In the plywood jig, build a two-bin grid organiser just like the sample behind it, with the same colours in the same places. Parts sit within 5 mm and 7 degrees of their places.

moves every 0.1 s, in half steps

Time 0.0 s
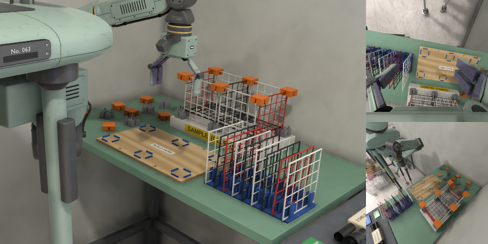C519 R502582563500600500418500557120e421554587

hold
B503502500
B512506500
B524513500
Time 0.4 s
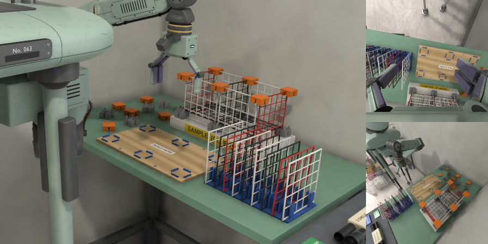C519 R502582566500600500418500557120e422554589

B536519500
B545524500
B552527500
B556529500
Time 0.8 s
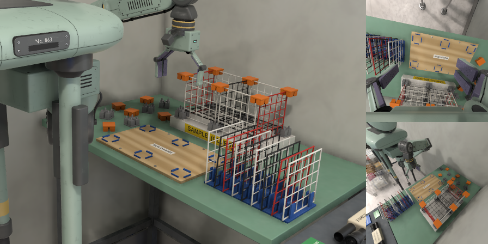C519 R505582585500600500418500557120e424554609

B556529500
B553528500
B547525500
B540521500
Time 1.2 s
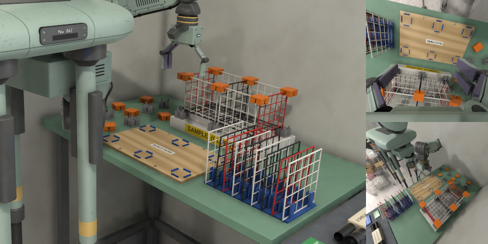C519 R508582614500600500418500557120e427554635

B530515500
B520510500
hold
hold
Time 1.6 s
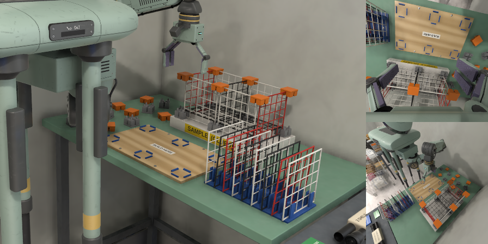C519 R509582622500600500418500557120e429554646

hold
hold
hold
hold
hold
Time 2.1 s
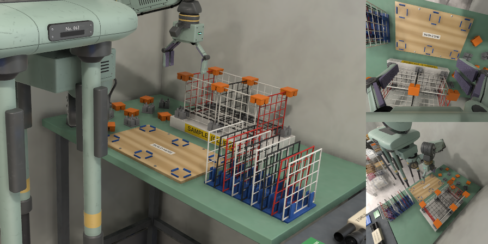C519 R509582621500600500418500557120e428554645

R500502516498498501460
R501504536498494501460
R503508563496488501460
R504510583494486502460
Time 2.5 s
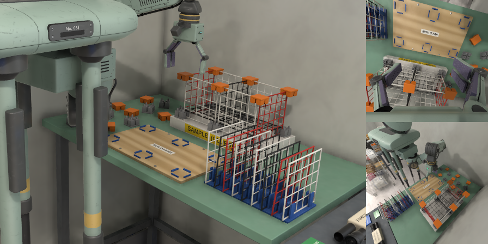C519 R509583629499600498415500553106e428556646

R504510598494484502460
R503512607494482502463
R503512607494480502500e506512508
R505512608494480502500e514510507
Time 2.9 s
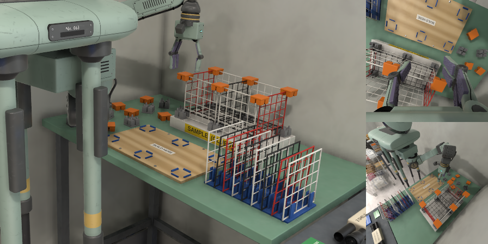C519 R510585650498600492409501542069e429561649

R504512611494480502500e522510508
R503514610494482502500
R503512610495482504500
R506512610497482503500e549500503
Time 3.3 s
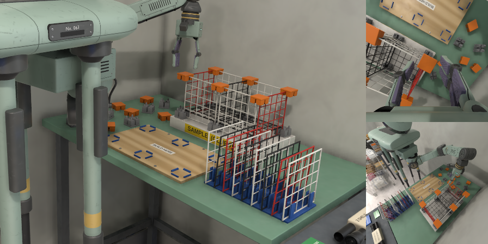C519 R511588674497599486404501528060e436563651

R507512609497480503500e558490498
R506514607496480501500e571486495
R504524593497484503500e571498495
R503540573498488501500e557512499
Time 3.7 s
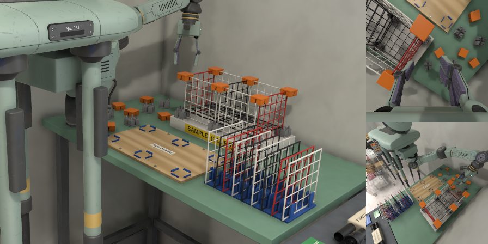C519 R511592696497598480401500515060e450562650

R504564546500492500500
R502586522
R501602507
R500608503
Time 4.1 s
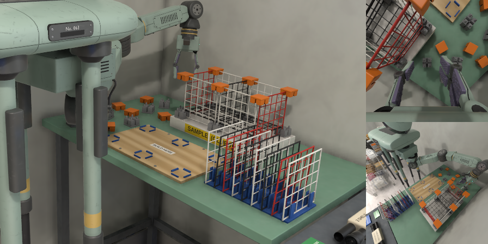C519 R512609702498598480401500512060e450570653

R501602502
R500594500
R502572499
R502544499
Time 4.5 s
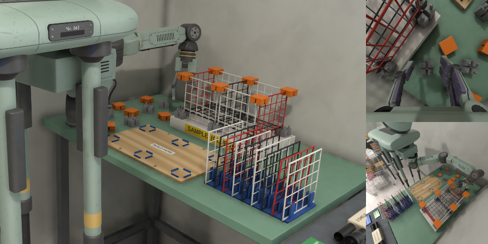C519 R512629702498598480401500512060e445579656

R500520500
hold
hold
R501500504506500501500
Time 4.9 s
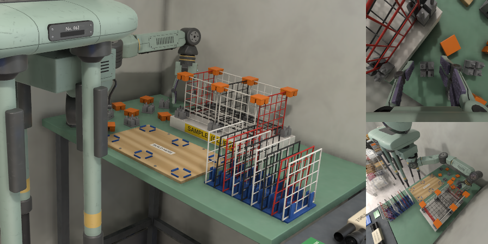C519 R512632702498598480401500512060e444580657

R502500512513500500500
R501500520519498497500
R501502523523498496500
R503506519522500498500
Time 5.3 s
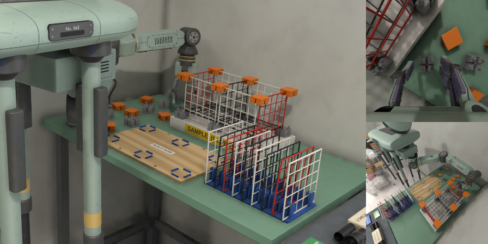C519 R512632706499600492401500511060e441578656

R502512514517500499500
R502528509
R499542506
R500546503
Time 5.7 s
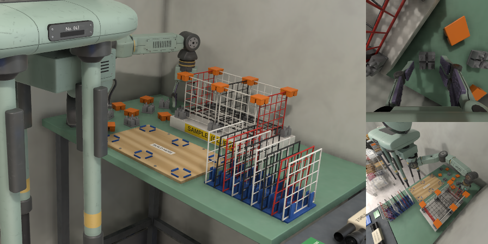C519 R512638708500600500401500511060e438580656

R500536500
R499520498
hold
R500500500
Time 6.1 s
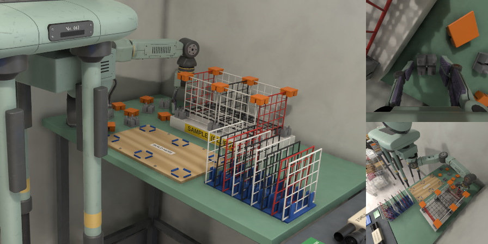C519 R512643708500600500401500511060e438582657

R500500500500500500471
hold
R500500500
hold
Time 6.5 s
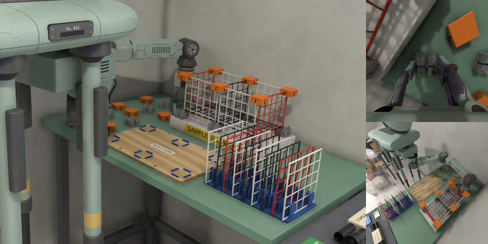C519 R512643708500600500401500511045e438582657

hold
hold
hold
hold
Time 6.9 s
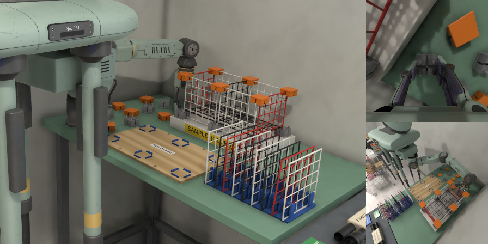C519 R512643708500600500401500511040e438582657

hold
hold
R500484500
R500466500
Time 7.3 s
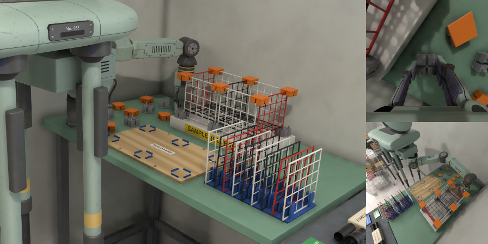C519 R512640708500600500401500511040e438582657

R500436500
R499418498
R491418492
R483430483500498500500
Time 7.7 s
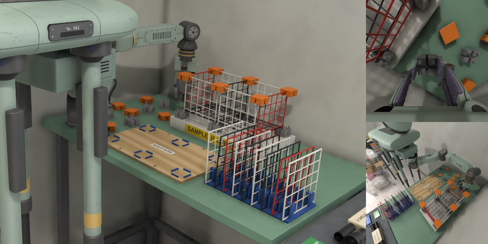C519 R511624707500600500401500511040e438574655

R471450472500490500500
R459470461498482501500e447468484
R445490447498476501500
R429496431498474501500
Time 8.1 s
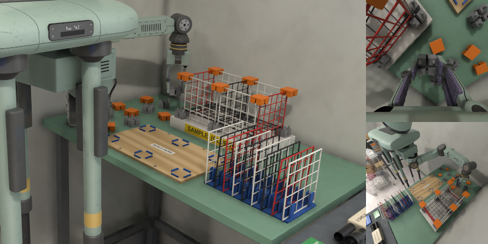C519 R501619697500600501400500497040e427567651

R423500424497472500500
R423500421497472500500e401506468
R439500424497474500500e419512471
R457502424497474500500
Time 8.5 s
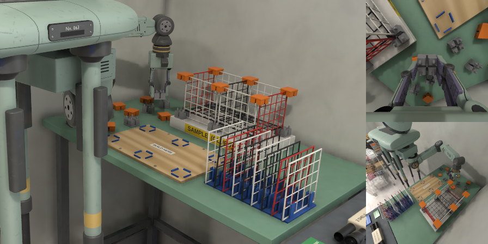C519 R487619681500600501403501477040e406567644

R490500420498474501500
R519500411498472501500e492508499
R541500409497472500500e512510511
R548502408497472500500e525496511
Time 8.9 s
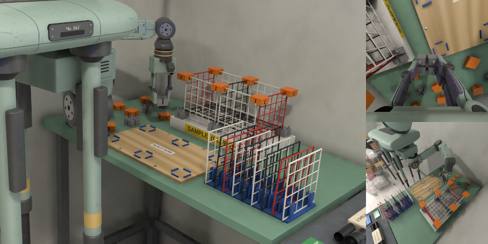C519 R491619662500600500409500458040e403566642

R551500402498472501500e534504519
R553500401500472500500e539502519
R553502404499472498500e546502521
R550500406499472498500e552502522
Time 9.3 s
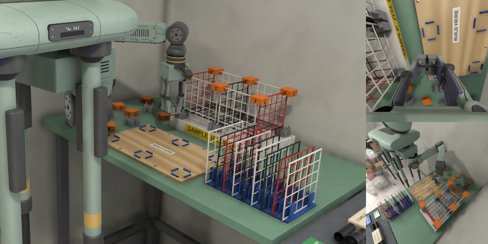C519 R501619643499600501419500442040e411565646

R541502421499474498500e547498516
R532508439499478498500e544506515
R524520457499486498500e535526520
R517534467e527530519
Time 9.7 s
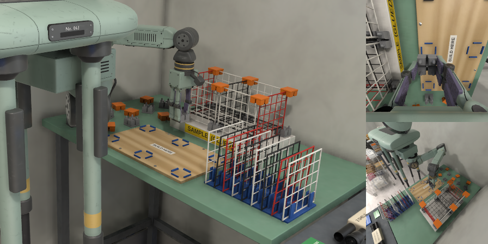C519 R509622629500600500429500429040e420567650

R510556481498498501500
R507570489
R502564496
R500544500500500497500
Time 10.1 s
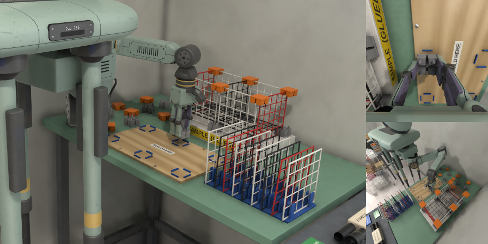C519 R510635627499600500429499429040e424573653

R500520500
R500506500
hold
hold
R497508500
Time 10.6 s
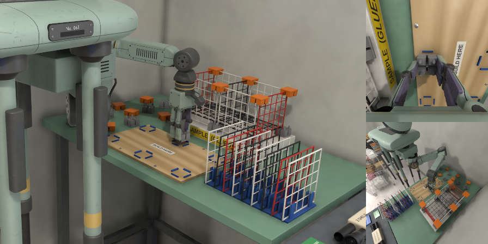C519 R510637627500600500430500429040e423574653

R497516500
R499516498
R500514500
hold
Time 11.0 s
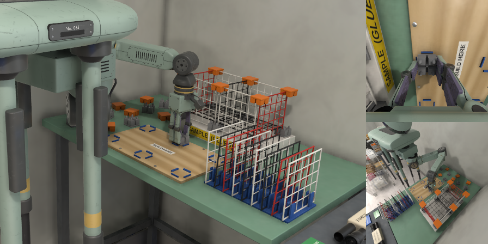C519 R509640627500600500430500429040e423576653

hold
hold
R500500500500500500513
hold
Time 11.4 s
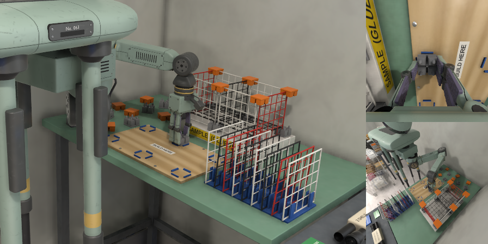C519 R509640627500600500430500429040e423576653

hold
hold
hold
hold
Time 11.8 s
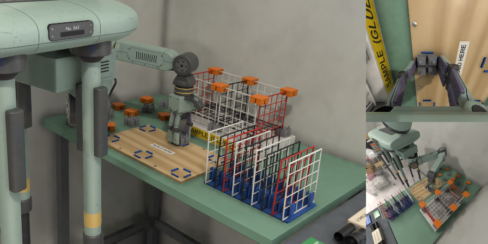C519 R509640627500600500430500429053e423576653

R500492500
R500476500
R500458503
R495444507
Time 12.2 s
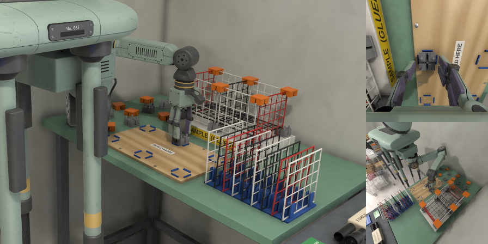C519 R509634627500600500430500429053e423574653

R489448515500498500507
R481468524500494500500
R468488543498492501500
R453498563500488500500
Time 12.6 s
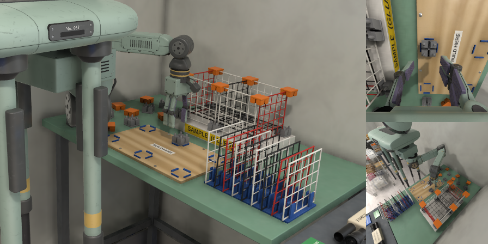C519 R504628634500600499433500426060e416572650

R440500578500484500500
R434500586501484502500
R432502590501484502500
R432502590501482502500
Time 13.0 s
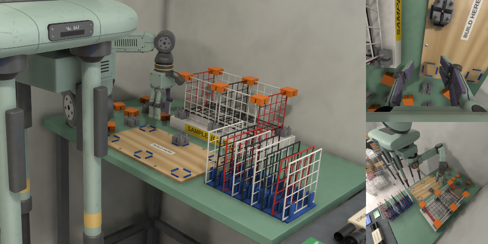C519 R490628653500600500442500418060e402575645

R431502589500482500500
R433502588500484500500
R431502592501482502500
R431502592501482502500
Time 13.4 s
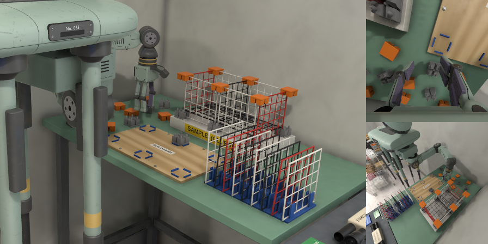C519 R475628672500600499454499411060e392578640

R436502592501482502500
R443502597501480502500
R461500603503478500500
R488500607503480500500
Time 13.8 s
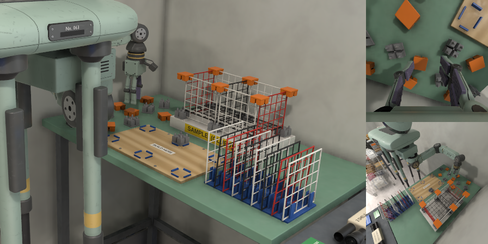C519 R464628693501600499467499405060e391580640

R522502604501480502500
R552502597501480502500
R572500589504482502500
R579500582504484502500
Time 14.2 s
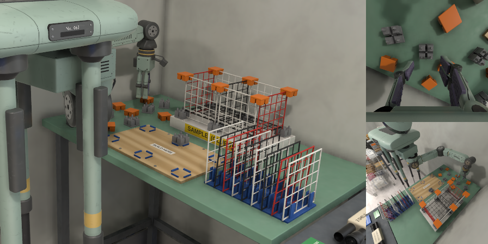C519 R475629713500600499481499402060e409580650

R583500577503484500500
R582502573503484500500
R567502559504486499500
R550500541504490499500
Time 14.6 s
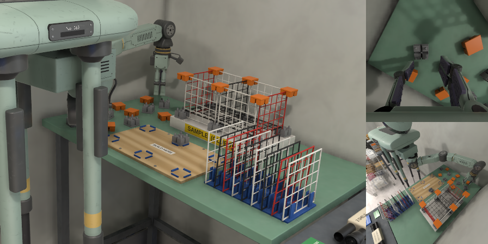C519 R489629727500600498492498400060e434581656

R530506527503494500500
R521516516
R514518507503500500500
R505510503
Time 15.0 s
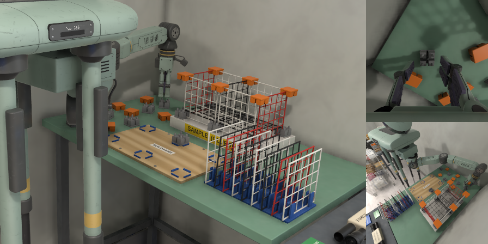C519 R493632730500600499493499400060e442583657

hold
hold
hold
R502510499
R502520496500502500500
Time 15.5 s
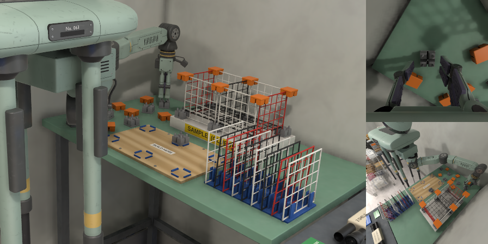C519 R493633730500600500493500400060e441583657

R500534497
R500542500
R500540500
R502528499
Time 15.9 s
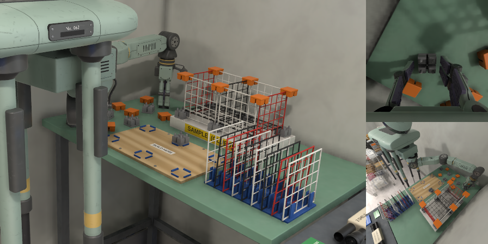C519 R493641730500600500492500400060e439587658

R502514499
R500504500
hold
R500500500500500500471
hold
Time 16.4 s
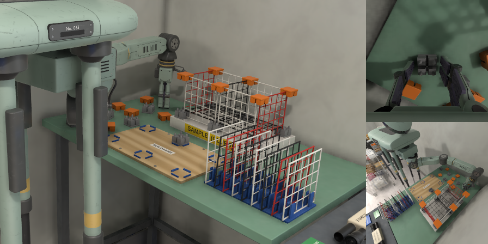C519 R493642730500600500492500400060e439588658

hold
hold
hold
hold
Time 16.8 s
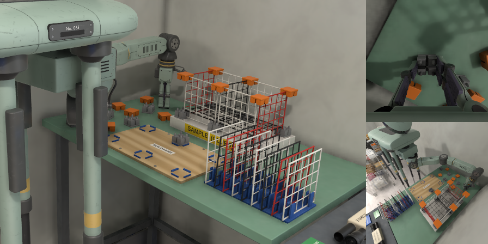C519 R493643730500600500492500400040e439588658

hold
hold
hold
hold
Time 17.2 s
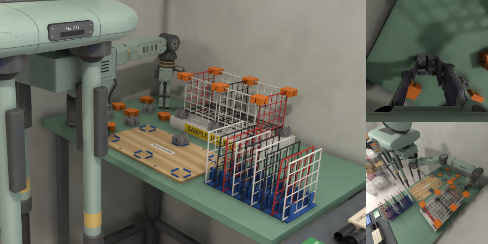C519 R493643730500600500492500400040e439588658

R500484500
R500464500
R495434494
R486416486
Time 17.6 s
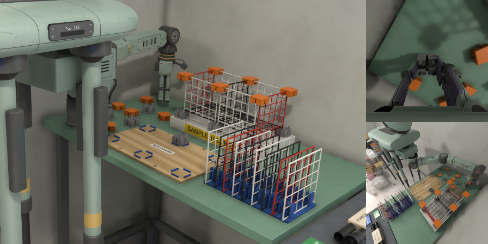C519 R492633729500600500492500400040e439584657

R466414469500496500500
R449428451500490500500
R435452437498484501500
R426474424497482500500
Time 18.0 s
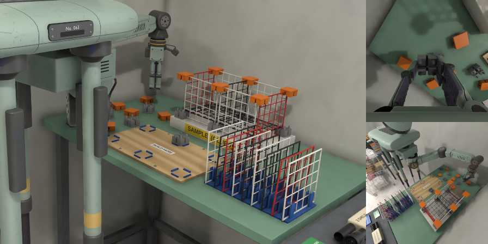C519 R481619718499600501501501400040e423575653

R426492418497482500500
R433498410497482500500
R458500402497482500500
R485502395497482500500
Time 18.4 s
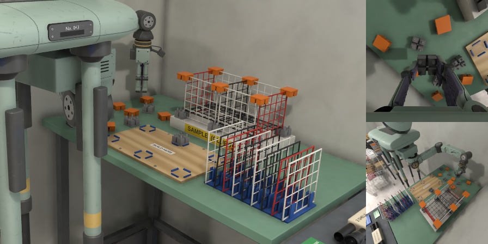C519 R469619698500600502514502401040e401573644

R517502392497480500500
R543500399497478500500
R560500403496480501500e508488501
R568500404497482500500
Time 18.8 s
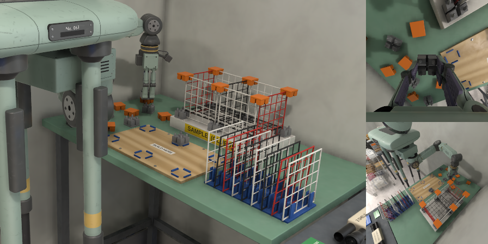C519 R479619677499600501528501404040e397569640

R571502407499482498500
R571502410499482498500
R569500411497484500500
R571500407497484500500e549504527
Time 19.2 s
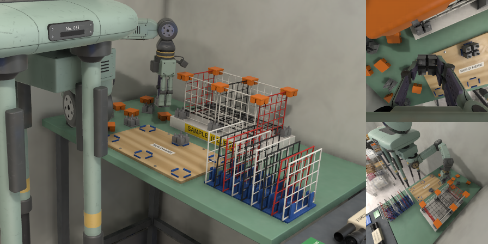C519 R493619658499600500540501408040e404565642

R569500408499484498500e553510529
R569502411499484498500e559498524
R569500408499484498500e570504528
R569498408499484498500e579504526
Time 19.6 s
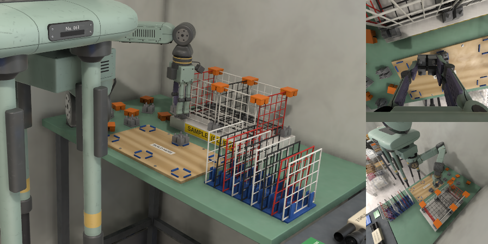C519 R508619638500600500551500414040e417565648

R569500411499484498500e586504522
R569500411500484500500e595506520
R568500410500484500500e597500513
R568500410499482498500e601508509
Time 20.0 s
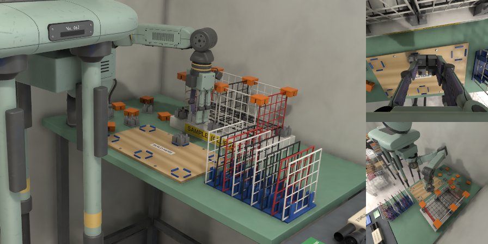C519 R523619619499600501561501421040e437566652

R564502415499480498500e597504500
R560508422499480498500e592496491
R551518434499484498500e583516496
R542532447499492498500e570532499
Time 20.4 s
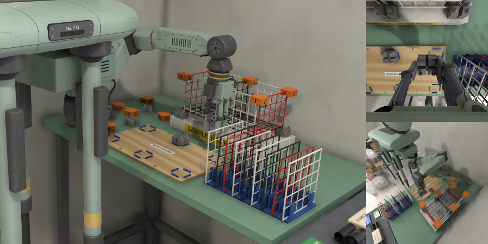C519 R535622603500600500570500429040e457567651

R531556459499496498500e552534500
R521570472e537530500
R511564483
R505544496
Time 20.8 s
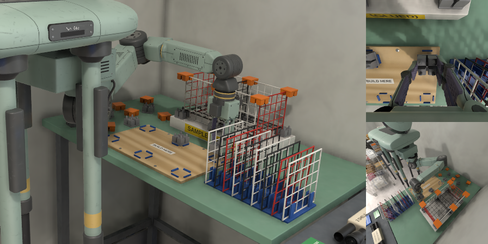C519 R539635597500600500571500430040e466573651

R500524500
hold
hold
hold
R500506500
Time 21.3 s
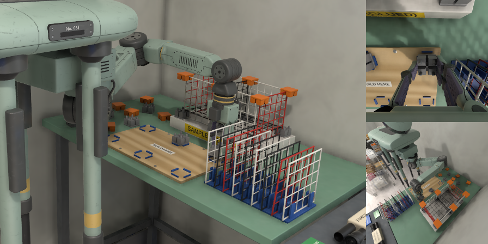C519 R539637598500600500571500430040e466575652

R500514500501502502500
R500516500
R500514500
hold
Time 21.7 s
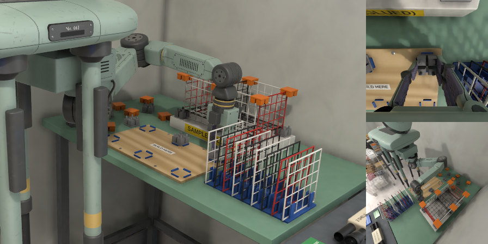C519 R539640597499600500571501429040e467576652

hold
R500502500
hold
hold
hold
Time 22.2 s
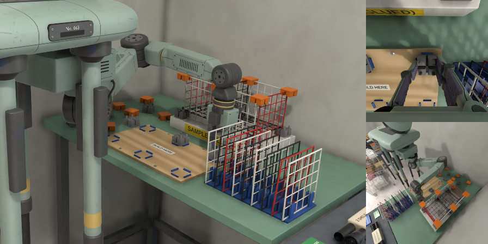C519 R539640597500600500571500429040e467576652

R500500500500500500513
hold
hold
hold
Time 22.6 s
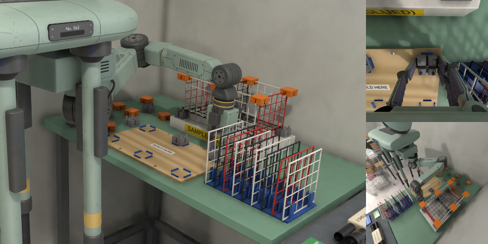C519 R539640598500600500571500429053e467576652

hold
hold
R500490500
R500474500
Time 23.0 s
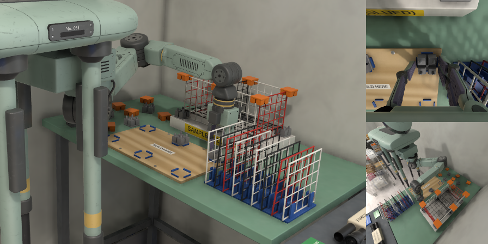C519 R539639597499600500571500429053e467576652

R498450501
R497426505
R487418519500500500507
R472424539500498500500
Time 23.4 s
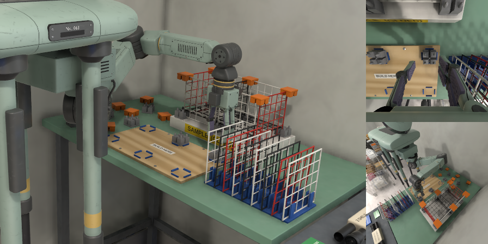C519 R537623600500600500571500429057e464569651

R456446560501494502500e434492511
R442470577501486502500
R434490586498484501500
R431498592498486501500
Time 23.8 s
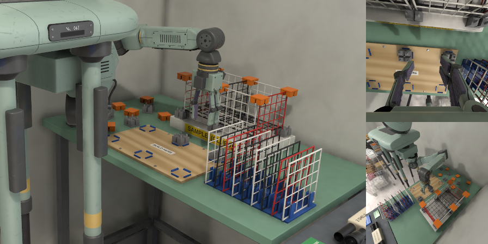C519 R524617617500600500577500436060e446569653

R432500590501486502500
R432502593501486502500
R431502592501486502500
R434500589501488502500
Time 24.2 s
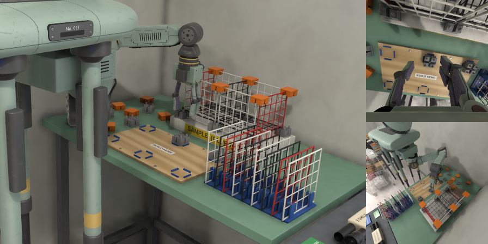C519 R510617636500600500583500444060e425573653

R432500590501488502500e418496477
R432500590500488500500e422490472
R434500589500486500500
R432500590501486502500
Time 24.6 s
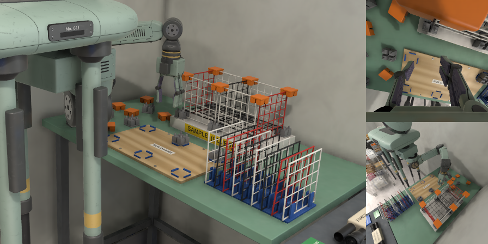C519 R497617653500600499587500451060e409574648

R432500590501488502500
R432500590501488502500e457494476
R432502590501486502500e463482474
R434500589503486500500e472486479
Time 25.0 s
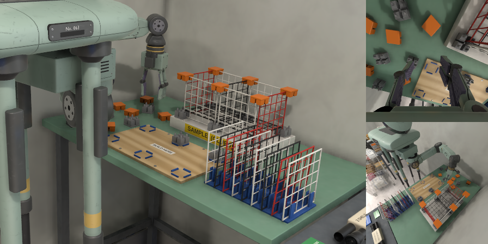C519 R480618675499600499592500461060e399573643

R436500592503486500500
R440500594501484502500
R456500597501484502500
R480500595502488499500
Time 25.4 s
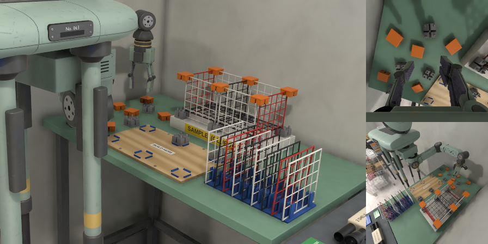C519 R469617696500600499596500471060e398574643

R508504584502490499500
R536512571503490500500
R549530553503490500500
R539554535
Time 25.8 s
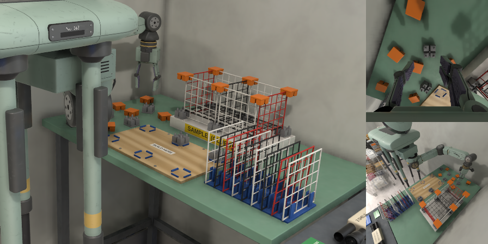C519 R476622709500600499598500478060e409576649

R525564521
R514552507
R508534501
R503516500
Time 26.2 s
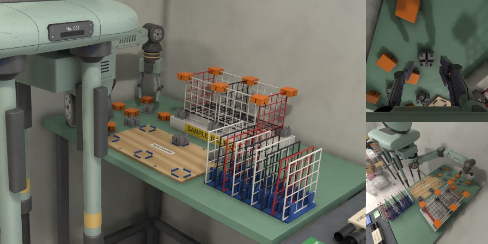C519 R478632711500600500598500478060e411581651

hold
hold
hold
R497508497
R498520494
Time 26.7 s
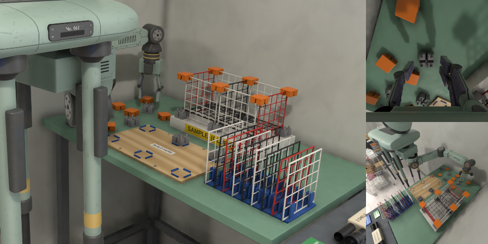C519 R478632711500600500598500478060e411581651

R497534497
R499542498
R500540500
R502528499
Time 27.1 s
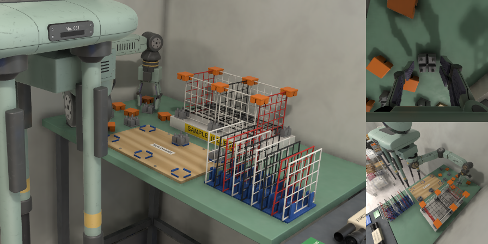C519 R477640711500600500598500478060e409585651

R502516499
hold
hold
R500498500500500500471
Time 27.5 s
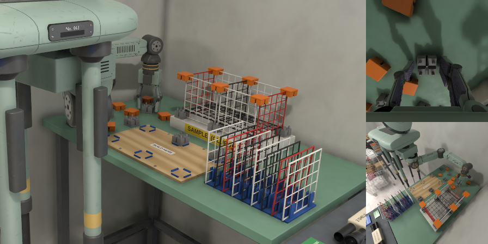C519 R478642711500600500598500478060e409586651

hold
R500500500
hold
hold
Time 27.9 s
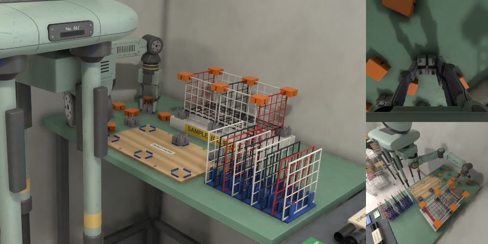C519 R478642711500600500598500478041e409586651

hold
hold
hold
hold
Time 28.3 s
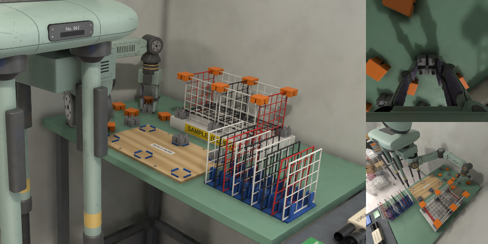C519 R478642711500600500598500478040e409586651

hold
R500486500
R500468497
R501450489
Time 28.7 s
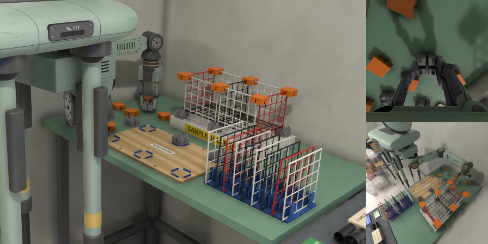C519 R478638710500600500598500478040e409584651

R500444479
R501454473500504500500
R500476469498510501500
R503490453498518501500
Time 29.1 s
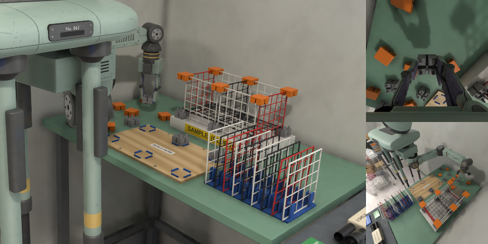C519 R478630704500600500596500473040e407579649

R505496434500524500500
R505498415500528500500e462504482
R506498401497530500500
R507500393497532500500
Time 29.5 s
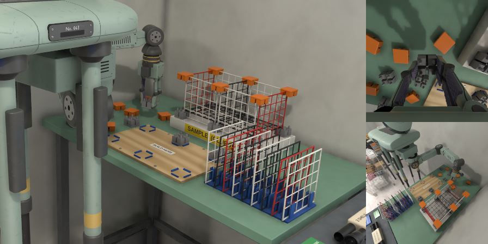C519 R479629685500600501589501454040e400579645

R505500394497532500500
R505500394497532500500
R504502408497528500500
R503502429498524501500
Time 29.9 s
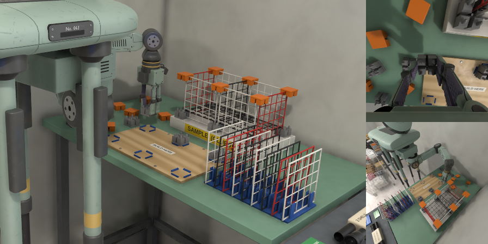C519 R480630664500600501576501435040e393579641

R501504452498518501500
R503510463497512500500
R503518469497508500500
R502528480
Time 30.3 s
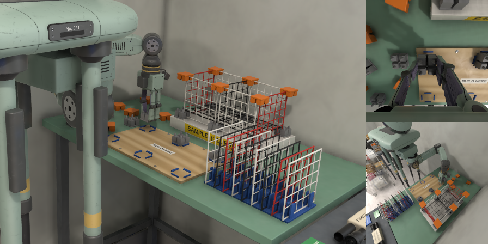C519 R480632656500600500570500429040e392580641

R501530489
R502520496
hold
R500500500
hold
R498502501
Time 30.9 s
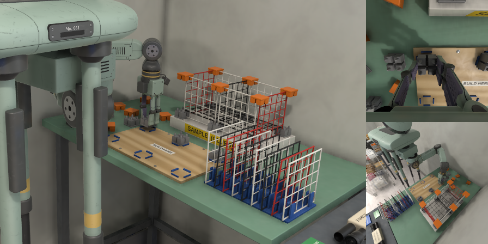C519 R481636655500600500570500429040e392582641

R497508500
R497514500502498499500
R497516500
R498514501
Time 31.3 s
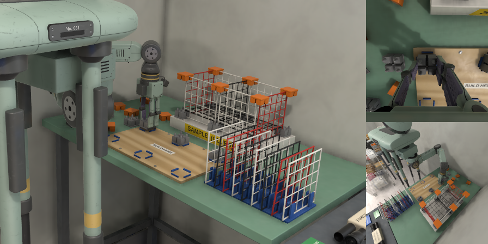C519 R480638655500600500571500430040e391583641

R500510500
hold
hold
hold
R500500500500500500513
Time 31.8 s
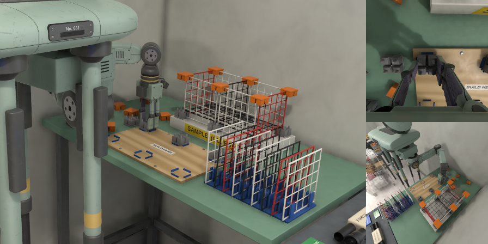C519 R480640655500600500571500430040e391584641

hold
hold
hold
hold
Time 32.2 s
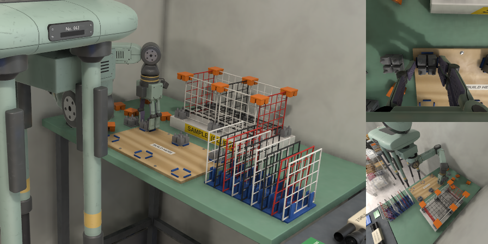C519 R480640655500600500571500430053e391584641

hold
R500494500
R500482500
R500466500500500500507
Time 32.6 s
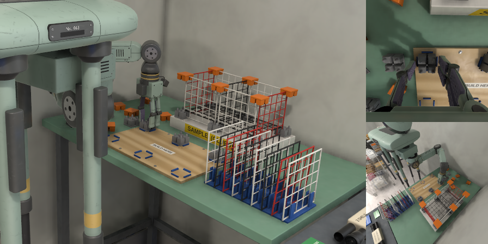C519 R480637655500600500571500430053e391583641

R500452500
R500450500
R500458500
R500476500
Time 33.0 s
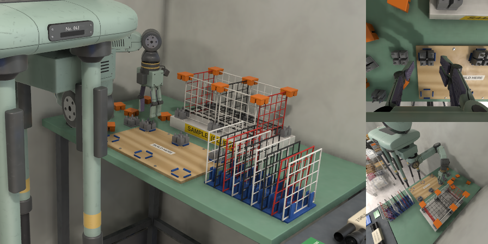C519 R480627655500600500571500430060e391578640

hold
hold
hold
B496499500
B486495500
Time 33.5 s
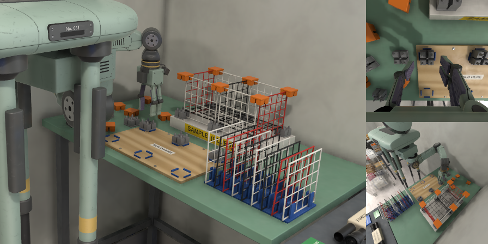C519 R480627655500600500571500430060e391578639

B471491500
R499496496 B458487500
B449484500
B445483499
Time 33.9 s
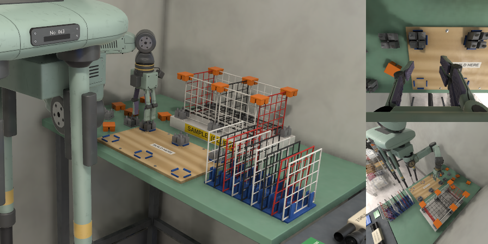C519 R475627639500600500571500430060e387578624

B444483499
B451485500
B460487500
B474492500
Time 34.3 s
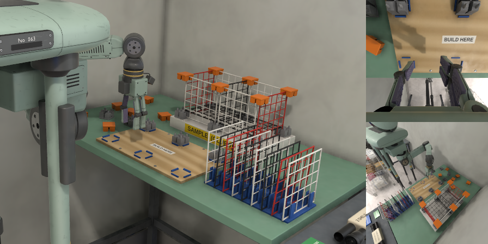C519 R468627617500600500571500430060e380578602

B488496500
hold
hold
hold
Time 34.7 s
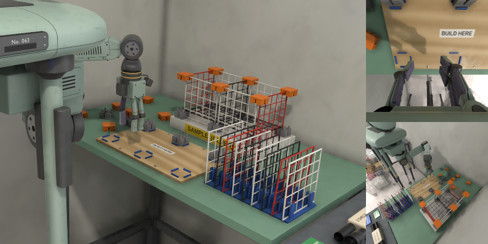C519 R468627614500600500571500430060e379578599

hold
hold
hold
R488500510
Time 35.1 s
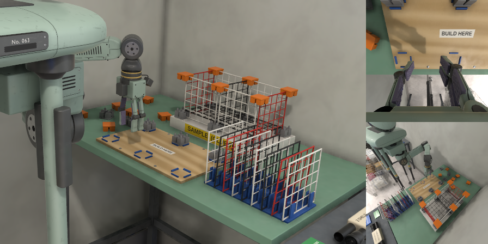C519 R467627615500600500571500429060e379578599

R474500522500502500500
R452502540500504500500
R436504554500506500500
R423504564500506500500
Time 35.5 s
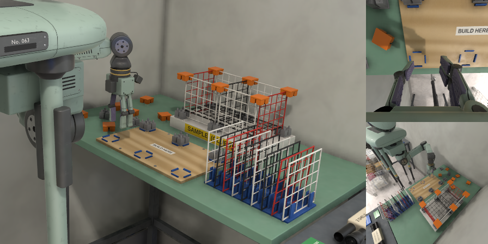C519 R456627624501600500569500427060e373580595

R417504569500506500500
R416502571501506502500e468486464
R416502571501506502500e472480466
R417502569501506502500
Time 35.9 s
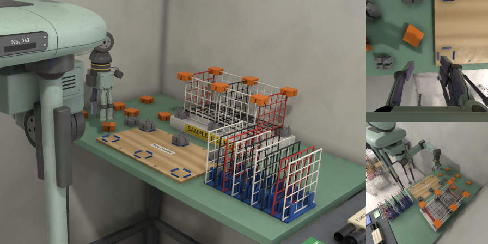C519 R440628637500600500566500425060e366580588

R416504571501506502500
R416504571501506502500
R419502568501506502500
R429504559501506502500
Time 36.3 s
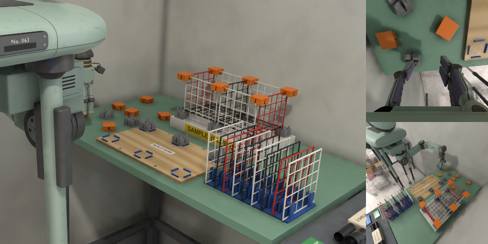C519 R420629654500600499562499421060e363582586

R442506549501504502500
R462514532
R481520518
R495514507
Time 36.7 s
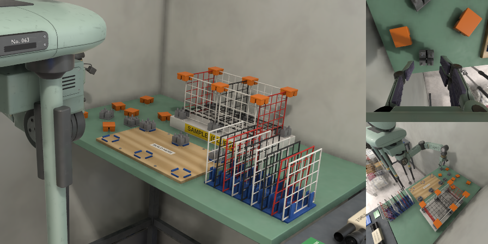C519 R413632660500600500561500421060e363584586

hold
hold
hold
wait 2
R501500502
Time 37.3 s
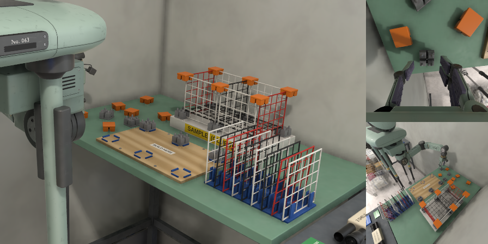C519 R413632660500600500561500421060e363584586

hold
hold
hold
R500510500
R500522500
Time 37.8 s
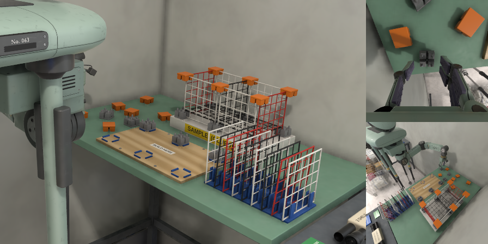C519 R413633660500600500561500421060e363585586

R500536500500502500500
R500542500
R500538500
R501528502
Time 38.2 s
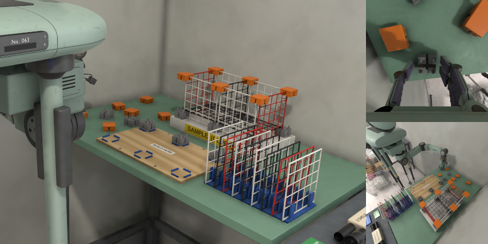C519 R413641660500600500560500420060e362589586

R500514500
hold
hold
R500500500499500498471
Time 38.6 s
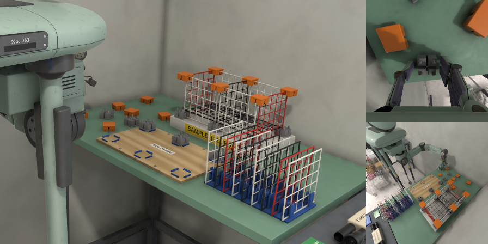C519 R413643660500600500560500420060e362589586

hold
hold
hold
hold
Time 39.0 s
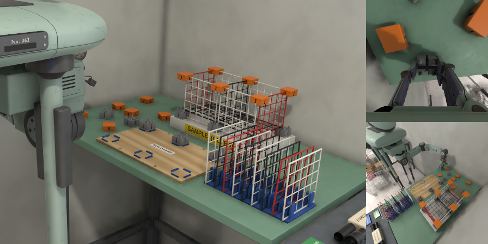C519 R413643660500600499560499420040e362590586

hold
hold
hold
hold
hold
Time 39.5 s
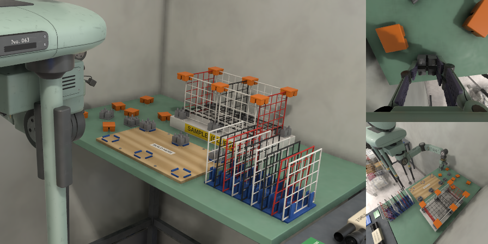C519 R413643660500600499560499420040e362590586

R500486500
R502472499
R509462492
R520460483
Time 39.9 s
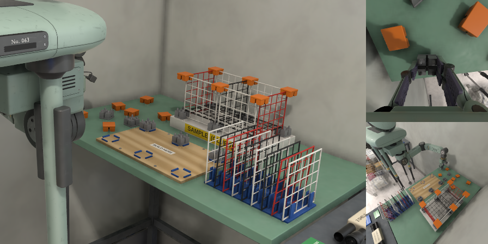C519 R414638659500600500560499420040e362587586

R537472466500496500500
R552486454500492500500
R565496440500492500500
R573498434499492498500
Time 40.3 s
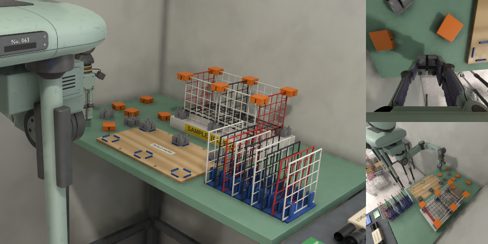C519 R425634650500600500563500423040e362584586

R576500431499492498500
R576500431499492498500
R573498434499492498500
R571498438500492500500e518494519
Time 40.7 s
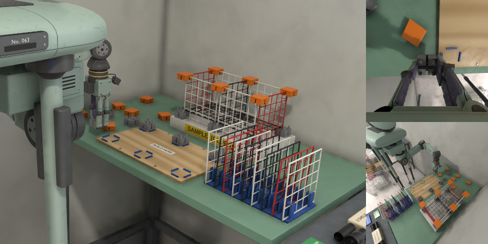C519 R441634635500600500568500427040e364582587

R560502447498494501500
R545506460497496500500
R525512477499496498500
R514518488
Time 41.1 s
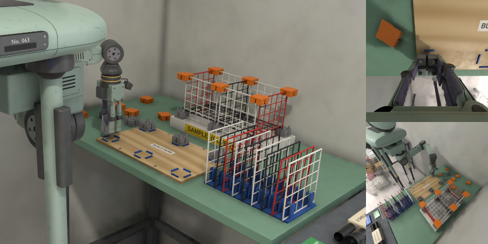C519 R450635627500600500571500429040e368581591

R506514495
hold
hold
hold
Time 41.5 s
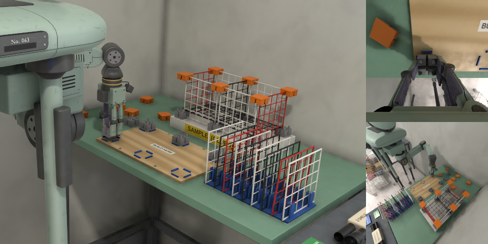C519 R451637626500600500571500430040e368582591

R498506501
R498514501
R500518500
R500516500
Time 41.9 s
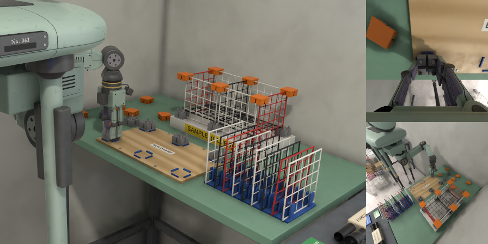C519 R451640626500600500571500430040e368583591

hold
R500502500
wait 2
R500502500500500500513
hold
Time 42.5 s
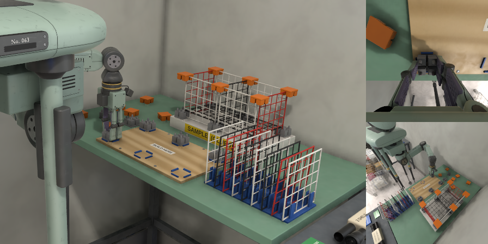C519 R451640626500600500571500430040e368583591

hold
hold
hold
hold
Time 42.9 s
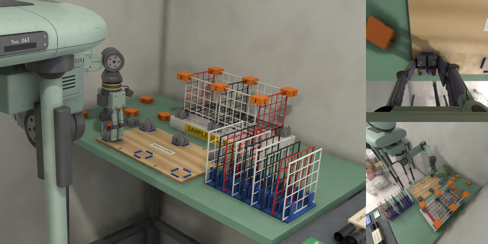C519 R451640626500600500571500430053e368583591

R500490500
R500476500
R500460503
R498444507
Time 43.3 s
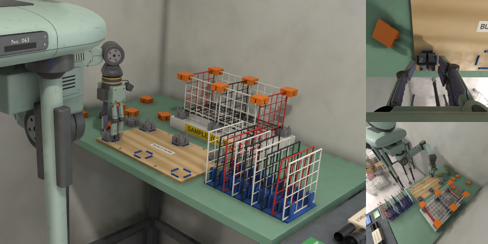C519 R451634626500600500571500430053e368581591

R496448514500498500507
R495466522500496500500
R494488539500490500500
R489498564500486500500
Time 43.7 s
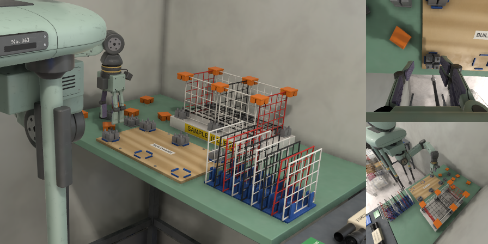C519 R450628633500600500575500433060e370577591

R484502584500482500500
R480502600500478500500
R478502607500476500500
R478504610501476502500
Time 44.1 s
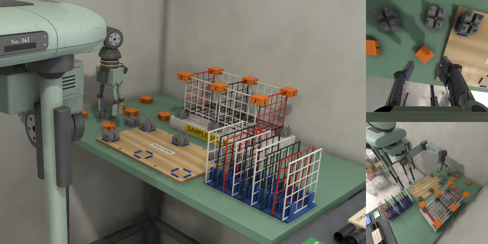C519 R445628654500600499584499446060e375578597

R479504609503476500500
R479504609503476500500
R480504600503478500500
R482504588503482500500
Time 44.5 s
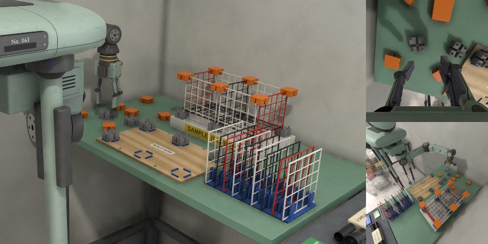C519 R441629676501600499592499461060e386579604

R487502566504486502500
R492502540504490502500
R495508525503494500500
R497518518
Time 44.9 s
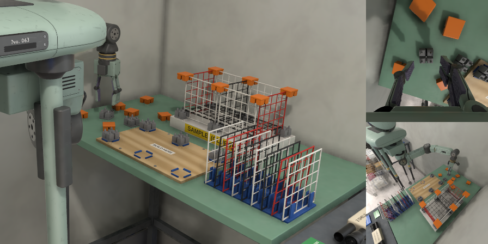C519 R439630685501600500594499467060e393580608

R499520511
hold
R500502500
hold
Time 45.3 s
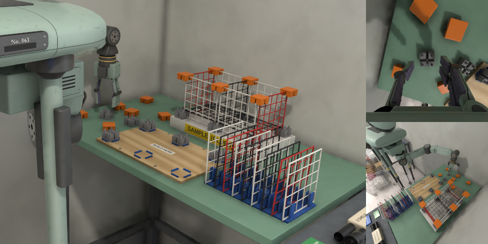C519 R439632685500600500594500467060e393582608

hold
R500510500
R500522500
R500536500500498500500
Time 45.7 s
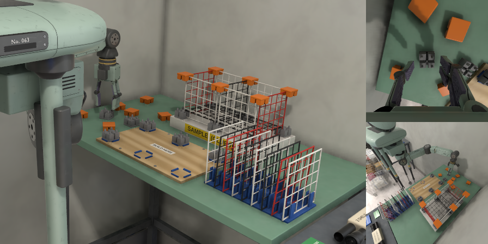C519 R439635685501600500594500467060e393583608

R500542500
R500538500
R500528500
R502514499
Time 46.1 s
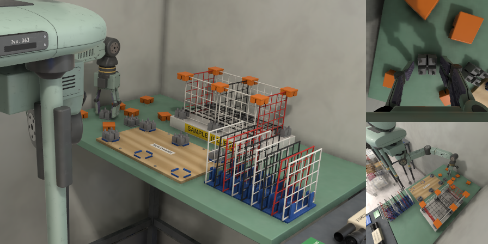C519 R439642685500600500595500468060e392586608

hold
R500500500
R500500500500500500471
hold
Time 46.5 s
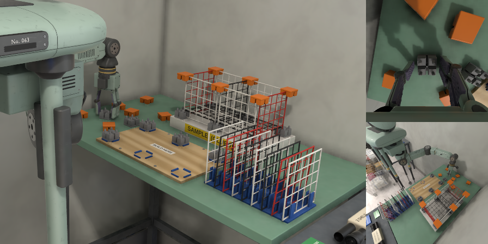C519 R439642685500600500595500468059e392587608

hold
hold
hold
hold
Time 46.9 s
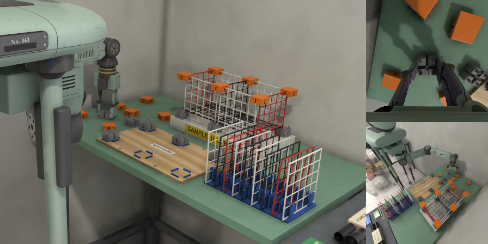C519 R439642685500600500595500468040e392587608

hold
hold
hold
hold
R500486500
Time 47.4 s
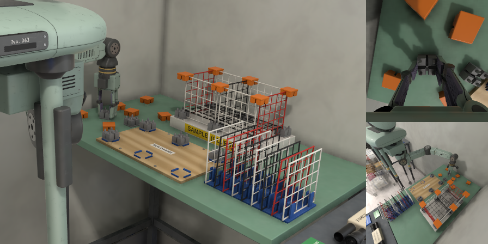C519 R439642685500600500595500468040e392587608

R500468500
R504446492
R509436482
R516440466500502500500
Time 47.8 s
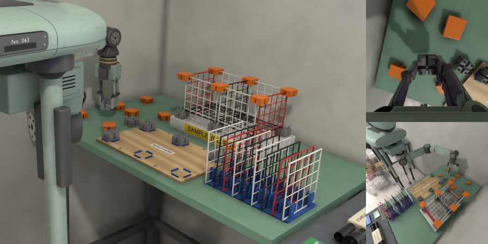C519 R441631683501600501595500468040e392581608

R523456449498506501500
R530476433498512501500
R538490418499514498500e466498481
R542496410499514498500
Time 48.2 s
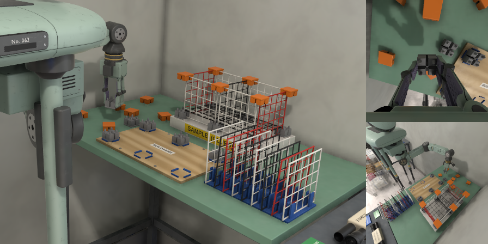C519 R447626670500600501592500461040e386578604

R544500406497514500500
R546500402497516500500
R545500405497516500500
R544500403497514500500
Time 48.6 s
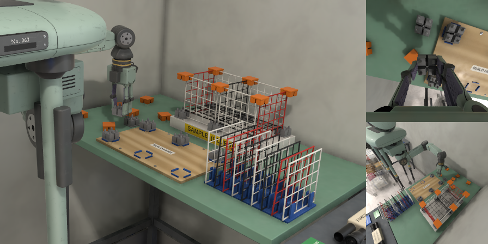C519 R457626647500600501586500450040e381576600

R544502403497514500500
R547500403499514498500
R547500403500514500500
R545500405497514500500
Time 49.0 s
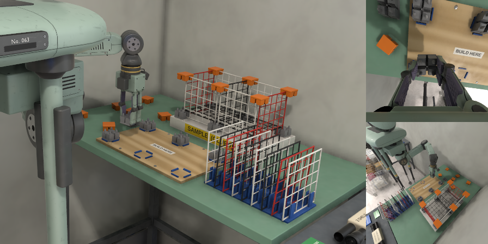C519 R467626627500600501581501441040e381574599

R545500405497514500500
R547500403499514498500
R542500410499514498500
R537504422497514500500
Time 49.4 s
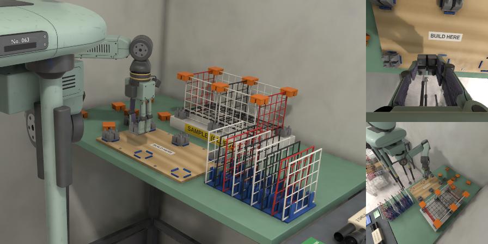C519 R475626609500600501575500434040e385571601

R530512439497512500500
R523528452500508500500
R518542462
R510542478
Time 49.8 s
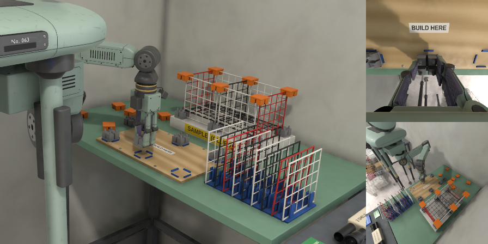C519 R480632598499600501571501429040e390571604

R504534492
R502520499499500498500
hold
hold
hold
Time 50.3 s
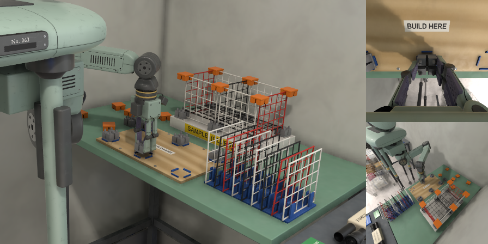C519 R481636597500600500571500429040e390573605

R498508501
R498516501
R500518500e501514504
R500514500
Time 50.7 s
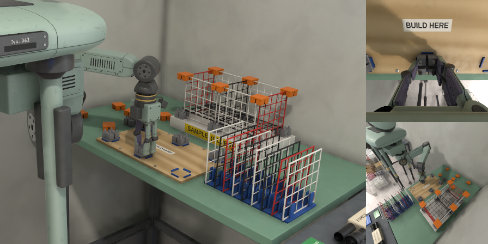C519 R480640597500600500571500429040e390575605

hold
hold
hold
R500500500500500500513
hold
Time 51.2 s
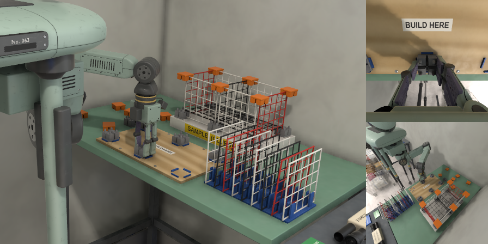C519 R480640597500600500571500429041e390576605

hold
hold
hold
hold
R500492500
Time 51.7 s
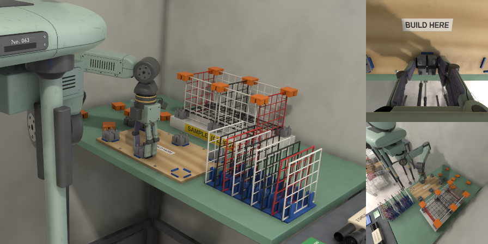C519 R480640597500600500571500429053e390576605

R500478500
R500460503
R500446506
R495448519500500500507
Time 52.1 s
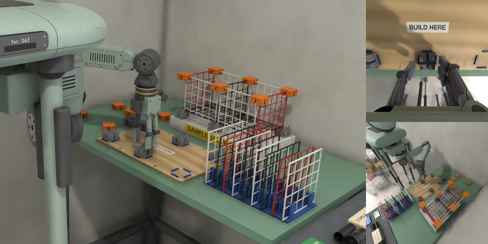C519 R480632598500600500571500430053e390572604

R492466540
R484486565
R481498586
R478502602
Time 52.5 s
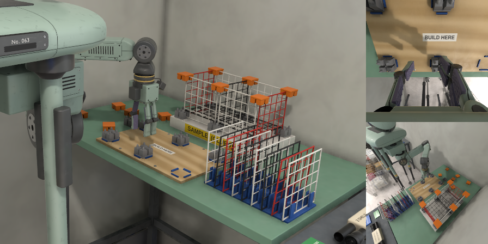C519 R478627608501600500571500429060e387573603

R476504606
R476502609
R475502607
R476504606
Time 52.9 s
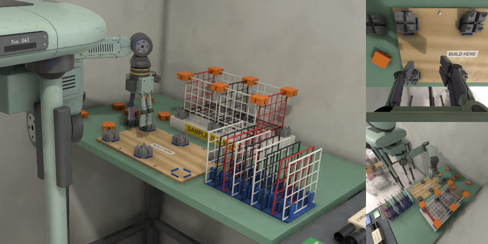C519 R473628633501600499571499429060e387576604

R478504607
R480502603
R477502603
R480504598
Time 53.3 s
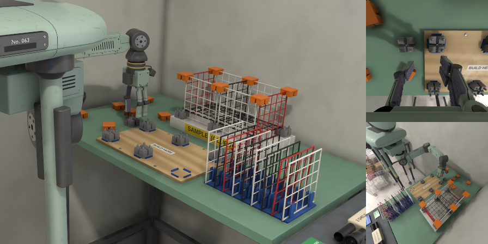C519 R468628656501600499571499429060e392578607

R481506586
R487510563501502502500
R493516535
R499518514503500500500
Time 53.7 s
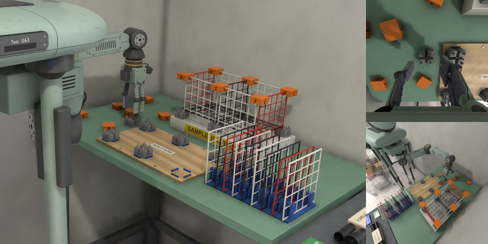C519 R464631669500600498570499429060e398581610

hold
hold
hold
R500510500
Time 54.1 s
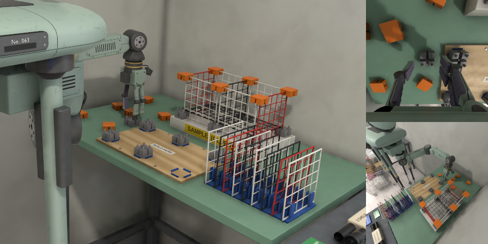C519 R464632670500600500571500429060e398581610

R502522499
R502536499
R502542499
R500538500
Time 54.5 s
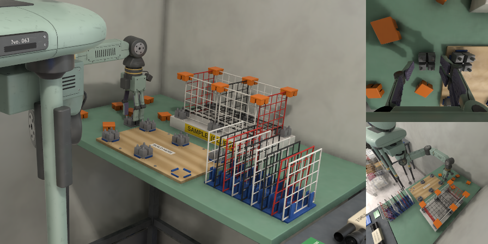C519 R465639670500600500571500429060e397584610

R500528500
R500516500
hold
hold
R500498500500500500471
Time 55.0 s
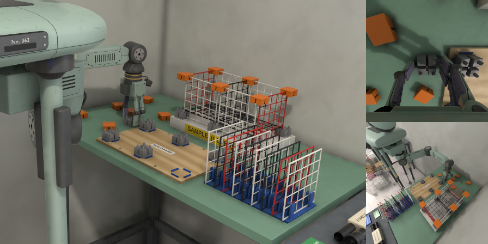C519 R465643670500600500571500429060e397586610

hold
R500500500
hold
hold
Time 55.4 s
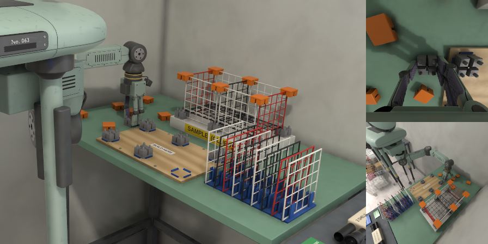C519 R465642670500600500571500429041e397586610

hold
hold
hold
hold
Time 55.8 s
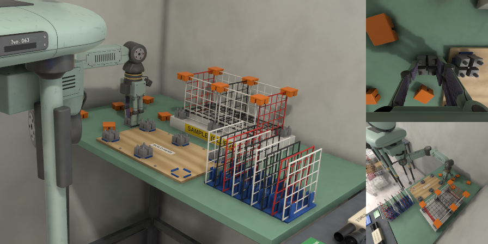C519 R465642670500600500571500429040e397586610

hold
R500484500
R502466499
R505444491
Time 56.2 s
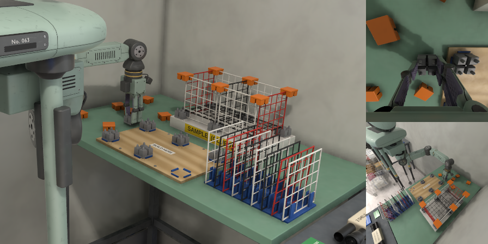C519 R465639670500600500571500429040e397584610

R510432478
R520438455e496472493
R529456432e489480491
R539480415
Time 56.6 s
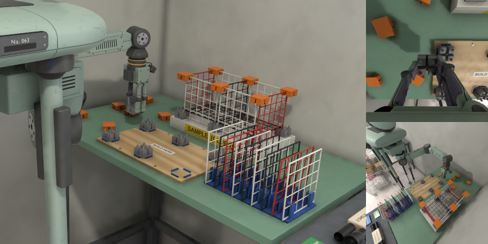C519 R469627661500600500571500429040e396578609

R544492403
R544500400
R544500400
R544500400
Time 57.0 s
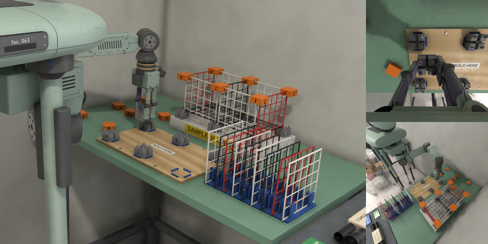C519 R478626640500600501571501429040e394575607

R544500400
R546500399
R547500398
R546502399
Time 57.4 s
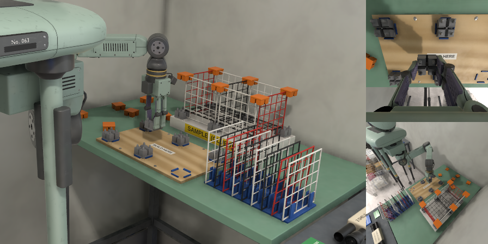C519 R488626618500600501571501429040e398572608

R546502399
R544500400
R546500399e553486510
R544500400e560486510
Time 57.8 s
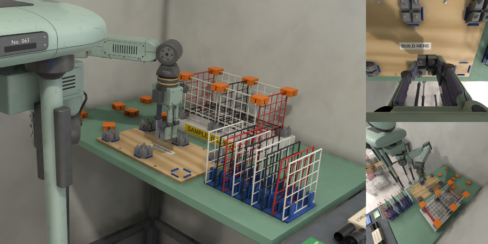C519 R496626599500600501571501429040e408568609

R546500396e573500515
R544502400e582514517
R541508408e580510511
R534524425e569504505
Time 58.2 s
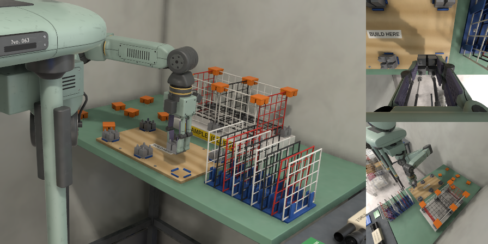C519 R507627576500600500571500429040e424569612

R523542447
R514544473
R505538491
R502522499
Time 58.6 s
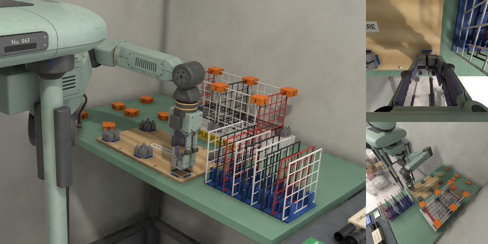C519 R510635568500600500571500429040e432570613

hold
hold
hold
R500508500
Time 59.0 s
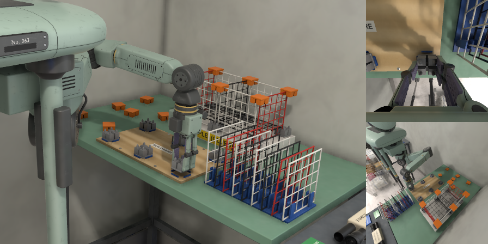C519 R510636568500600500571500429040e432571613

R498516501
R497518500
R500514500
hold
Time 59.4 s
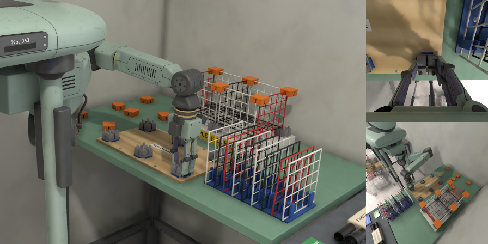C519 R510640568500600500571500429040e432572614

R500502500
hold
hold
R500500500501500502513
hold
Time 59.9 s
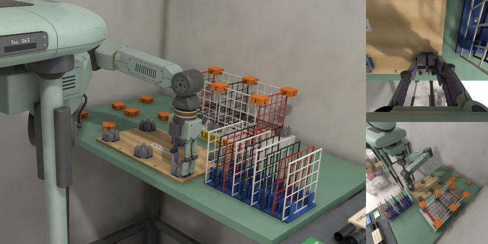C519 R510640568500600500571500429041e432572614

R500500500500500500500
hold
R500498500
R500486500
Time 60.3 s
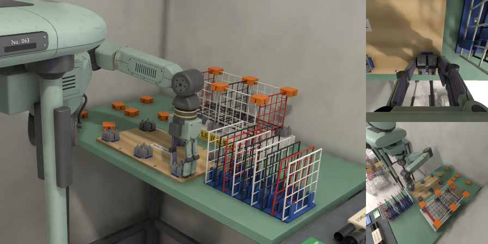C519 R510639568500600500571500429053e432572614

R500468500
R500440500
R500418500
R504404499e503484495
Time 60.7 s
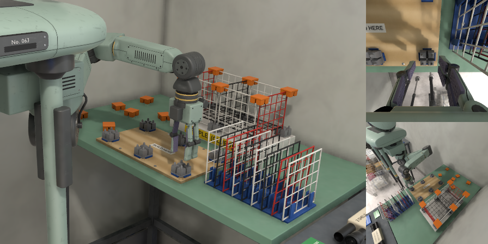C519 R510625568500600500571500429053e431567612

R510398499500500500460e520498499
R526400497e535484492
R543408495e550464482
R568426490501500502500
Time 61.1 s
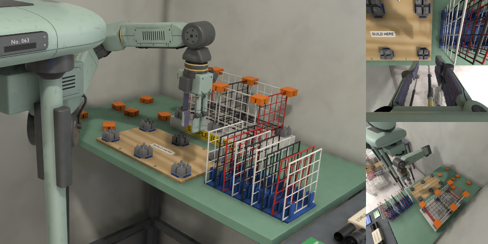C519 R517604567500600500571500429034e437563610

R589446488503500503500
R599470487
R605482488503500503500
R595492488
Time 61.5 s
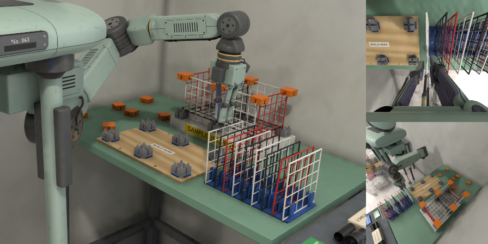C519 R535598565497600501571503429013e457557603

R578496490503500500500
R553506495
R529514497
R510512499
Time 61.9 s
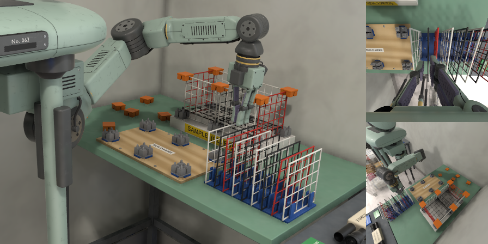C519 R547599564497600502571504429013e468557598

hold
hold
hold
R501510502
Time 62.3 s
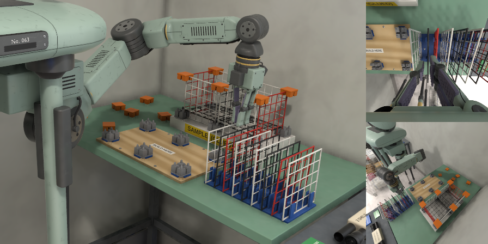C519 R547600564497600502571504429013e468557598

R500522500
R500534500
R500538500
R498534501
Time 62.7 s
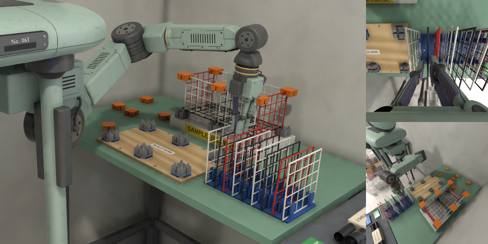C519 R547607564497600502571504429013e468560599

R498526501500500500487
R502514499
R505504496
R503500497
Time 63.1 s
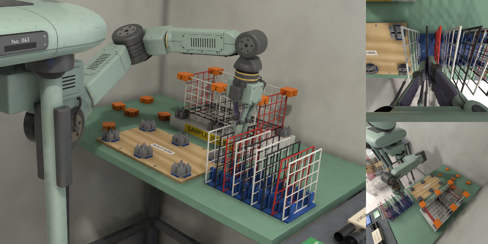C519 R547609564497600503571504429003e468561600

hold
hold
hold
hold
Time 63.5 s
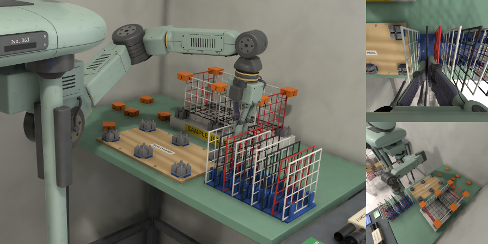C519 R547609564497600502571504429002e468561600

R500484500
R502464499
R502442499
R499434496e504478483
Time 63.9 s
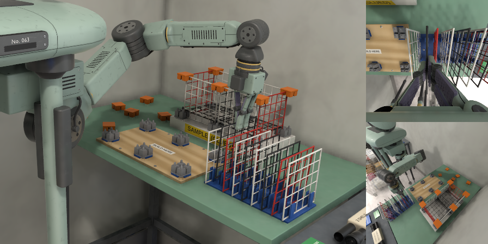C519 R548601563497600502571504429002e468558598

R487448485e498482488
R474470472
R452486452e488500507
R435494435e487512516
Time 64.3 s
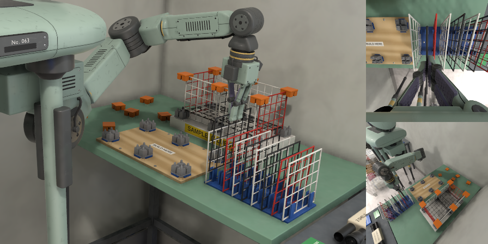C519 R540595555498600503571503429002e466556598

R424498422e483504511
R420498421e481490503
R420498421e486488499
R426498427e503508503
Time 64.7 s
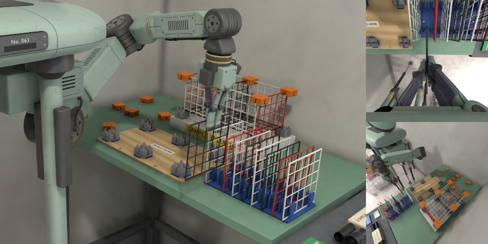C519 R526594541498600503571504429002e463555599

R431500448e502516509
R440500478e485510513
R439500517e457514526
R433500551e427520538
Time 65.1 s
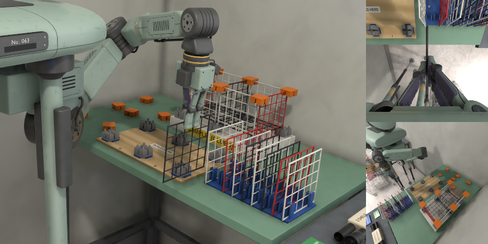C519 R510594537498600503571503429002e459557602

R432500578e404524541
R437498590
R447500599e394528529
R457500604500500500500e388518516
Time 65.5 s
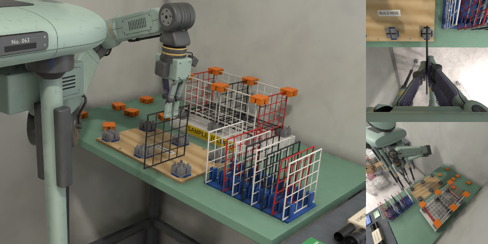C519 R497594557498600502571503429002e437564610

R459500607e379500499
R459498607e384496490
R461498609500500500500e394494482
R462500607e404492476
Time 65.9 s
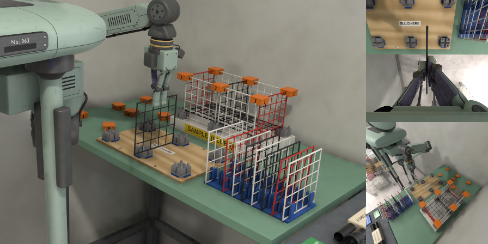C519 R489594580498600501571502429002e413564609

R462500607e417496476
R461500609502500499500e428496474
R461498609e440498478
R461498606e458510488
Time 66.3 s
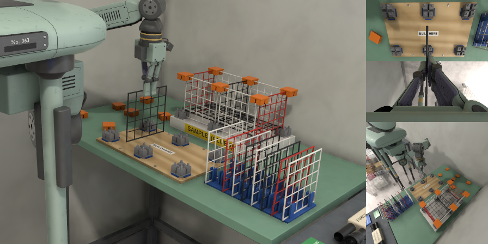C519 R480594602499600501571501429002e397564604

R461500609500500500500e464504486
R461502606e470494483
R461498606e481498490
R461498606502500499500
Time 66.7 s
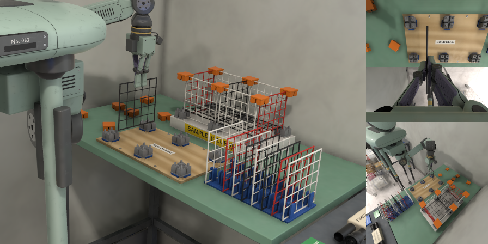C519 R472594625499600500571500429002e391564601

R466502596
R473504580
R483512551e499496498
R492518525e494484490
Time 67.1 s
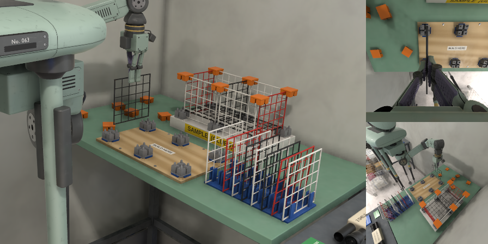C519 R467595639500600500571500429002e391566602

R498514510e495486491
Re499494496
hold
hold
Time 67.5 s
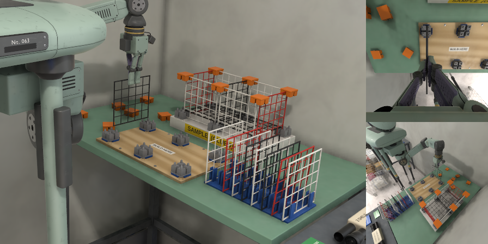C519 R466597640500600501571500429002e390564601

R500510500
R500522497
R505522491499498498500
R514516483
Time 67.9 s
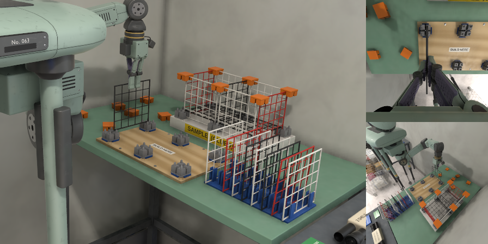C519 R467601639500600500571500430002e389566601

R530512470
R542512460
R550516453
R547522453
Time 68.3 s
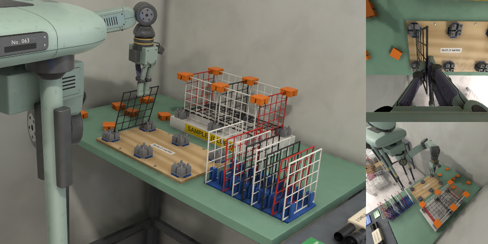C519 R475604632500600500571500430002e392565602

R544530456
R542536460
R539542462
R536546465
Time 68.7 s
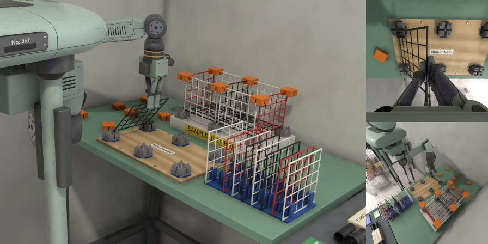C519 R485612622500600500571500430002e397566605

R534550466
R530556470
R525558474
R520562478
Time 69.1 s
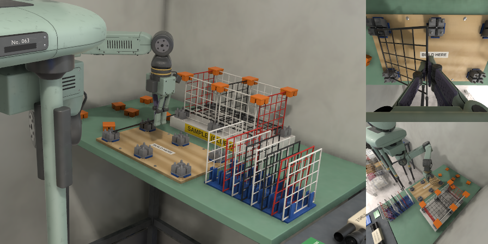C519 R491625615500600500571500430002e401570608

R517562483
R514558488
R509548492
R505538496
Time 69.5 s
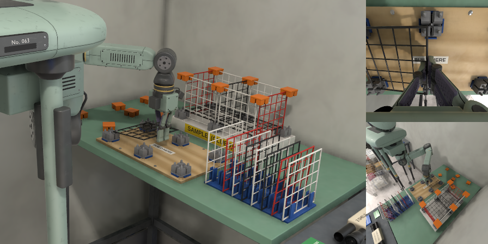C519 R493637613500600500571500430002e403575610

R502530499
R502524499
R500514497
hold
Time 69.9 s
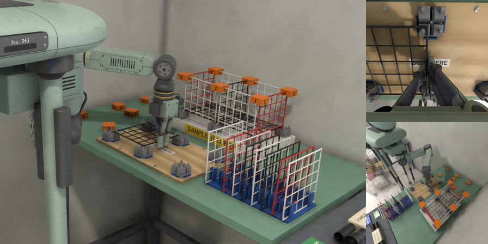C519 R494641613500600500571500430002e403577611

hold
hold
R500502500500500500510
hold
hold
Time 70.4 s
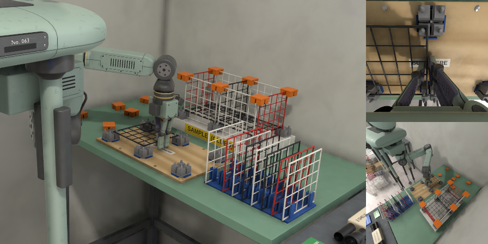C519 R494641613500600500571500430011e403577611

hold
hold
hold
R500490500
R500476500
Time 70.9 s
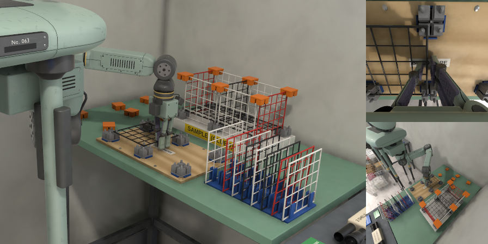C519 R494640613501600500571500430016e403577611

R500452500
R500426500
R506406495
R515398487e519458492
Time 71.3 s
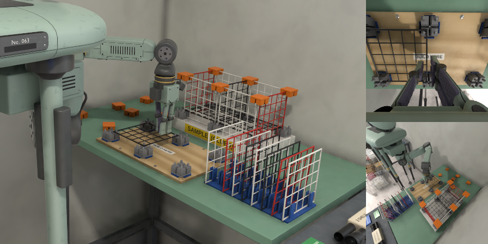C519 R494628613501600500571500430016e403570609

R531402471500500500503
R546420456500500500503
R563436442498500501503
R573458434497500500500e586494512
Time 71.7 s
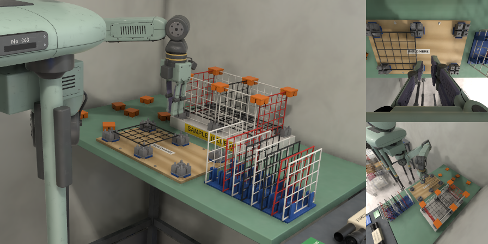C519 R502609605501600500571499430019e414560608

R577476427e588508515
R579488426e589494504
R580488425e591486494
R580490425499500498500e597508497
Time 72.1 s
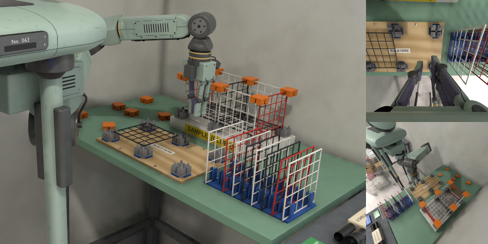C519 R518604590501600499571499430019e433560609

R582490423e600510492
R579492426e593496480
R580490425e591488471
R582488423
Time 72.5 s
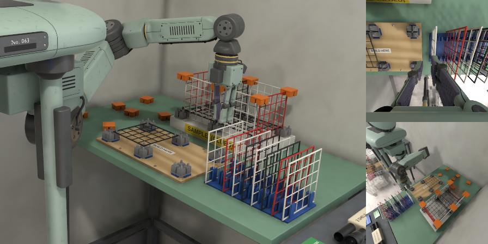C519 R536602574501600499571498430019e455560605

R580490425499500498500
R580490425497500497500e592508457
R574490430e589522460
R568492438e576516457
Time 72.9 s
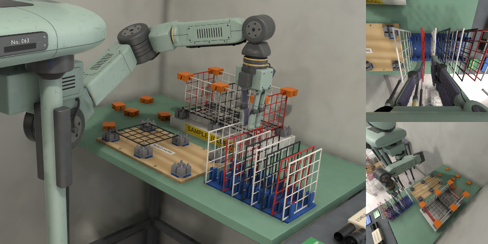C519 R555599556501600498571497430019e475560595

R548498455
R529508473500500497500
R514512488
hold
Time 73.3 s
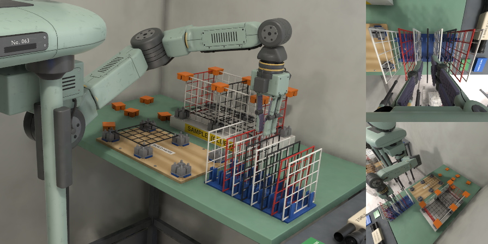C519 R562600549502600498571497430019e483561590

hold
hold
R501508502
R502520499
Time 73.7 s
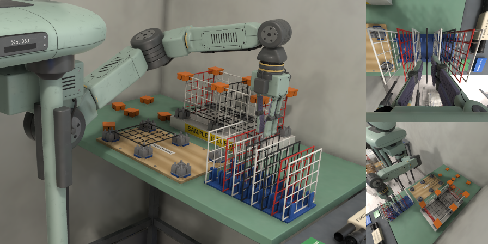C519 R562600549503600498571496430019e483562590

R502532499
R502540499500502500500
R500536500
R500524500
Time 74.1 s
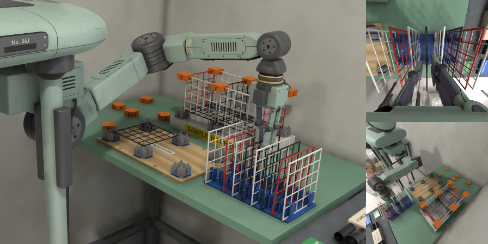C519 R563608548502600498570497429019e483565592

R500512500
hold
hold
R500500500500500500481
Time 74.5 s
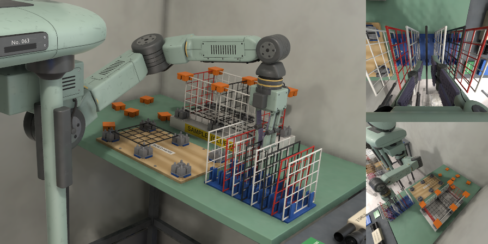C519 R563610548503600498570497429019e483565592

hold
hold
hold
hold
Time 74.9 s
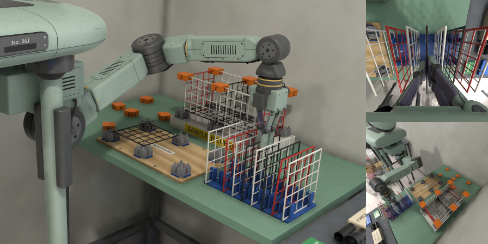C519 R563610548503600498570497429003e483565592

hold
hold
hold
hold
hold
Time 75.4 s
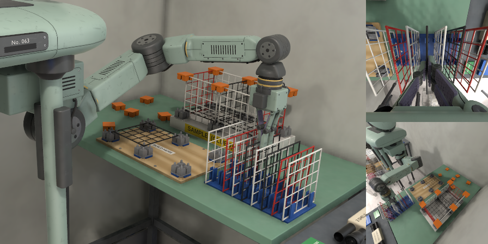C519 R563610548503600498571497429002e483565592

R498484501
R498466501
R498444501
R497432497
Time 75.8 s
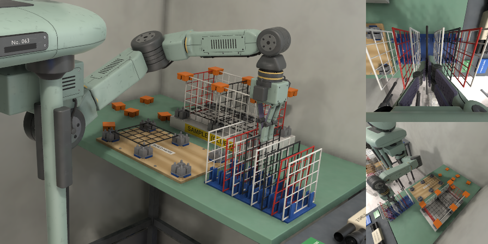C519 R562605549503600498570496429002e483563591

R487444487
R474468475
R454486455
R437494438
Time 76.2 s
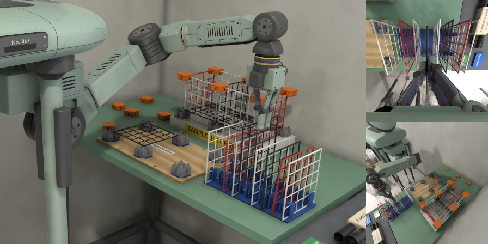C519 R557595543503600498570496429002e480558589

R427498425e489504512
R424498422e502518512
R422500422e501508504
R426498427e495490497
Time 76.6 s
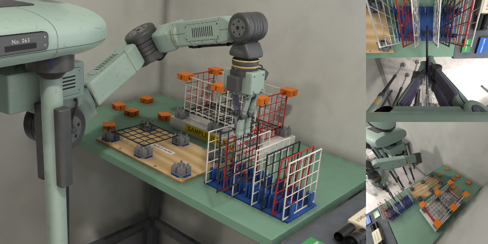C519 R541595527503600498570496429002e479558591

R432498444e492488499
R440498472
R439500512
R435498544
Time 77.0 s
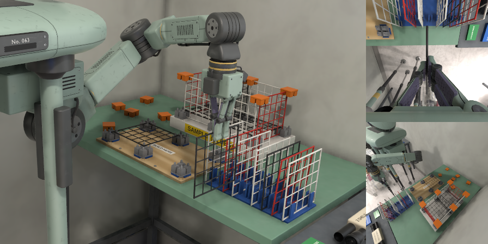C519 R529594520503600498570496429002e474556593

R429498568
R422500578e417532559
R420500582e400528555
R425500581e397524545
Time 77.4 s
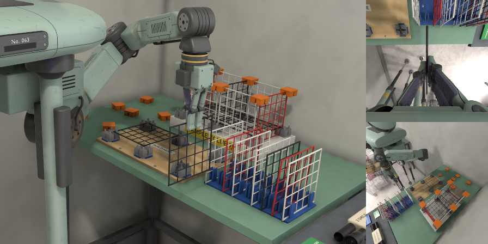C519 R511594536504600497570495429002e456561605

R436500592e397530539
R454500601e399526529
R472500610e397508514
R483498611503500503500e403492500
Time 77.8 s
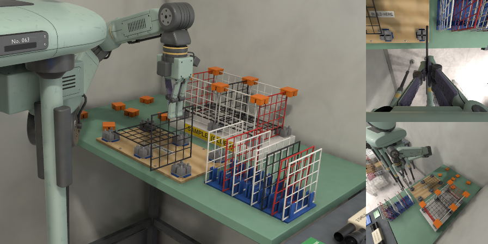C519 R501595557503600497570496429002e434566611

R489498614e418494496
R490500616e428494492
R490500613503500500500e440492490
R490498616504498502500e452498493
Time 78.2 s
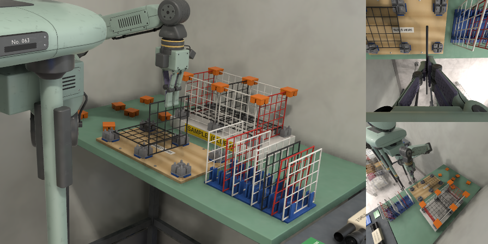C519 R498594581501600498570497429002e418565610

R491498614e458488488
R490500610e468492490
R491500599503500500500e482502497
R493504585
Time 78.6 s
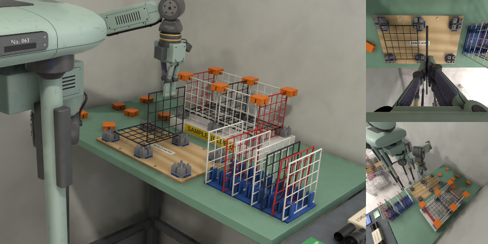C519 R496594601501600499571499429002e411565609

R497512552
R498518528
R501514510
hold
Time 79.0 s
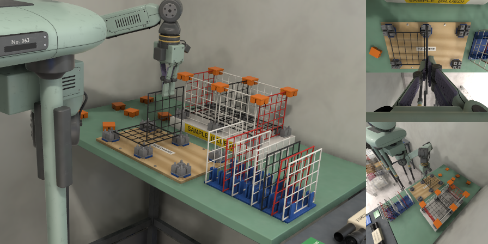C519 R495597611501600500571499429002e410567610

hold
hold
R500510500
R500522497
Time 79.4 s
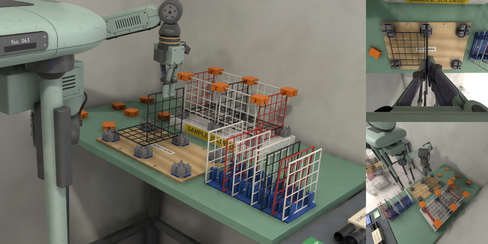C519 R496599611500600500571500429002e410568610

R508522491
R519514482
R531510469501500502500
R542510457
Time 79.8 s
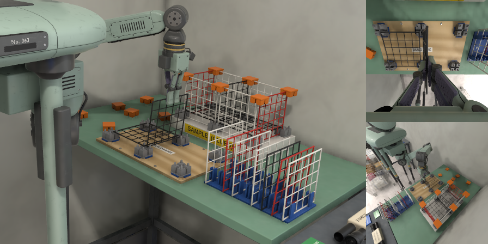C519 R500602606500600501571501429002e413568611

R547516453
R547522453499500498500
R544530456
R542536460
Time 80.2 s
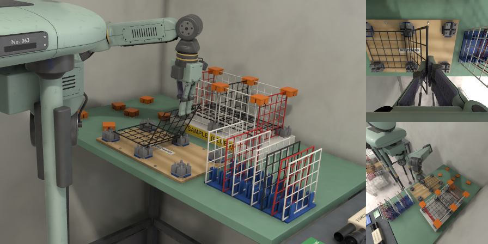C519 R510608596500600500571500430002e422567611

R540542461
R536544465
R533550467
R528554471e530526508
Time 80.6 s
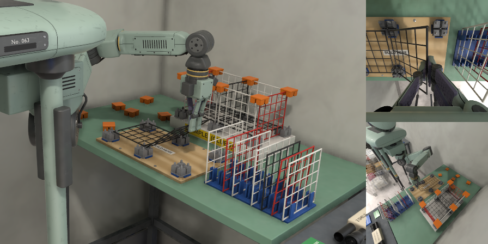C519 R518618589500600500571501430002e431569613

R525560474
R522562479
R517564483
R511560488
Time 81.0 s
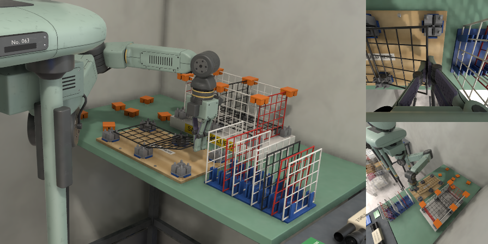C519 R522632585500600500571500429002e437575614

R508548494
R505536496
R503528497
R500524500
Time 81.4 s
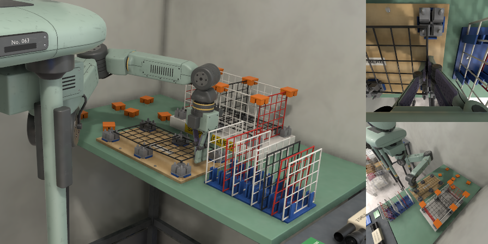C519 R523639584500600500571500430002e438579615

R500512500
R499504498
hold
hold
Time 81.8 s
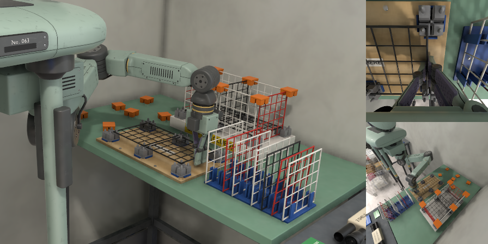C519 R523640584500600500571500429002e438579615

R500500500500500500510
hold
hold
hold
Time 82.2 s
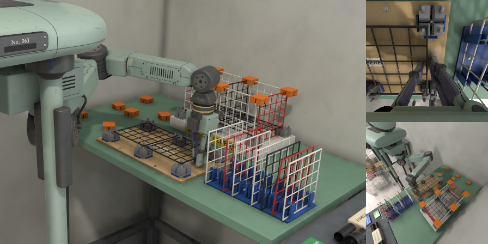C519 R523640584500600500571500429016e438579615

R500498500
R500486500
R500470500
R500448500
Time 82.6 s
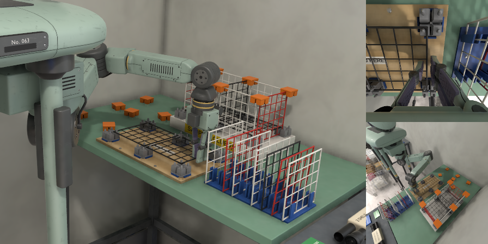C519 R523636584500600500571500429016e438578615

R503428500
R507410496
R511404491500500500503
R520406483500500500503e526462484
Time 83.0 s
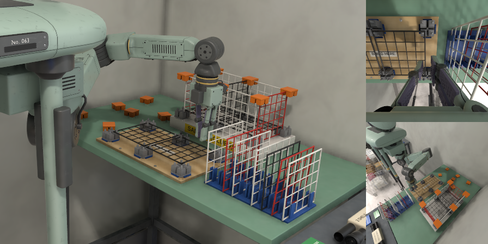C519 R524619583501600500571500429017e439569612

R532412476499500498500
R547424466497500500500
R556438458497500500500
R553452458497500497500
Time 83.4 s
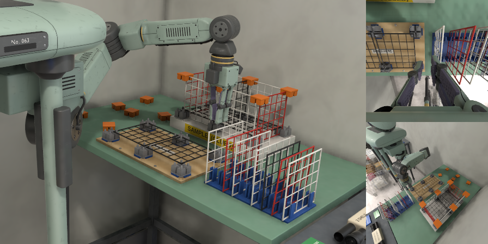C519 R533603576501600499571498429019e450562607

R543468467
R526488481
R514504491
R505508496
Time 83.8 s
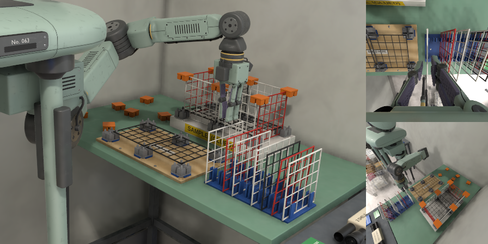C519 R540600571502600498571497429019e456560604

hold
hold
hold
R500516500
R500532500
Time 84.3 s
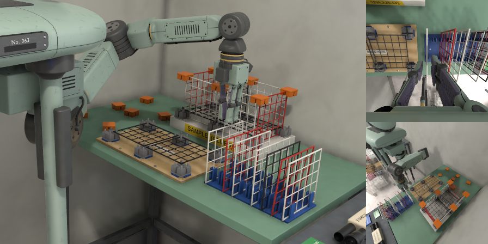C519 R540601571503600498571497429019e456560605

R500548500
R502554499
R502550499
R502540499
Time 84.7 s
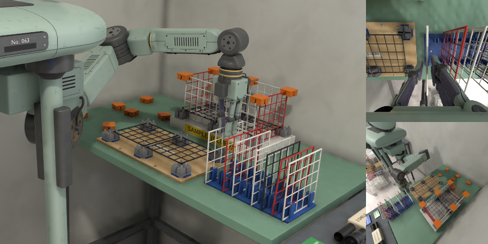C519 R540611571502600498571497429019e456565607

R499522498
hold
hold
R500500500500500500481
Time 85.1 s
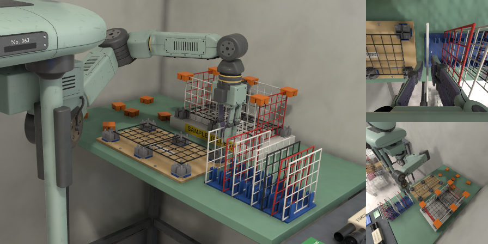C519 R540614571502600498571497429019e456566607

hold
hold
hold
hold
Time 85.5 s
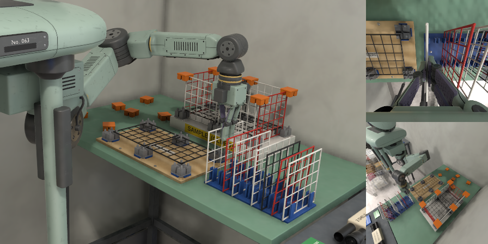C519 R540614571502600498571497429002e456566607

hold
hold
hold
hold
hold
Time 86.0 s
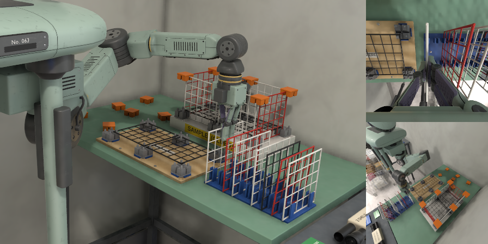C519 R540614571503600498571496430002e456566607

R500482503
R498464501
R498440501500500500500
R497430503
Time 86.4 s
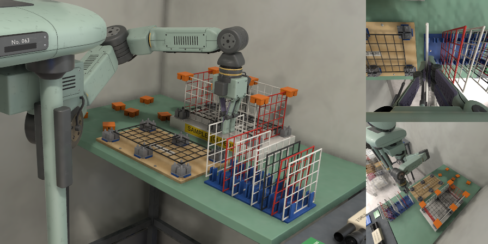C519 R540607571503600497571496430002e455563606

R492442509500502500500
R489464515500506500500
R487482522500514500500
R483492527501522502500
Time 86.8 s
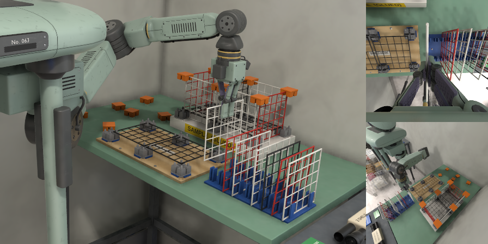C519 R537598574503600497567496426002e453560605

R474498540501528502500e477522516
R467500551500534500500
R462502561500538500500
R462500558503538500500
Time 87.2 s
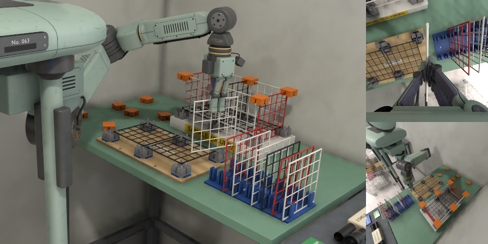C519 R531598584502600497548496412002e447565609

R462500558503538500500
R462500558501538502500e458506509
R462500561501538502500e453494503
R464498559502538499500e457500505
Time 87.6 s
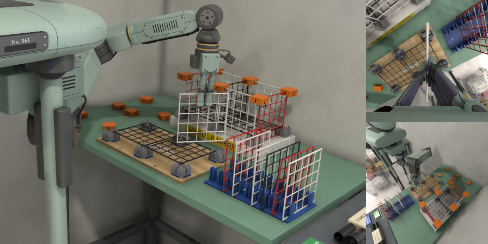C519 R523598597501600498521497402002e438567611

R462500558500538500500e460506505
R462500558501538502500e459492498
R464500559503538500500e462494498
R462498561503538500500e464504501
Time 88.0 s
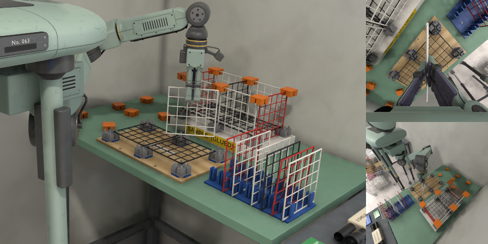C519 R515598609501600498492498400002e429567612

R462500558500538500500e465496498
R462500558500538500500e465492495
R462498558503538500500
R462500561503538500500
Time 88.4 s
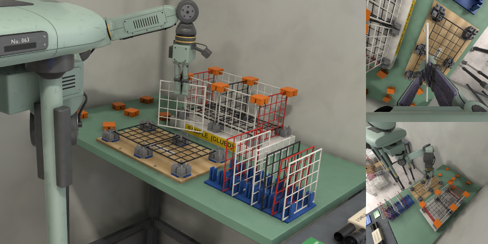C519 R507598622500600499465499406002e422567612

R462500561501538502500e474494493
R464500556501538502500e474486491
R466498552503536500500
R469500550502532499500
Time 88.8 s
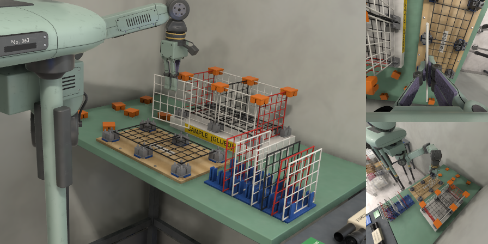C519 R499598634500600499440499420002e417567611

R479502534500524500500
R487502519501518502500
R493510511
R493518511
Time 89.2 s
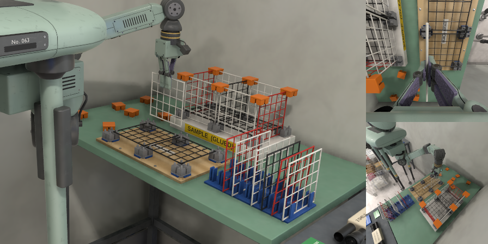C519 R495600640499600500430500429002e415569611

R495516507
hold
hold
R500498500
R500500500500502500500
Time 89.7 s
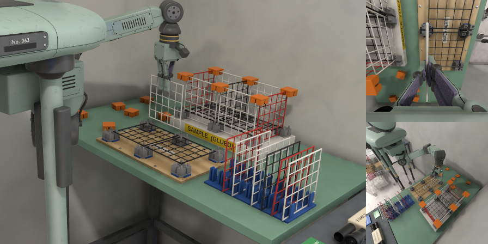C519 R495602641499600500430500429002e415570612

R500510500
R500520503
R500526503e492506499
R500526500e490500498
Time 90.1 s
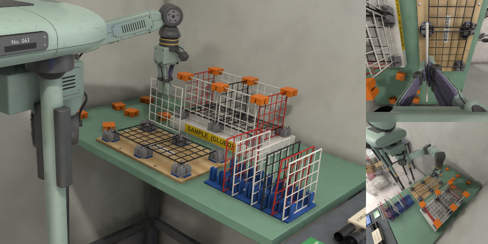C519 R494605641499600500429500429002e414571612

R500524500e489496496
R500524500e489494496
R500524500e490502498
R500520500e494504500
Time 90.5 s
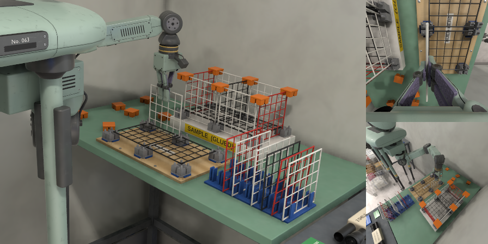C519 R495610641500600500429500429002e412571611

R500512500e498506501
Re497502500
R500502500500500500500
hold
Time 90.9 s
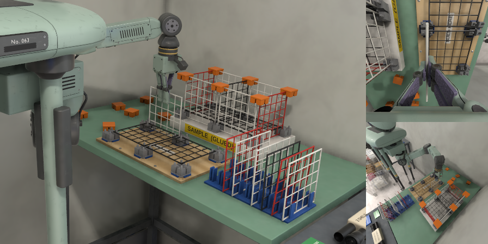C519 R494612641500600500429500429002e412571611

R500502500500500500510
hold
hold
hold
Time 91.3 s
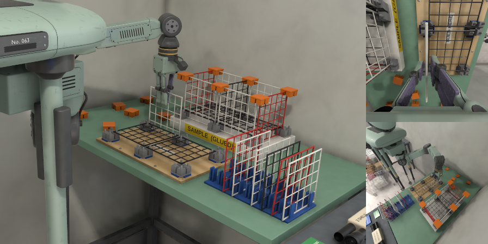C519 R494612641500600500429500429016e411571611

R500498500
R500484500
R502466499
R502444499
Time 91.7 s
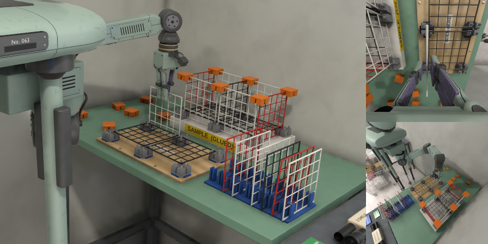C519 R495608641500600500429500429016e412570611

R502432496500500500503
R505442491
R510468484500496500500
R516486479500488500500
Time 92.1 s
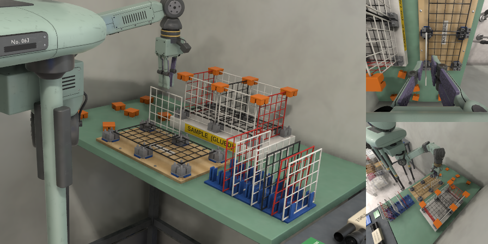C519 R496597639500600500431500428019e415564609

R521494472498480501500
R529498457498472501500
R537500445500466500500
R545502436500464500500
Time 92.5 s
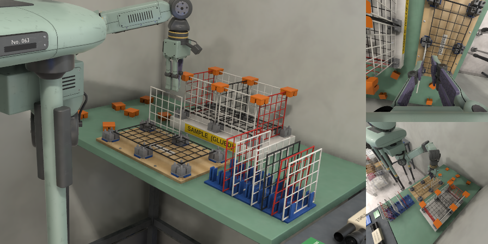C519 R503597629500600500448500414019e418561608

R547502432497462500500
R549500430499462498500
R549500430499462498500e536492499
R546500433497462500500e539504503
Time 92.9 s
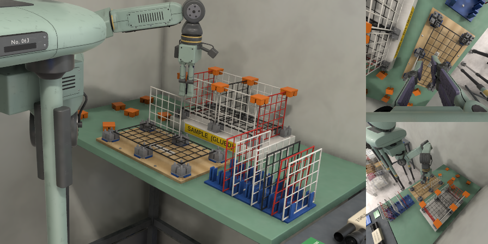C519 R513597614500600499474499403019e424558607

R547502432497462500500e541502502
R547502435499462498500e545506504
R549500430500462500500e548504501
R547502432500462500500e547494494
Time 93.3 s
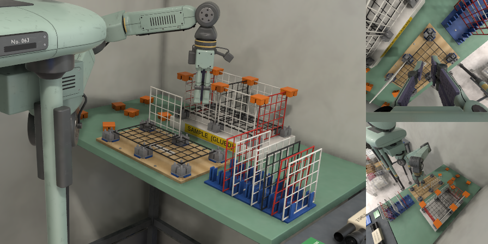C519 R522597601501600499498499400019e434558608

R549500430499462498500e552496493
R546500433497462500500e553506495
R546502433497462500500e555502491
R547502432499462498500e559508492
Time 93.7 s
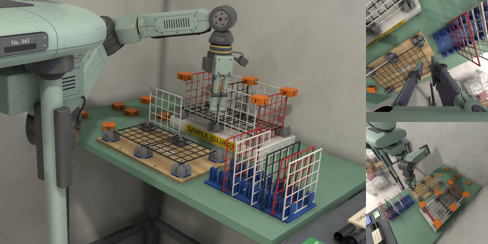C519 R534598585501600498530498405019e446558606

R547500432499462498500e561506488
R548500433499462498500e557494481
R549502430497462500500e560498478
R547500432499462498500e561506480
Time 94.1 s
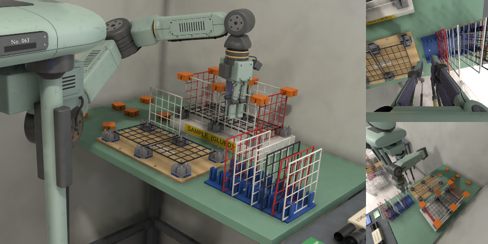C519 R544598570502600497555497417019e459558602

R542502438500464500500e554504478
R532500455500472500500e541500481
R521502469499480498500e528506490
R513508481499488498500e519516497
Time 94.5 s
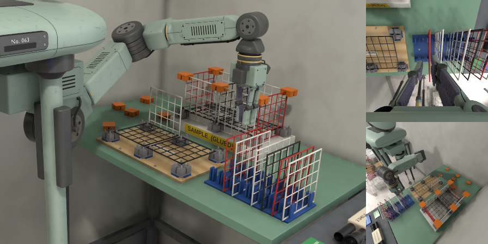C519 R550598562502600498569497428019e468559599

R508514488e515522503
R505510493
hold
hold
hold
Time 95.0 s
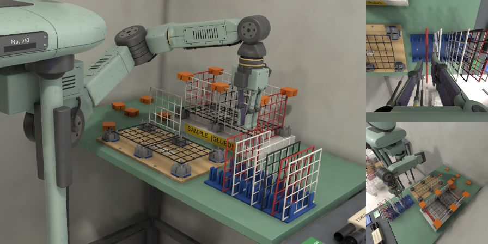C519 R551600560503600498571497429019e470562599

R500516500
R500534500
R502548499
R502554499
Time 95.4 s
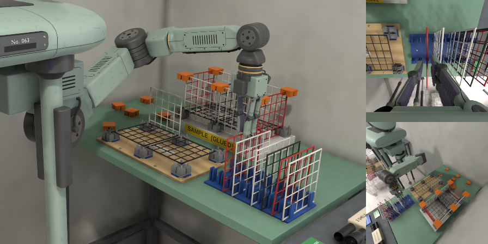C519 R551605560503600498571497429019e470564600

R502550499
R502540499
R500520500
R500506500
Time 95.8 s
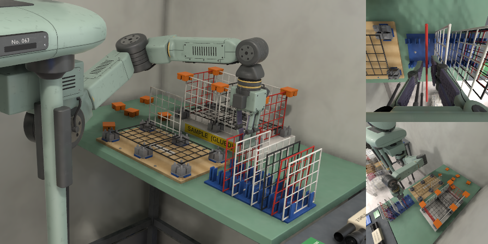C519 R551614560503600498571497429019e470568602

hold
R500500500500500500481
hold
hold
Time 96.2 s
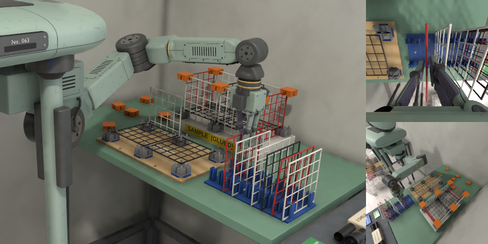C519 R551614560503600498571497429009e470568602

hold
hold
hold
hold
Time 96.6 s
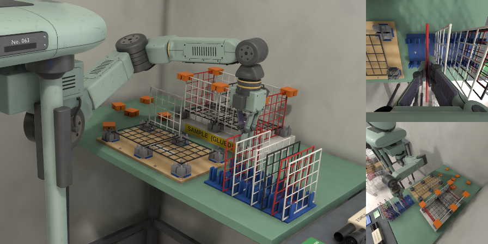C519 R551614560503600498571496429002e470568602

hold
hold
hold
R498486501
R498468501
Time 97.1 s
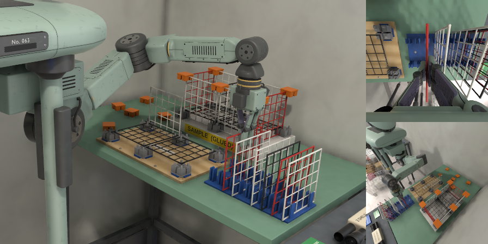C519 R551614560503600497571496429002e470568602

R498444501
R497432503
R488438510
R477456519
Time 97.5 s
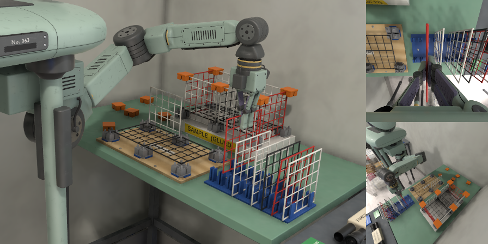C519 R549600561503600498571496429002e469562600

R457478536
R440494553e439510533
R426500564
R423500567500500503500
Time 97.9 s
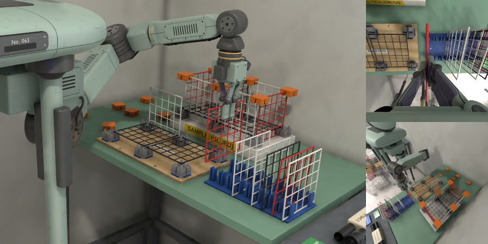C519 R536599573503600498571496429002e456563606

R420500570
R419500571
R419500571501500502500
R420500570
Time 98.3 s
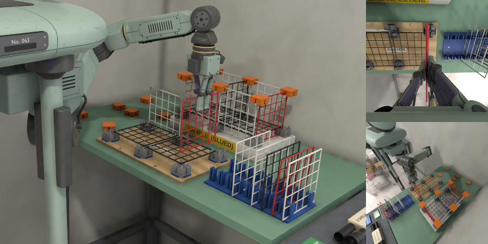C519 R519599588503600499571497429002e437565611

R420500570
R422500568e411498496
R422500568e413494489
R420498570503500503500
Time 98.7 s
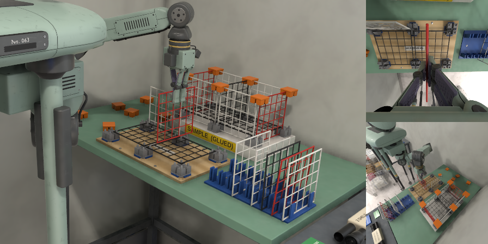C519 R504599601502600499571497429002e418567611

R421500571e423500483
R421500571e421488475
R420498570
R420498570501498502500
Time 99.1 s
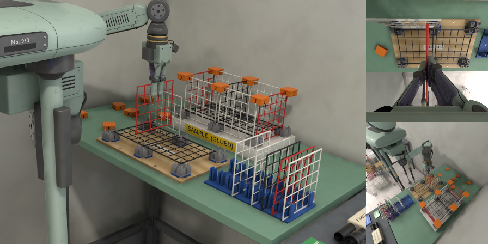C519 R485599618501600499571499429002e401567607

R420502570e439490470
R422500568e445486468
R429500559501500502500e458498478
R446504548
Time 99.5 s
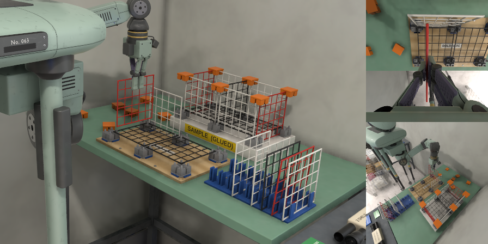C519 R469599631501600499571499430002e389567601

R466512531
R483518514501500502500
R495514504
hold
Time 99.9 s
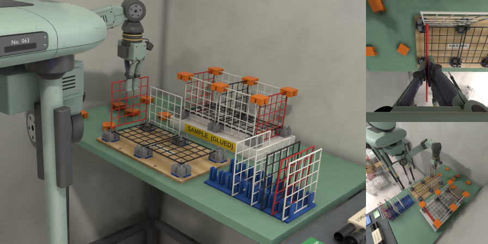C519 R465602634500600500571500430002e387569601

hold
hold
R501500510
R500502521
R500504528
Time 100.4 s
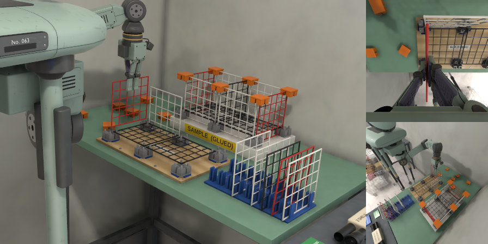C519 R466602636500600500571500430002e387569601

R500504528
R500510518
R501518507
R501524502
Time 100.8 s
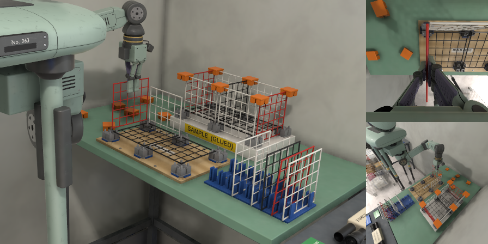C519 R466605640500600500571500430002e388571602

R500524500e493498495
R500522500e492488491
R500522500e494490492
R500522500e495500497
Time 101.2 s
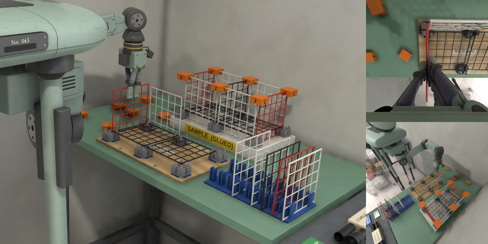C519 R466610641500600500571500430002e387570601

R500520500e494506500
R500512500e497504500
hold
hold
hold
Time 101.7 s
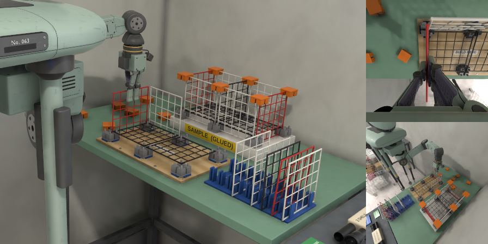C519 R466612641500600500571500430002e387570601

R500502500500502500510
hold
R500502500500500500500
hold
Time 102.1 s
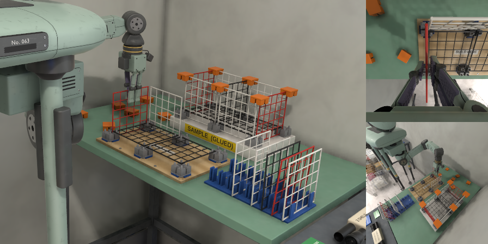C519 R466613641500600500571500429016e386570601

R500490500
R500476500
R502454499
R502436499
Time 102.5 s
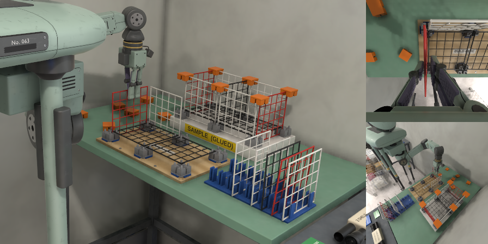C519 R466607640500600500571500429016e387568601

R509436489500500500503
R525454477
R545476457
R564492439
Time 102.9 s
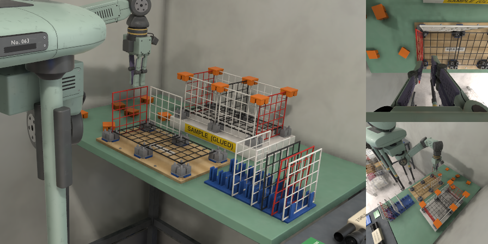C519 R471597635500600500571500429019e392562600

R574500430
R580500425499500498500
R581500422
R579500423e557488515
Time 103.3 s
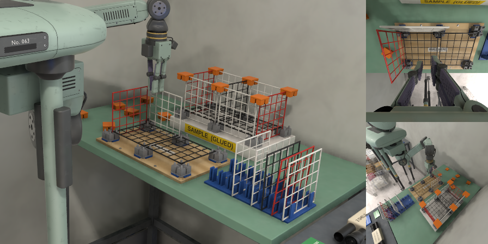C519 R485597622500600500571500429019e401558602

R582502421e570508527
R582502423499500498500e573510525
R580502425
R581500422497500497500e580500511
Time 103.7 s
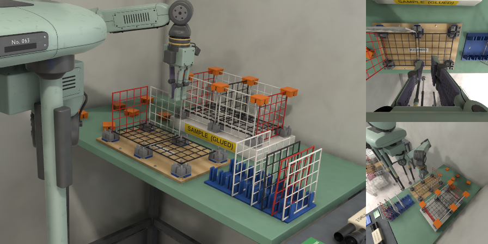C519 R505597603501600500571499430019e417557606

R581500422e588512515
R584502422e593504505
R582500423e591494494
R582500421499500498500e600510495
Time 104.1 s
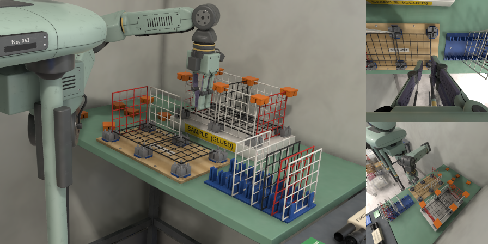C519 R523597586501600499571498430019e437558607

R581502422e599514490
R579502423e594502478
R581500422499500498500
R579500423
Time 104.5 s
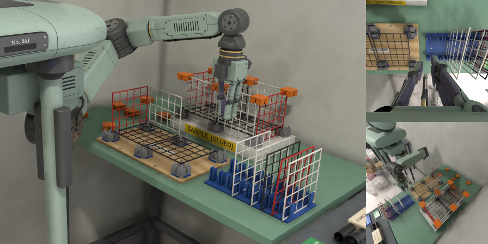C519 R540598569501600498571498430019e458558603

R576500429
R568500435
R553504451499500496500
R532512470
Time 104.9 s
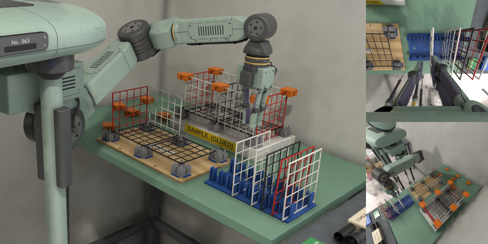C519 R555598555502600498571497430019e474557594

R514514488
hold
hold
hold
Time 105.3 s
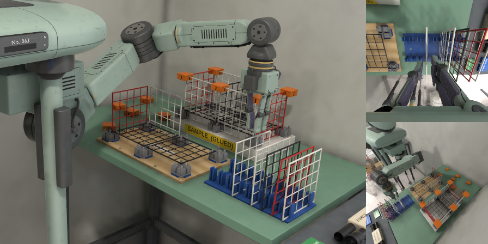C519 R556600554503600498571496430019e475558594

R501516502500502500500
R503534503
R503548503
R500552500
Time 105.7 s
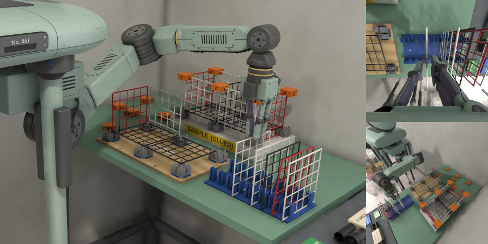C519 R557606554503600498570497429019e475560595

R502550499
R502540499
R500522500
hold
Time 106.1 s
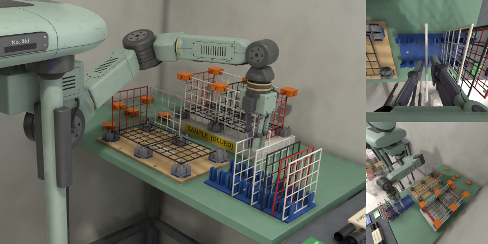C519 R557614554503600498570497429019e476564597

R500500500
R500500500500500500481
hold
hold
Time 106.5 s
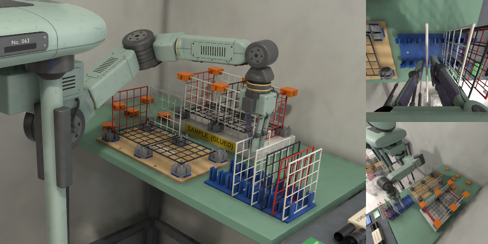C519 R557614554503600498570496429016e476564597

hold
hold
hold
hold
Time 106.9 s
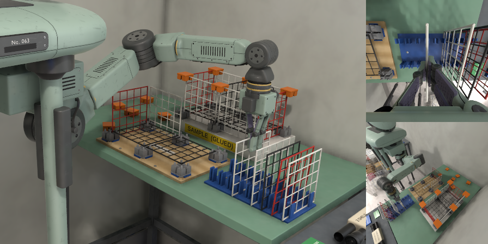C519 R557614554503600497571496429002e476564597

hold
hold
hold
R500484500
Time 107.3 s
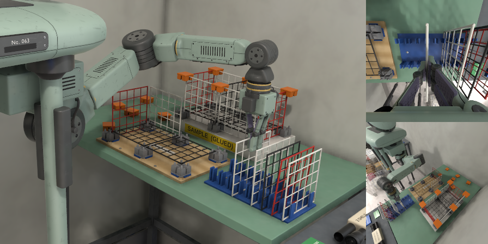C519 R557614554503600497571496429002e475564597

R500466500
R498444501
R497430503
R490438506
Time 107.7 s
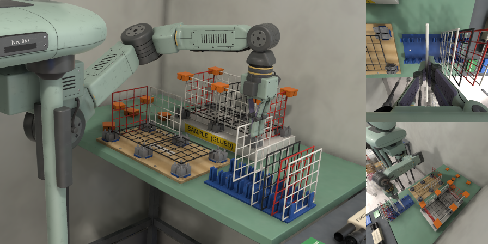C519 R557602554503600497570496429002e475559595

R484460508500502500500
R480482514500508500500
R476494515500516500500
R462498524500524500500
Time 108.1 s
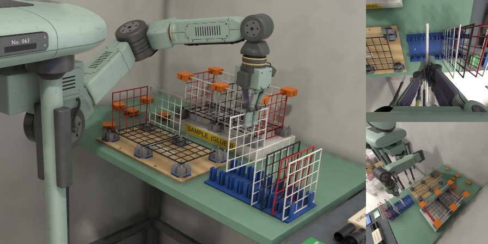C519 R552598557503600497564496424002e471558596

R446498532500530500500
R435500541501534502500e444520539
R429500543501536502500
R429500543501536502500
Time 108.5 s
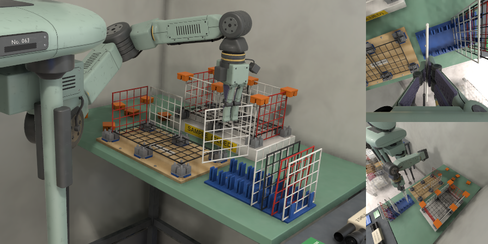C519 R538598566503600498543497410002e459561604

R428500545501536502500
R429500543501536502500
R429500543500536503500
R428500545500538503500
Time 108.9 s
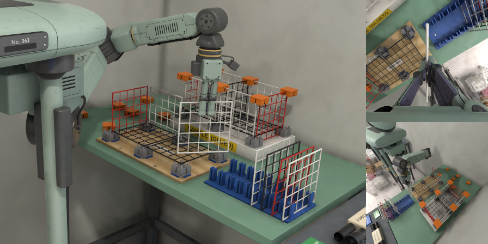C519 R522598575502600498517497402002e445566610

R428500545501538502500e424506512
R429500543501536502500e414492504
R428498545501536502500e412490498
R429500543501536502500e418498496
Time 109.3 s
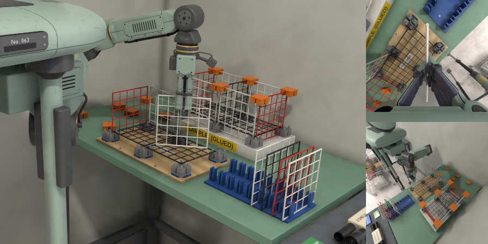C519 R509598584501600498493498400002e427567612

R429500543501536502500e416496490
R429498543501536502500e417500488
R429498543501536502500e418498483
R429500543500536500500e421502480
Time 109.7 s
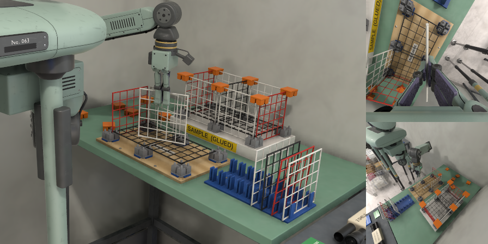C519 R492599594501600499464499407002e409567609

R429500543501536502500e423500476
R428500545501538502500e427504475
R431500542501536502500e432502471
R438500539501532502500e439500470
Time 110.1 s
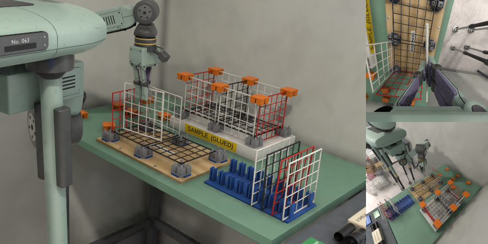C519 R476599604500600499440500420002e393568604

R450498531501528502500e450490469
R467500520500520500500e468492477
R481504511500512500500
R488512507501506502500
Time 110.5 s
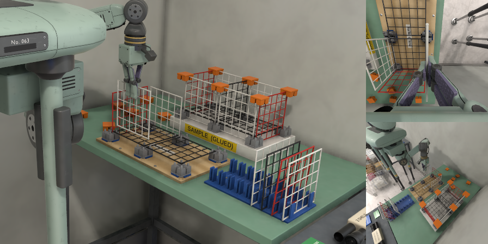C519 R470599607500600500430500429002e385567599

R491518508
R495514504
R498504501
hold
hold
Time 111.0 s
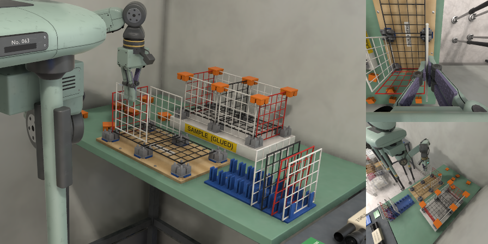C519 R469602608500600500430500429002e384569599

R491500508e491496492
R484504516e483492486
R483508517499500498500e482492484
R489514515e483494486
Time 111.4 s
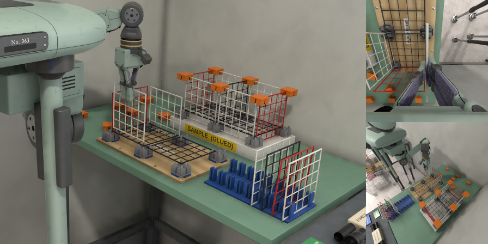C519 R466602611500600500430500429002e381568597

R494522508e489502493
R497524503e494508500
R500526500e496510501
R500526500
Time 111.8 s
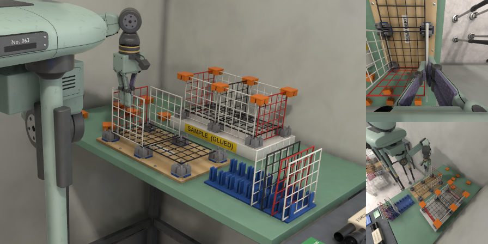C519 R466608612500600500430500429002e379569596

R500524500
R500522500
R500512500
R500504500
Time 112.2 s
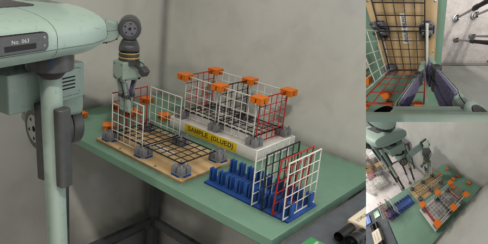C519 R466612612500600500430500429002e379571596

hold
hold
R500500500500502500510
hold
hold
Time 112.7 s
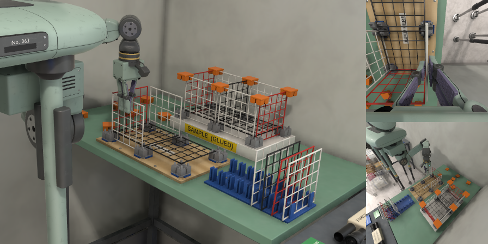C519 R466612612500600500429500430011e379571596

hold
R500492500
R500476500
R502454499
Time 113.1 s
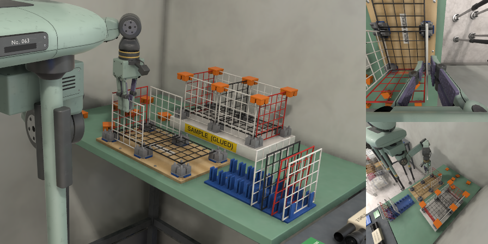C519 R466610612500600500429500430016e379570596

R502434499500498500500
R506438495500498500503
R515456490500496500500
R524480485498492501500
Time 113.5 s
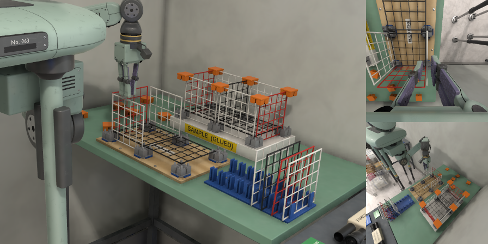C519 R467598611500600500430500428019e382564596

R530492480498486501500
R544498471500478500500
R562500459500470500500
R578502447499464498500e563476523
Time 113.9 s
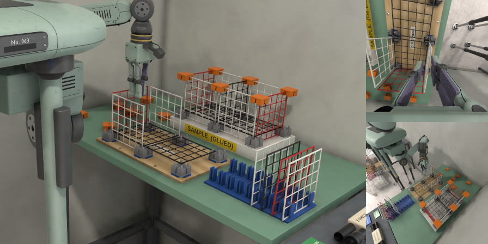C519 R475597606500600499440499420019e390557597

R585502442499462498500e575496536
R583502443499462498500e583504537
R586500444499462498500e591504534
R587500442499462498500e597504528
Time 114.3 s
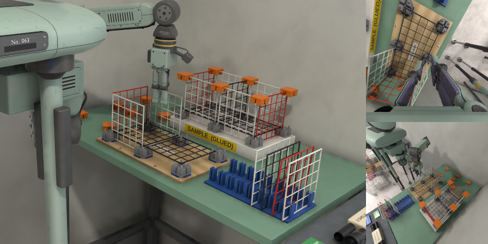C519 R495597592500600499468499405019e408557604

R587500442499462498500e599504521
R586500441499462498500e604510518
R586500441499462498500e605514514
R587502442499460498500e605508504
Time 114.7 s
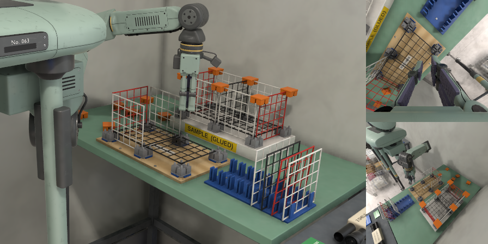C519 R511597581500600498492498400019e430558608

R586502444499462498500e603506495
R586500444499462498500e601504486
R587500442499462498500e596496477
R587502442499462498500e597506473
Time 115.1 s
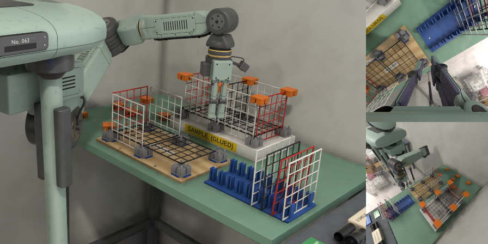C519 R532597567501600498524497403019e452558605

R586502441500462497500e595506467
R586502444499462498500
R587500442499460498500e588500452
R586500444499460498500e588512452
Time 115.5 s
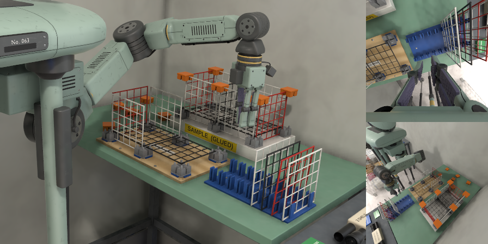C519 R551597554501600497550497414019e472559596

R583502446500464497500e581510448
R568500456500470497500
R547500471500476497500
R528504484499484498500
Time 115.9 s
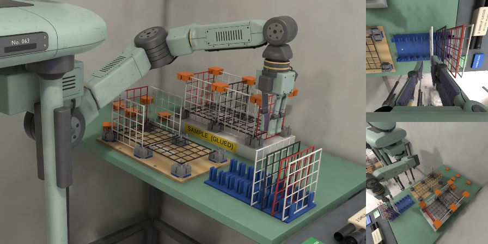C519 R565598545502600498569497427019e486560586

R516512492
R510514497
R506508498
hold
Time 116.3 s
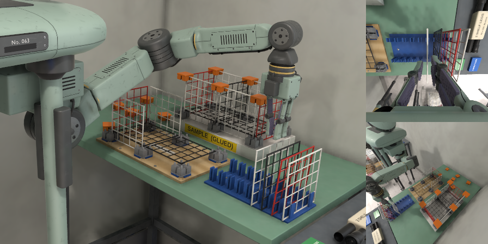C519 R568600543502600497571496429019e488561584

hold
hold
R500514500
R502532499
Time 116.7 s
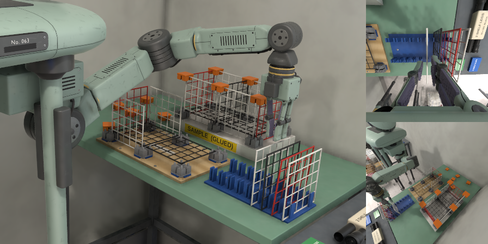C519 R568601543503600497570496429019e488561585

R502548499
R502554499
R502550499
R500540500
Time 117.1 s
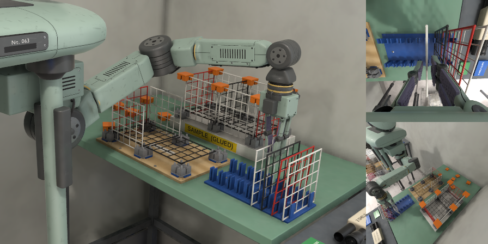C519 R568611543502600497570496429019e489565587

R500520500
hold
R500500500
R500500500500498500481
hold
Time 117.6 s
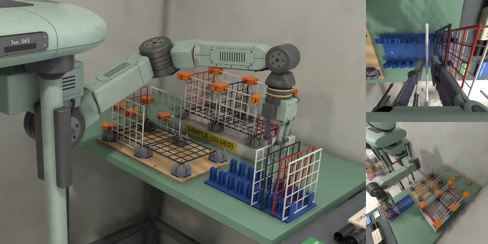C519 R568614543503600497571496430018e488567588

hold
hold
hold
hold
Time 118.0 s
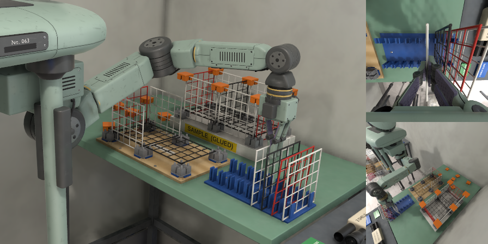C519 R568614543503600497571496430002e488566588

hold
hold
hold
hold
R498484501
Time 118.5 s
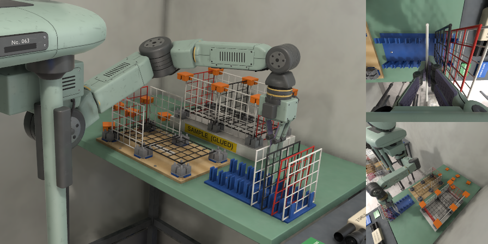C519 R568614543503600497571496430002e488566588

R498464501
R498440501
R497430503
R494440508
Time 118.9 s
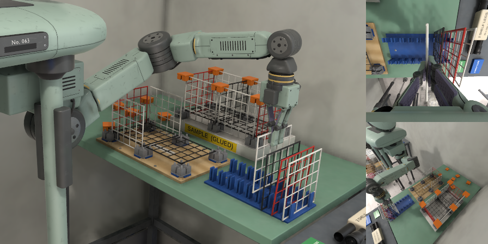C519 R568605543503600497571496430002e488562585

R492464515502504499500
R488482520502512499500
R484492524500522500500
R476498536501530502500
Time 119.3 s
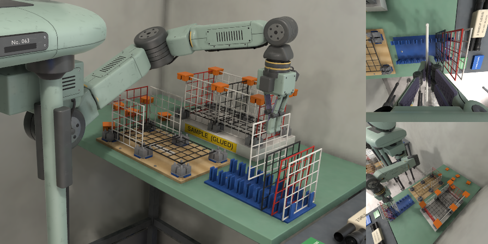C519 R565598547503600498564496424002e485560587

R470500548501534502500
R467500554500536500500
R467500557500538500500
R467500557501538502500
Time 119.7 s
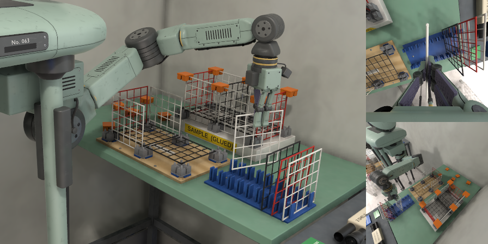C519 R559598558503600498542497409002e477562594

R465500555501538502500
R465500555501538502500
R465500555501538502500
R464500556501540502500
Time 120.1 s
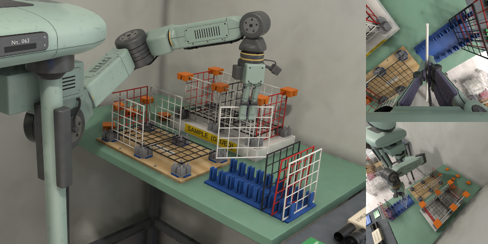C519 R551598570501600498515498401002e470565601

R465500555502538499500
R467498557502538499500
R467500557501538502500e461506519
R467500554501538502500e458494515
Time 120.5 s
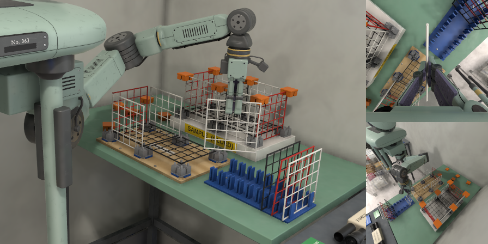C519 R544598582501600498486498401002e461568606

R467500554501538502500e458498515
R465498555500538500500
R465500555500536500500
R465500555503536500500e457494508
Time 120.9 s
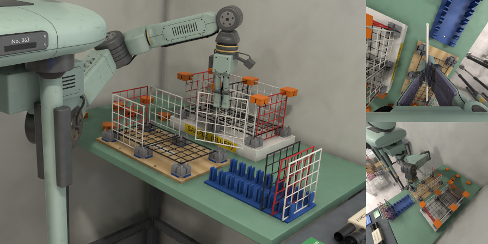C519 R536598594501600498459499409002e452569609

R467500554503538500500e457486505
R468498553503536500500e464496507
R472498547500532500500e471508509
R479500534500526500500e481506505
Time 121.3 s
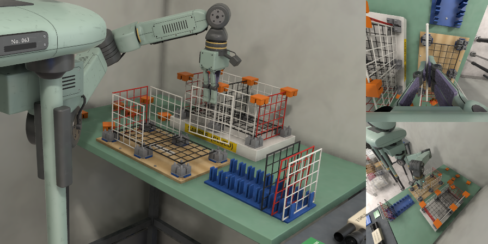C519 R530598604501600500438500421002e444568611

R487504519501520502500e486492499
R493512511e486484496
R495518509e486492499
R495514507
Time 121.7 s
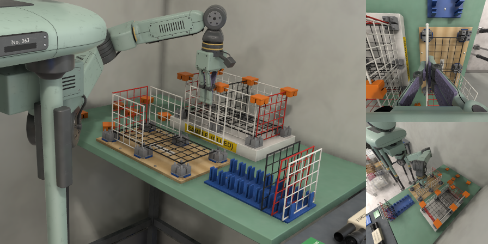C519 R527601609500600500430500429002e441566611

hold
hold
hold
R492500509
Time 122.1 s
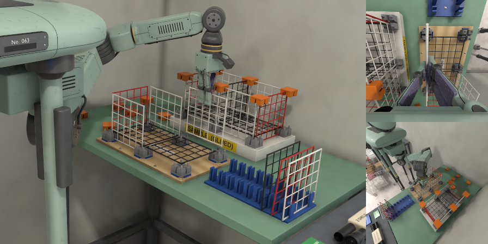C519 R527601609500600500430500429002e441567611

R486502517
R483510517
R488516510
R494522505
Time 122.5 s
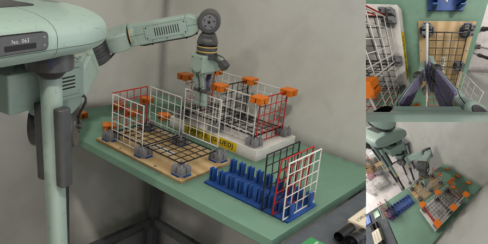C519 R524604612500600500430500429002e437568612

R498524501
R500528500
R500526500
R500524500
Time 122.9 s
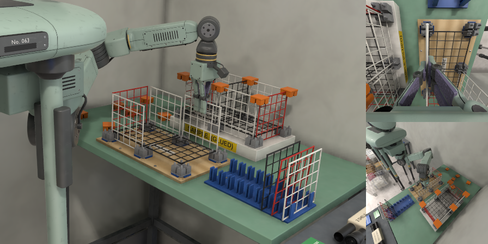C519 R524610612500600500430500429002e437571613

R500522500
hold
R498504501
hold
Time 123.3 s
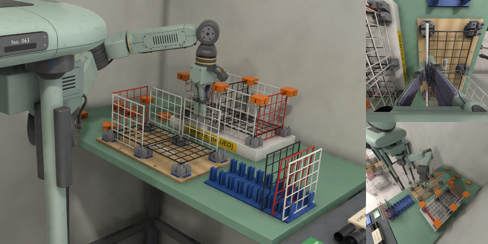C519 R524612612500600500430500429002e436572613

hold
R500502500500500500510
hold
hold
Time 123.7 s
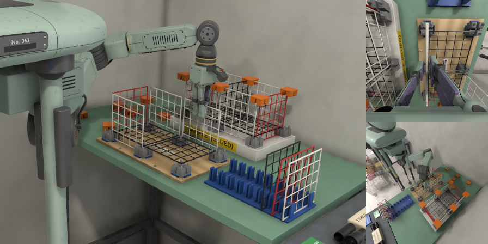C519 R524612612500600500430500429012e436572613

hold
R500498500
R500484500
R500466500
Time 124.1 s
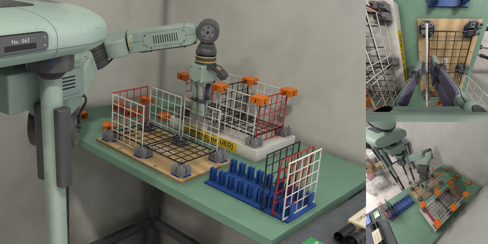C519 R524610612500600500430500429016e436572613

R502444499
R503432497500500500503
R507446489500498500500
R511466483500496500500
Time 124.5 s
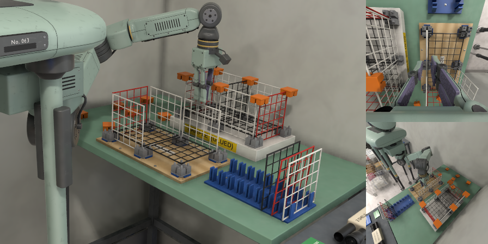C519 R524599611500600500430500428019e439566611

R515484477500488500500
R518494475500478500500
R526500463500472500500
R534500448499468498500
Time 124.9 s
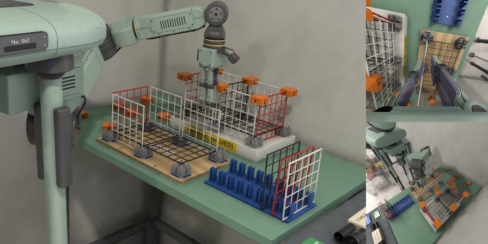C519 R529597604500600500443500418019e442563609

R540500438499464498500
R542502438498462501500
R542502438498462501500
R542500438499464498500
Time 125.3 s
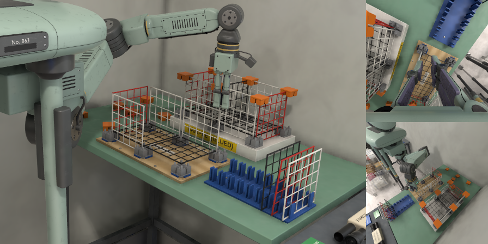C519 R539597591500600499468499405019e451559605

R541500437499464498500
R540500438499462498500e546498483
R542502438499462498500e551510486
R542502438499462498500e551504480
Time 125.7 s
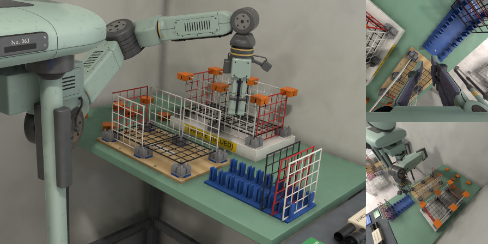C519 R546597579501600499492499400019e461558602

R542500438500462500500e548492473
R540500438500464500500e549500475
R541500440499464498500e552512478
R541502440497462500500e551508473
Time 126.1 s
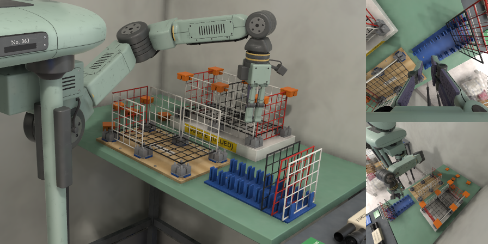C519 R556597564501600498523498403019e472559596

R541502437497462500500
R541500437499462498500
R541500440499464498500e546498461
R542500438500462500500e554514462
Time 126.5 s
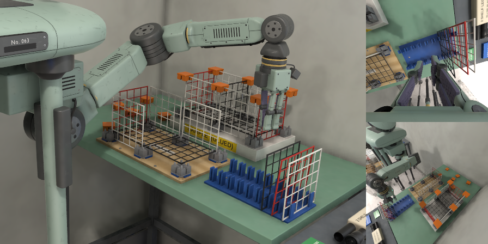C519 R565597551502600498549497413019e482558588

R542502438500464500500e555516459
R538502442499466498500e542504460
R527502457499472498500
R518500472499480498500
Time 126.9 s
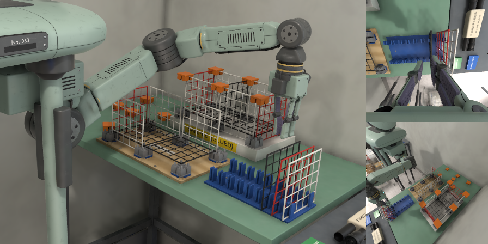C519 R572598540502600498567497426019e492559580

R511508483500488500500
R508514488
R505512493
hold
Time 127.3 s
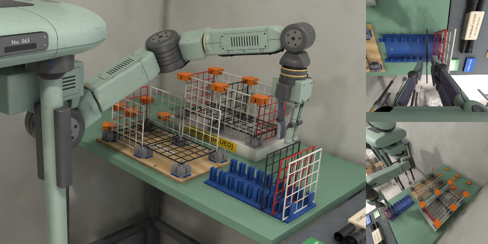C519 R574600538502600498571497429019e494560578

hold
hold
R502516499
R500532497
R502548499
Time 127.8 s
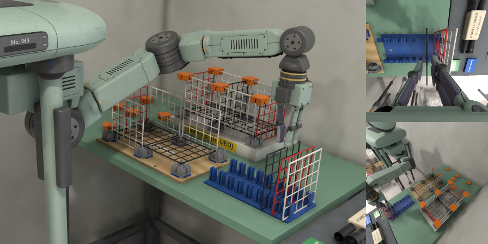C519 R574603537502600498571497429019e494561578

R502554499
R500550497
R499540498
R500522500
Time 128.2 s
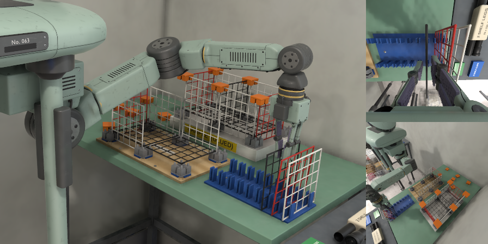C519 R574613537502600498571497429019e494565581

hold
hold
R500500500500500500481
hold
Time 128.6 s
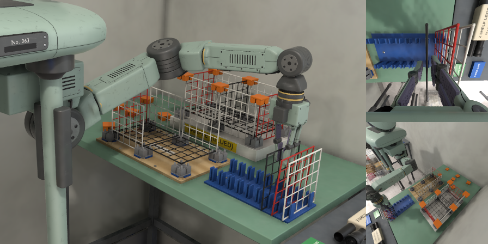C519 R574614537502600498571497429016e494566581

hold
hold
hold
hold
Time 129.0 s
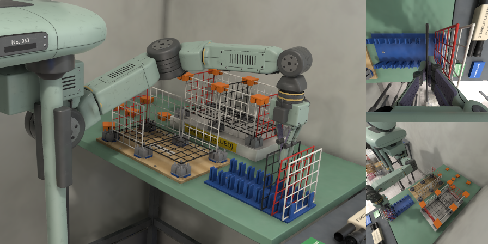C519 R574614537502600498571497429002e494566581

hold
hold
hold
hold
R500484500
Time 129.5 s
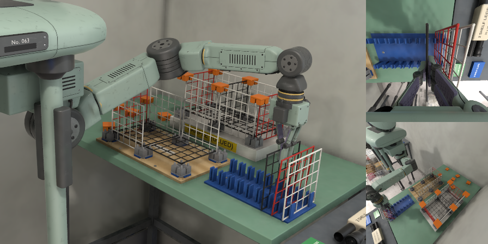C519 R574614537502600498571497429002e494566581

R498466501
R498442501
R495430504
R488440510
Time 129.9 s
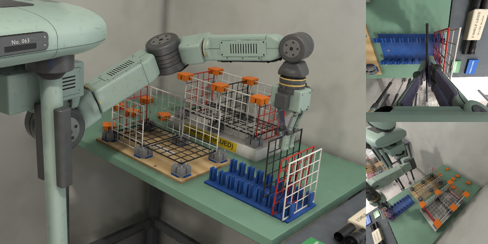C519 R574604537502600498571497429002e494561579

R475458521
R457482539
R438494554
R425498566
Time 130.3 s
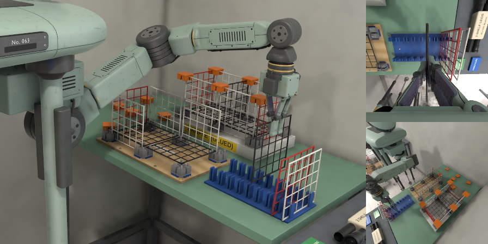C519 R565598545503600498571497429002e485558586

R420500570
R417500572501500502500
R415500573
R417500569e418510548
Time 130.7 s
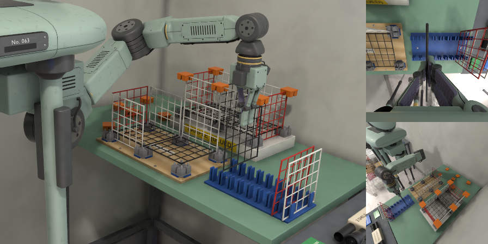C519 R547598560503600499571497429002e466557599

R419500571501500504500
R419500571
R420500570
R417500572
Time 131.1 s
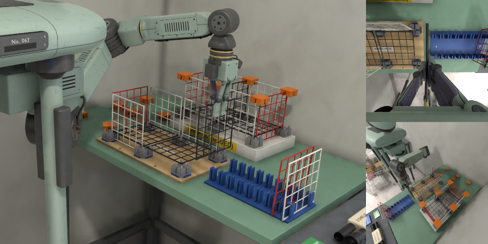C519 R532598573502600499571498429002e447560607

R419500571
R419500571
R419500571
R419500571501500504500e420524507
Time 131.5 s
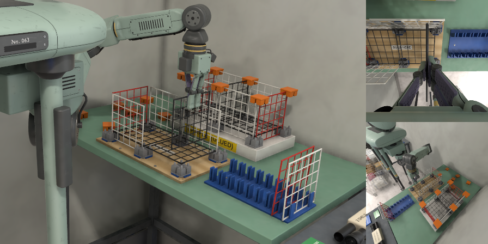C519 R512598590502600499571498429002e427564610

R419500571e423528505
R429502562e428514495
R442504549e433488483
R463512531e453486485
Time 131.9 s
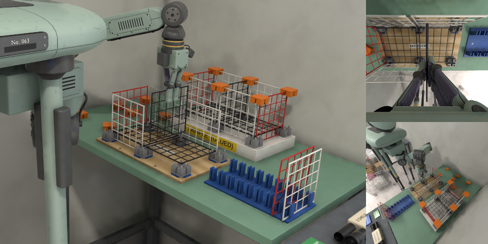C519 R497599603501600499571499429002e411566609

R482516515
R495514507
hold
hold
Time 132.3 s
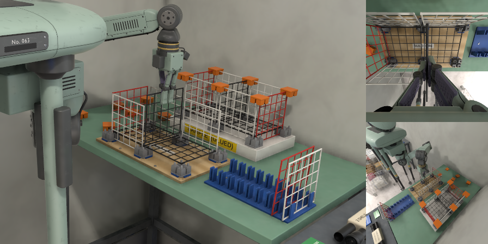C519 R495601606500600500571500429002e408566609

hold
R501500510
R500502521
R499504527
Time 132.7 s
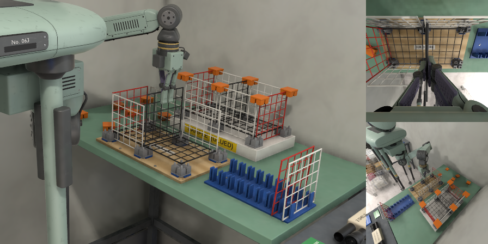C519 R495602608500600500571500429002e408567609

R499506527
R500512518
R499518508
R500522500503500500500
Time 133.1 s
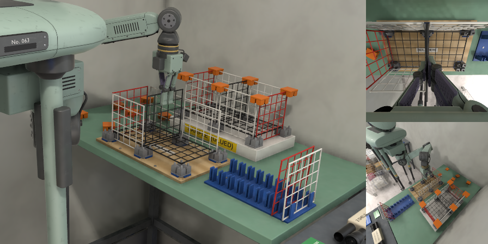C519 R495604612500600500571500429002e408569610

R500524500
R500524500
R500524500
R498524501500500500500
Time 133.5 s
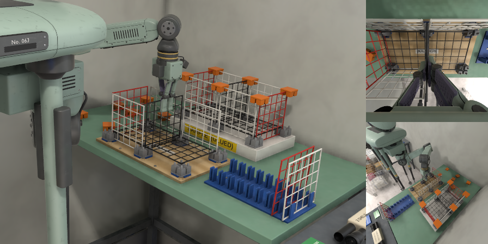C519 R495610611500600500571500429002e407571610

R498520501
hold
R500502500
hold
hold
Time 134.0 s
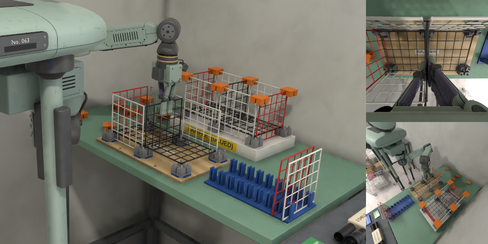C519 R495612612500600500571500429002e407572610

R500502500500500500510
hold
hold
hold
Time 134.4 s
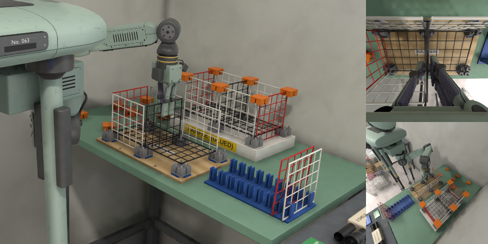C519 R495612612500600500571500429016e407572611

hold
hold
R500492500
R500478500
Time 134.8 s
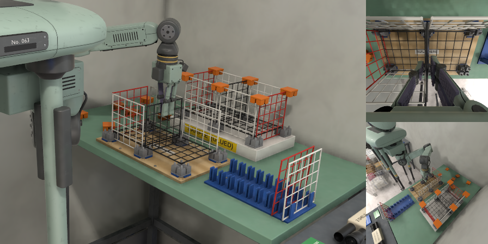C519 R495612612500600500571500429016e407572610

R500456500
R502436499
R509436492502500499497
R520452480
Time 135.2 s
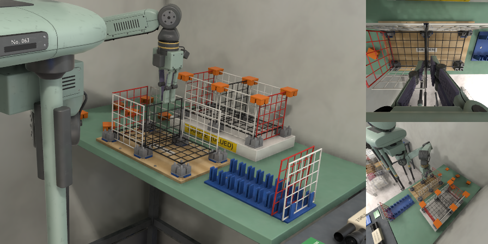C519 R495602611501600500571500429016e409566609

R539472462
R559490446
R571500432501500502500
R575502427e581482500
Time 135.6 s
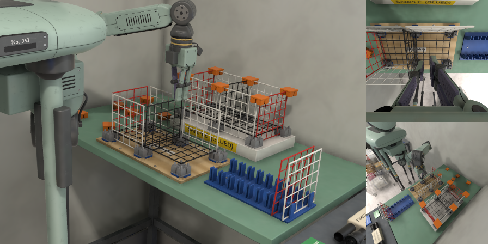C519 R507597600500600501571500429013e420561608

R579500423
R580500425500500500500
R579502426
R579502426e595502488
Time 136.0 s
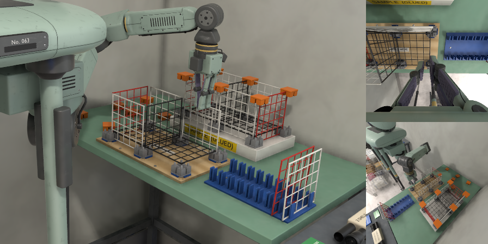C519 R521597586499600502571502429013e439556606

R578502424500500500500e602516488
R579502423e600510479
R579500426
R579500426
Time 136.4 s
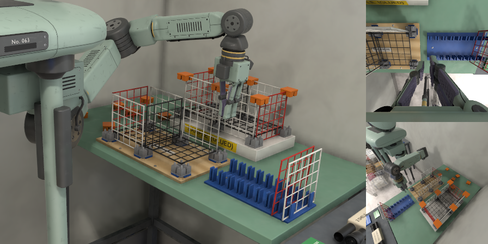C519 R538597570498600502571502430013e460558602

R580502425
R579502423502500499500
R578500424
R577500427
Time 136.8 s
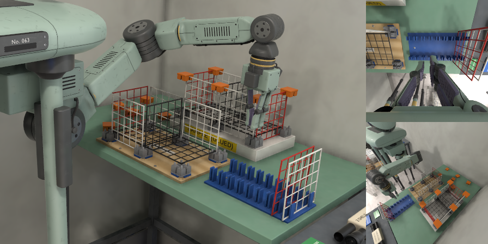C519 R557598552498600502571503430013e479556590

R579500426500500500500
R579502426
R574502430
R566502439
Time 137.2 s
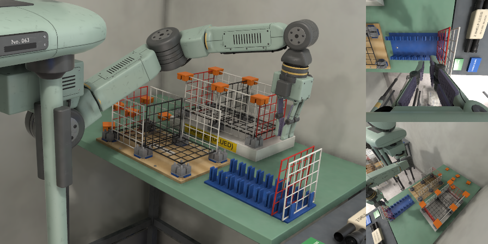C519 R572598538497600502571504430013e496558573

R548506457
R529512476
R515512490502500499500
hold
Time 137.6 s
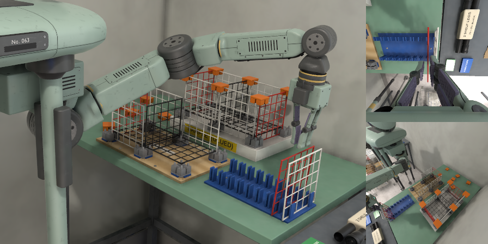C519 R581600530497600503571504430013e503560564

R500502500
hold
hold
R500516503
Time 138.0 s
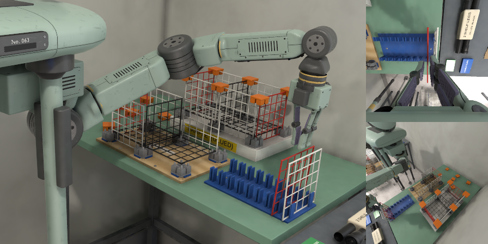C519 R581600529498600503571504430013e503560564

R501532504
R501548504
R500554503
R498550501
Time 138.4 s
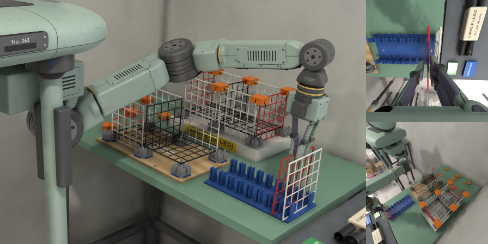C519 R581609530498600503571504430013e503564567

R498540501499500498487
R502522499
R503508497
hold
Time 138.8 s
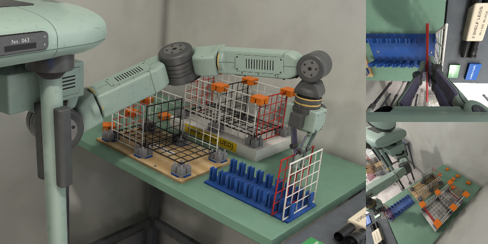C519 R581614530498600503571503430003e503566569

hold
hold
hold
hold
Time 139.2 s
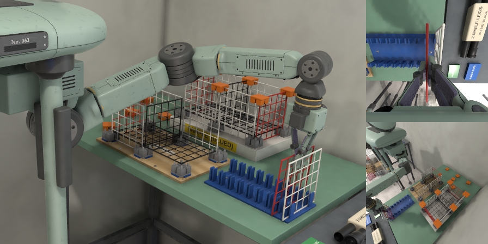C519 R581614530498600502571503430002e503566569

R500484500
R500464500
R500440497
R499428498
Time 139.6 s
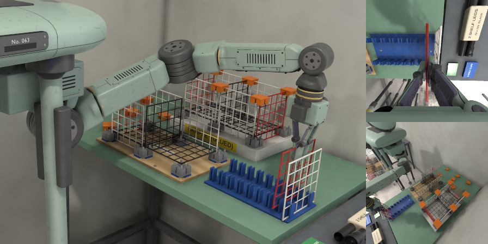C519 R581608530498600502571503430002e503564567

R488440510
R474462525
R452482548
R433492564499500498500
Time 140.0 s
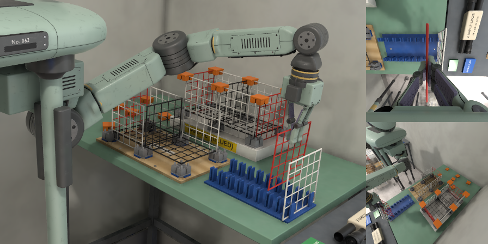C519 R576599535499600503571503430002e497558571

R423500573
R418500574e420498582
R417500575498500501500
R416500578
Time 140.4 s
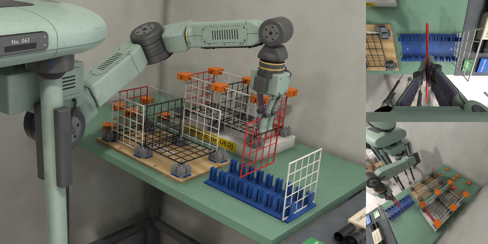C519 R559598550501600502571501430002e480557589

R415500579
R416500578498500501500
R418500577
R418500577498500501500
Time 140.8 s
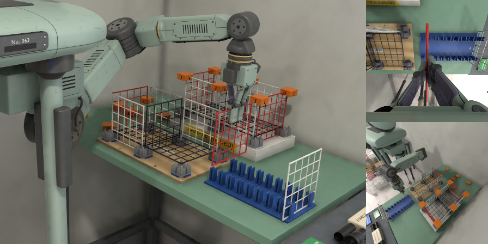C519 R541599567501600501571500430002e460557602

R426502567
R438504557498500501500
R461512538e457520520
R480518520
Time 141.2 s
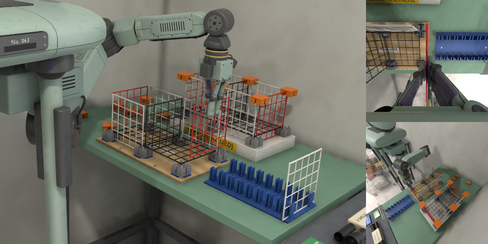C519 R528600579501600500571499430002e445560608

R494516505
R498506501
hold
hold
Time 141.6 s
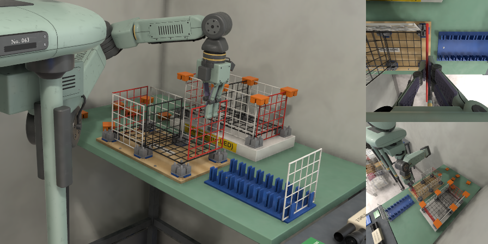C519 R527602580500600500571500430002e444562608

R492500509
R484504516
R483510517
R489516512
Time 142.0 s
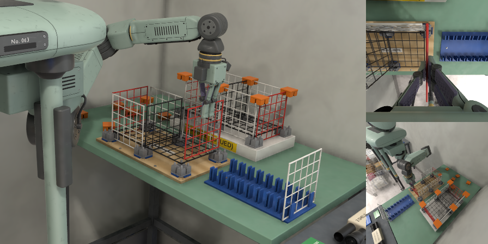C519 R525603583501600500571500430002e441563609

R494522505
R498524501
R500526500
R500526500
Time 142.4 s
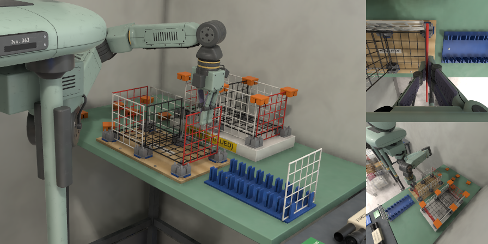C519 R524608583500600500571500430002e440565610

R500524500
R500520500
R500512500
hold
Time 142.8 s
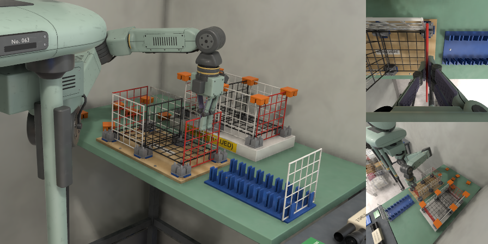C519 R524612583501600500571500430002e440567611

hold
R500502500500500500510
hold
hold
hold
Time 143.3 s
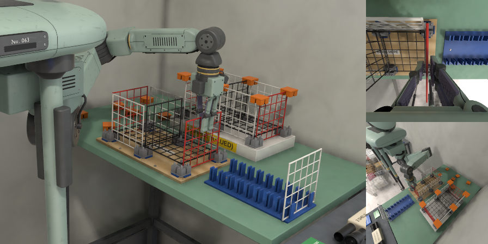C519 R524612583501600500571500430016e440567611

R500496500
R500484500
R500468500
R500448500
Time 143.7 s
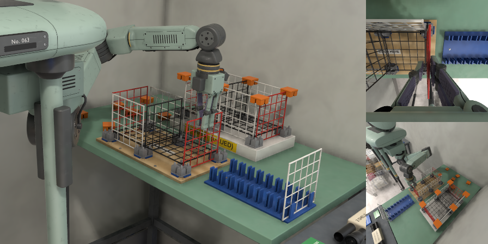C519 R524610583501600500571500430016e440565611

R503434497500500500503
R515442487
R528462474
R548484455
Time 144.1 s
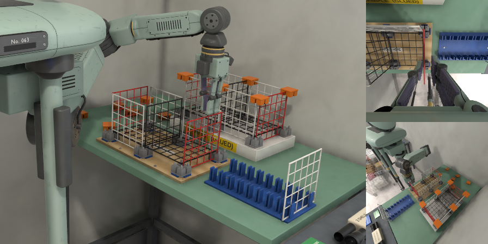C519 R527598580501600500571500430019e444559607

R565496440499500498500
R574502430e583496472
R576502429
R577500427
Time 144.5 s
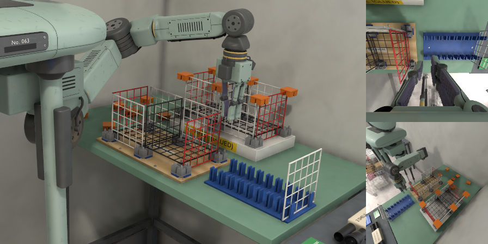C519 R542597566501600499571499430019e461558601

R579500426
R577502427499500498500
R579502426497500497500
R579502426
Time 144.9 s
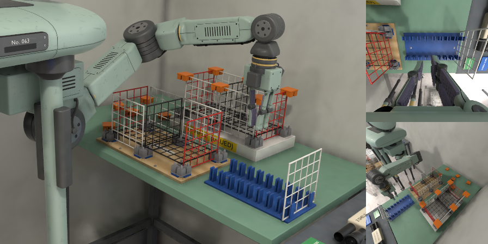C519 R557597552501600499571499430019e479557590

R579502426
R580502428
R577502430
R569502437499500496500
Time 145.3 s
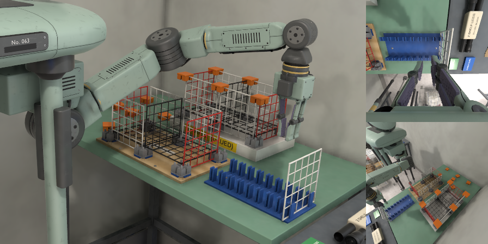C519 R574597537501600498571498430019e496559573

R559504446
R537510466
R521514482
R509512495
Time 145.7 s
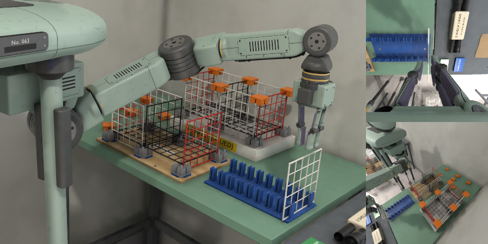C519 R585599526502600498571497430019e503561563

hold
hold
hold
R500514500
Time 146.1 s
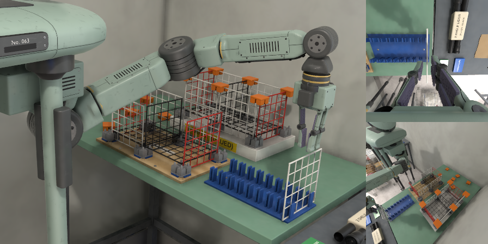C519 R585600526503600498571496430019e503561563

R502532499498502501500
R503548500
R503556500500500500500
R500550500
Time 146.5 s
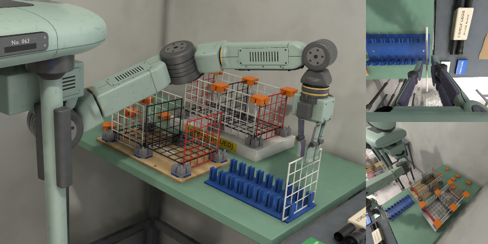C519 R585609526502600498570497429019e504565566

R500538500
R500520500
hold
hold
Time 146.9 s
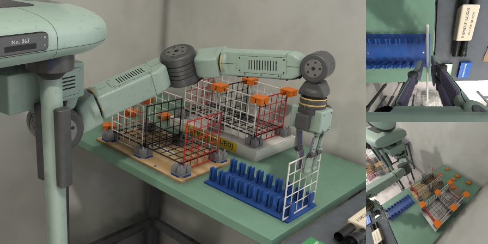C519 R585614526503600498571496429019e504567568

R499500498500500500481
hold
hold
hold
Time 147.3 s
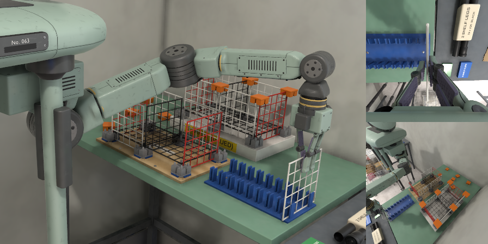C519 R585614526503600498571496429004e504567568

hold
hold
hold
hold
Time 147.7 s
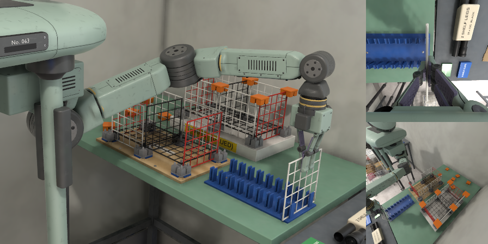C519 R585614526503600497571496429002e504567568

hold
hold
R501484502
R498464501
R496442501
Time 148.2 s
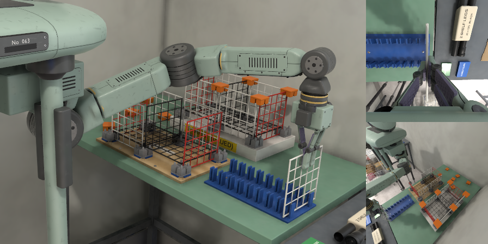C519 R586612526503600497571496429002e504566567

R494432502
R490446503500504500500
R484470503500508500500
R473488502500516500500
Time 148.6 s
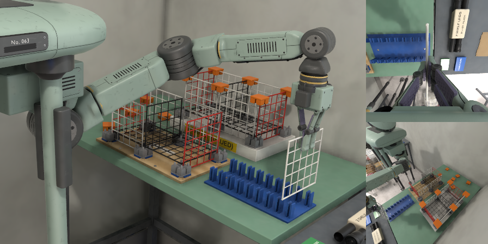C519 R584600527503600497569496428002e502561566

R459494501500524500500
R444496502500530500500
R436496504500536500500
R431498505498538501500
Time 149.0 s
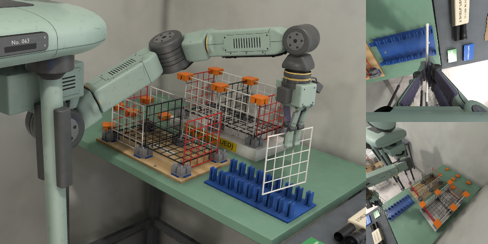C519 R572599527503600497551496414002e495559575

R430498504500538503500
R430498504500538503500e466508544
R429498505500540503500
R429498505498538501500
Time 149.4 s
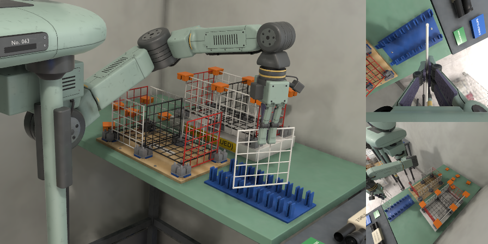C519 R557599528502600496525496403002e487560585

R431498505498538501500
R431498508500538503500
R432498512500538503500
R440498519501534502500
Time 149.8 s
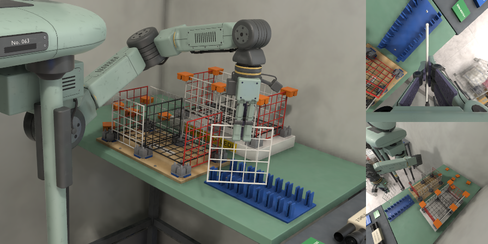C519 R542599530501600496497496400002e479562593

R444498523501532502500
R440498537501530502500
R430498553500532500500
R424500571500532500500
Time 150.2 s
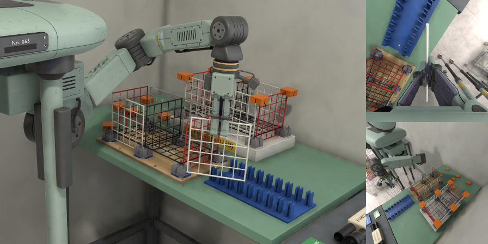C519 R529598538501600497474497403002e469565601

R425500581501532502500e408516549
R427500584503534503500e392496539
R426498586503534500500e384494530
R424498587503532500500e377496522
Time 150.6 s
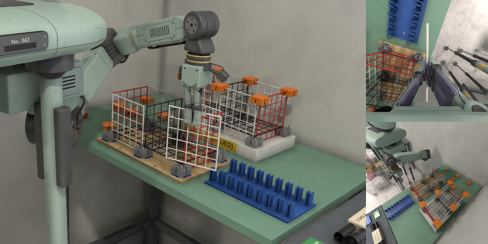C519 R513598555500600498451498413002e447567610

R425500589503532500500e377498512
R434500576501530502500e395502505
R445498565501524502500e413502499
R462500545501518502500e438496495
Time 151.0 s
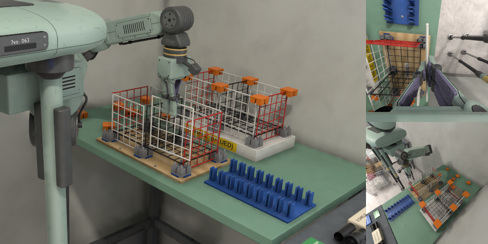C519 R499598572500600499434499425002e423568612

R478502526503512500500e461494494
R487512516503508500500e477502498
R492518512
R495514507
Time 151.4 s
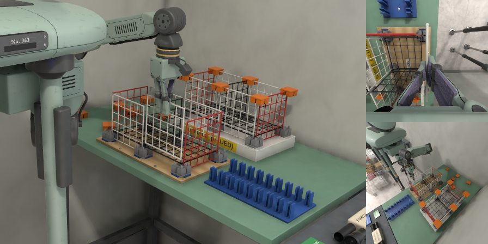C519 R495601576500600500429500430002e417568611

hold
R500500500
hold
R500500503
R499500511e492496496
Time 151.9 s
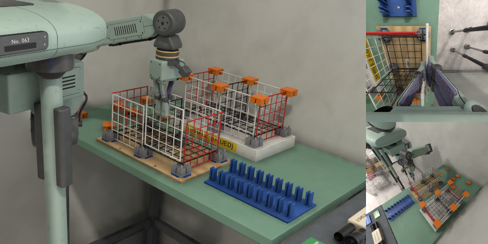C519 R495601577500600500429500430002e417569612

R500500521e484488493
R500500528e478482490
R500504528e482488491
R498512520
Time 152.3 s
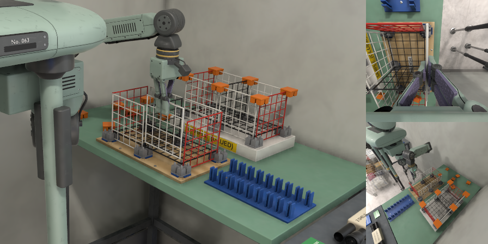C519 R495602582500600500429500430002e413566610

R499518508
R500522503
R500524500
R500524500
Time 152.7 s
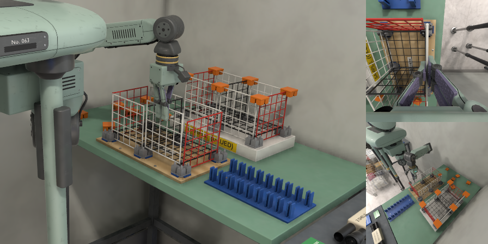C519 R495607583500600500429500430002e412569611

R500524500
R500522500
R500522500500500500500
R500514500
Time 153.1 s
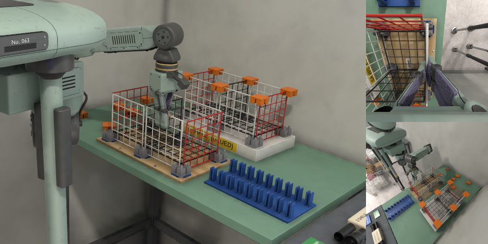C519 R495612583500600500429500429002e412571611

hold
hold
R500502500500500500510
hold
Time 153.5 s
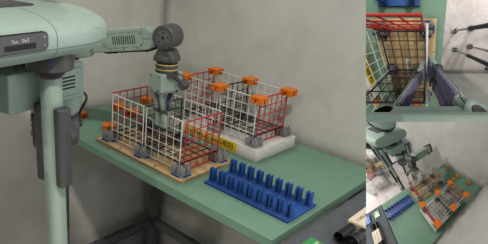C519 R495612583500600500429500429009e411571611

hold
hold
R500490500
R500476500
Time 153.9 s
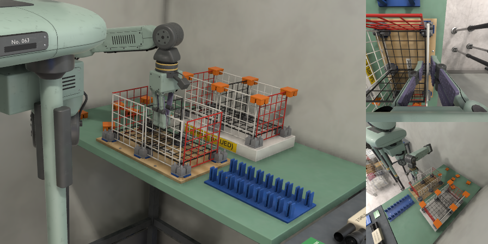C519 R495612583500600500429500429016e411571611

R500458500
R498438501
R497436505500500500540
R490454513500502500540
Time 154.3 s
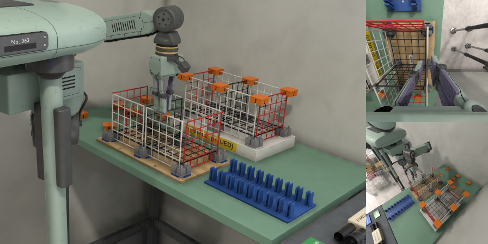C519 R494599584500600500429500430020e412566610

R482478528498506501540
R474492540498510501537e464494488
R463498555500516500500e447496484
R450500574500520500500e435500479
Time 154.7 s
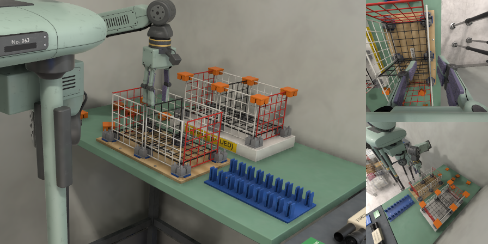C519 R488597593500600499423500437053e405566608

R441504586500520500500e433502476
R438504591501522502500e432492468
R438502588503522500500e443498472
R438502588503522500500e450496471
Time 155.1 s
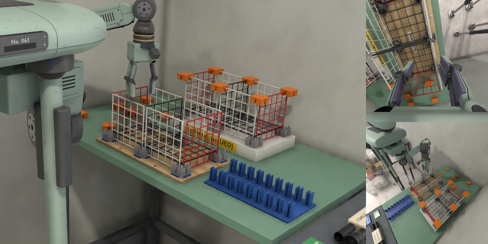C519 R474598613500600500414500450060e391566602

R436504592500522500500e458504478
R440502590500522500500e468500480
R441504589501522502500e475496482
R438502591503522500500e481504490
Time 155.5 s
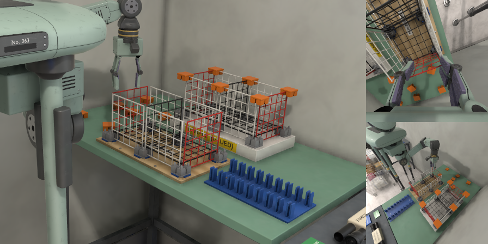C519 R463598630500600499407500463060e384566598

R441506589503524500500e487514497
R444516583503526500500e489502493
R453528571501524502500e493500495
R459542560501516502500
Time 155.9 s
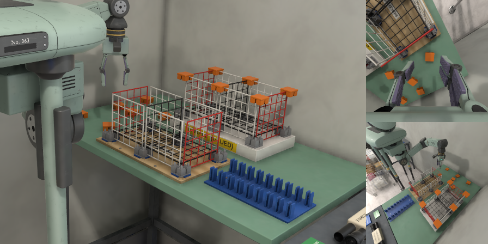C519 R450602648500600499402500482060e381568597

R469564547
R480586532503502500500
R490600519
R496598508
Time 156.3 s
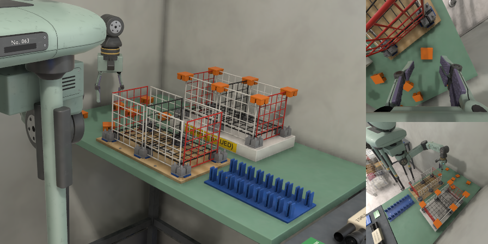C519 R446618655500600500401500484060e378577598

R501584502
R502556499
R499532498
hold
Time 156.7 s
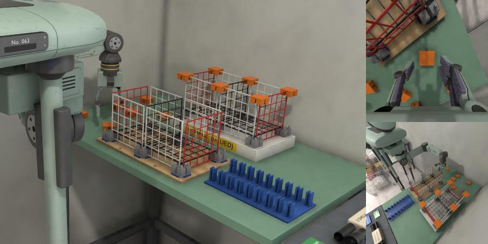C519 R446632655500600500401500484060e376583598

R500502500
hold
hold
R500510500
R500520500
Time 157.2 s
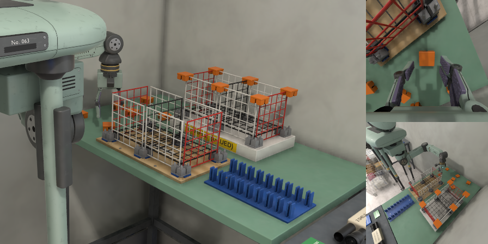C519 R446633655500600500401500484060e376584598

R500532500
R502538499
R502534499
R500524500
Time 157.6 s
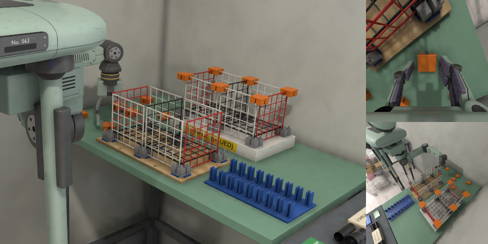C519 R446640655500600500401500483060e375587599

R502512499
R502504499
hold
R500500500500502500474
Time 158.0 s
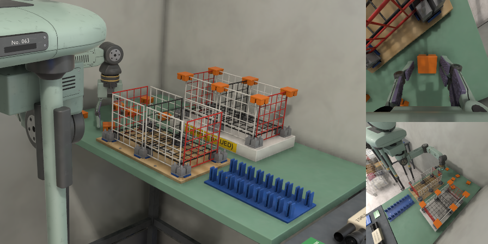C519 R446641654500600500401500484060e375588599

hold
hold
hold
hold
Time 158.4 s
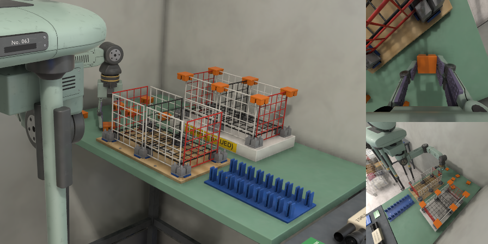C519 R446641654500600500401500484043e375588599

hold
hold
hold
hold
hold
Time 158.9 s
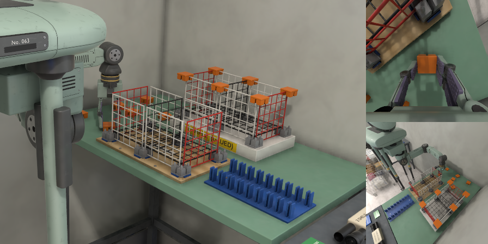C519 R446641654500600500401500484042e375588599

R500486500
R500466500
R500438500
R500418500
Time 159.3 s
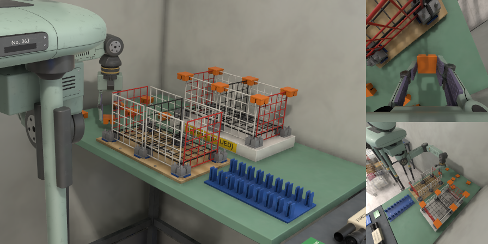C519 R446632654500600500401500484042e376585598

R500400500
R502394499
R506394492
R514398483
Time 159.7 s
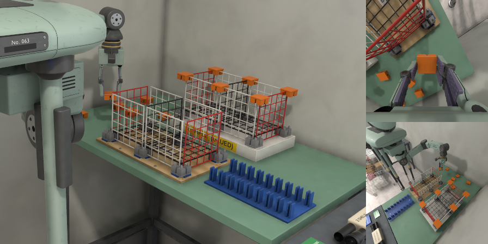C519 R447609653500600500401500484042e379574598

R521416472
R526438463498502501500
R534454453498514501500
R540470448500526500500
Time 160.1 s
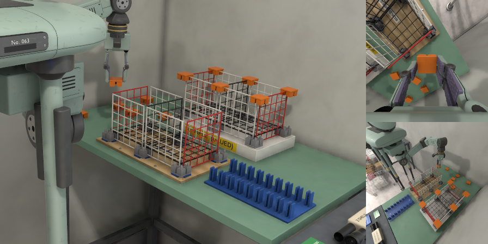C519 R453597645499600500400499491042e383566597

R550480435500530500500
R558488420499530498500
R564492415497530500500
R565496412497530500500e525484508
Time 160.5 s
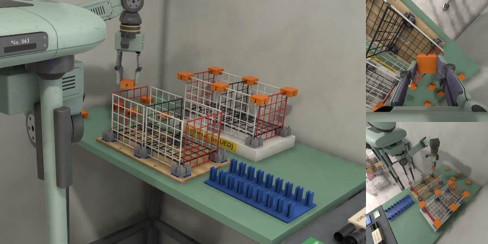C519 R466594628499600500401499513042e386564598

R566498411500528500500e529484510
R565498412499526498500e534488513
R566498414499528498500e543488517
R567498412497528500500e548486517
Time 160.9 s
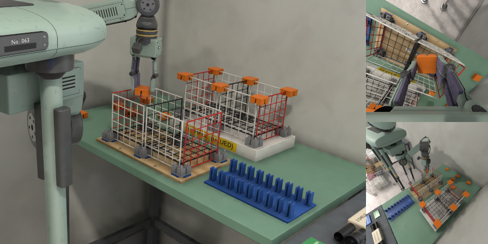C519 R480594609499600501406499534042e393561600

R566496414497528500500e555484516
R564496415499528498500e558484514
R565498412499528498500e566482513
R566498411499526498500e571480511
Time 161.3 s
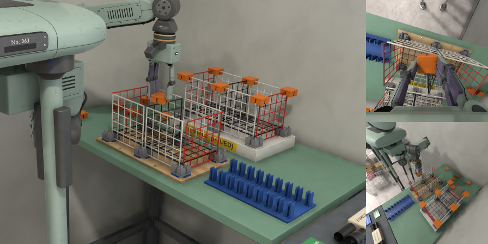C519 R494593590499600500415499552042e406556603

R566498414499526498500e584496519
R561496417499526498500e592512522
R553498429499524498500
R543498443500518500500
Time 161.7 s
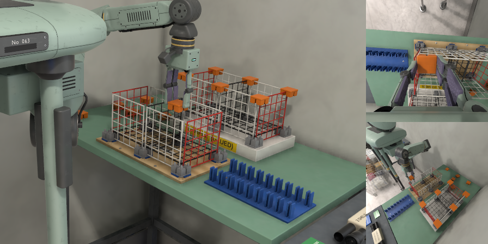C519 R506593574500600500426499567042e424556606

R529500463500512500500
R516502479499508498500
R508512488499504498500
R507518489
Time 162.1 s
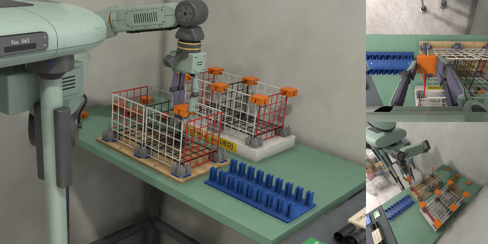C519 R509594569500600500429500570042e430555606

R505514493
hold
hold
hold
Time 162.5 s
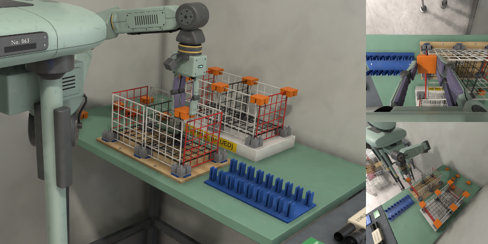C519 R510595568500600500429500570042e431556607

R503510500
R504518499
R503520500
R500518500
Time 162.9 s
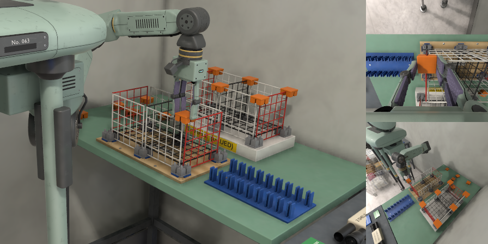C519 R510598568500600500429500570042e431557607

R500518500
R500516503
R498516504
R498514504
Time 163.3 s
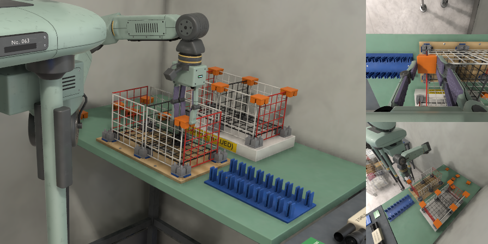C519 R510602569500600500429500570042e431559608

R500508503
R501504502
hold
hold
R500502500500500500513
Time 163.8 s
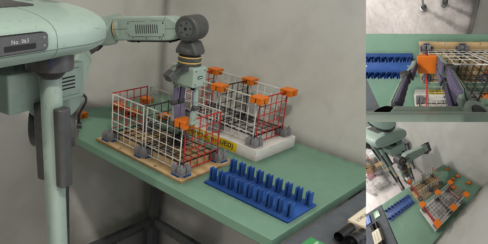C519 R510603569500600500429500570042e431559608

hold
hold
hold
hold
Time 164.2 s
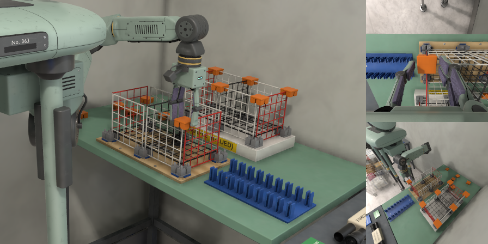C519 R510603569500600500429500570056e431559608

hold
R500492500
R500476500
R498460504
R498450510
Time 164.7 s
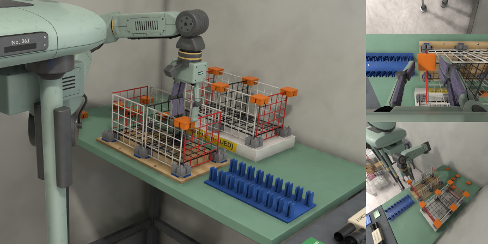C519 R510600569500600500429500570056e431558608

R494456515500498500504
R493476519500494500500
R489494527500486500500e479494497
R487500540500480500500e469496497
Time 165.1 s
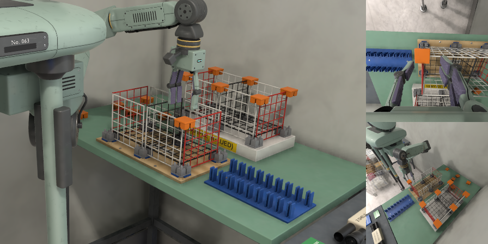C519 R509593573500600500427500568060e428556607

R479504559500474500500e460502499
R472506576500470500500e452510501
R465508589500466500500e449510498
R465508592501464502500
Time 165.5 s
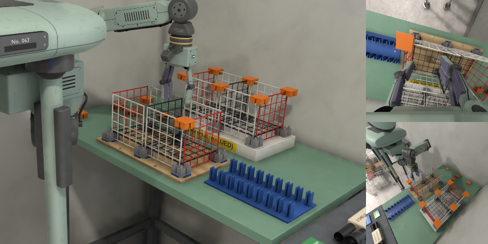C519 R503594589500600500413500549060e418557607

R466508594501462502500
R466508594500462500500
R465508595500462500500
R463508593501462502500
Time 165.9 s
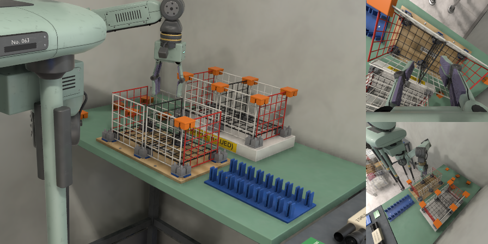C519 R495595609500600499403500523060e409560606

R466508591503464500500
R466508591503464500500
R466508591502464499500
R468506592502464499500e492498496
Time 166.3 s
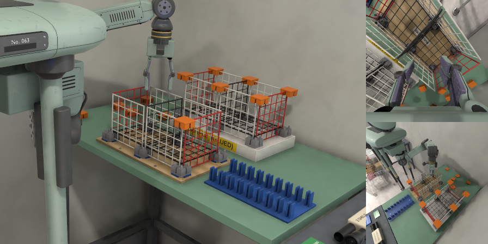C519 R488597629500600499400500495060e404562606

R468506592501464502500
R466508594501462502500
R465508592503462500500
R466508594503464500500
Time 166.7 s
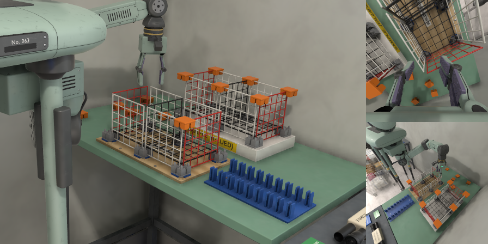C519 R480599649500600499405500468060e405562606

R468508592502464499500
R468508592502464499500
R466508594503462500500
R468506592501464502500
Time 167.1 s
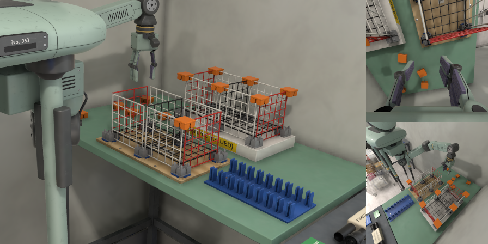C519 R473600669500600499417500443060e411564609

R472508588501464502500
R476510577503464500500
R480512561503464500500
R486512546503464500500
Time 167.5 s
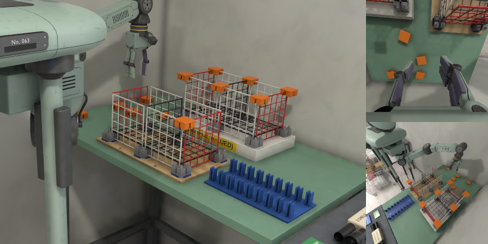C519 R466602685500600498436499423060e423567612

R490518537503474500500
R488526539503486500500
R488546542
R489572540
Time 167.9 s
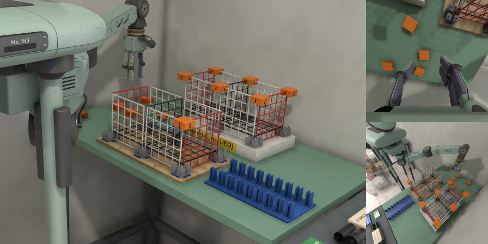C519 R463609694501600499446500416060e431572613

R492590530501500502500
R494598518
R498580507
R501556502
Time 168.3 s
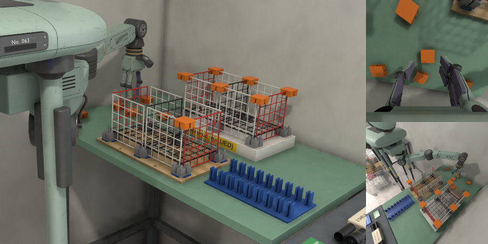C519 R462628698500600499446499416060e428581616

R502532499
hold
hold
hold
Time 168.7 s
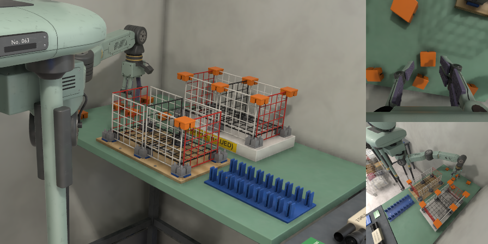C519 R462632698500600500446500416060e426583616

hold
R497510500
R497520497500498500500
R497532497
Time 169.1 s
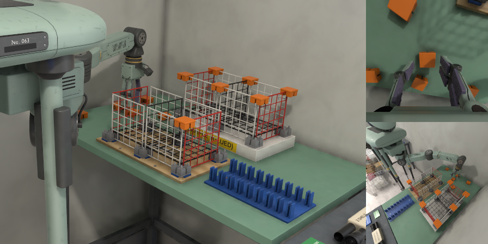C519 R462635698500600500447500415060e425583616

R500538500
R500536500
R500526500
R498512501
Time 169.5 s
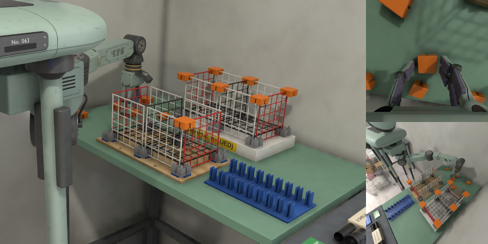C519 R462641698500600500447500415060e423587617

R500504500
hold
R500500500500500500475
hold
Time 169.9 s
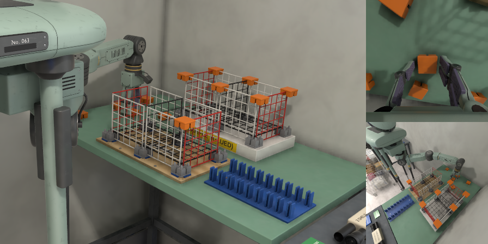C519 R462641698500600500447500415055e423587617

hold
hold
hold
hold
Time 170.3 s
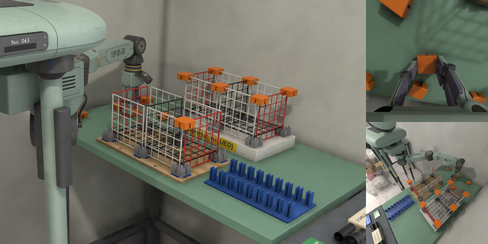C519 R462641698500600500447500415043e423587617

hold
hold
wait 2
R500484500
R500464500
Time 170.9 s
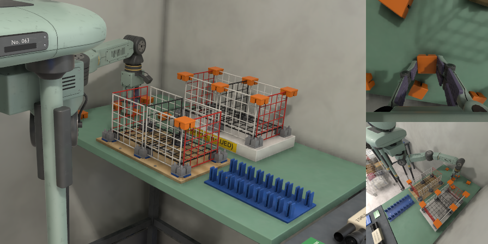C519 R462640698500600500447500415042e423586617

R502434499
R500414494
R499398483
R496398470
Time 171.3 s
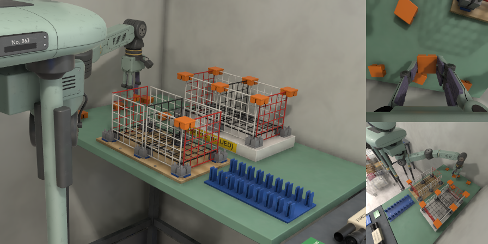C519 R462624696500600500447500415042e425578615

R492418460500494500500
R492444457498488501500
R493464461497478500500
R496474464499470498500
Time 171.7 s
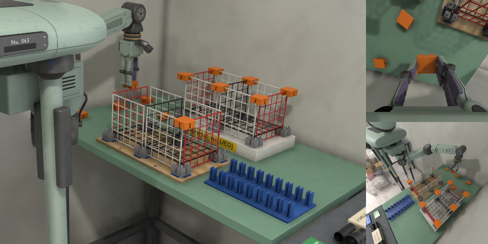C519 R460610688500600500455500411042e416570612

R495480463499466498500
R494480455500462500500
R492480447497462500500
R490480438497462500500
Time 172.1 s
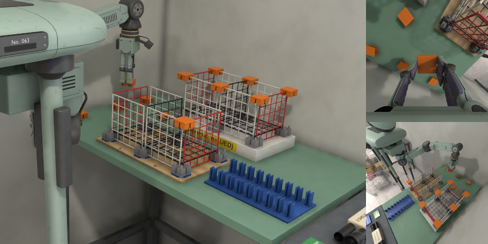C519 R459606680500600501477501403042e406566608

R489482434499462498500
R491482430500462500500
R489482431497462500500e455468465
R491482430497462500500e456470464
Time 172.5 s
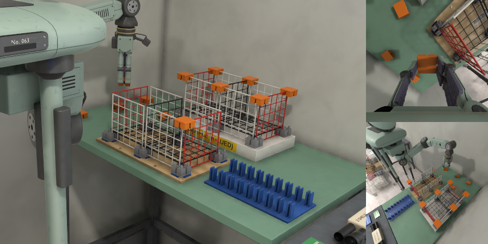C519 R457602664500600501509501400042e395560601

R489482431497462500500e457490471
R491482430499462498500e457498473
R489484431497462500500e460498474
R488482429497462500500e462502477
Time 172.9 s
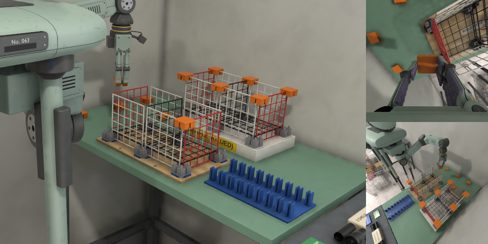C519 R455598649500600501536501407042e385558594

R489482431498462501500e465508480
R490484432500462500500e467514483
R491484437497464500500e473514486
R491486442497468500500e476510486
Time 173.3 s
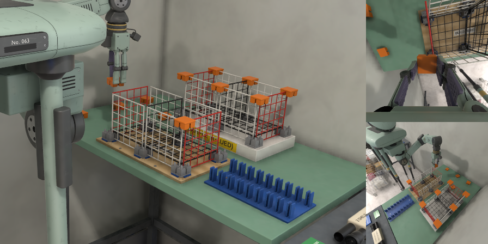C519 R453595636500600501557501418042e378560590

R494490458497476500500e485506492
R498498476499482498500e490508498
R498508486e493510501
R498516488500496500500e492510499
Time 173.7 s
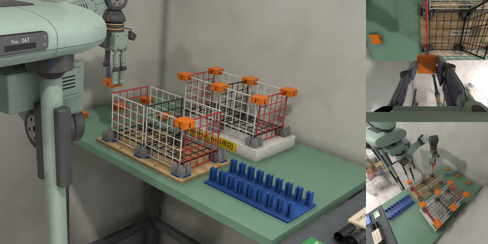C519 R452594628500600500570500429042e375561589

R499512493
hold
hold
R497508500
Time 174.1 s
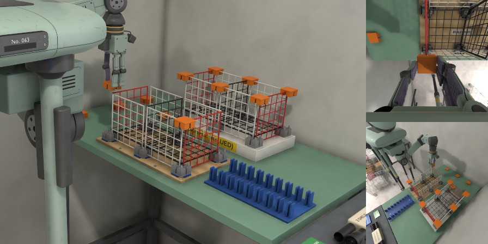C519 R451595627500600500571500429042e374562589

R496518498
R496520498
R500518500
R500518500
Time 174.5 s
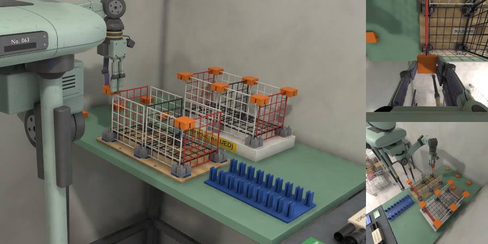C519 R451599626500600500571500429042e373564588

R502518499
R504516499
R504514499
R503508500
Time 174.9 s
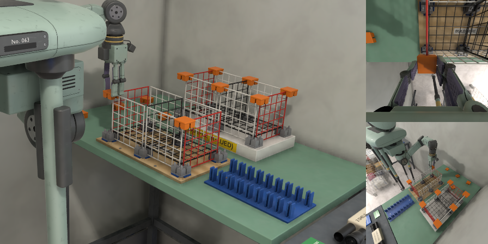C519 R451603626500600500571500429042e373566589

hold
hold
R500502500498500501513
hold
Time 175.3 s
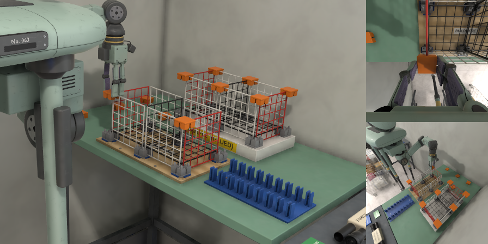C519 R452603626500600500571500429044e373566589

R500500500500500500500
hold
hold
hold
R500492500
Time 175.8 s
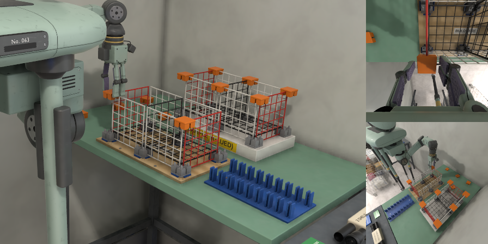C519 R452603626500600500571500429056e373566589

R500478500
R500464503
R497454505
R490466516500500500504
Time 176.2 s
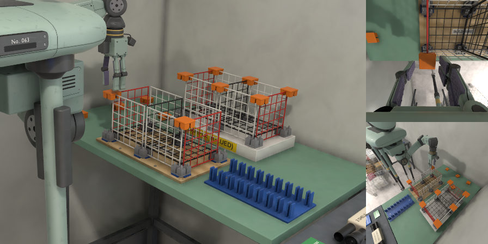C519 R451596627500600500571500429056e374563589

R479492531
R467520548
R456540566500498500500
R451550575
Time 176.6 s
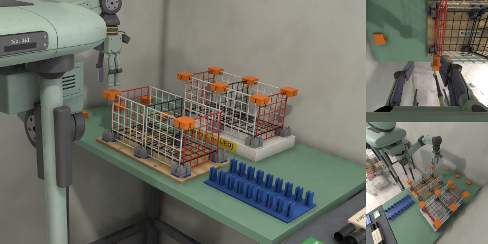C519 R446597634500600500571500429060e373566589

R448554578
R448552578503498500500
R447554581
R449552579501498502500e505506506
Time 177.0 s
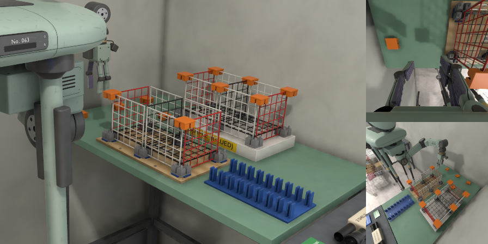C519 R434610653501600500572499431060e372573592

R449552579501498502500e509500508
R447550581
R447554581503498500500
R449552576
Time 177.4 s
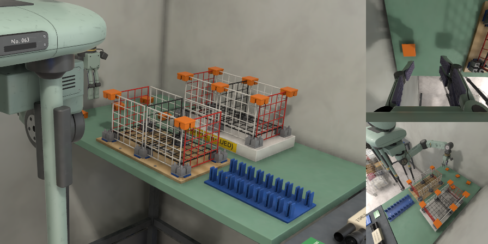C519 R422621670500600499573499432060e375576595

R456548568
R466542552501498502500
R482536531
R496524514503500500500
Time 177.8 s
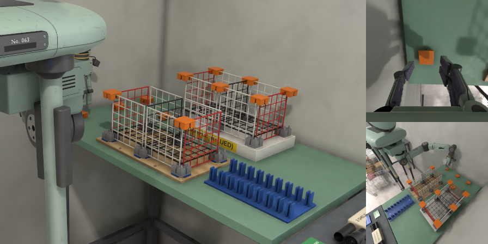C519 R415631681500600499574499433060e379582600

R498510504
hold
R500500500
hold
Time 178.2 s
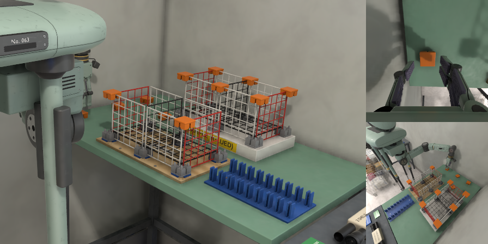C519 R415632682500600500574500432060e378582600

R502506499
R502514499
R502526499
R502534499
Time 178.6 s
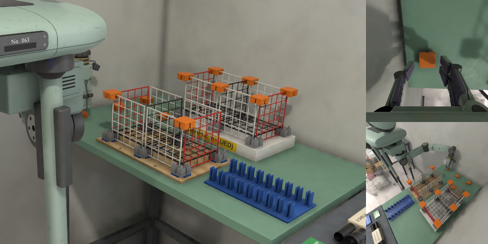C519 R415634682500600500574500432060e378584600

R502536499
R500530500
R500520500
hold
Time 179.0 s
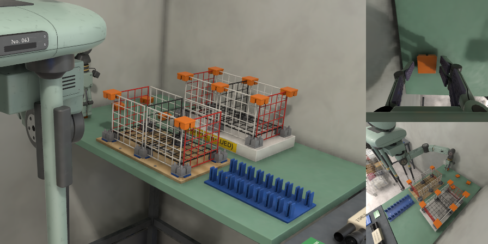C519 R415641681500600500574500432060e377587600

hold
R500500500500502500475
hold
R500500500500500500500
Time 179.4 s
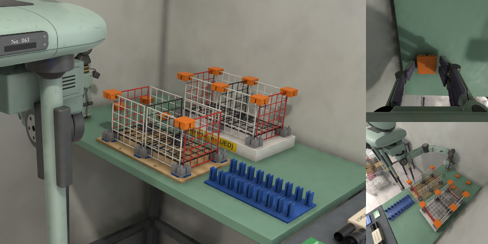C519 R415641681500600500573500432056e377587600

hold
hold
hold
hold
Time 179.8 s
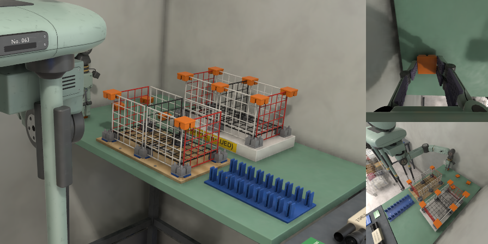C519 R415641681500600500573500432043e377587600

hold
hold
hold
R500484500
R500464500
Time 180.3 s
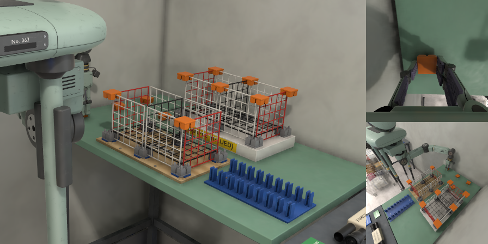C519 R415640681500600500573500432042e377586600

R500436500
R500412500
R500396500
R503394497
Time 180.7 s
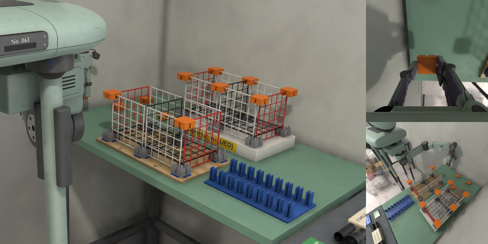C519 R415620681500600500573500432042e380578600

R509392489
R517398480
R521420472
R526442468500498500500
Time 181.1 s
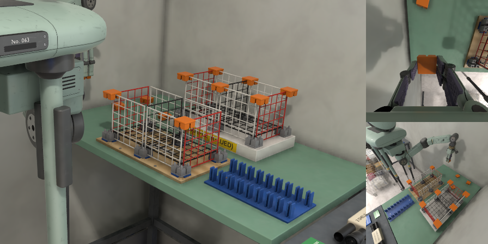C519 R419601677500600501573500432042e384567598

R524466469498486501500
R524476469497474500500
R529482463499466498500
R535486455500464500500
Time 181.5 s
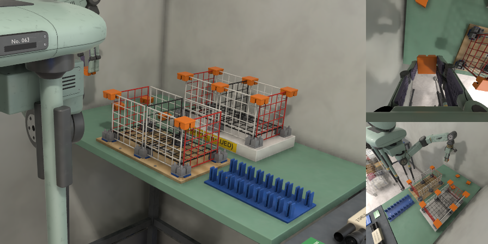C519 R425596669500600500586500448042e382563595

R543490443500464500500
R550494435499464498500
R553496429499462498500e483498486
R556496430499462498500e488508495
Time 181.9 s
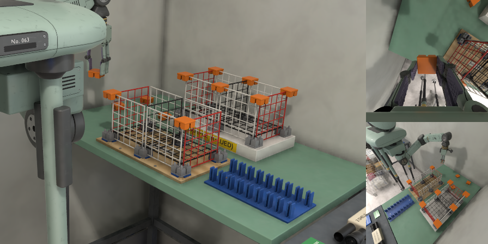C519 R436594655500600501596500473042e379560591

R557498428499462498500e491506495
R555498428497462500500e496498495
R555498428497462500500e500500500
R556498430499462498500e504498502
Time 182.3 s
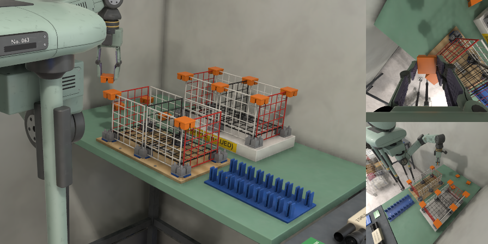C519 R446594642500600501600500498042e377560590

R556498427499462498500e507500505
R555496428499464498500e512498508
R557498428499462498500e516490507
R557498428497462500500e520498515
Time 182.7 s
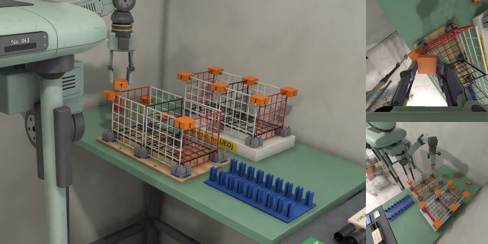C519 R460593624500600501596500529042e379559591

R556496430497462500500e523492512
R556498430499464498500e525480505
R556498427500462500500e530486514
R555498428500462500500e534488516
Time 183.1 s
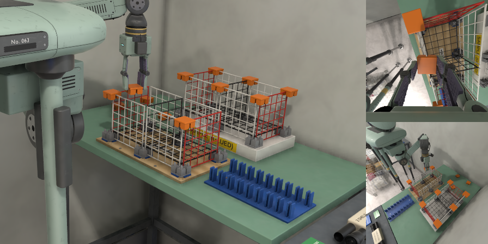C519 R470593611500600501586500552042e385556593

R550498438499466498500e535496520
R542498447499470498500e533496517
R527498464499480498500e522494508
R515502480497488500500
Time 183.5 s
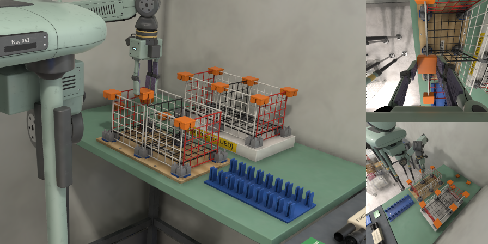C519 R479593599500600500572500569042e391554596

R509512489
R506518492500498500500
R505514493
hold
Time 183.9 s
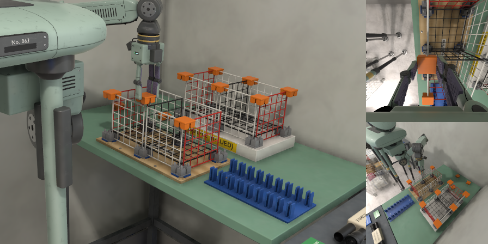C519 R480595597500600500571500570042e392554596

hold
hold
R501510502
R501518502
R503520500
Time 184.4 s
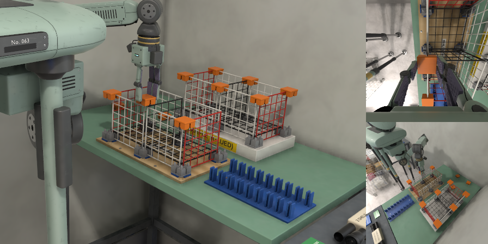C519 R480597597500600500571500570042e392555596

R500518500
R500518500
R500518500
R500516500
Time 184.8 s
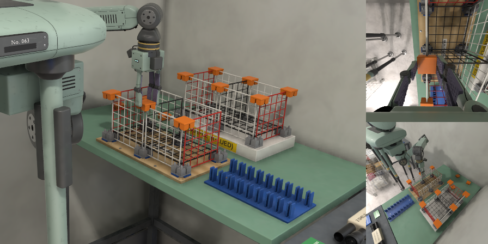C519 R481601597500600500571500570042e392556597

R500514500500498500500
R500510500
hold
hold
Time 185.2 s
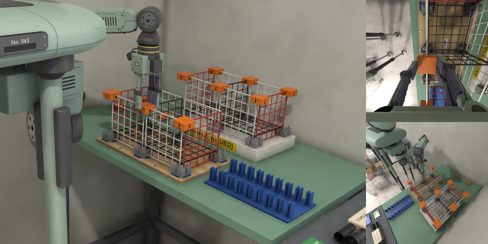C519 R481603597500600500570500571042e392557597

R500502500500500500513
hold
hold
R500500500
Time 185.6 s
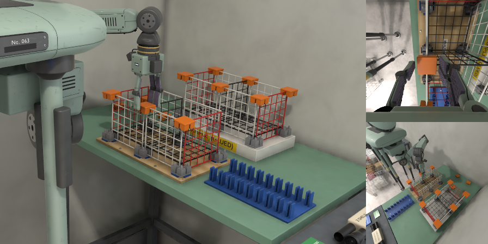C519 R481603597500600500570500571056e391557597

hold
hold
R500494500
R500484500
R500470500500500500504
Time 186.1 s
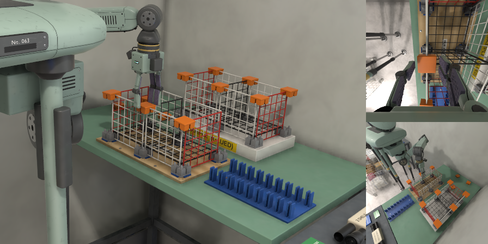C519 R481601597500600500570500571056e392556597

R500456500
R500454500
R500464500
R500480500
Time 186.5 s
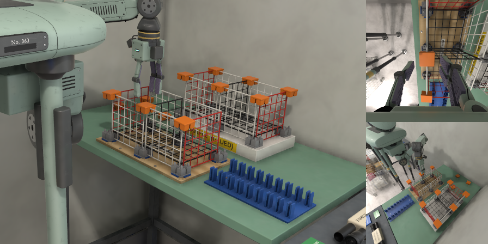C519 R481593597500600500570500571060e393553595

R500492500
R500498500
hold
hold
B504502500
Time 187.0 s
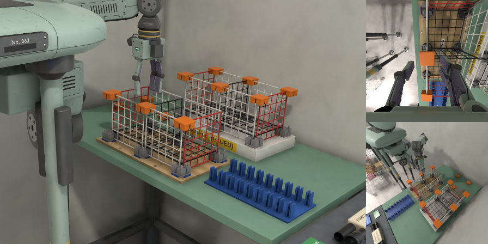C519 R481592597500600500570500571060e393552595

B513509500
B525518500
B536527500
B544532500
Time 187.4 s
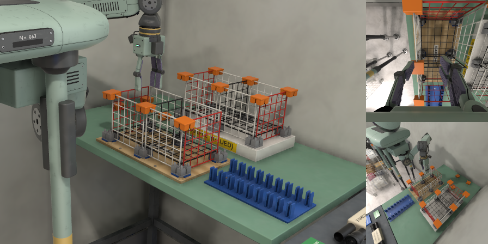C519 R480592608500600500570500571060e393552606

B546533500
B542529500
B534524500
B521515500
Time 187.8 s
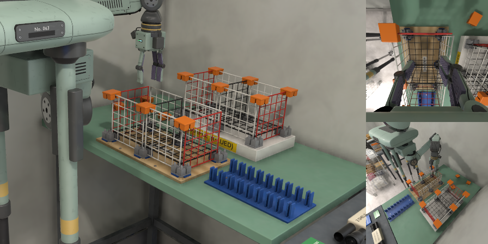C519 R480592633500600500570500571060e392552628

hold
hold
R500496497 B500500500
R501486504e507512512
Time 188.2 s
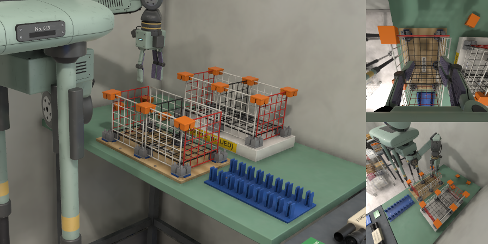C519 R480591633500600500570500571060e392552631

R502478512e515522521
R504478517500502500500e517518520
R508484528500506500500
R511494548500510500500
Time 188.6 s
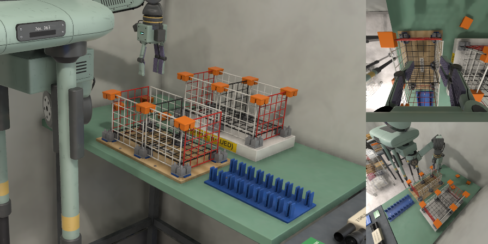C519 R481588639500600500572500569060e395556635

R516500565500514500500
R521500584500516500500
R525500599500518500500e539506519
R528500605503520500500e545502517
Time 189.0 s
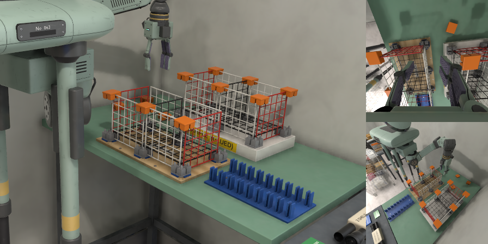C519 R485587655500600499579501561060e402558639

R526500606503520500500
R527504607502520499500
R526512603502522499500
R524532597504522499500
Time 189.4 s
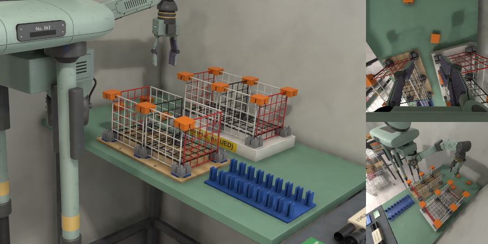C519 R492589680500600498589501546060e414561644

R521552584504518499500
R515576561
R510594536
R504604517
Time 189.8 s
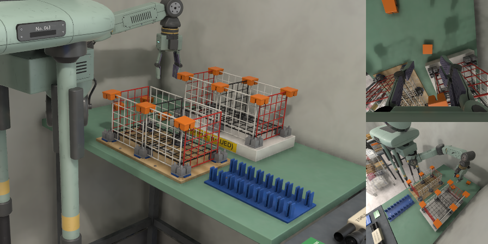C519 R494604691500600499591500541060e419569648

R501608507
R500604500502502499500
R500592500
R500568500e488540507
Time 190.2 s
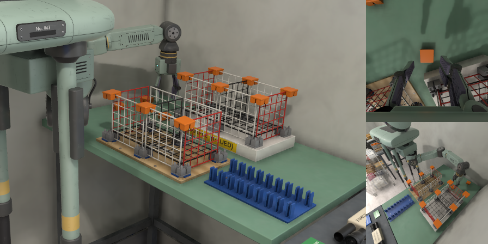C519 R494628692500600500592500540060e415579651

R500544500
R500522500
hold
hold
hold
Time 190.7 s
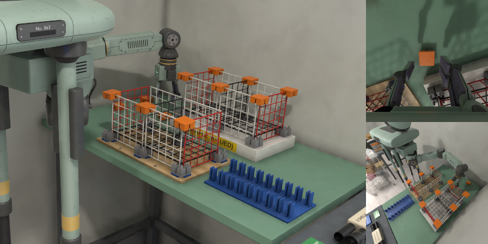C519 R495632692500600500592500540060e414583651

hold
hold
R499498498
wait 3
R500510500
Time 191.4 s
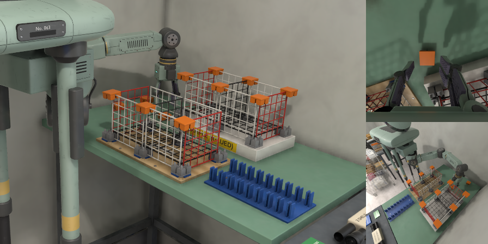C519 R494632691500600500592500540060e414583651

R500522500
R500534500
R501538502
R500536500
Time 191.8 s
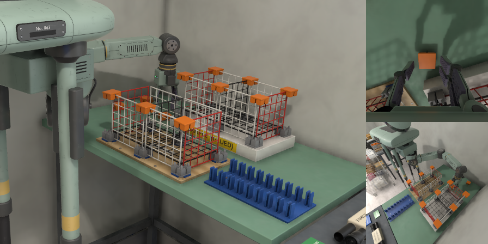C519 R494637691500600500592500540060e413586652

R500526500
R500512500
hold
hold
R500500500500500500475
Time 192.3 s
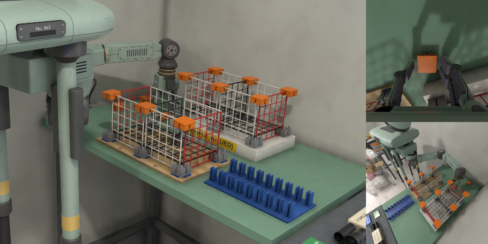C519 R494641691500600500592500540060e413587652

hold
hold
hold
hold
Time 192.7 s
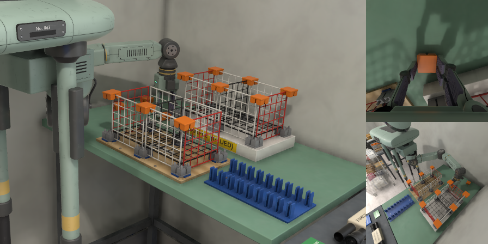C519 R494641691500600500592500540043e413587652

hold
hold
hold
hold
hold
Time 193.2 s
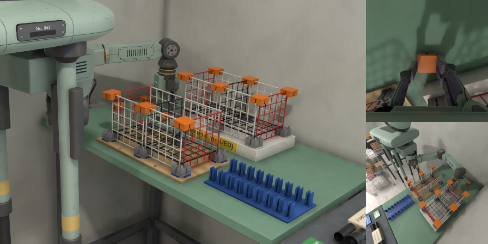C519 R494641691500600500592500540043e413587652

R500484500
R500464500
R500434500
R500412497
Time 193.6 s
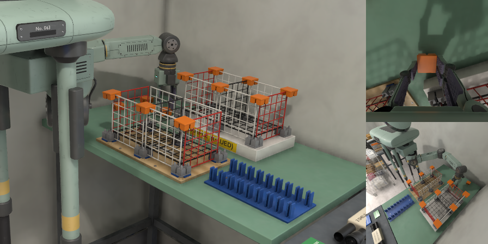C519 R494634691501600500592499540043e414584651

R499398496
R498400494
R495420488500502500500
R495446481500506500500
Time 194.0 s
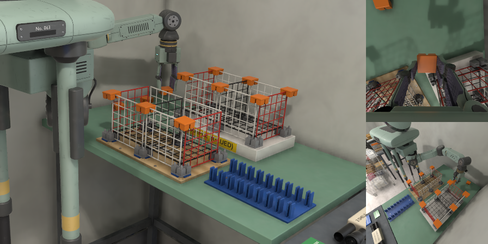C519 R494614690501600500592499539042e415573649

R493466480498516501500
R490474479498526501500
R489478475500534500500
R487480469500536500500
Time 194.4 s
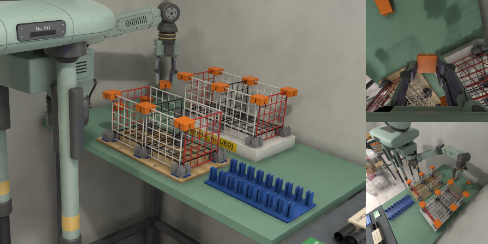C519 R492607685501600500597499523042e413571648

R485480463500538500500e483502499
R484480462498538501500e478500495
R485480460498538501500e476478486
R484480459500538500500e475470482
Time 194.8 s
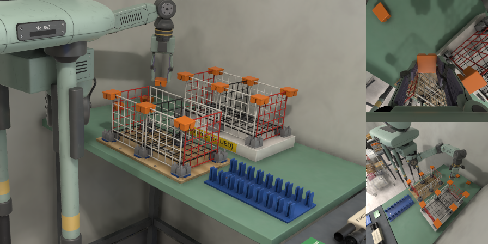C519 R489603677500600500600500495042e408569646

R484480459500538500500
R485480460498538501500
R485480460498538501500
R484480459498538501500
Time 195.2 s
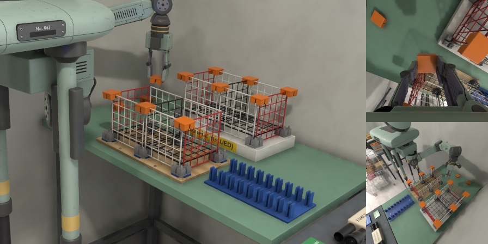C519 R485599668500600501594500467042e403566644

R484480459500538500500
R485482460500538500500
R484482462498536501500e483488489
R486482465498534501500e483476483
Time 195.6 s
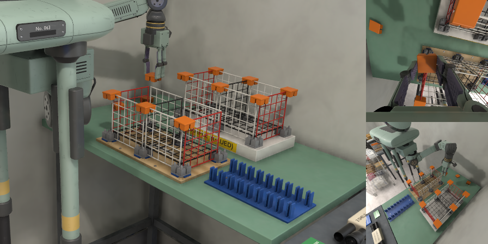C519 R482595660500600501581500442042e399566642

R489488475498528501500e487482487
R496496485499522498500
R497506490499512498500
R497514490
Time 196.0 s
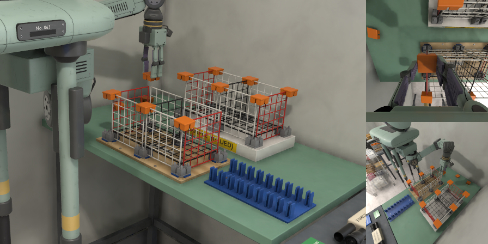C519 R480594655501600500571500429042e397564641

R496512493
hold
hold
hold
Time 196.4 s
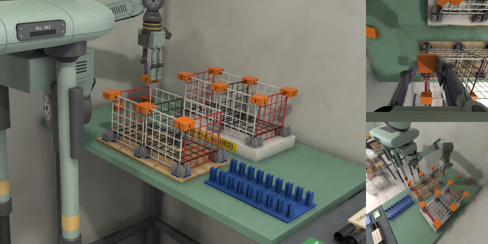C519 R480595655500600500571500429042e396565641

R500508500
R498518501
R498520501
R500518500
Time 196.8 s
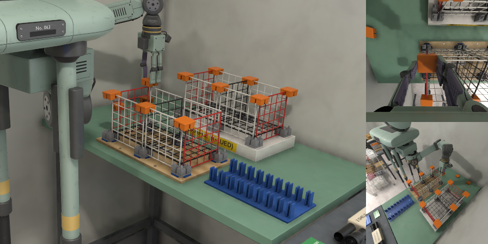C519 R480598655500600500571500429042e395567641

R499518498
R499518498
R499516498
R499516498
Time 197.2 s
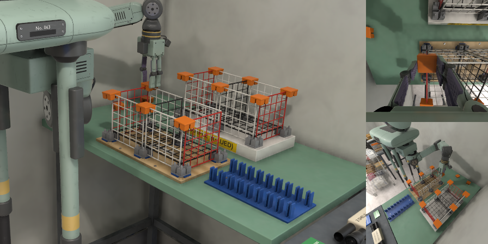C519 R480602654500600500571500429042e394568641

hold
hold
R500504500500500503500
hold
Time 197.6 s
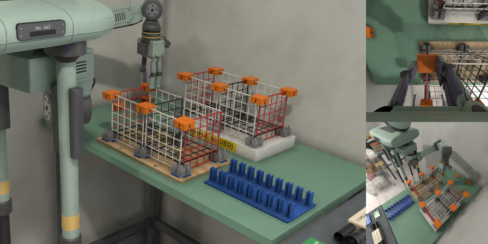C519 R480603654500600500571500430043e394569641

hold
R502500499500500500513
R502496499
R502484499
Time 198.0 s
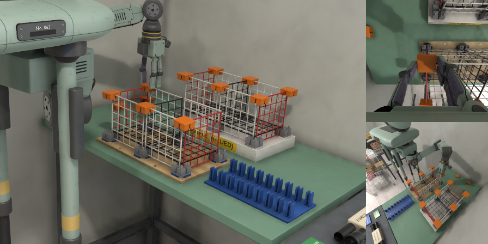C519 R480602654500600500571500430050e394568641

R500470500
R497460503
R494458508500500500504
R490476522500502500500
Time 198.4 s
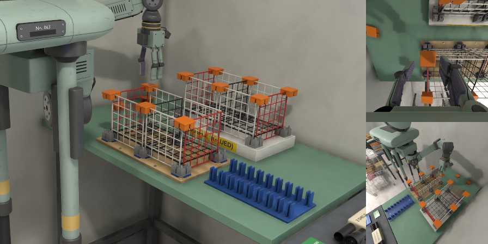C519 R479594655500600500571500430060e396565640

R481502537500504500500
R471526553500506500500e481510495
R463540568500508500500e473506489
R456548576501510502500e474516493
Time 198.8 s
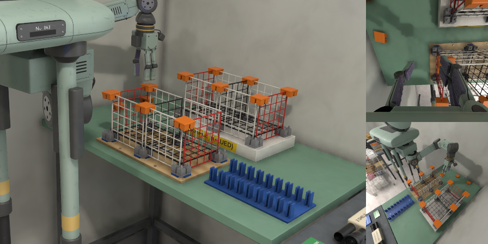C519 R472600668500600500567500426060e392566639

R457550580501510502500
R457550580500508500500
R456552581502508499500e485512497
R455550580502510499500e488504495
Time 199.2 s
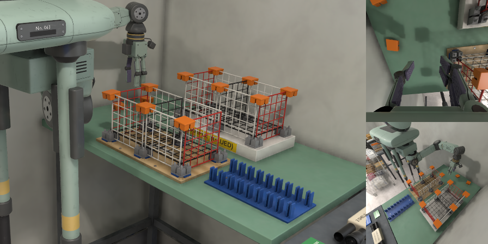C519 R464610683500600499563499422060e389572640

R455548580503510500500
R456550581503510500500
R457552583501510502500
R459548576500508500500
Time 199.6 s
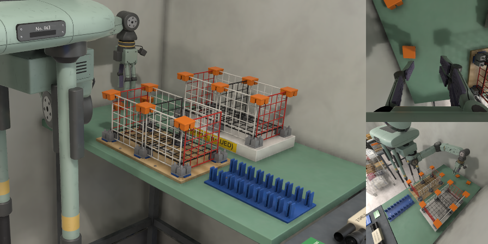C519 R453621702500600499556499417060e389576641

R463544571502508499500
R471536556503506500500
R481528537503506500500
R488526523
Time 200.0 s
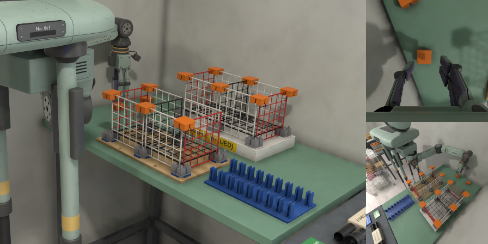C519 R448629713500600499552499415060e391581644

R493526514
R498518507
hold
hold
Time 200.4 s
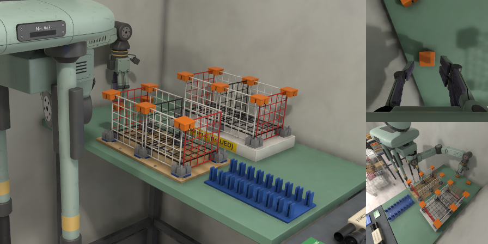C519 R447632714500600500552500415060e391583644

hold
R500508500
R502520499
R502532499
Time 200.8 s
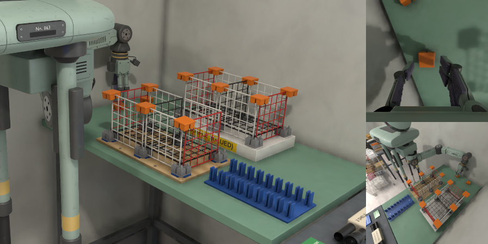C519 R447635714500600500552500415060e391584644

R500538500
R500536500
R500526500
R500512500
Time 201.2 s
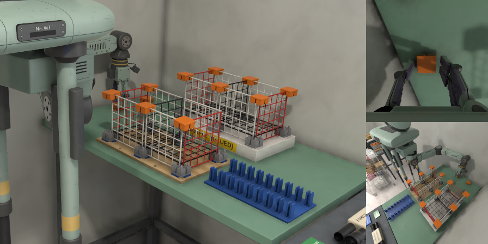C519 R447641714500600500552500415060e390588644

R500504500
hold
R500500500500500500475
hold
hold
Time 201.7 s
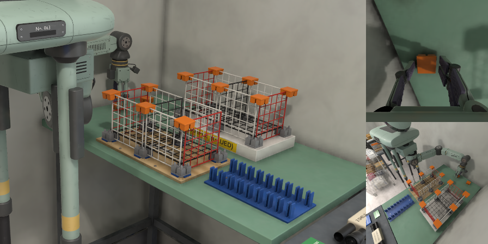C519 R447641714500600500552500415052e390588644

hold
hold
hold
hold
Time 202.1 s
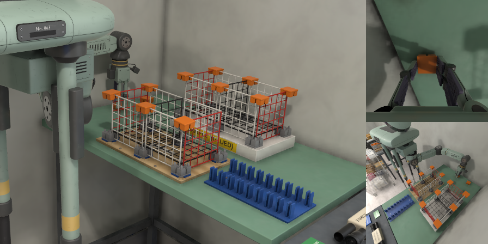C519 R447641714500600500552500415043e390588644

hold
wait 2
R500486500
R500466500
R500436500
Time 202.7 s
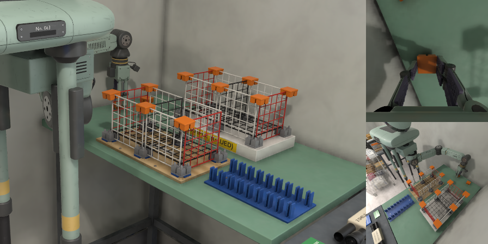C519 R447639714500600500552500415043e390586644

R500414500
R502400499
R503394497
R508394491
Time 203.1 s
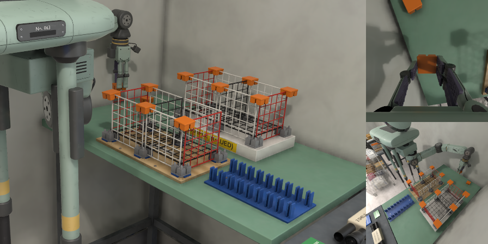C519 R447618714500600500552500415043e394576644

R513400481
R521414472
R526436465
R524460464498510501500
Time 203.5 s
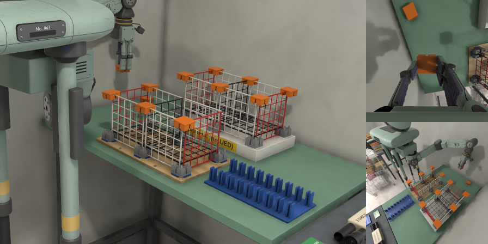C519 R451600708500600500552500415043e397567642

R524474464500524500500
R529480457500532500500
R539484447500534500500
R548490433498536501500
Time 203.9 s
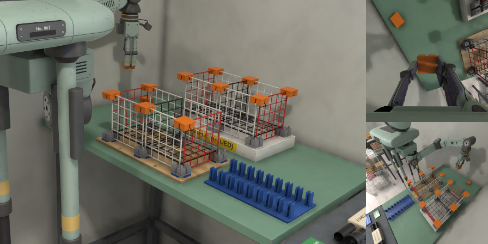C519 R458595699500600501533501406043e396564640

R555494423497538500500
R558496417499538498500
R558498417499536498500
R560498416497536500500
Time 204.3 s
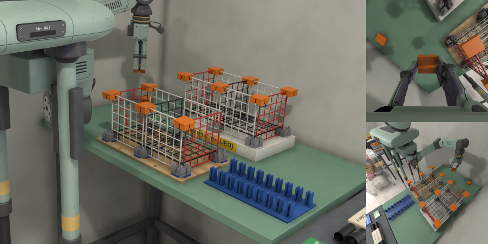C519 R470594682500600501506501400043e396564640

R560498416497536500500
R560498416499536498500
R560498416499538498500
R561496417497538500500
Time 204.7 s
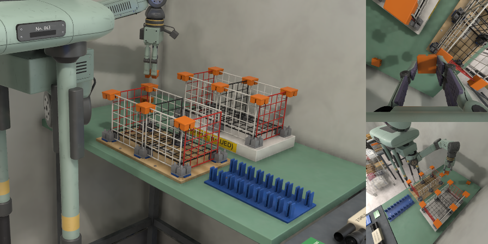C519 R483593663500600501479501402043e401563641

R561496417498536501500
R560498416500536500500
R560496413499538498500
R561496415499538498500
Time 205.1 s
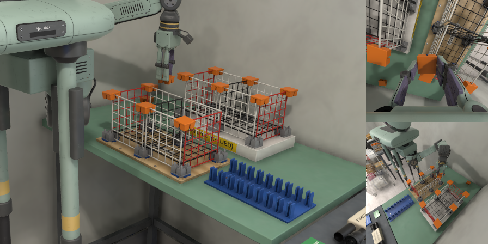C519 R496593645500600501453500412043e411562644

R560498419499536498500
R552498428499532498500
R541498440500526500500
R524500464500518500500
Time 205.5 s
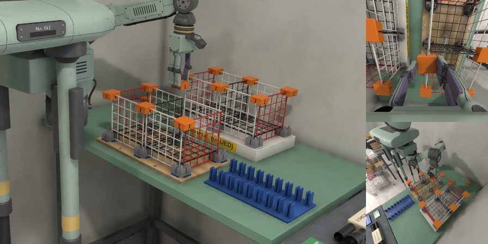C519 R507592630500600501433501425043e423560645

R513504481499512498500
R508512491
R508518491
R505514493
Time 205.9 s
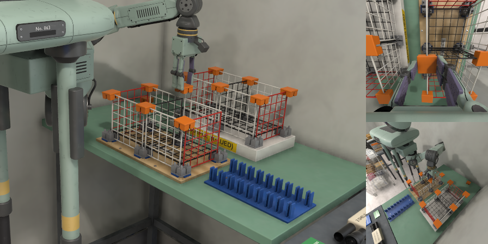C519 R509594627501600500429501429043e425561645

hold
hold
hold
R500508503
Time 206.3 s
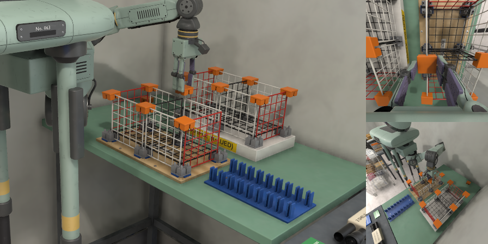C519 R509595626501600500430501429043e425561646

R500518503498500501500
R500522503
R500520500
R500518500
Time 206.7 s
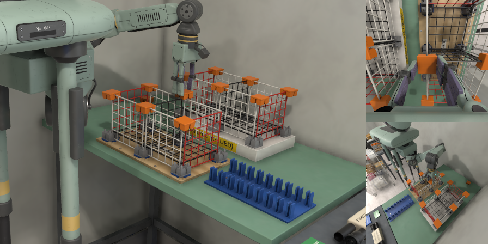C519 R509599626500600500430500429043e425563646

R500516500
R500516500
R499514498
R499510498
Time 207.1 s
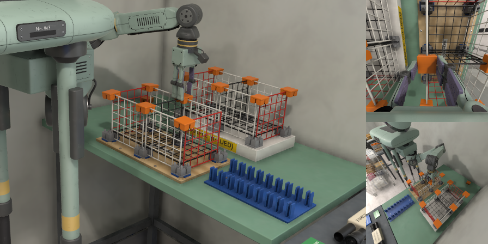C519 R509603626500600500430500429043e424565647

hold
hold
R500502500500500500513
hold
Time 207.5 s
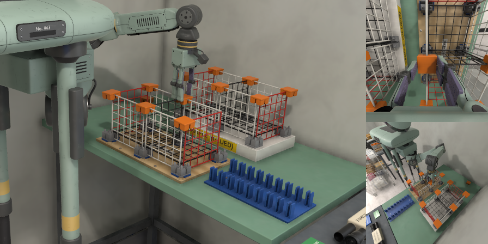C519 R509603626500600500430500429045e424565647

hold
hold
hold
hold
R500494500
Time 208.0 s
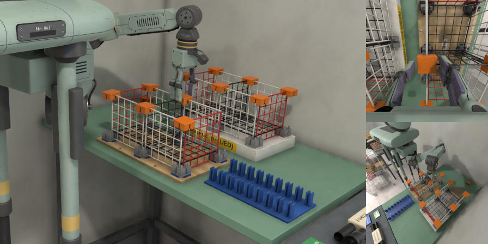C519 R509603626500600500430500429056e424565647

R500484500
R500470500500500500504
R502456499
R502454499
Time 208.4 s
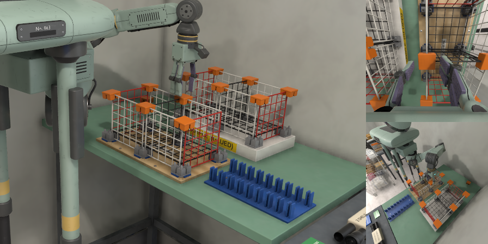C519 R509597626500600500430500429060e425562646

R500464500
R500478500
R500490500
hold
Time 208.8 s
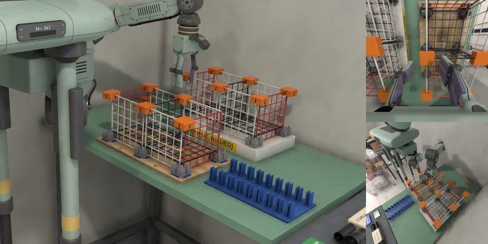C519 R509592626500600500430500429060e426560645

hold
hold
B504503500
B513510500
B525519500
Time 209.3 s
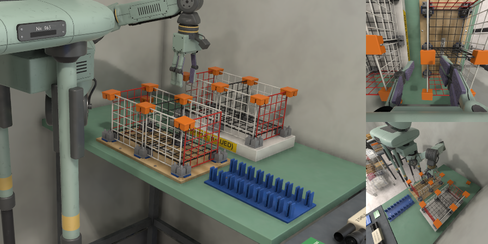C519 R509591628500600500430500429060e426560648

B532524501
B530522501
B518513500
hold
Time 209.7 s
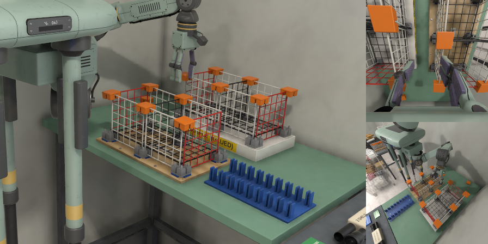C519 R509592643500600499430500429060e425560662

hold
hold
hold
hold
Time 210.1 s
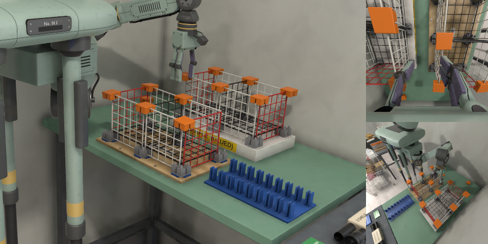C519 R509592643500600500430500429060e425560662

hold
R498488504
R496478514
R487480534500498500500
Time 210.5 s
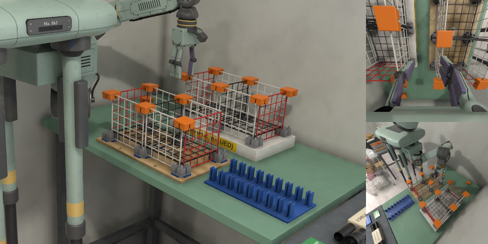C519 R508589645500600500430500429060e425559661

R479490559500496500500
R470496583500496500500
R467500598500494500500
R464500603500494500500
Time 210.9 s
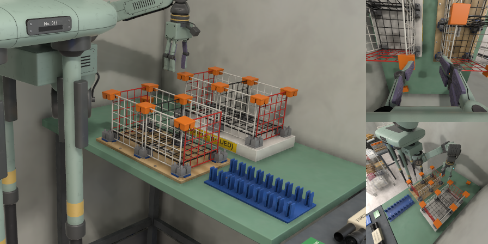C519 R502588663500600499433500426060e419562662

R462500607501494502500
R461500606503494500500
R462502605503494500500e478486490
R464502606503494500500e485480489
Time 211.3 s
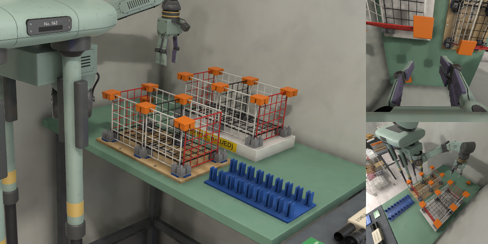C519 R493588686500600499436499423060e414563662

R464498603503494500500
R462500607
R464500606501496502500
R465500605503494500500
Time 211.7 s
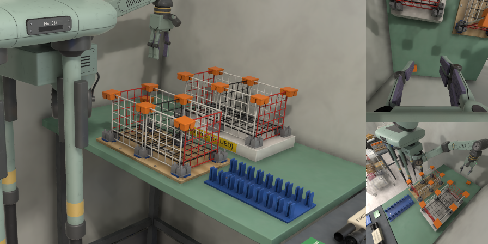C519 R485588709500600499439499421060e416563662

R465500602503494500500
R464502603503494500500
R465508605503494500500
R467528598503494500500
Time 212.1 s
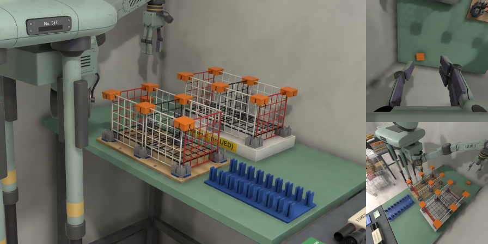C519 R477589731500600499442499418060e427564664

R472550586503494500500
R480576564
R489594543
R494608524
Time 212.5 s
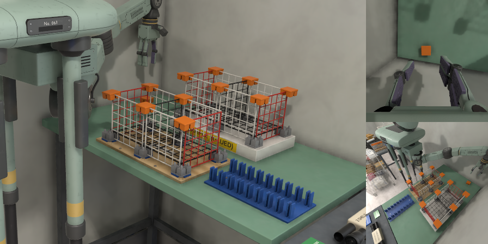C519 R473606743500600499444499417060e434571666

R501608507
R501604502
R502594499
R500572500
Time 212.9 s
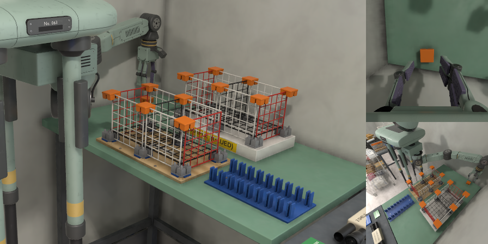C519 R473628743500600500444500417060e424582669

R500546500
R500522500
hold
R500500500
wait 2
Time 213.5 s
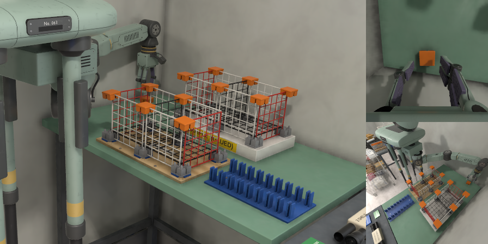C519 R473632743500600500444500417060e422585670

R502508499
R502520499
R500532497
R500538500
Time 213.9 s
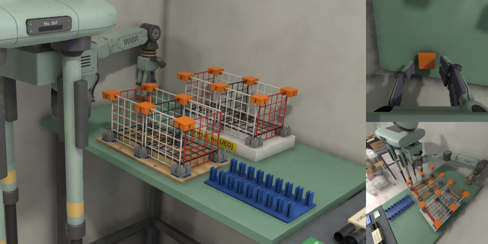C519 R474637742500600500444500417060e421587670

R500534500
R500526500
R500512500
hold
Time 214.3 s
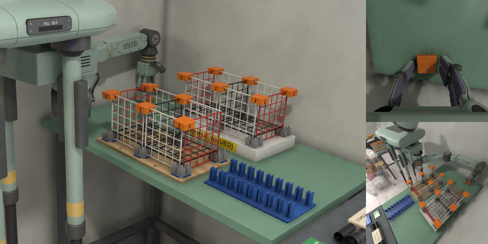C519 R473641742500600500444500417060e420590670

hold
R500500500500498500475
hold
hold
hold
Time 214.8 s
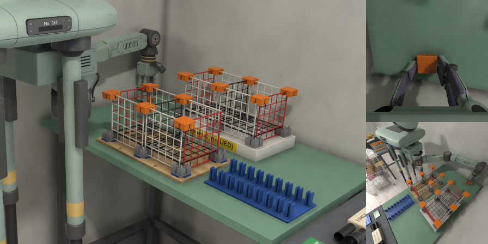C519 R473641742500600500445500417045e420590670

hold
hold
hold
hold
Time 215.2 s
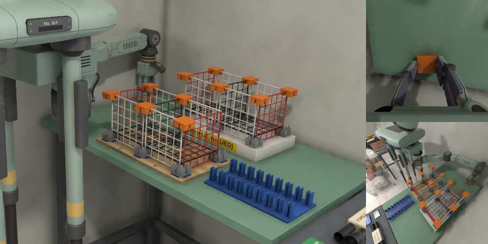C519 R473641742500600500445500417043e420590670

R500500500500500500490
hold
hold
hold
hold
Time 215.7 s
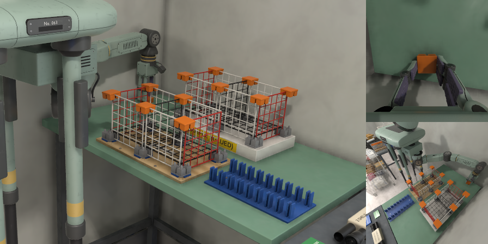C519 R473641742500600500445500417042e420590670

R500486500
R500466500
R502436499
R500414500
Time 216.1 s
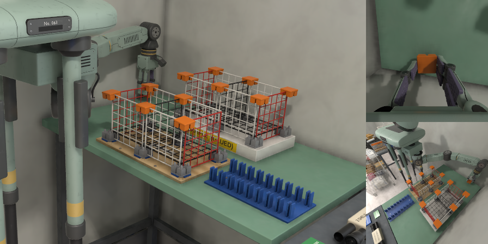C519 R474632742500600500445500417042e421586670

R500398500
R500392500
R500392500
R500392497
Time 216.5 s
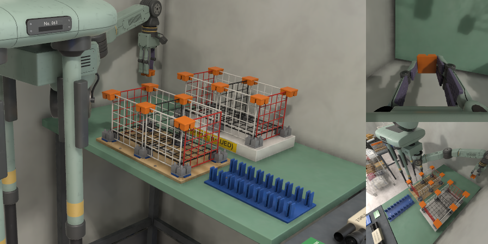C519 R473609742501600500445500417042e429575668

R505394488
R512398474
R523414452
R532430432500502500500
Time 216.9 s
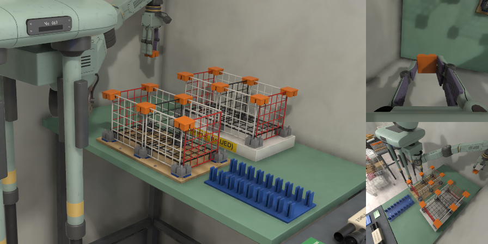C519 R477588735500600500444500417042e436564664

R537456417500504500500
R541478406498506501500
R545494397
R543500399497504500500
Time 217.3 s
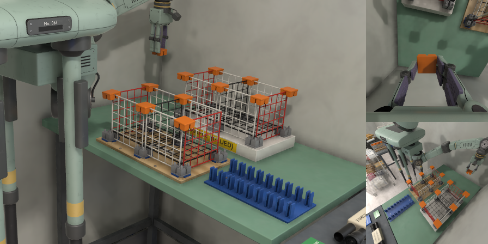C519 R486584715499600501442501419042e424560662

R544502400496504498500
R546502399496504498500
R546502399497504500500
R545500397499504498500
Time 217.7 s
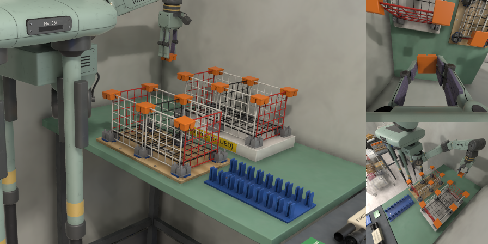C519 R496584693499600501439500421042e420559661

R545500397499504498500
R546502399497504500500
R546502399497504500500
R547502398497504500500
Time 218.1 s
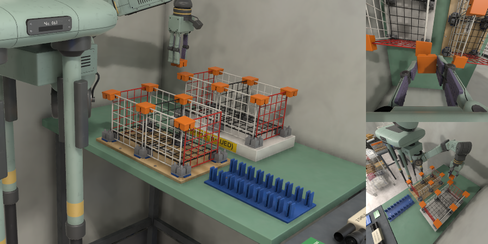C519 R505584672500600501437500423042e422557660

R546500399
R546502399499504498500
R545502397499504498500
R546500399499504498500
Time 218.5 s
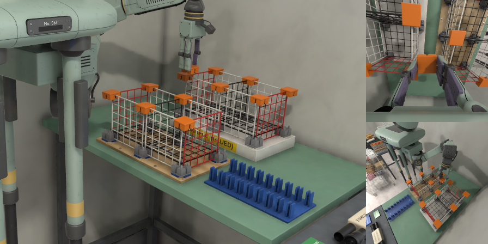C519 R514584653500600501435500424042e429554659

R546500396498504501500e555488491
R544500400498504501500e567508499
R544500400499504498500e569508495
R547502401499504498500
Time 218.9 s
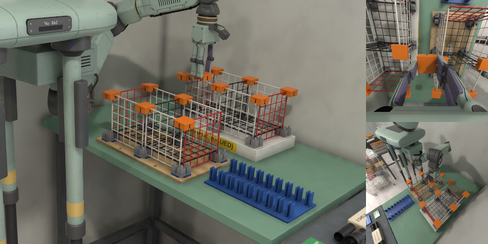C519 R523584631500600500433500426042e443553657

R546500399500504500500e574498480
R546500399500504500500e583508480
R544506403499504498500e576504476
R542512407499506498500
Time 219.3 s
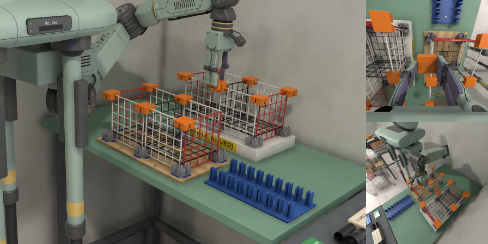C519 R534585607500600501430500428042e460553652

R532530429
R521546451e540526495
R511550475e530546511
R504540492e517540514
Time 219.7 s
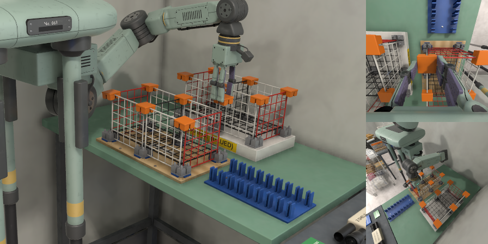C519 R538594598500600500429500429042e469557649

R500520500
R500506500
hold
R500500500
R500502500
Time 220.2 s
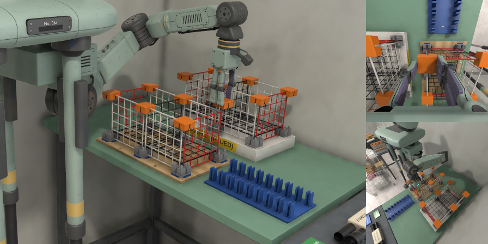C519 R538595598500600500429500429042e470559651

R498508501
R498516501
R498520501
R500520500
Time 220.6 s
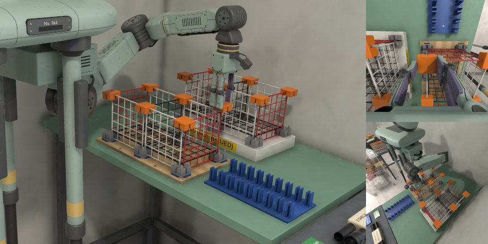C519 R538599598500600500429500429042e469561651

R500518500
R498516501
R498516501
R498516501
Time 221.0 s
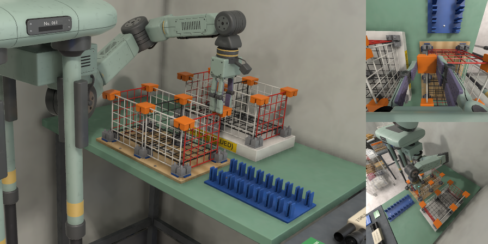C519 R538602598500600500429500429042e469562652

R500512500
hold
hold
R498502501500500500513
hold
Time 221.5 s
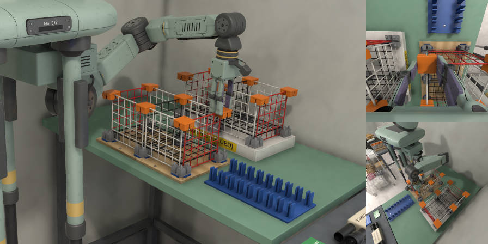C519 R538603598500600500430500429043e469563653

hold
hold
hold
hold
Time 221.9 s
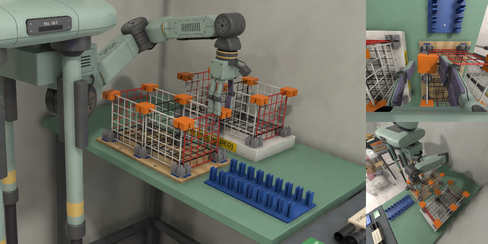C519 R538603598500600500430500429056e469563653

R500492500
R500480500
R502460499
R500440497
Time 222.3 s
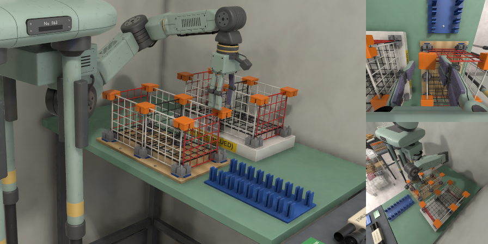C519 R538597598500600500429500429056e469561652

R494432492500500500524
R484434484
R469448469
R452462452
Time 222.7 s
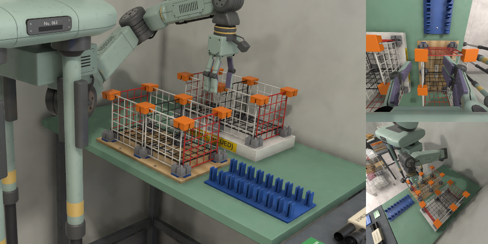C519 R535585594501600500430500429071e468554648

R443472441
R443478441e495484491
R453484453e512504495
R466490466e517512499
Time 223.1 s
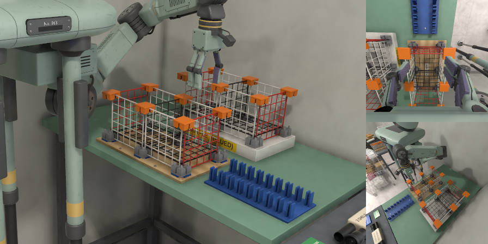C519 R522580582501600500430501429080e467551646

R482496481e512508498
R492498491
hold
hold
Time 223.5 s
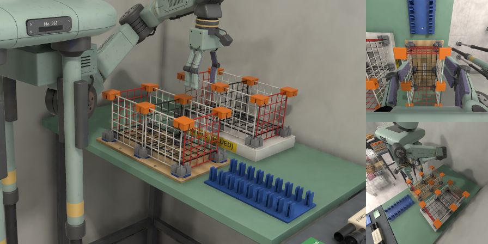C519 R521579580501600500430501429080e469552646

hold
hold
hold
hold
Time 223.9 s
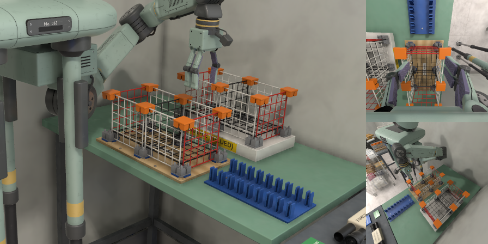C519 R521580580500600500429500429080e469552646

hold
hold
hold
hold
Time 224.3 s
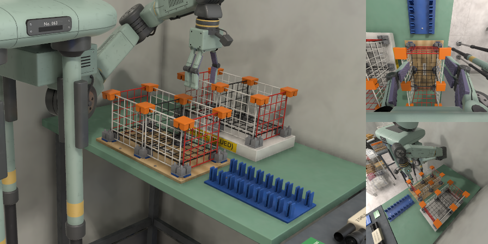C519 R521580580500600500429500429080e469552646

done
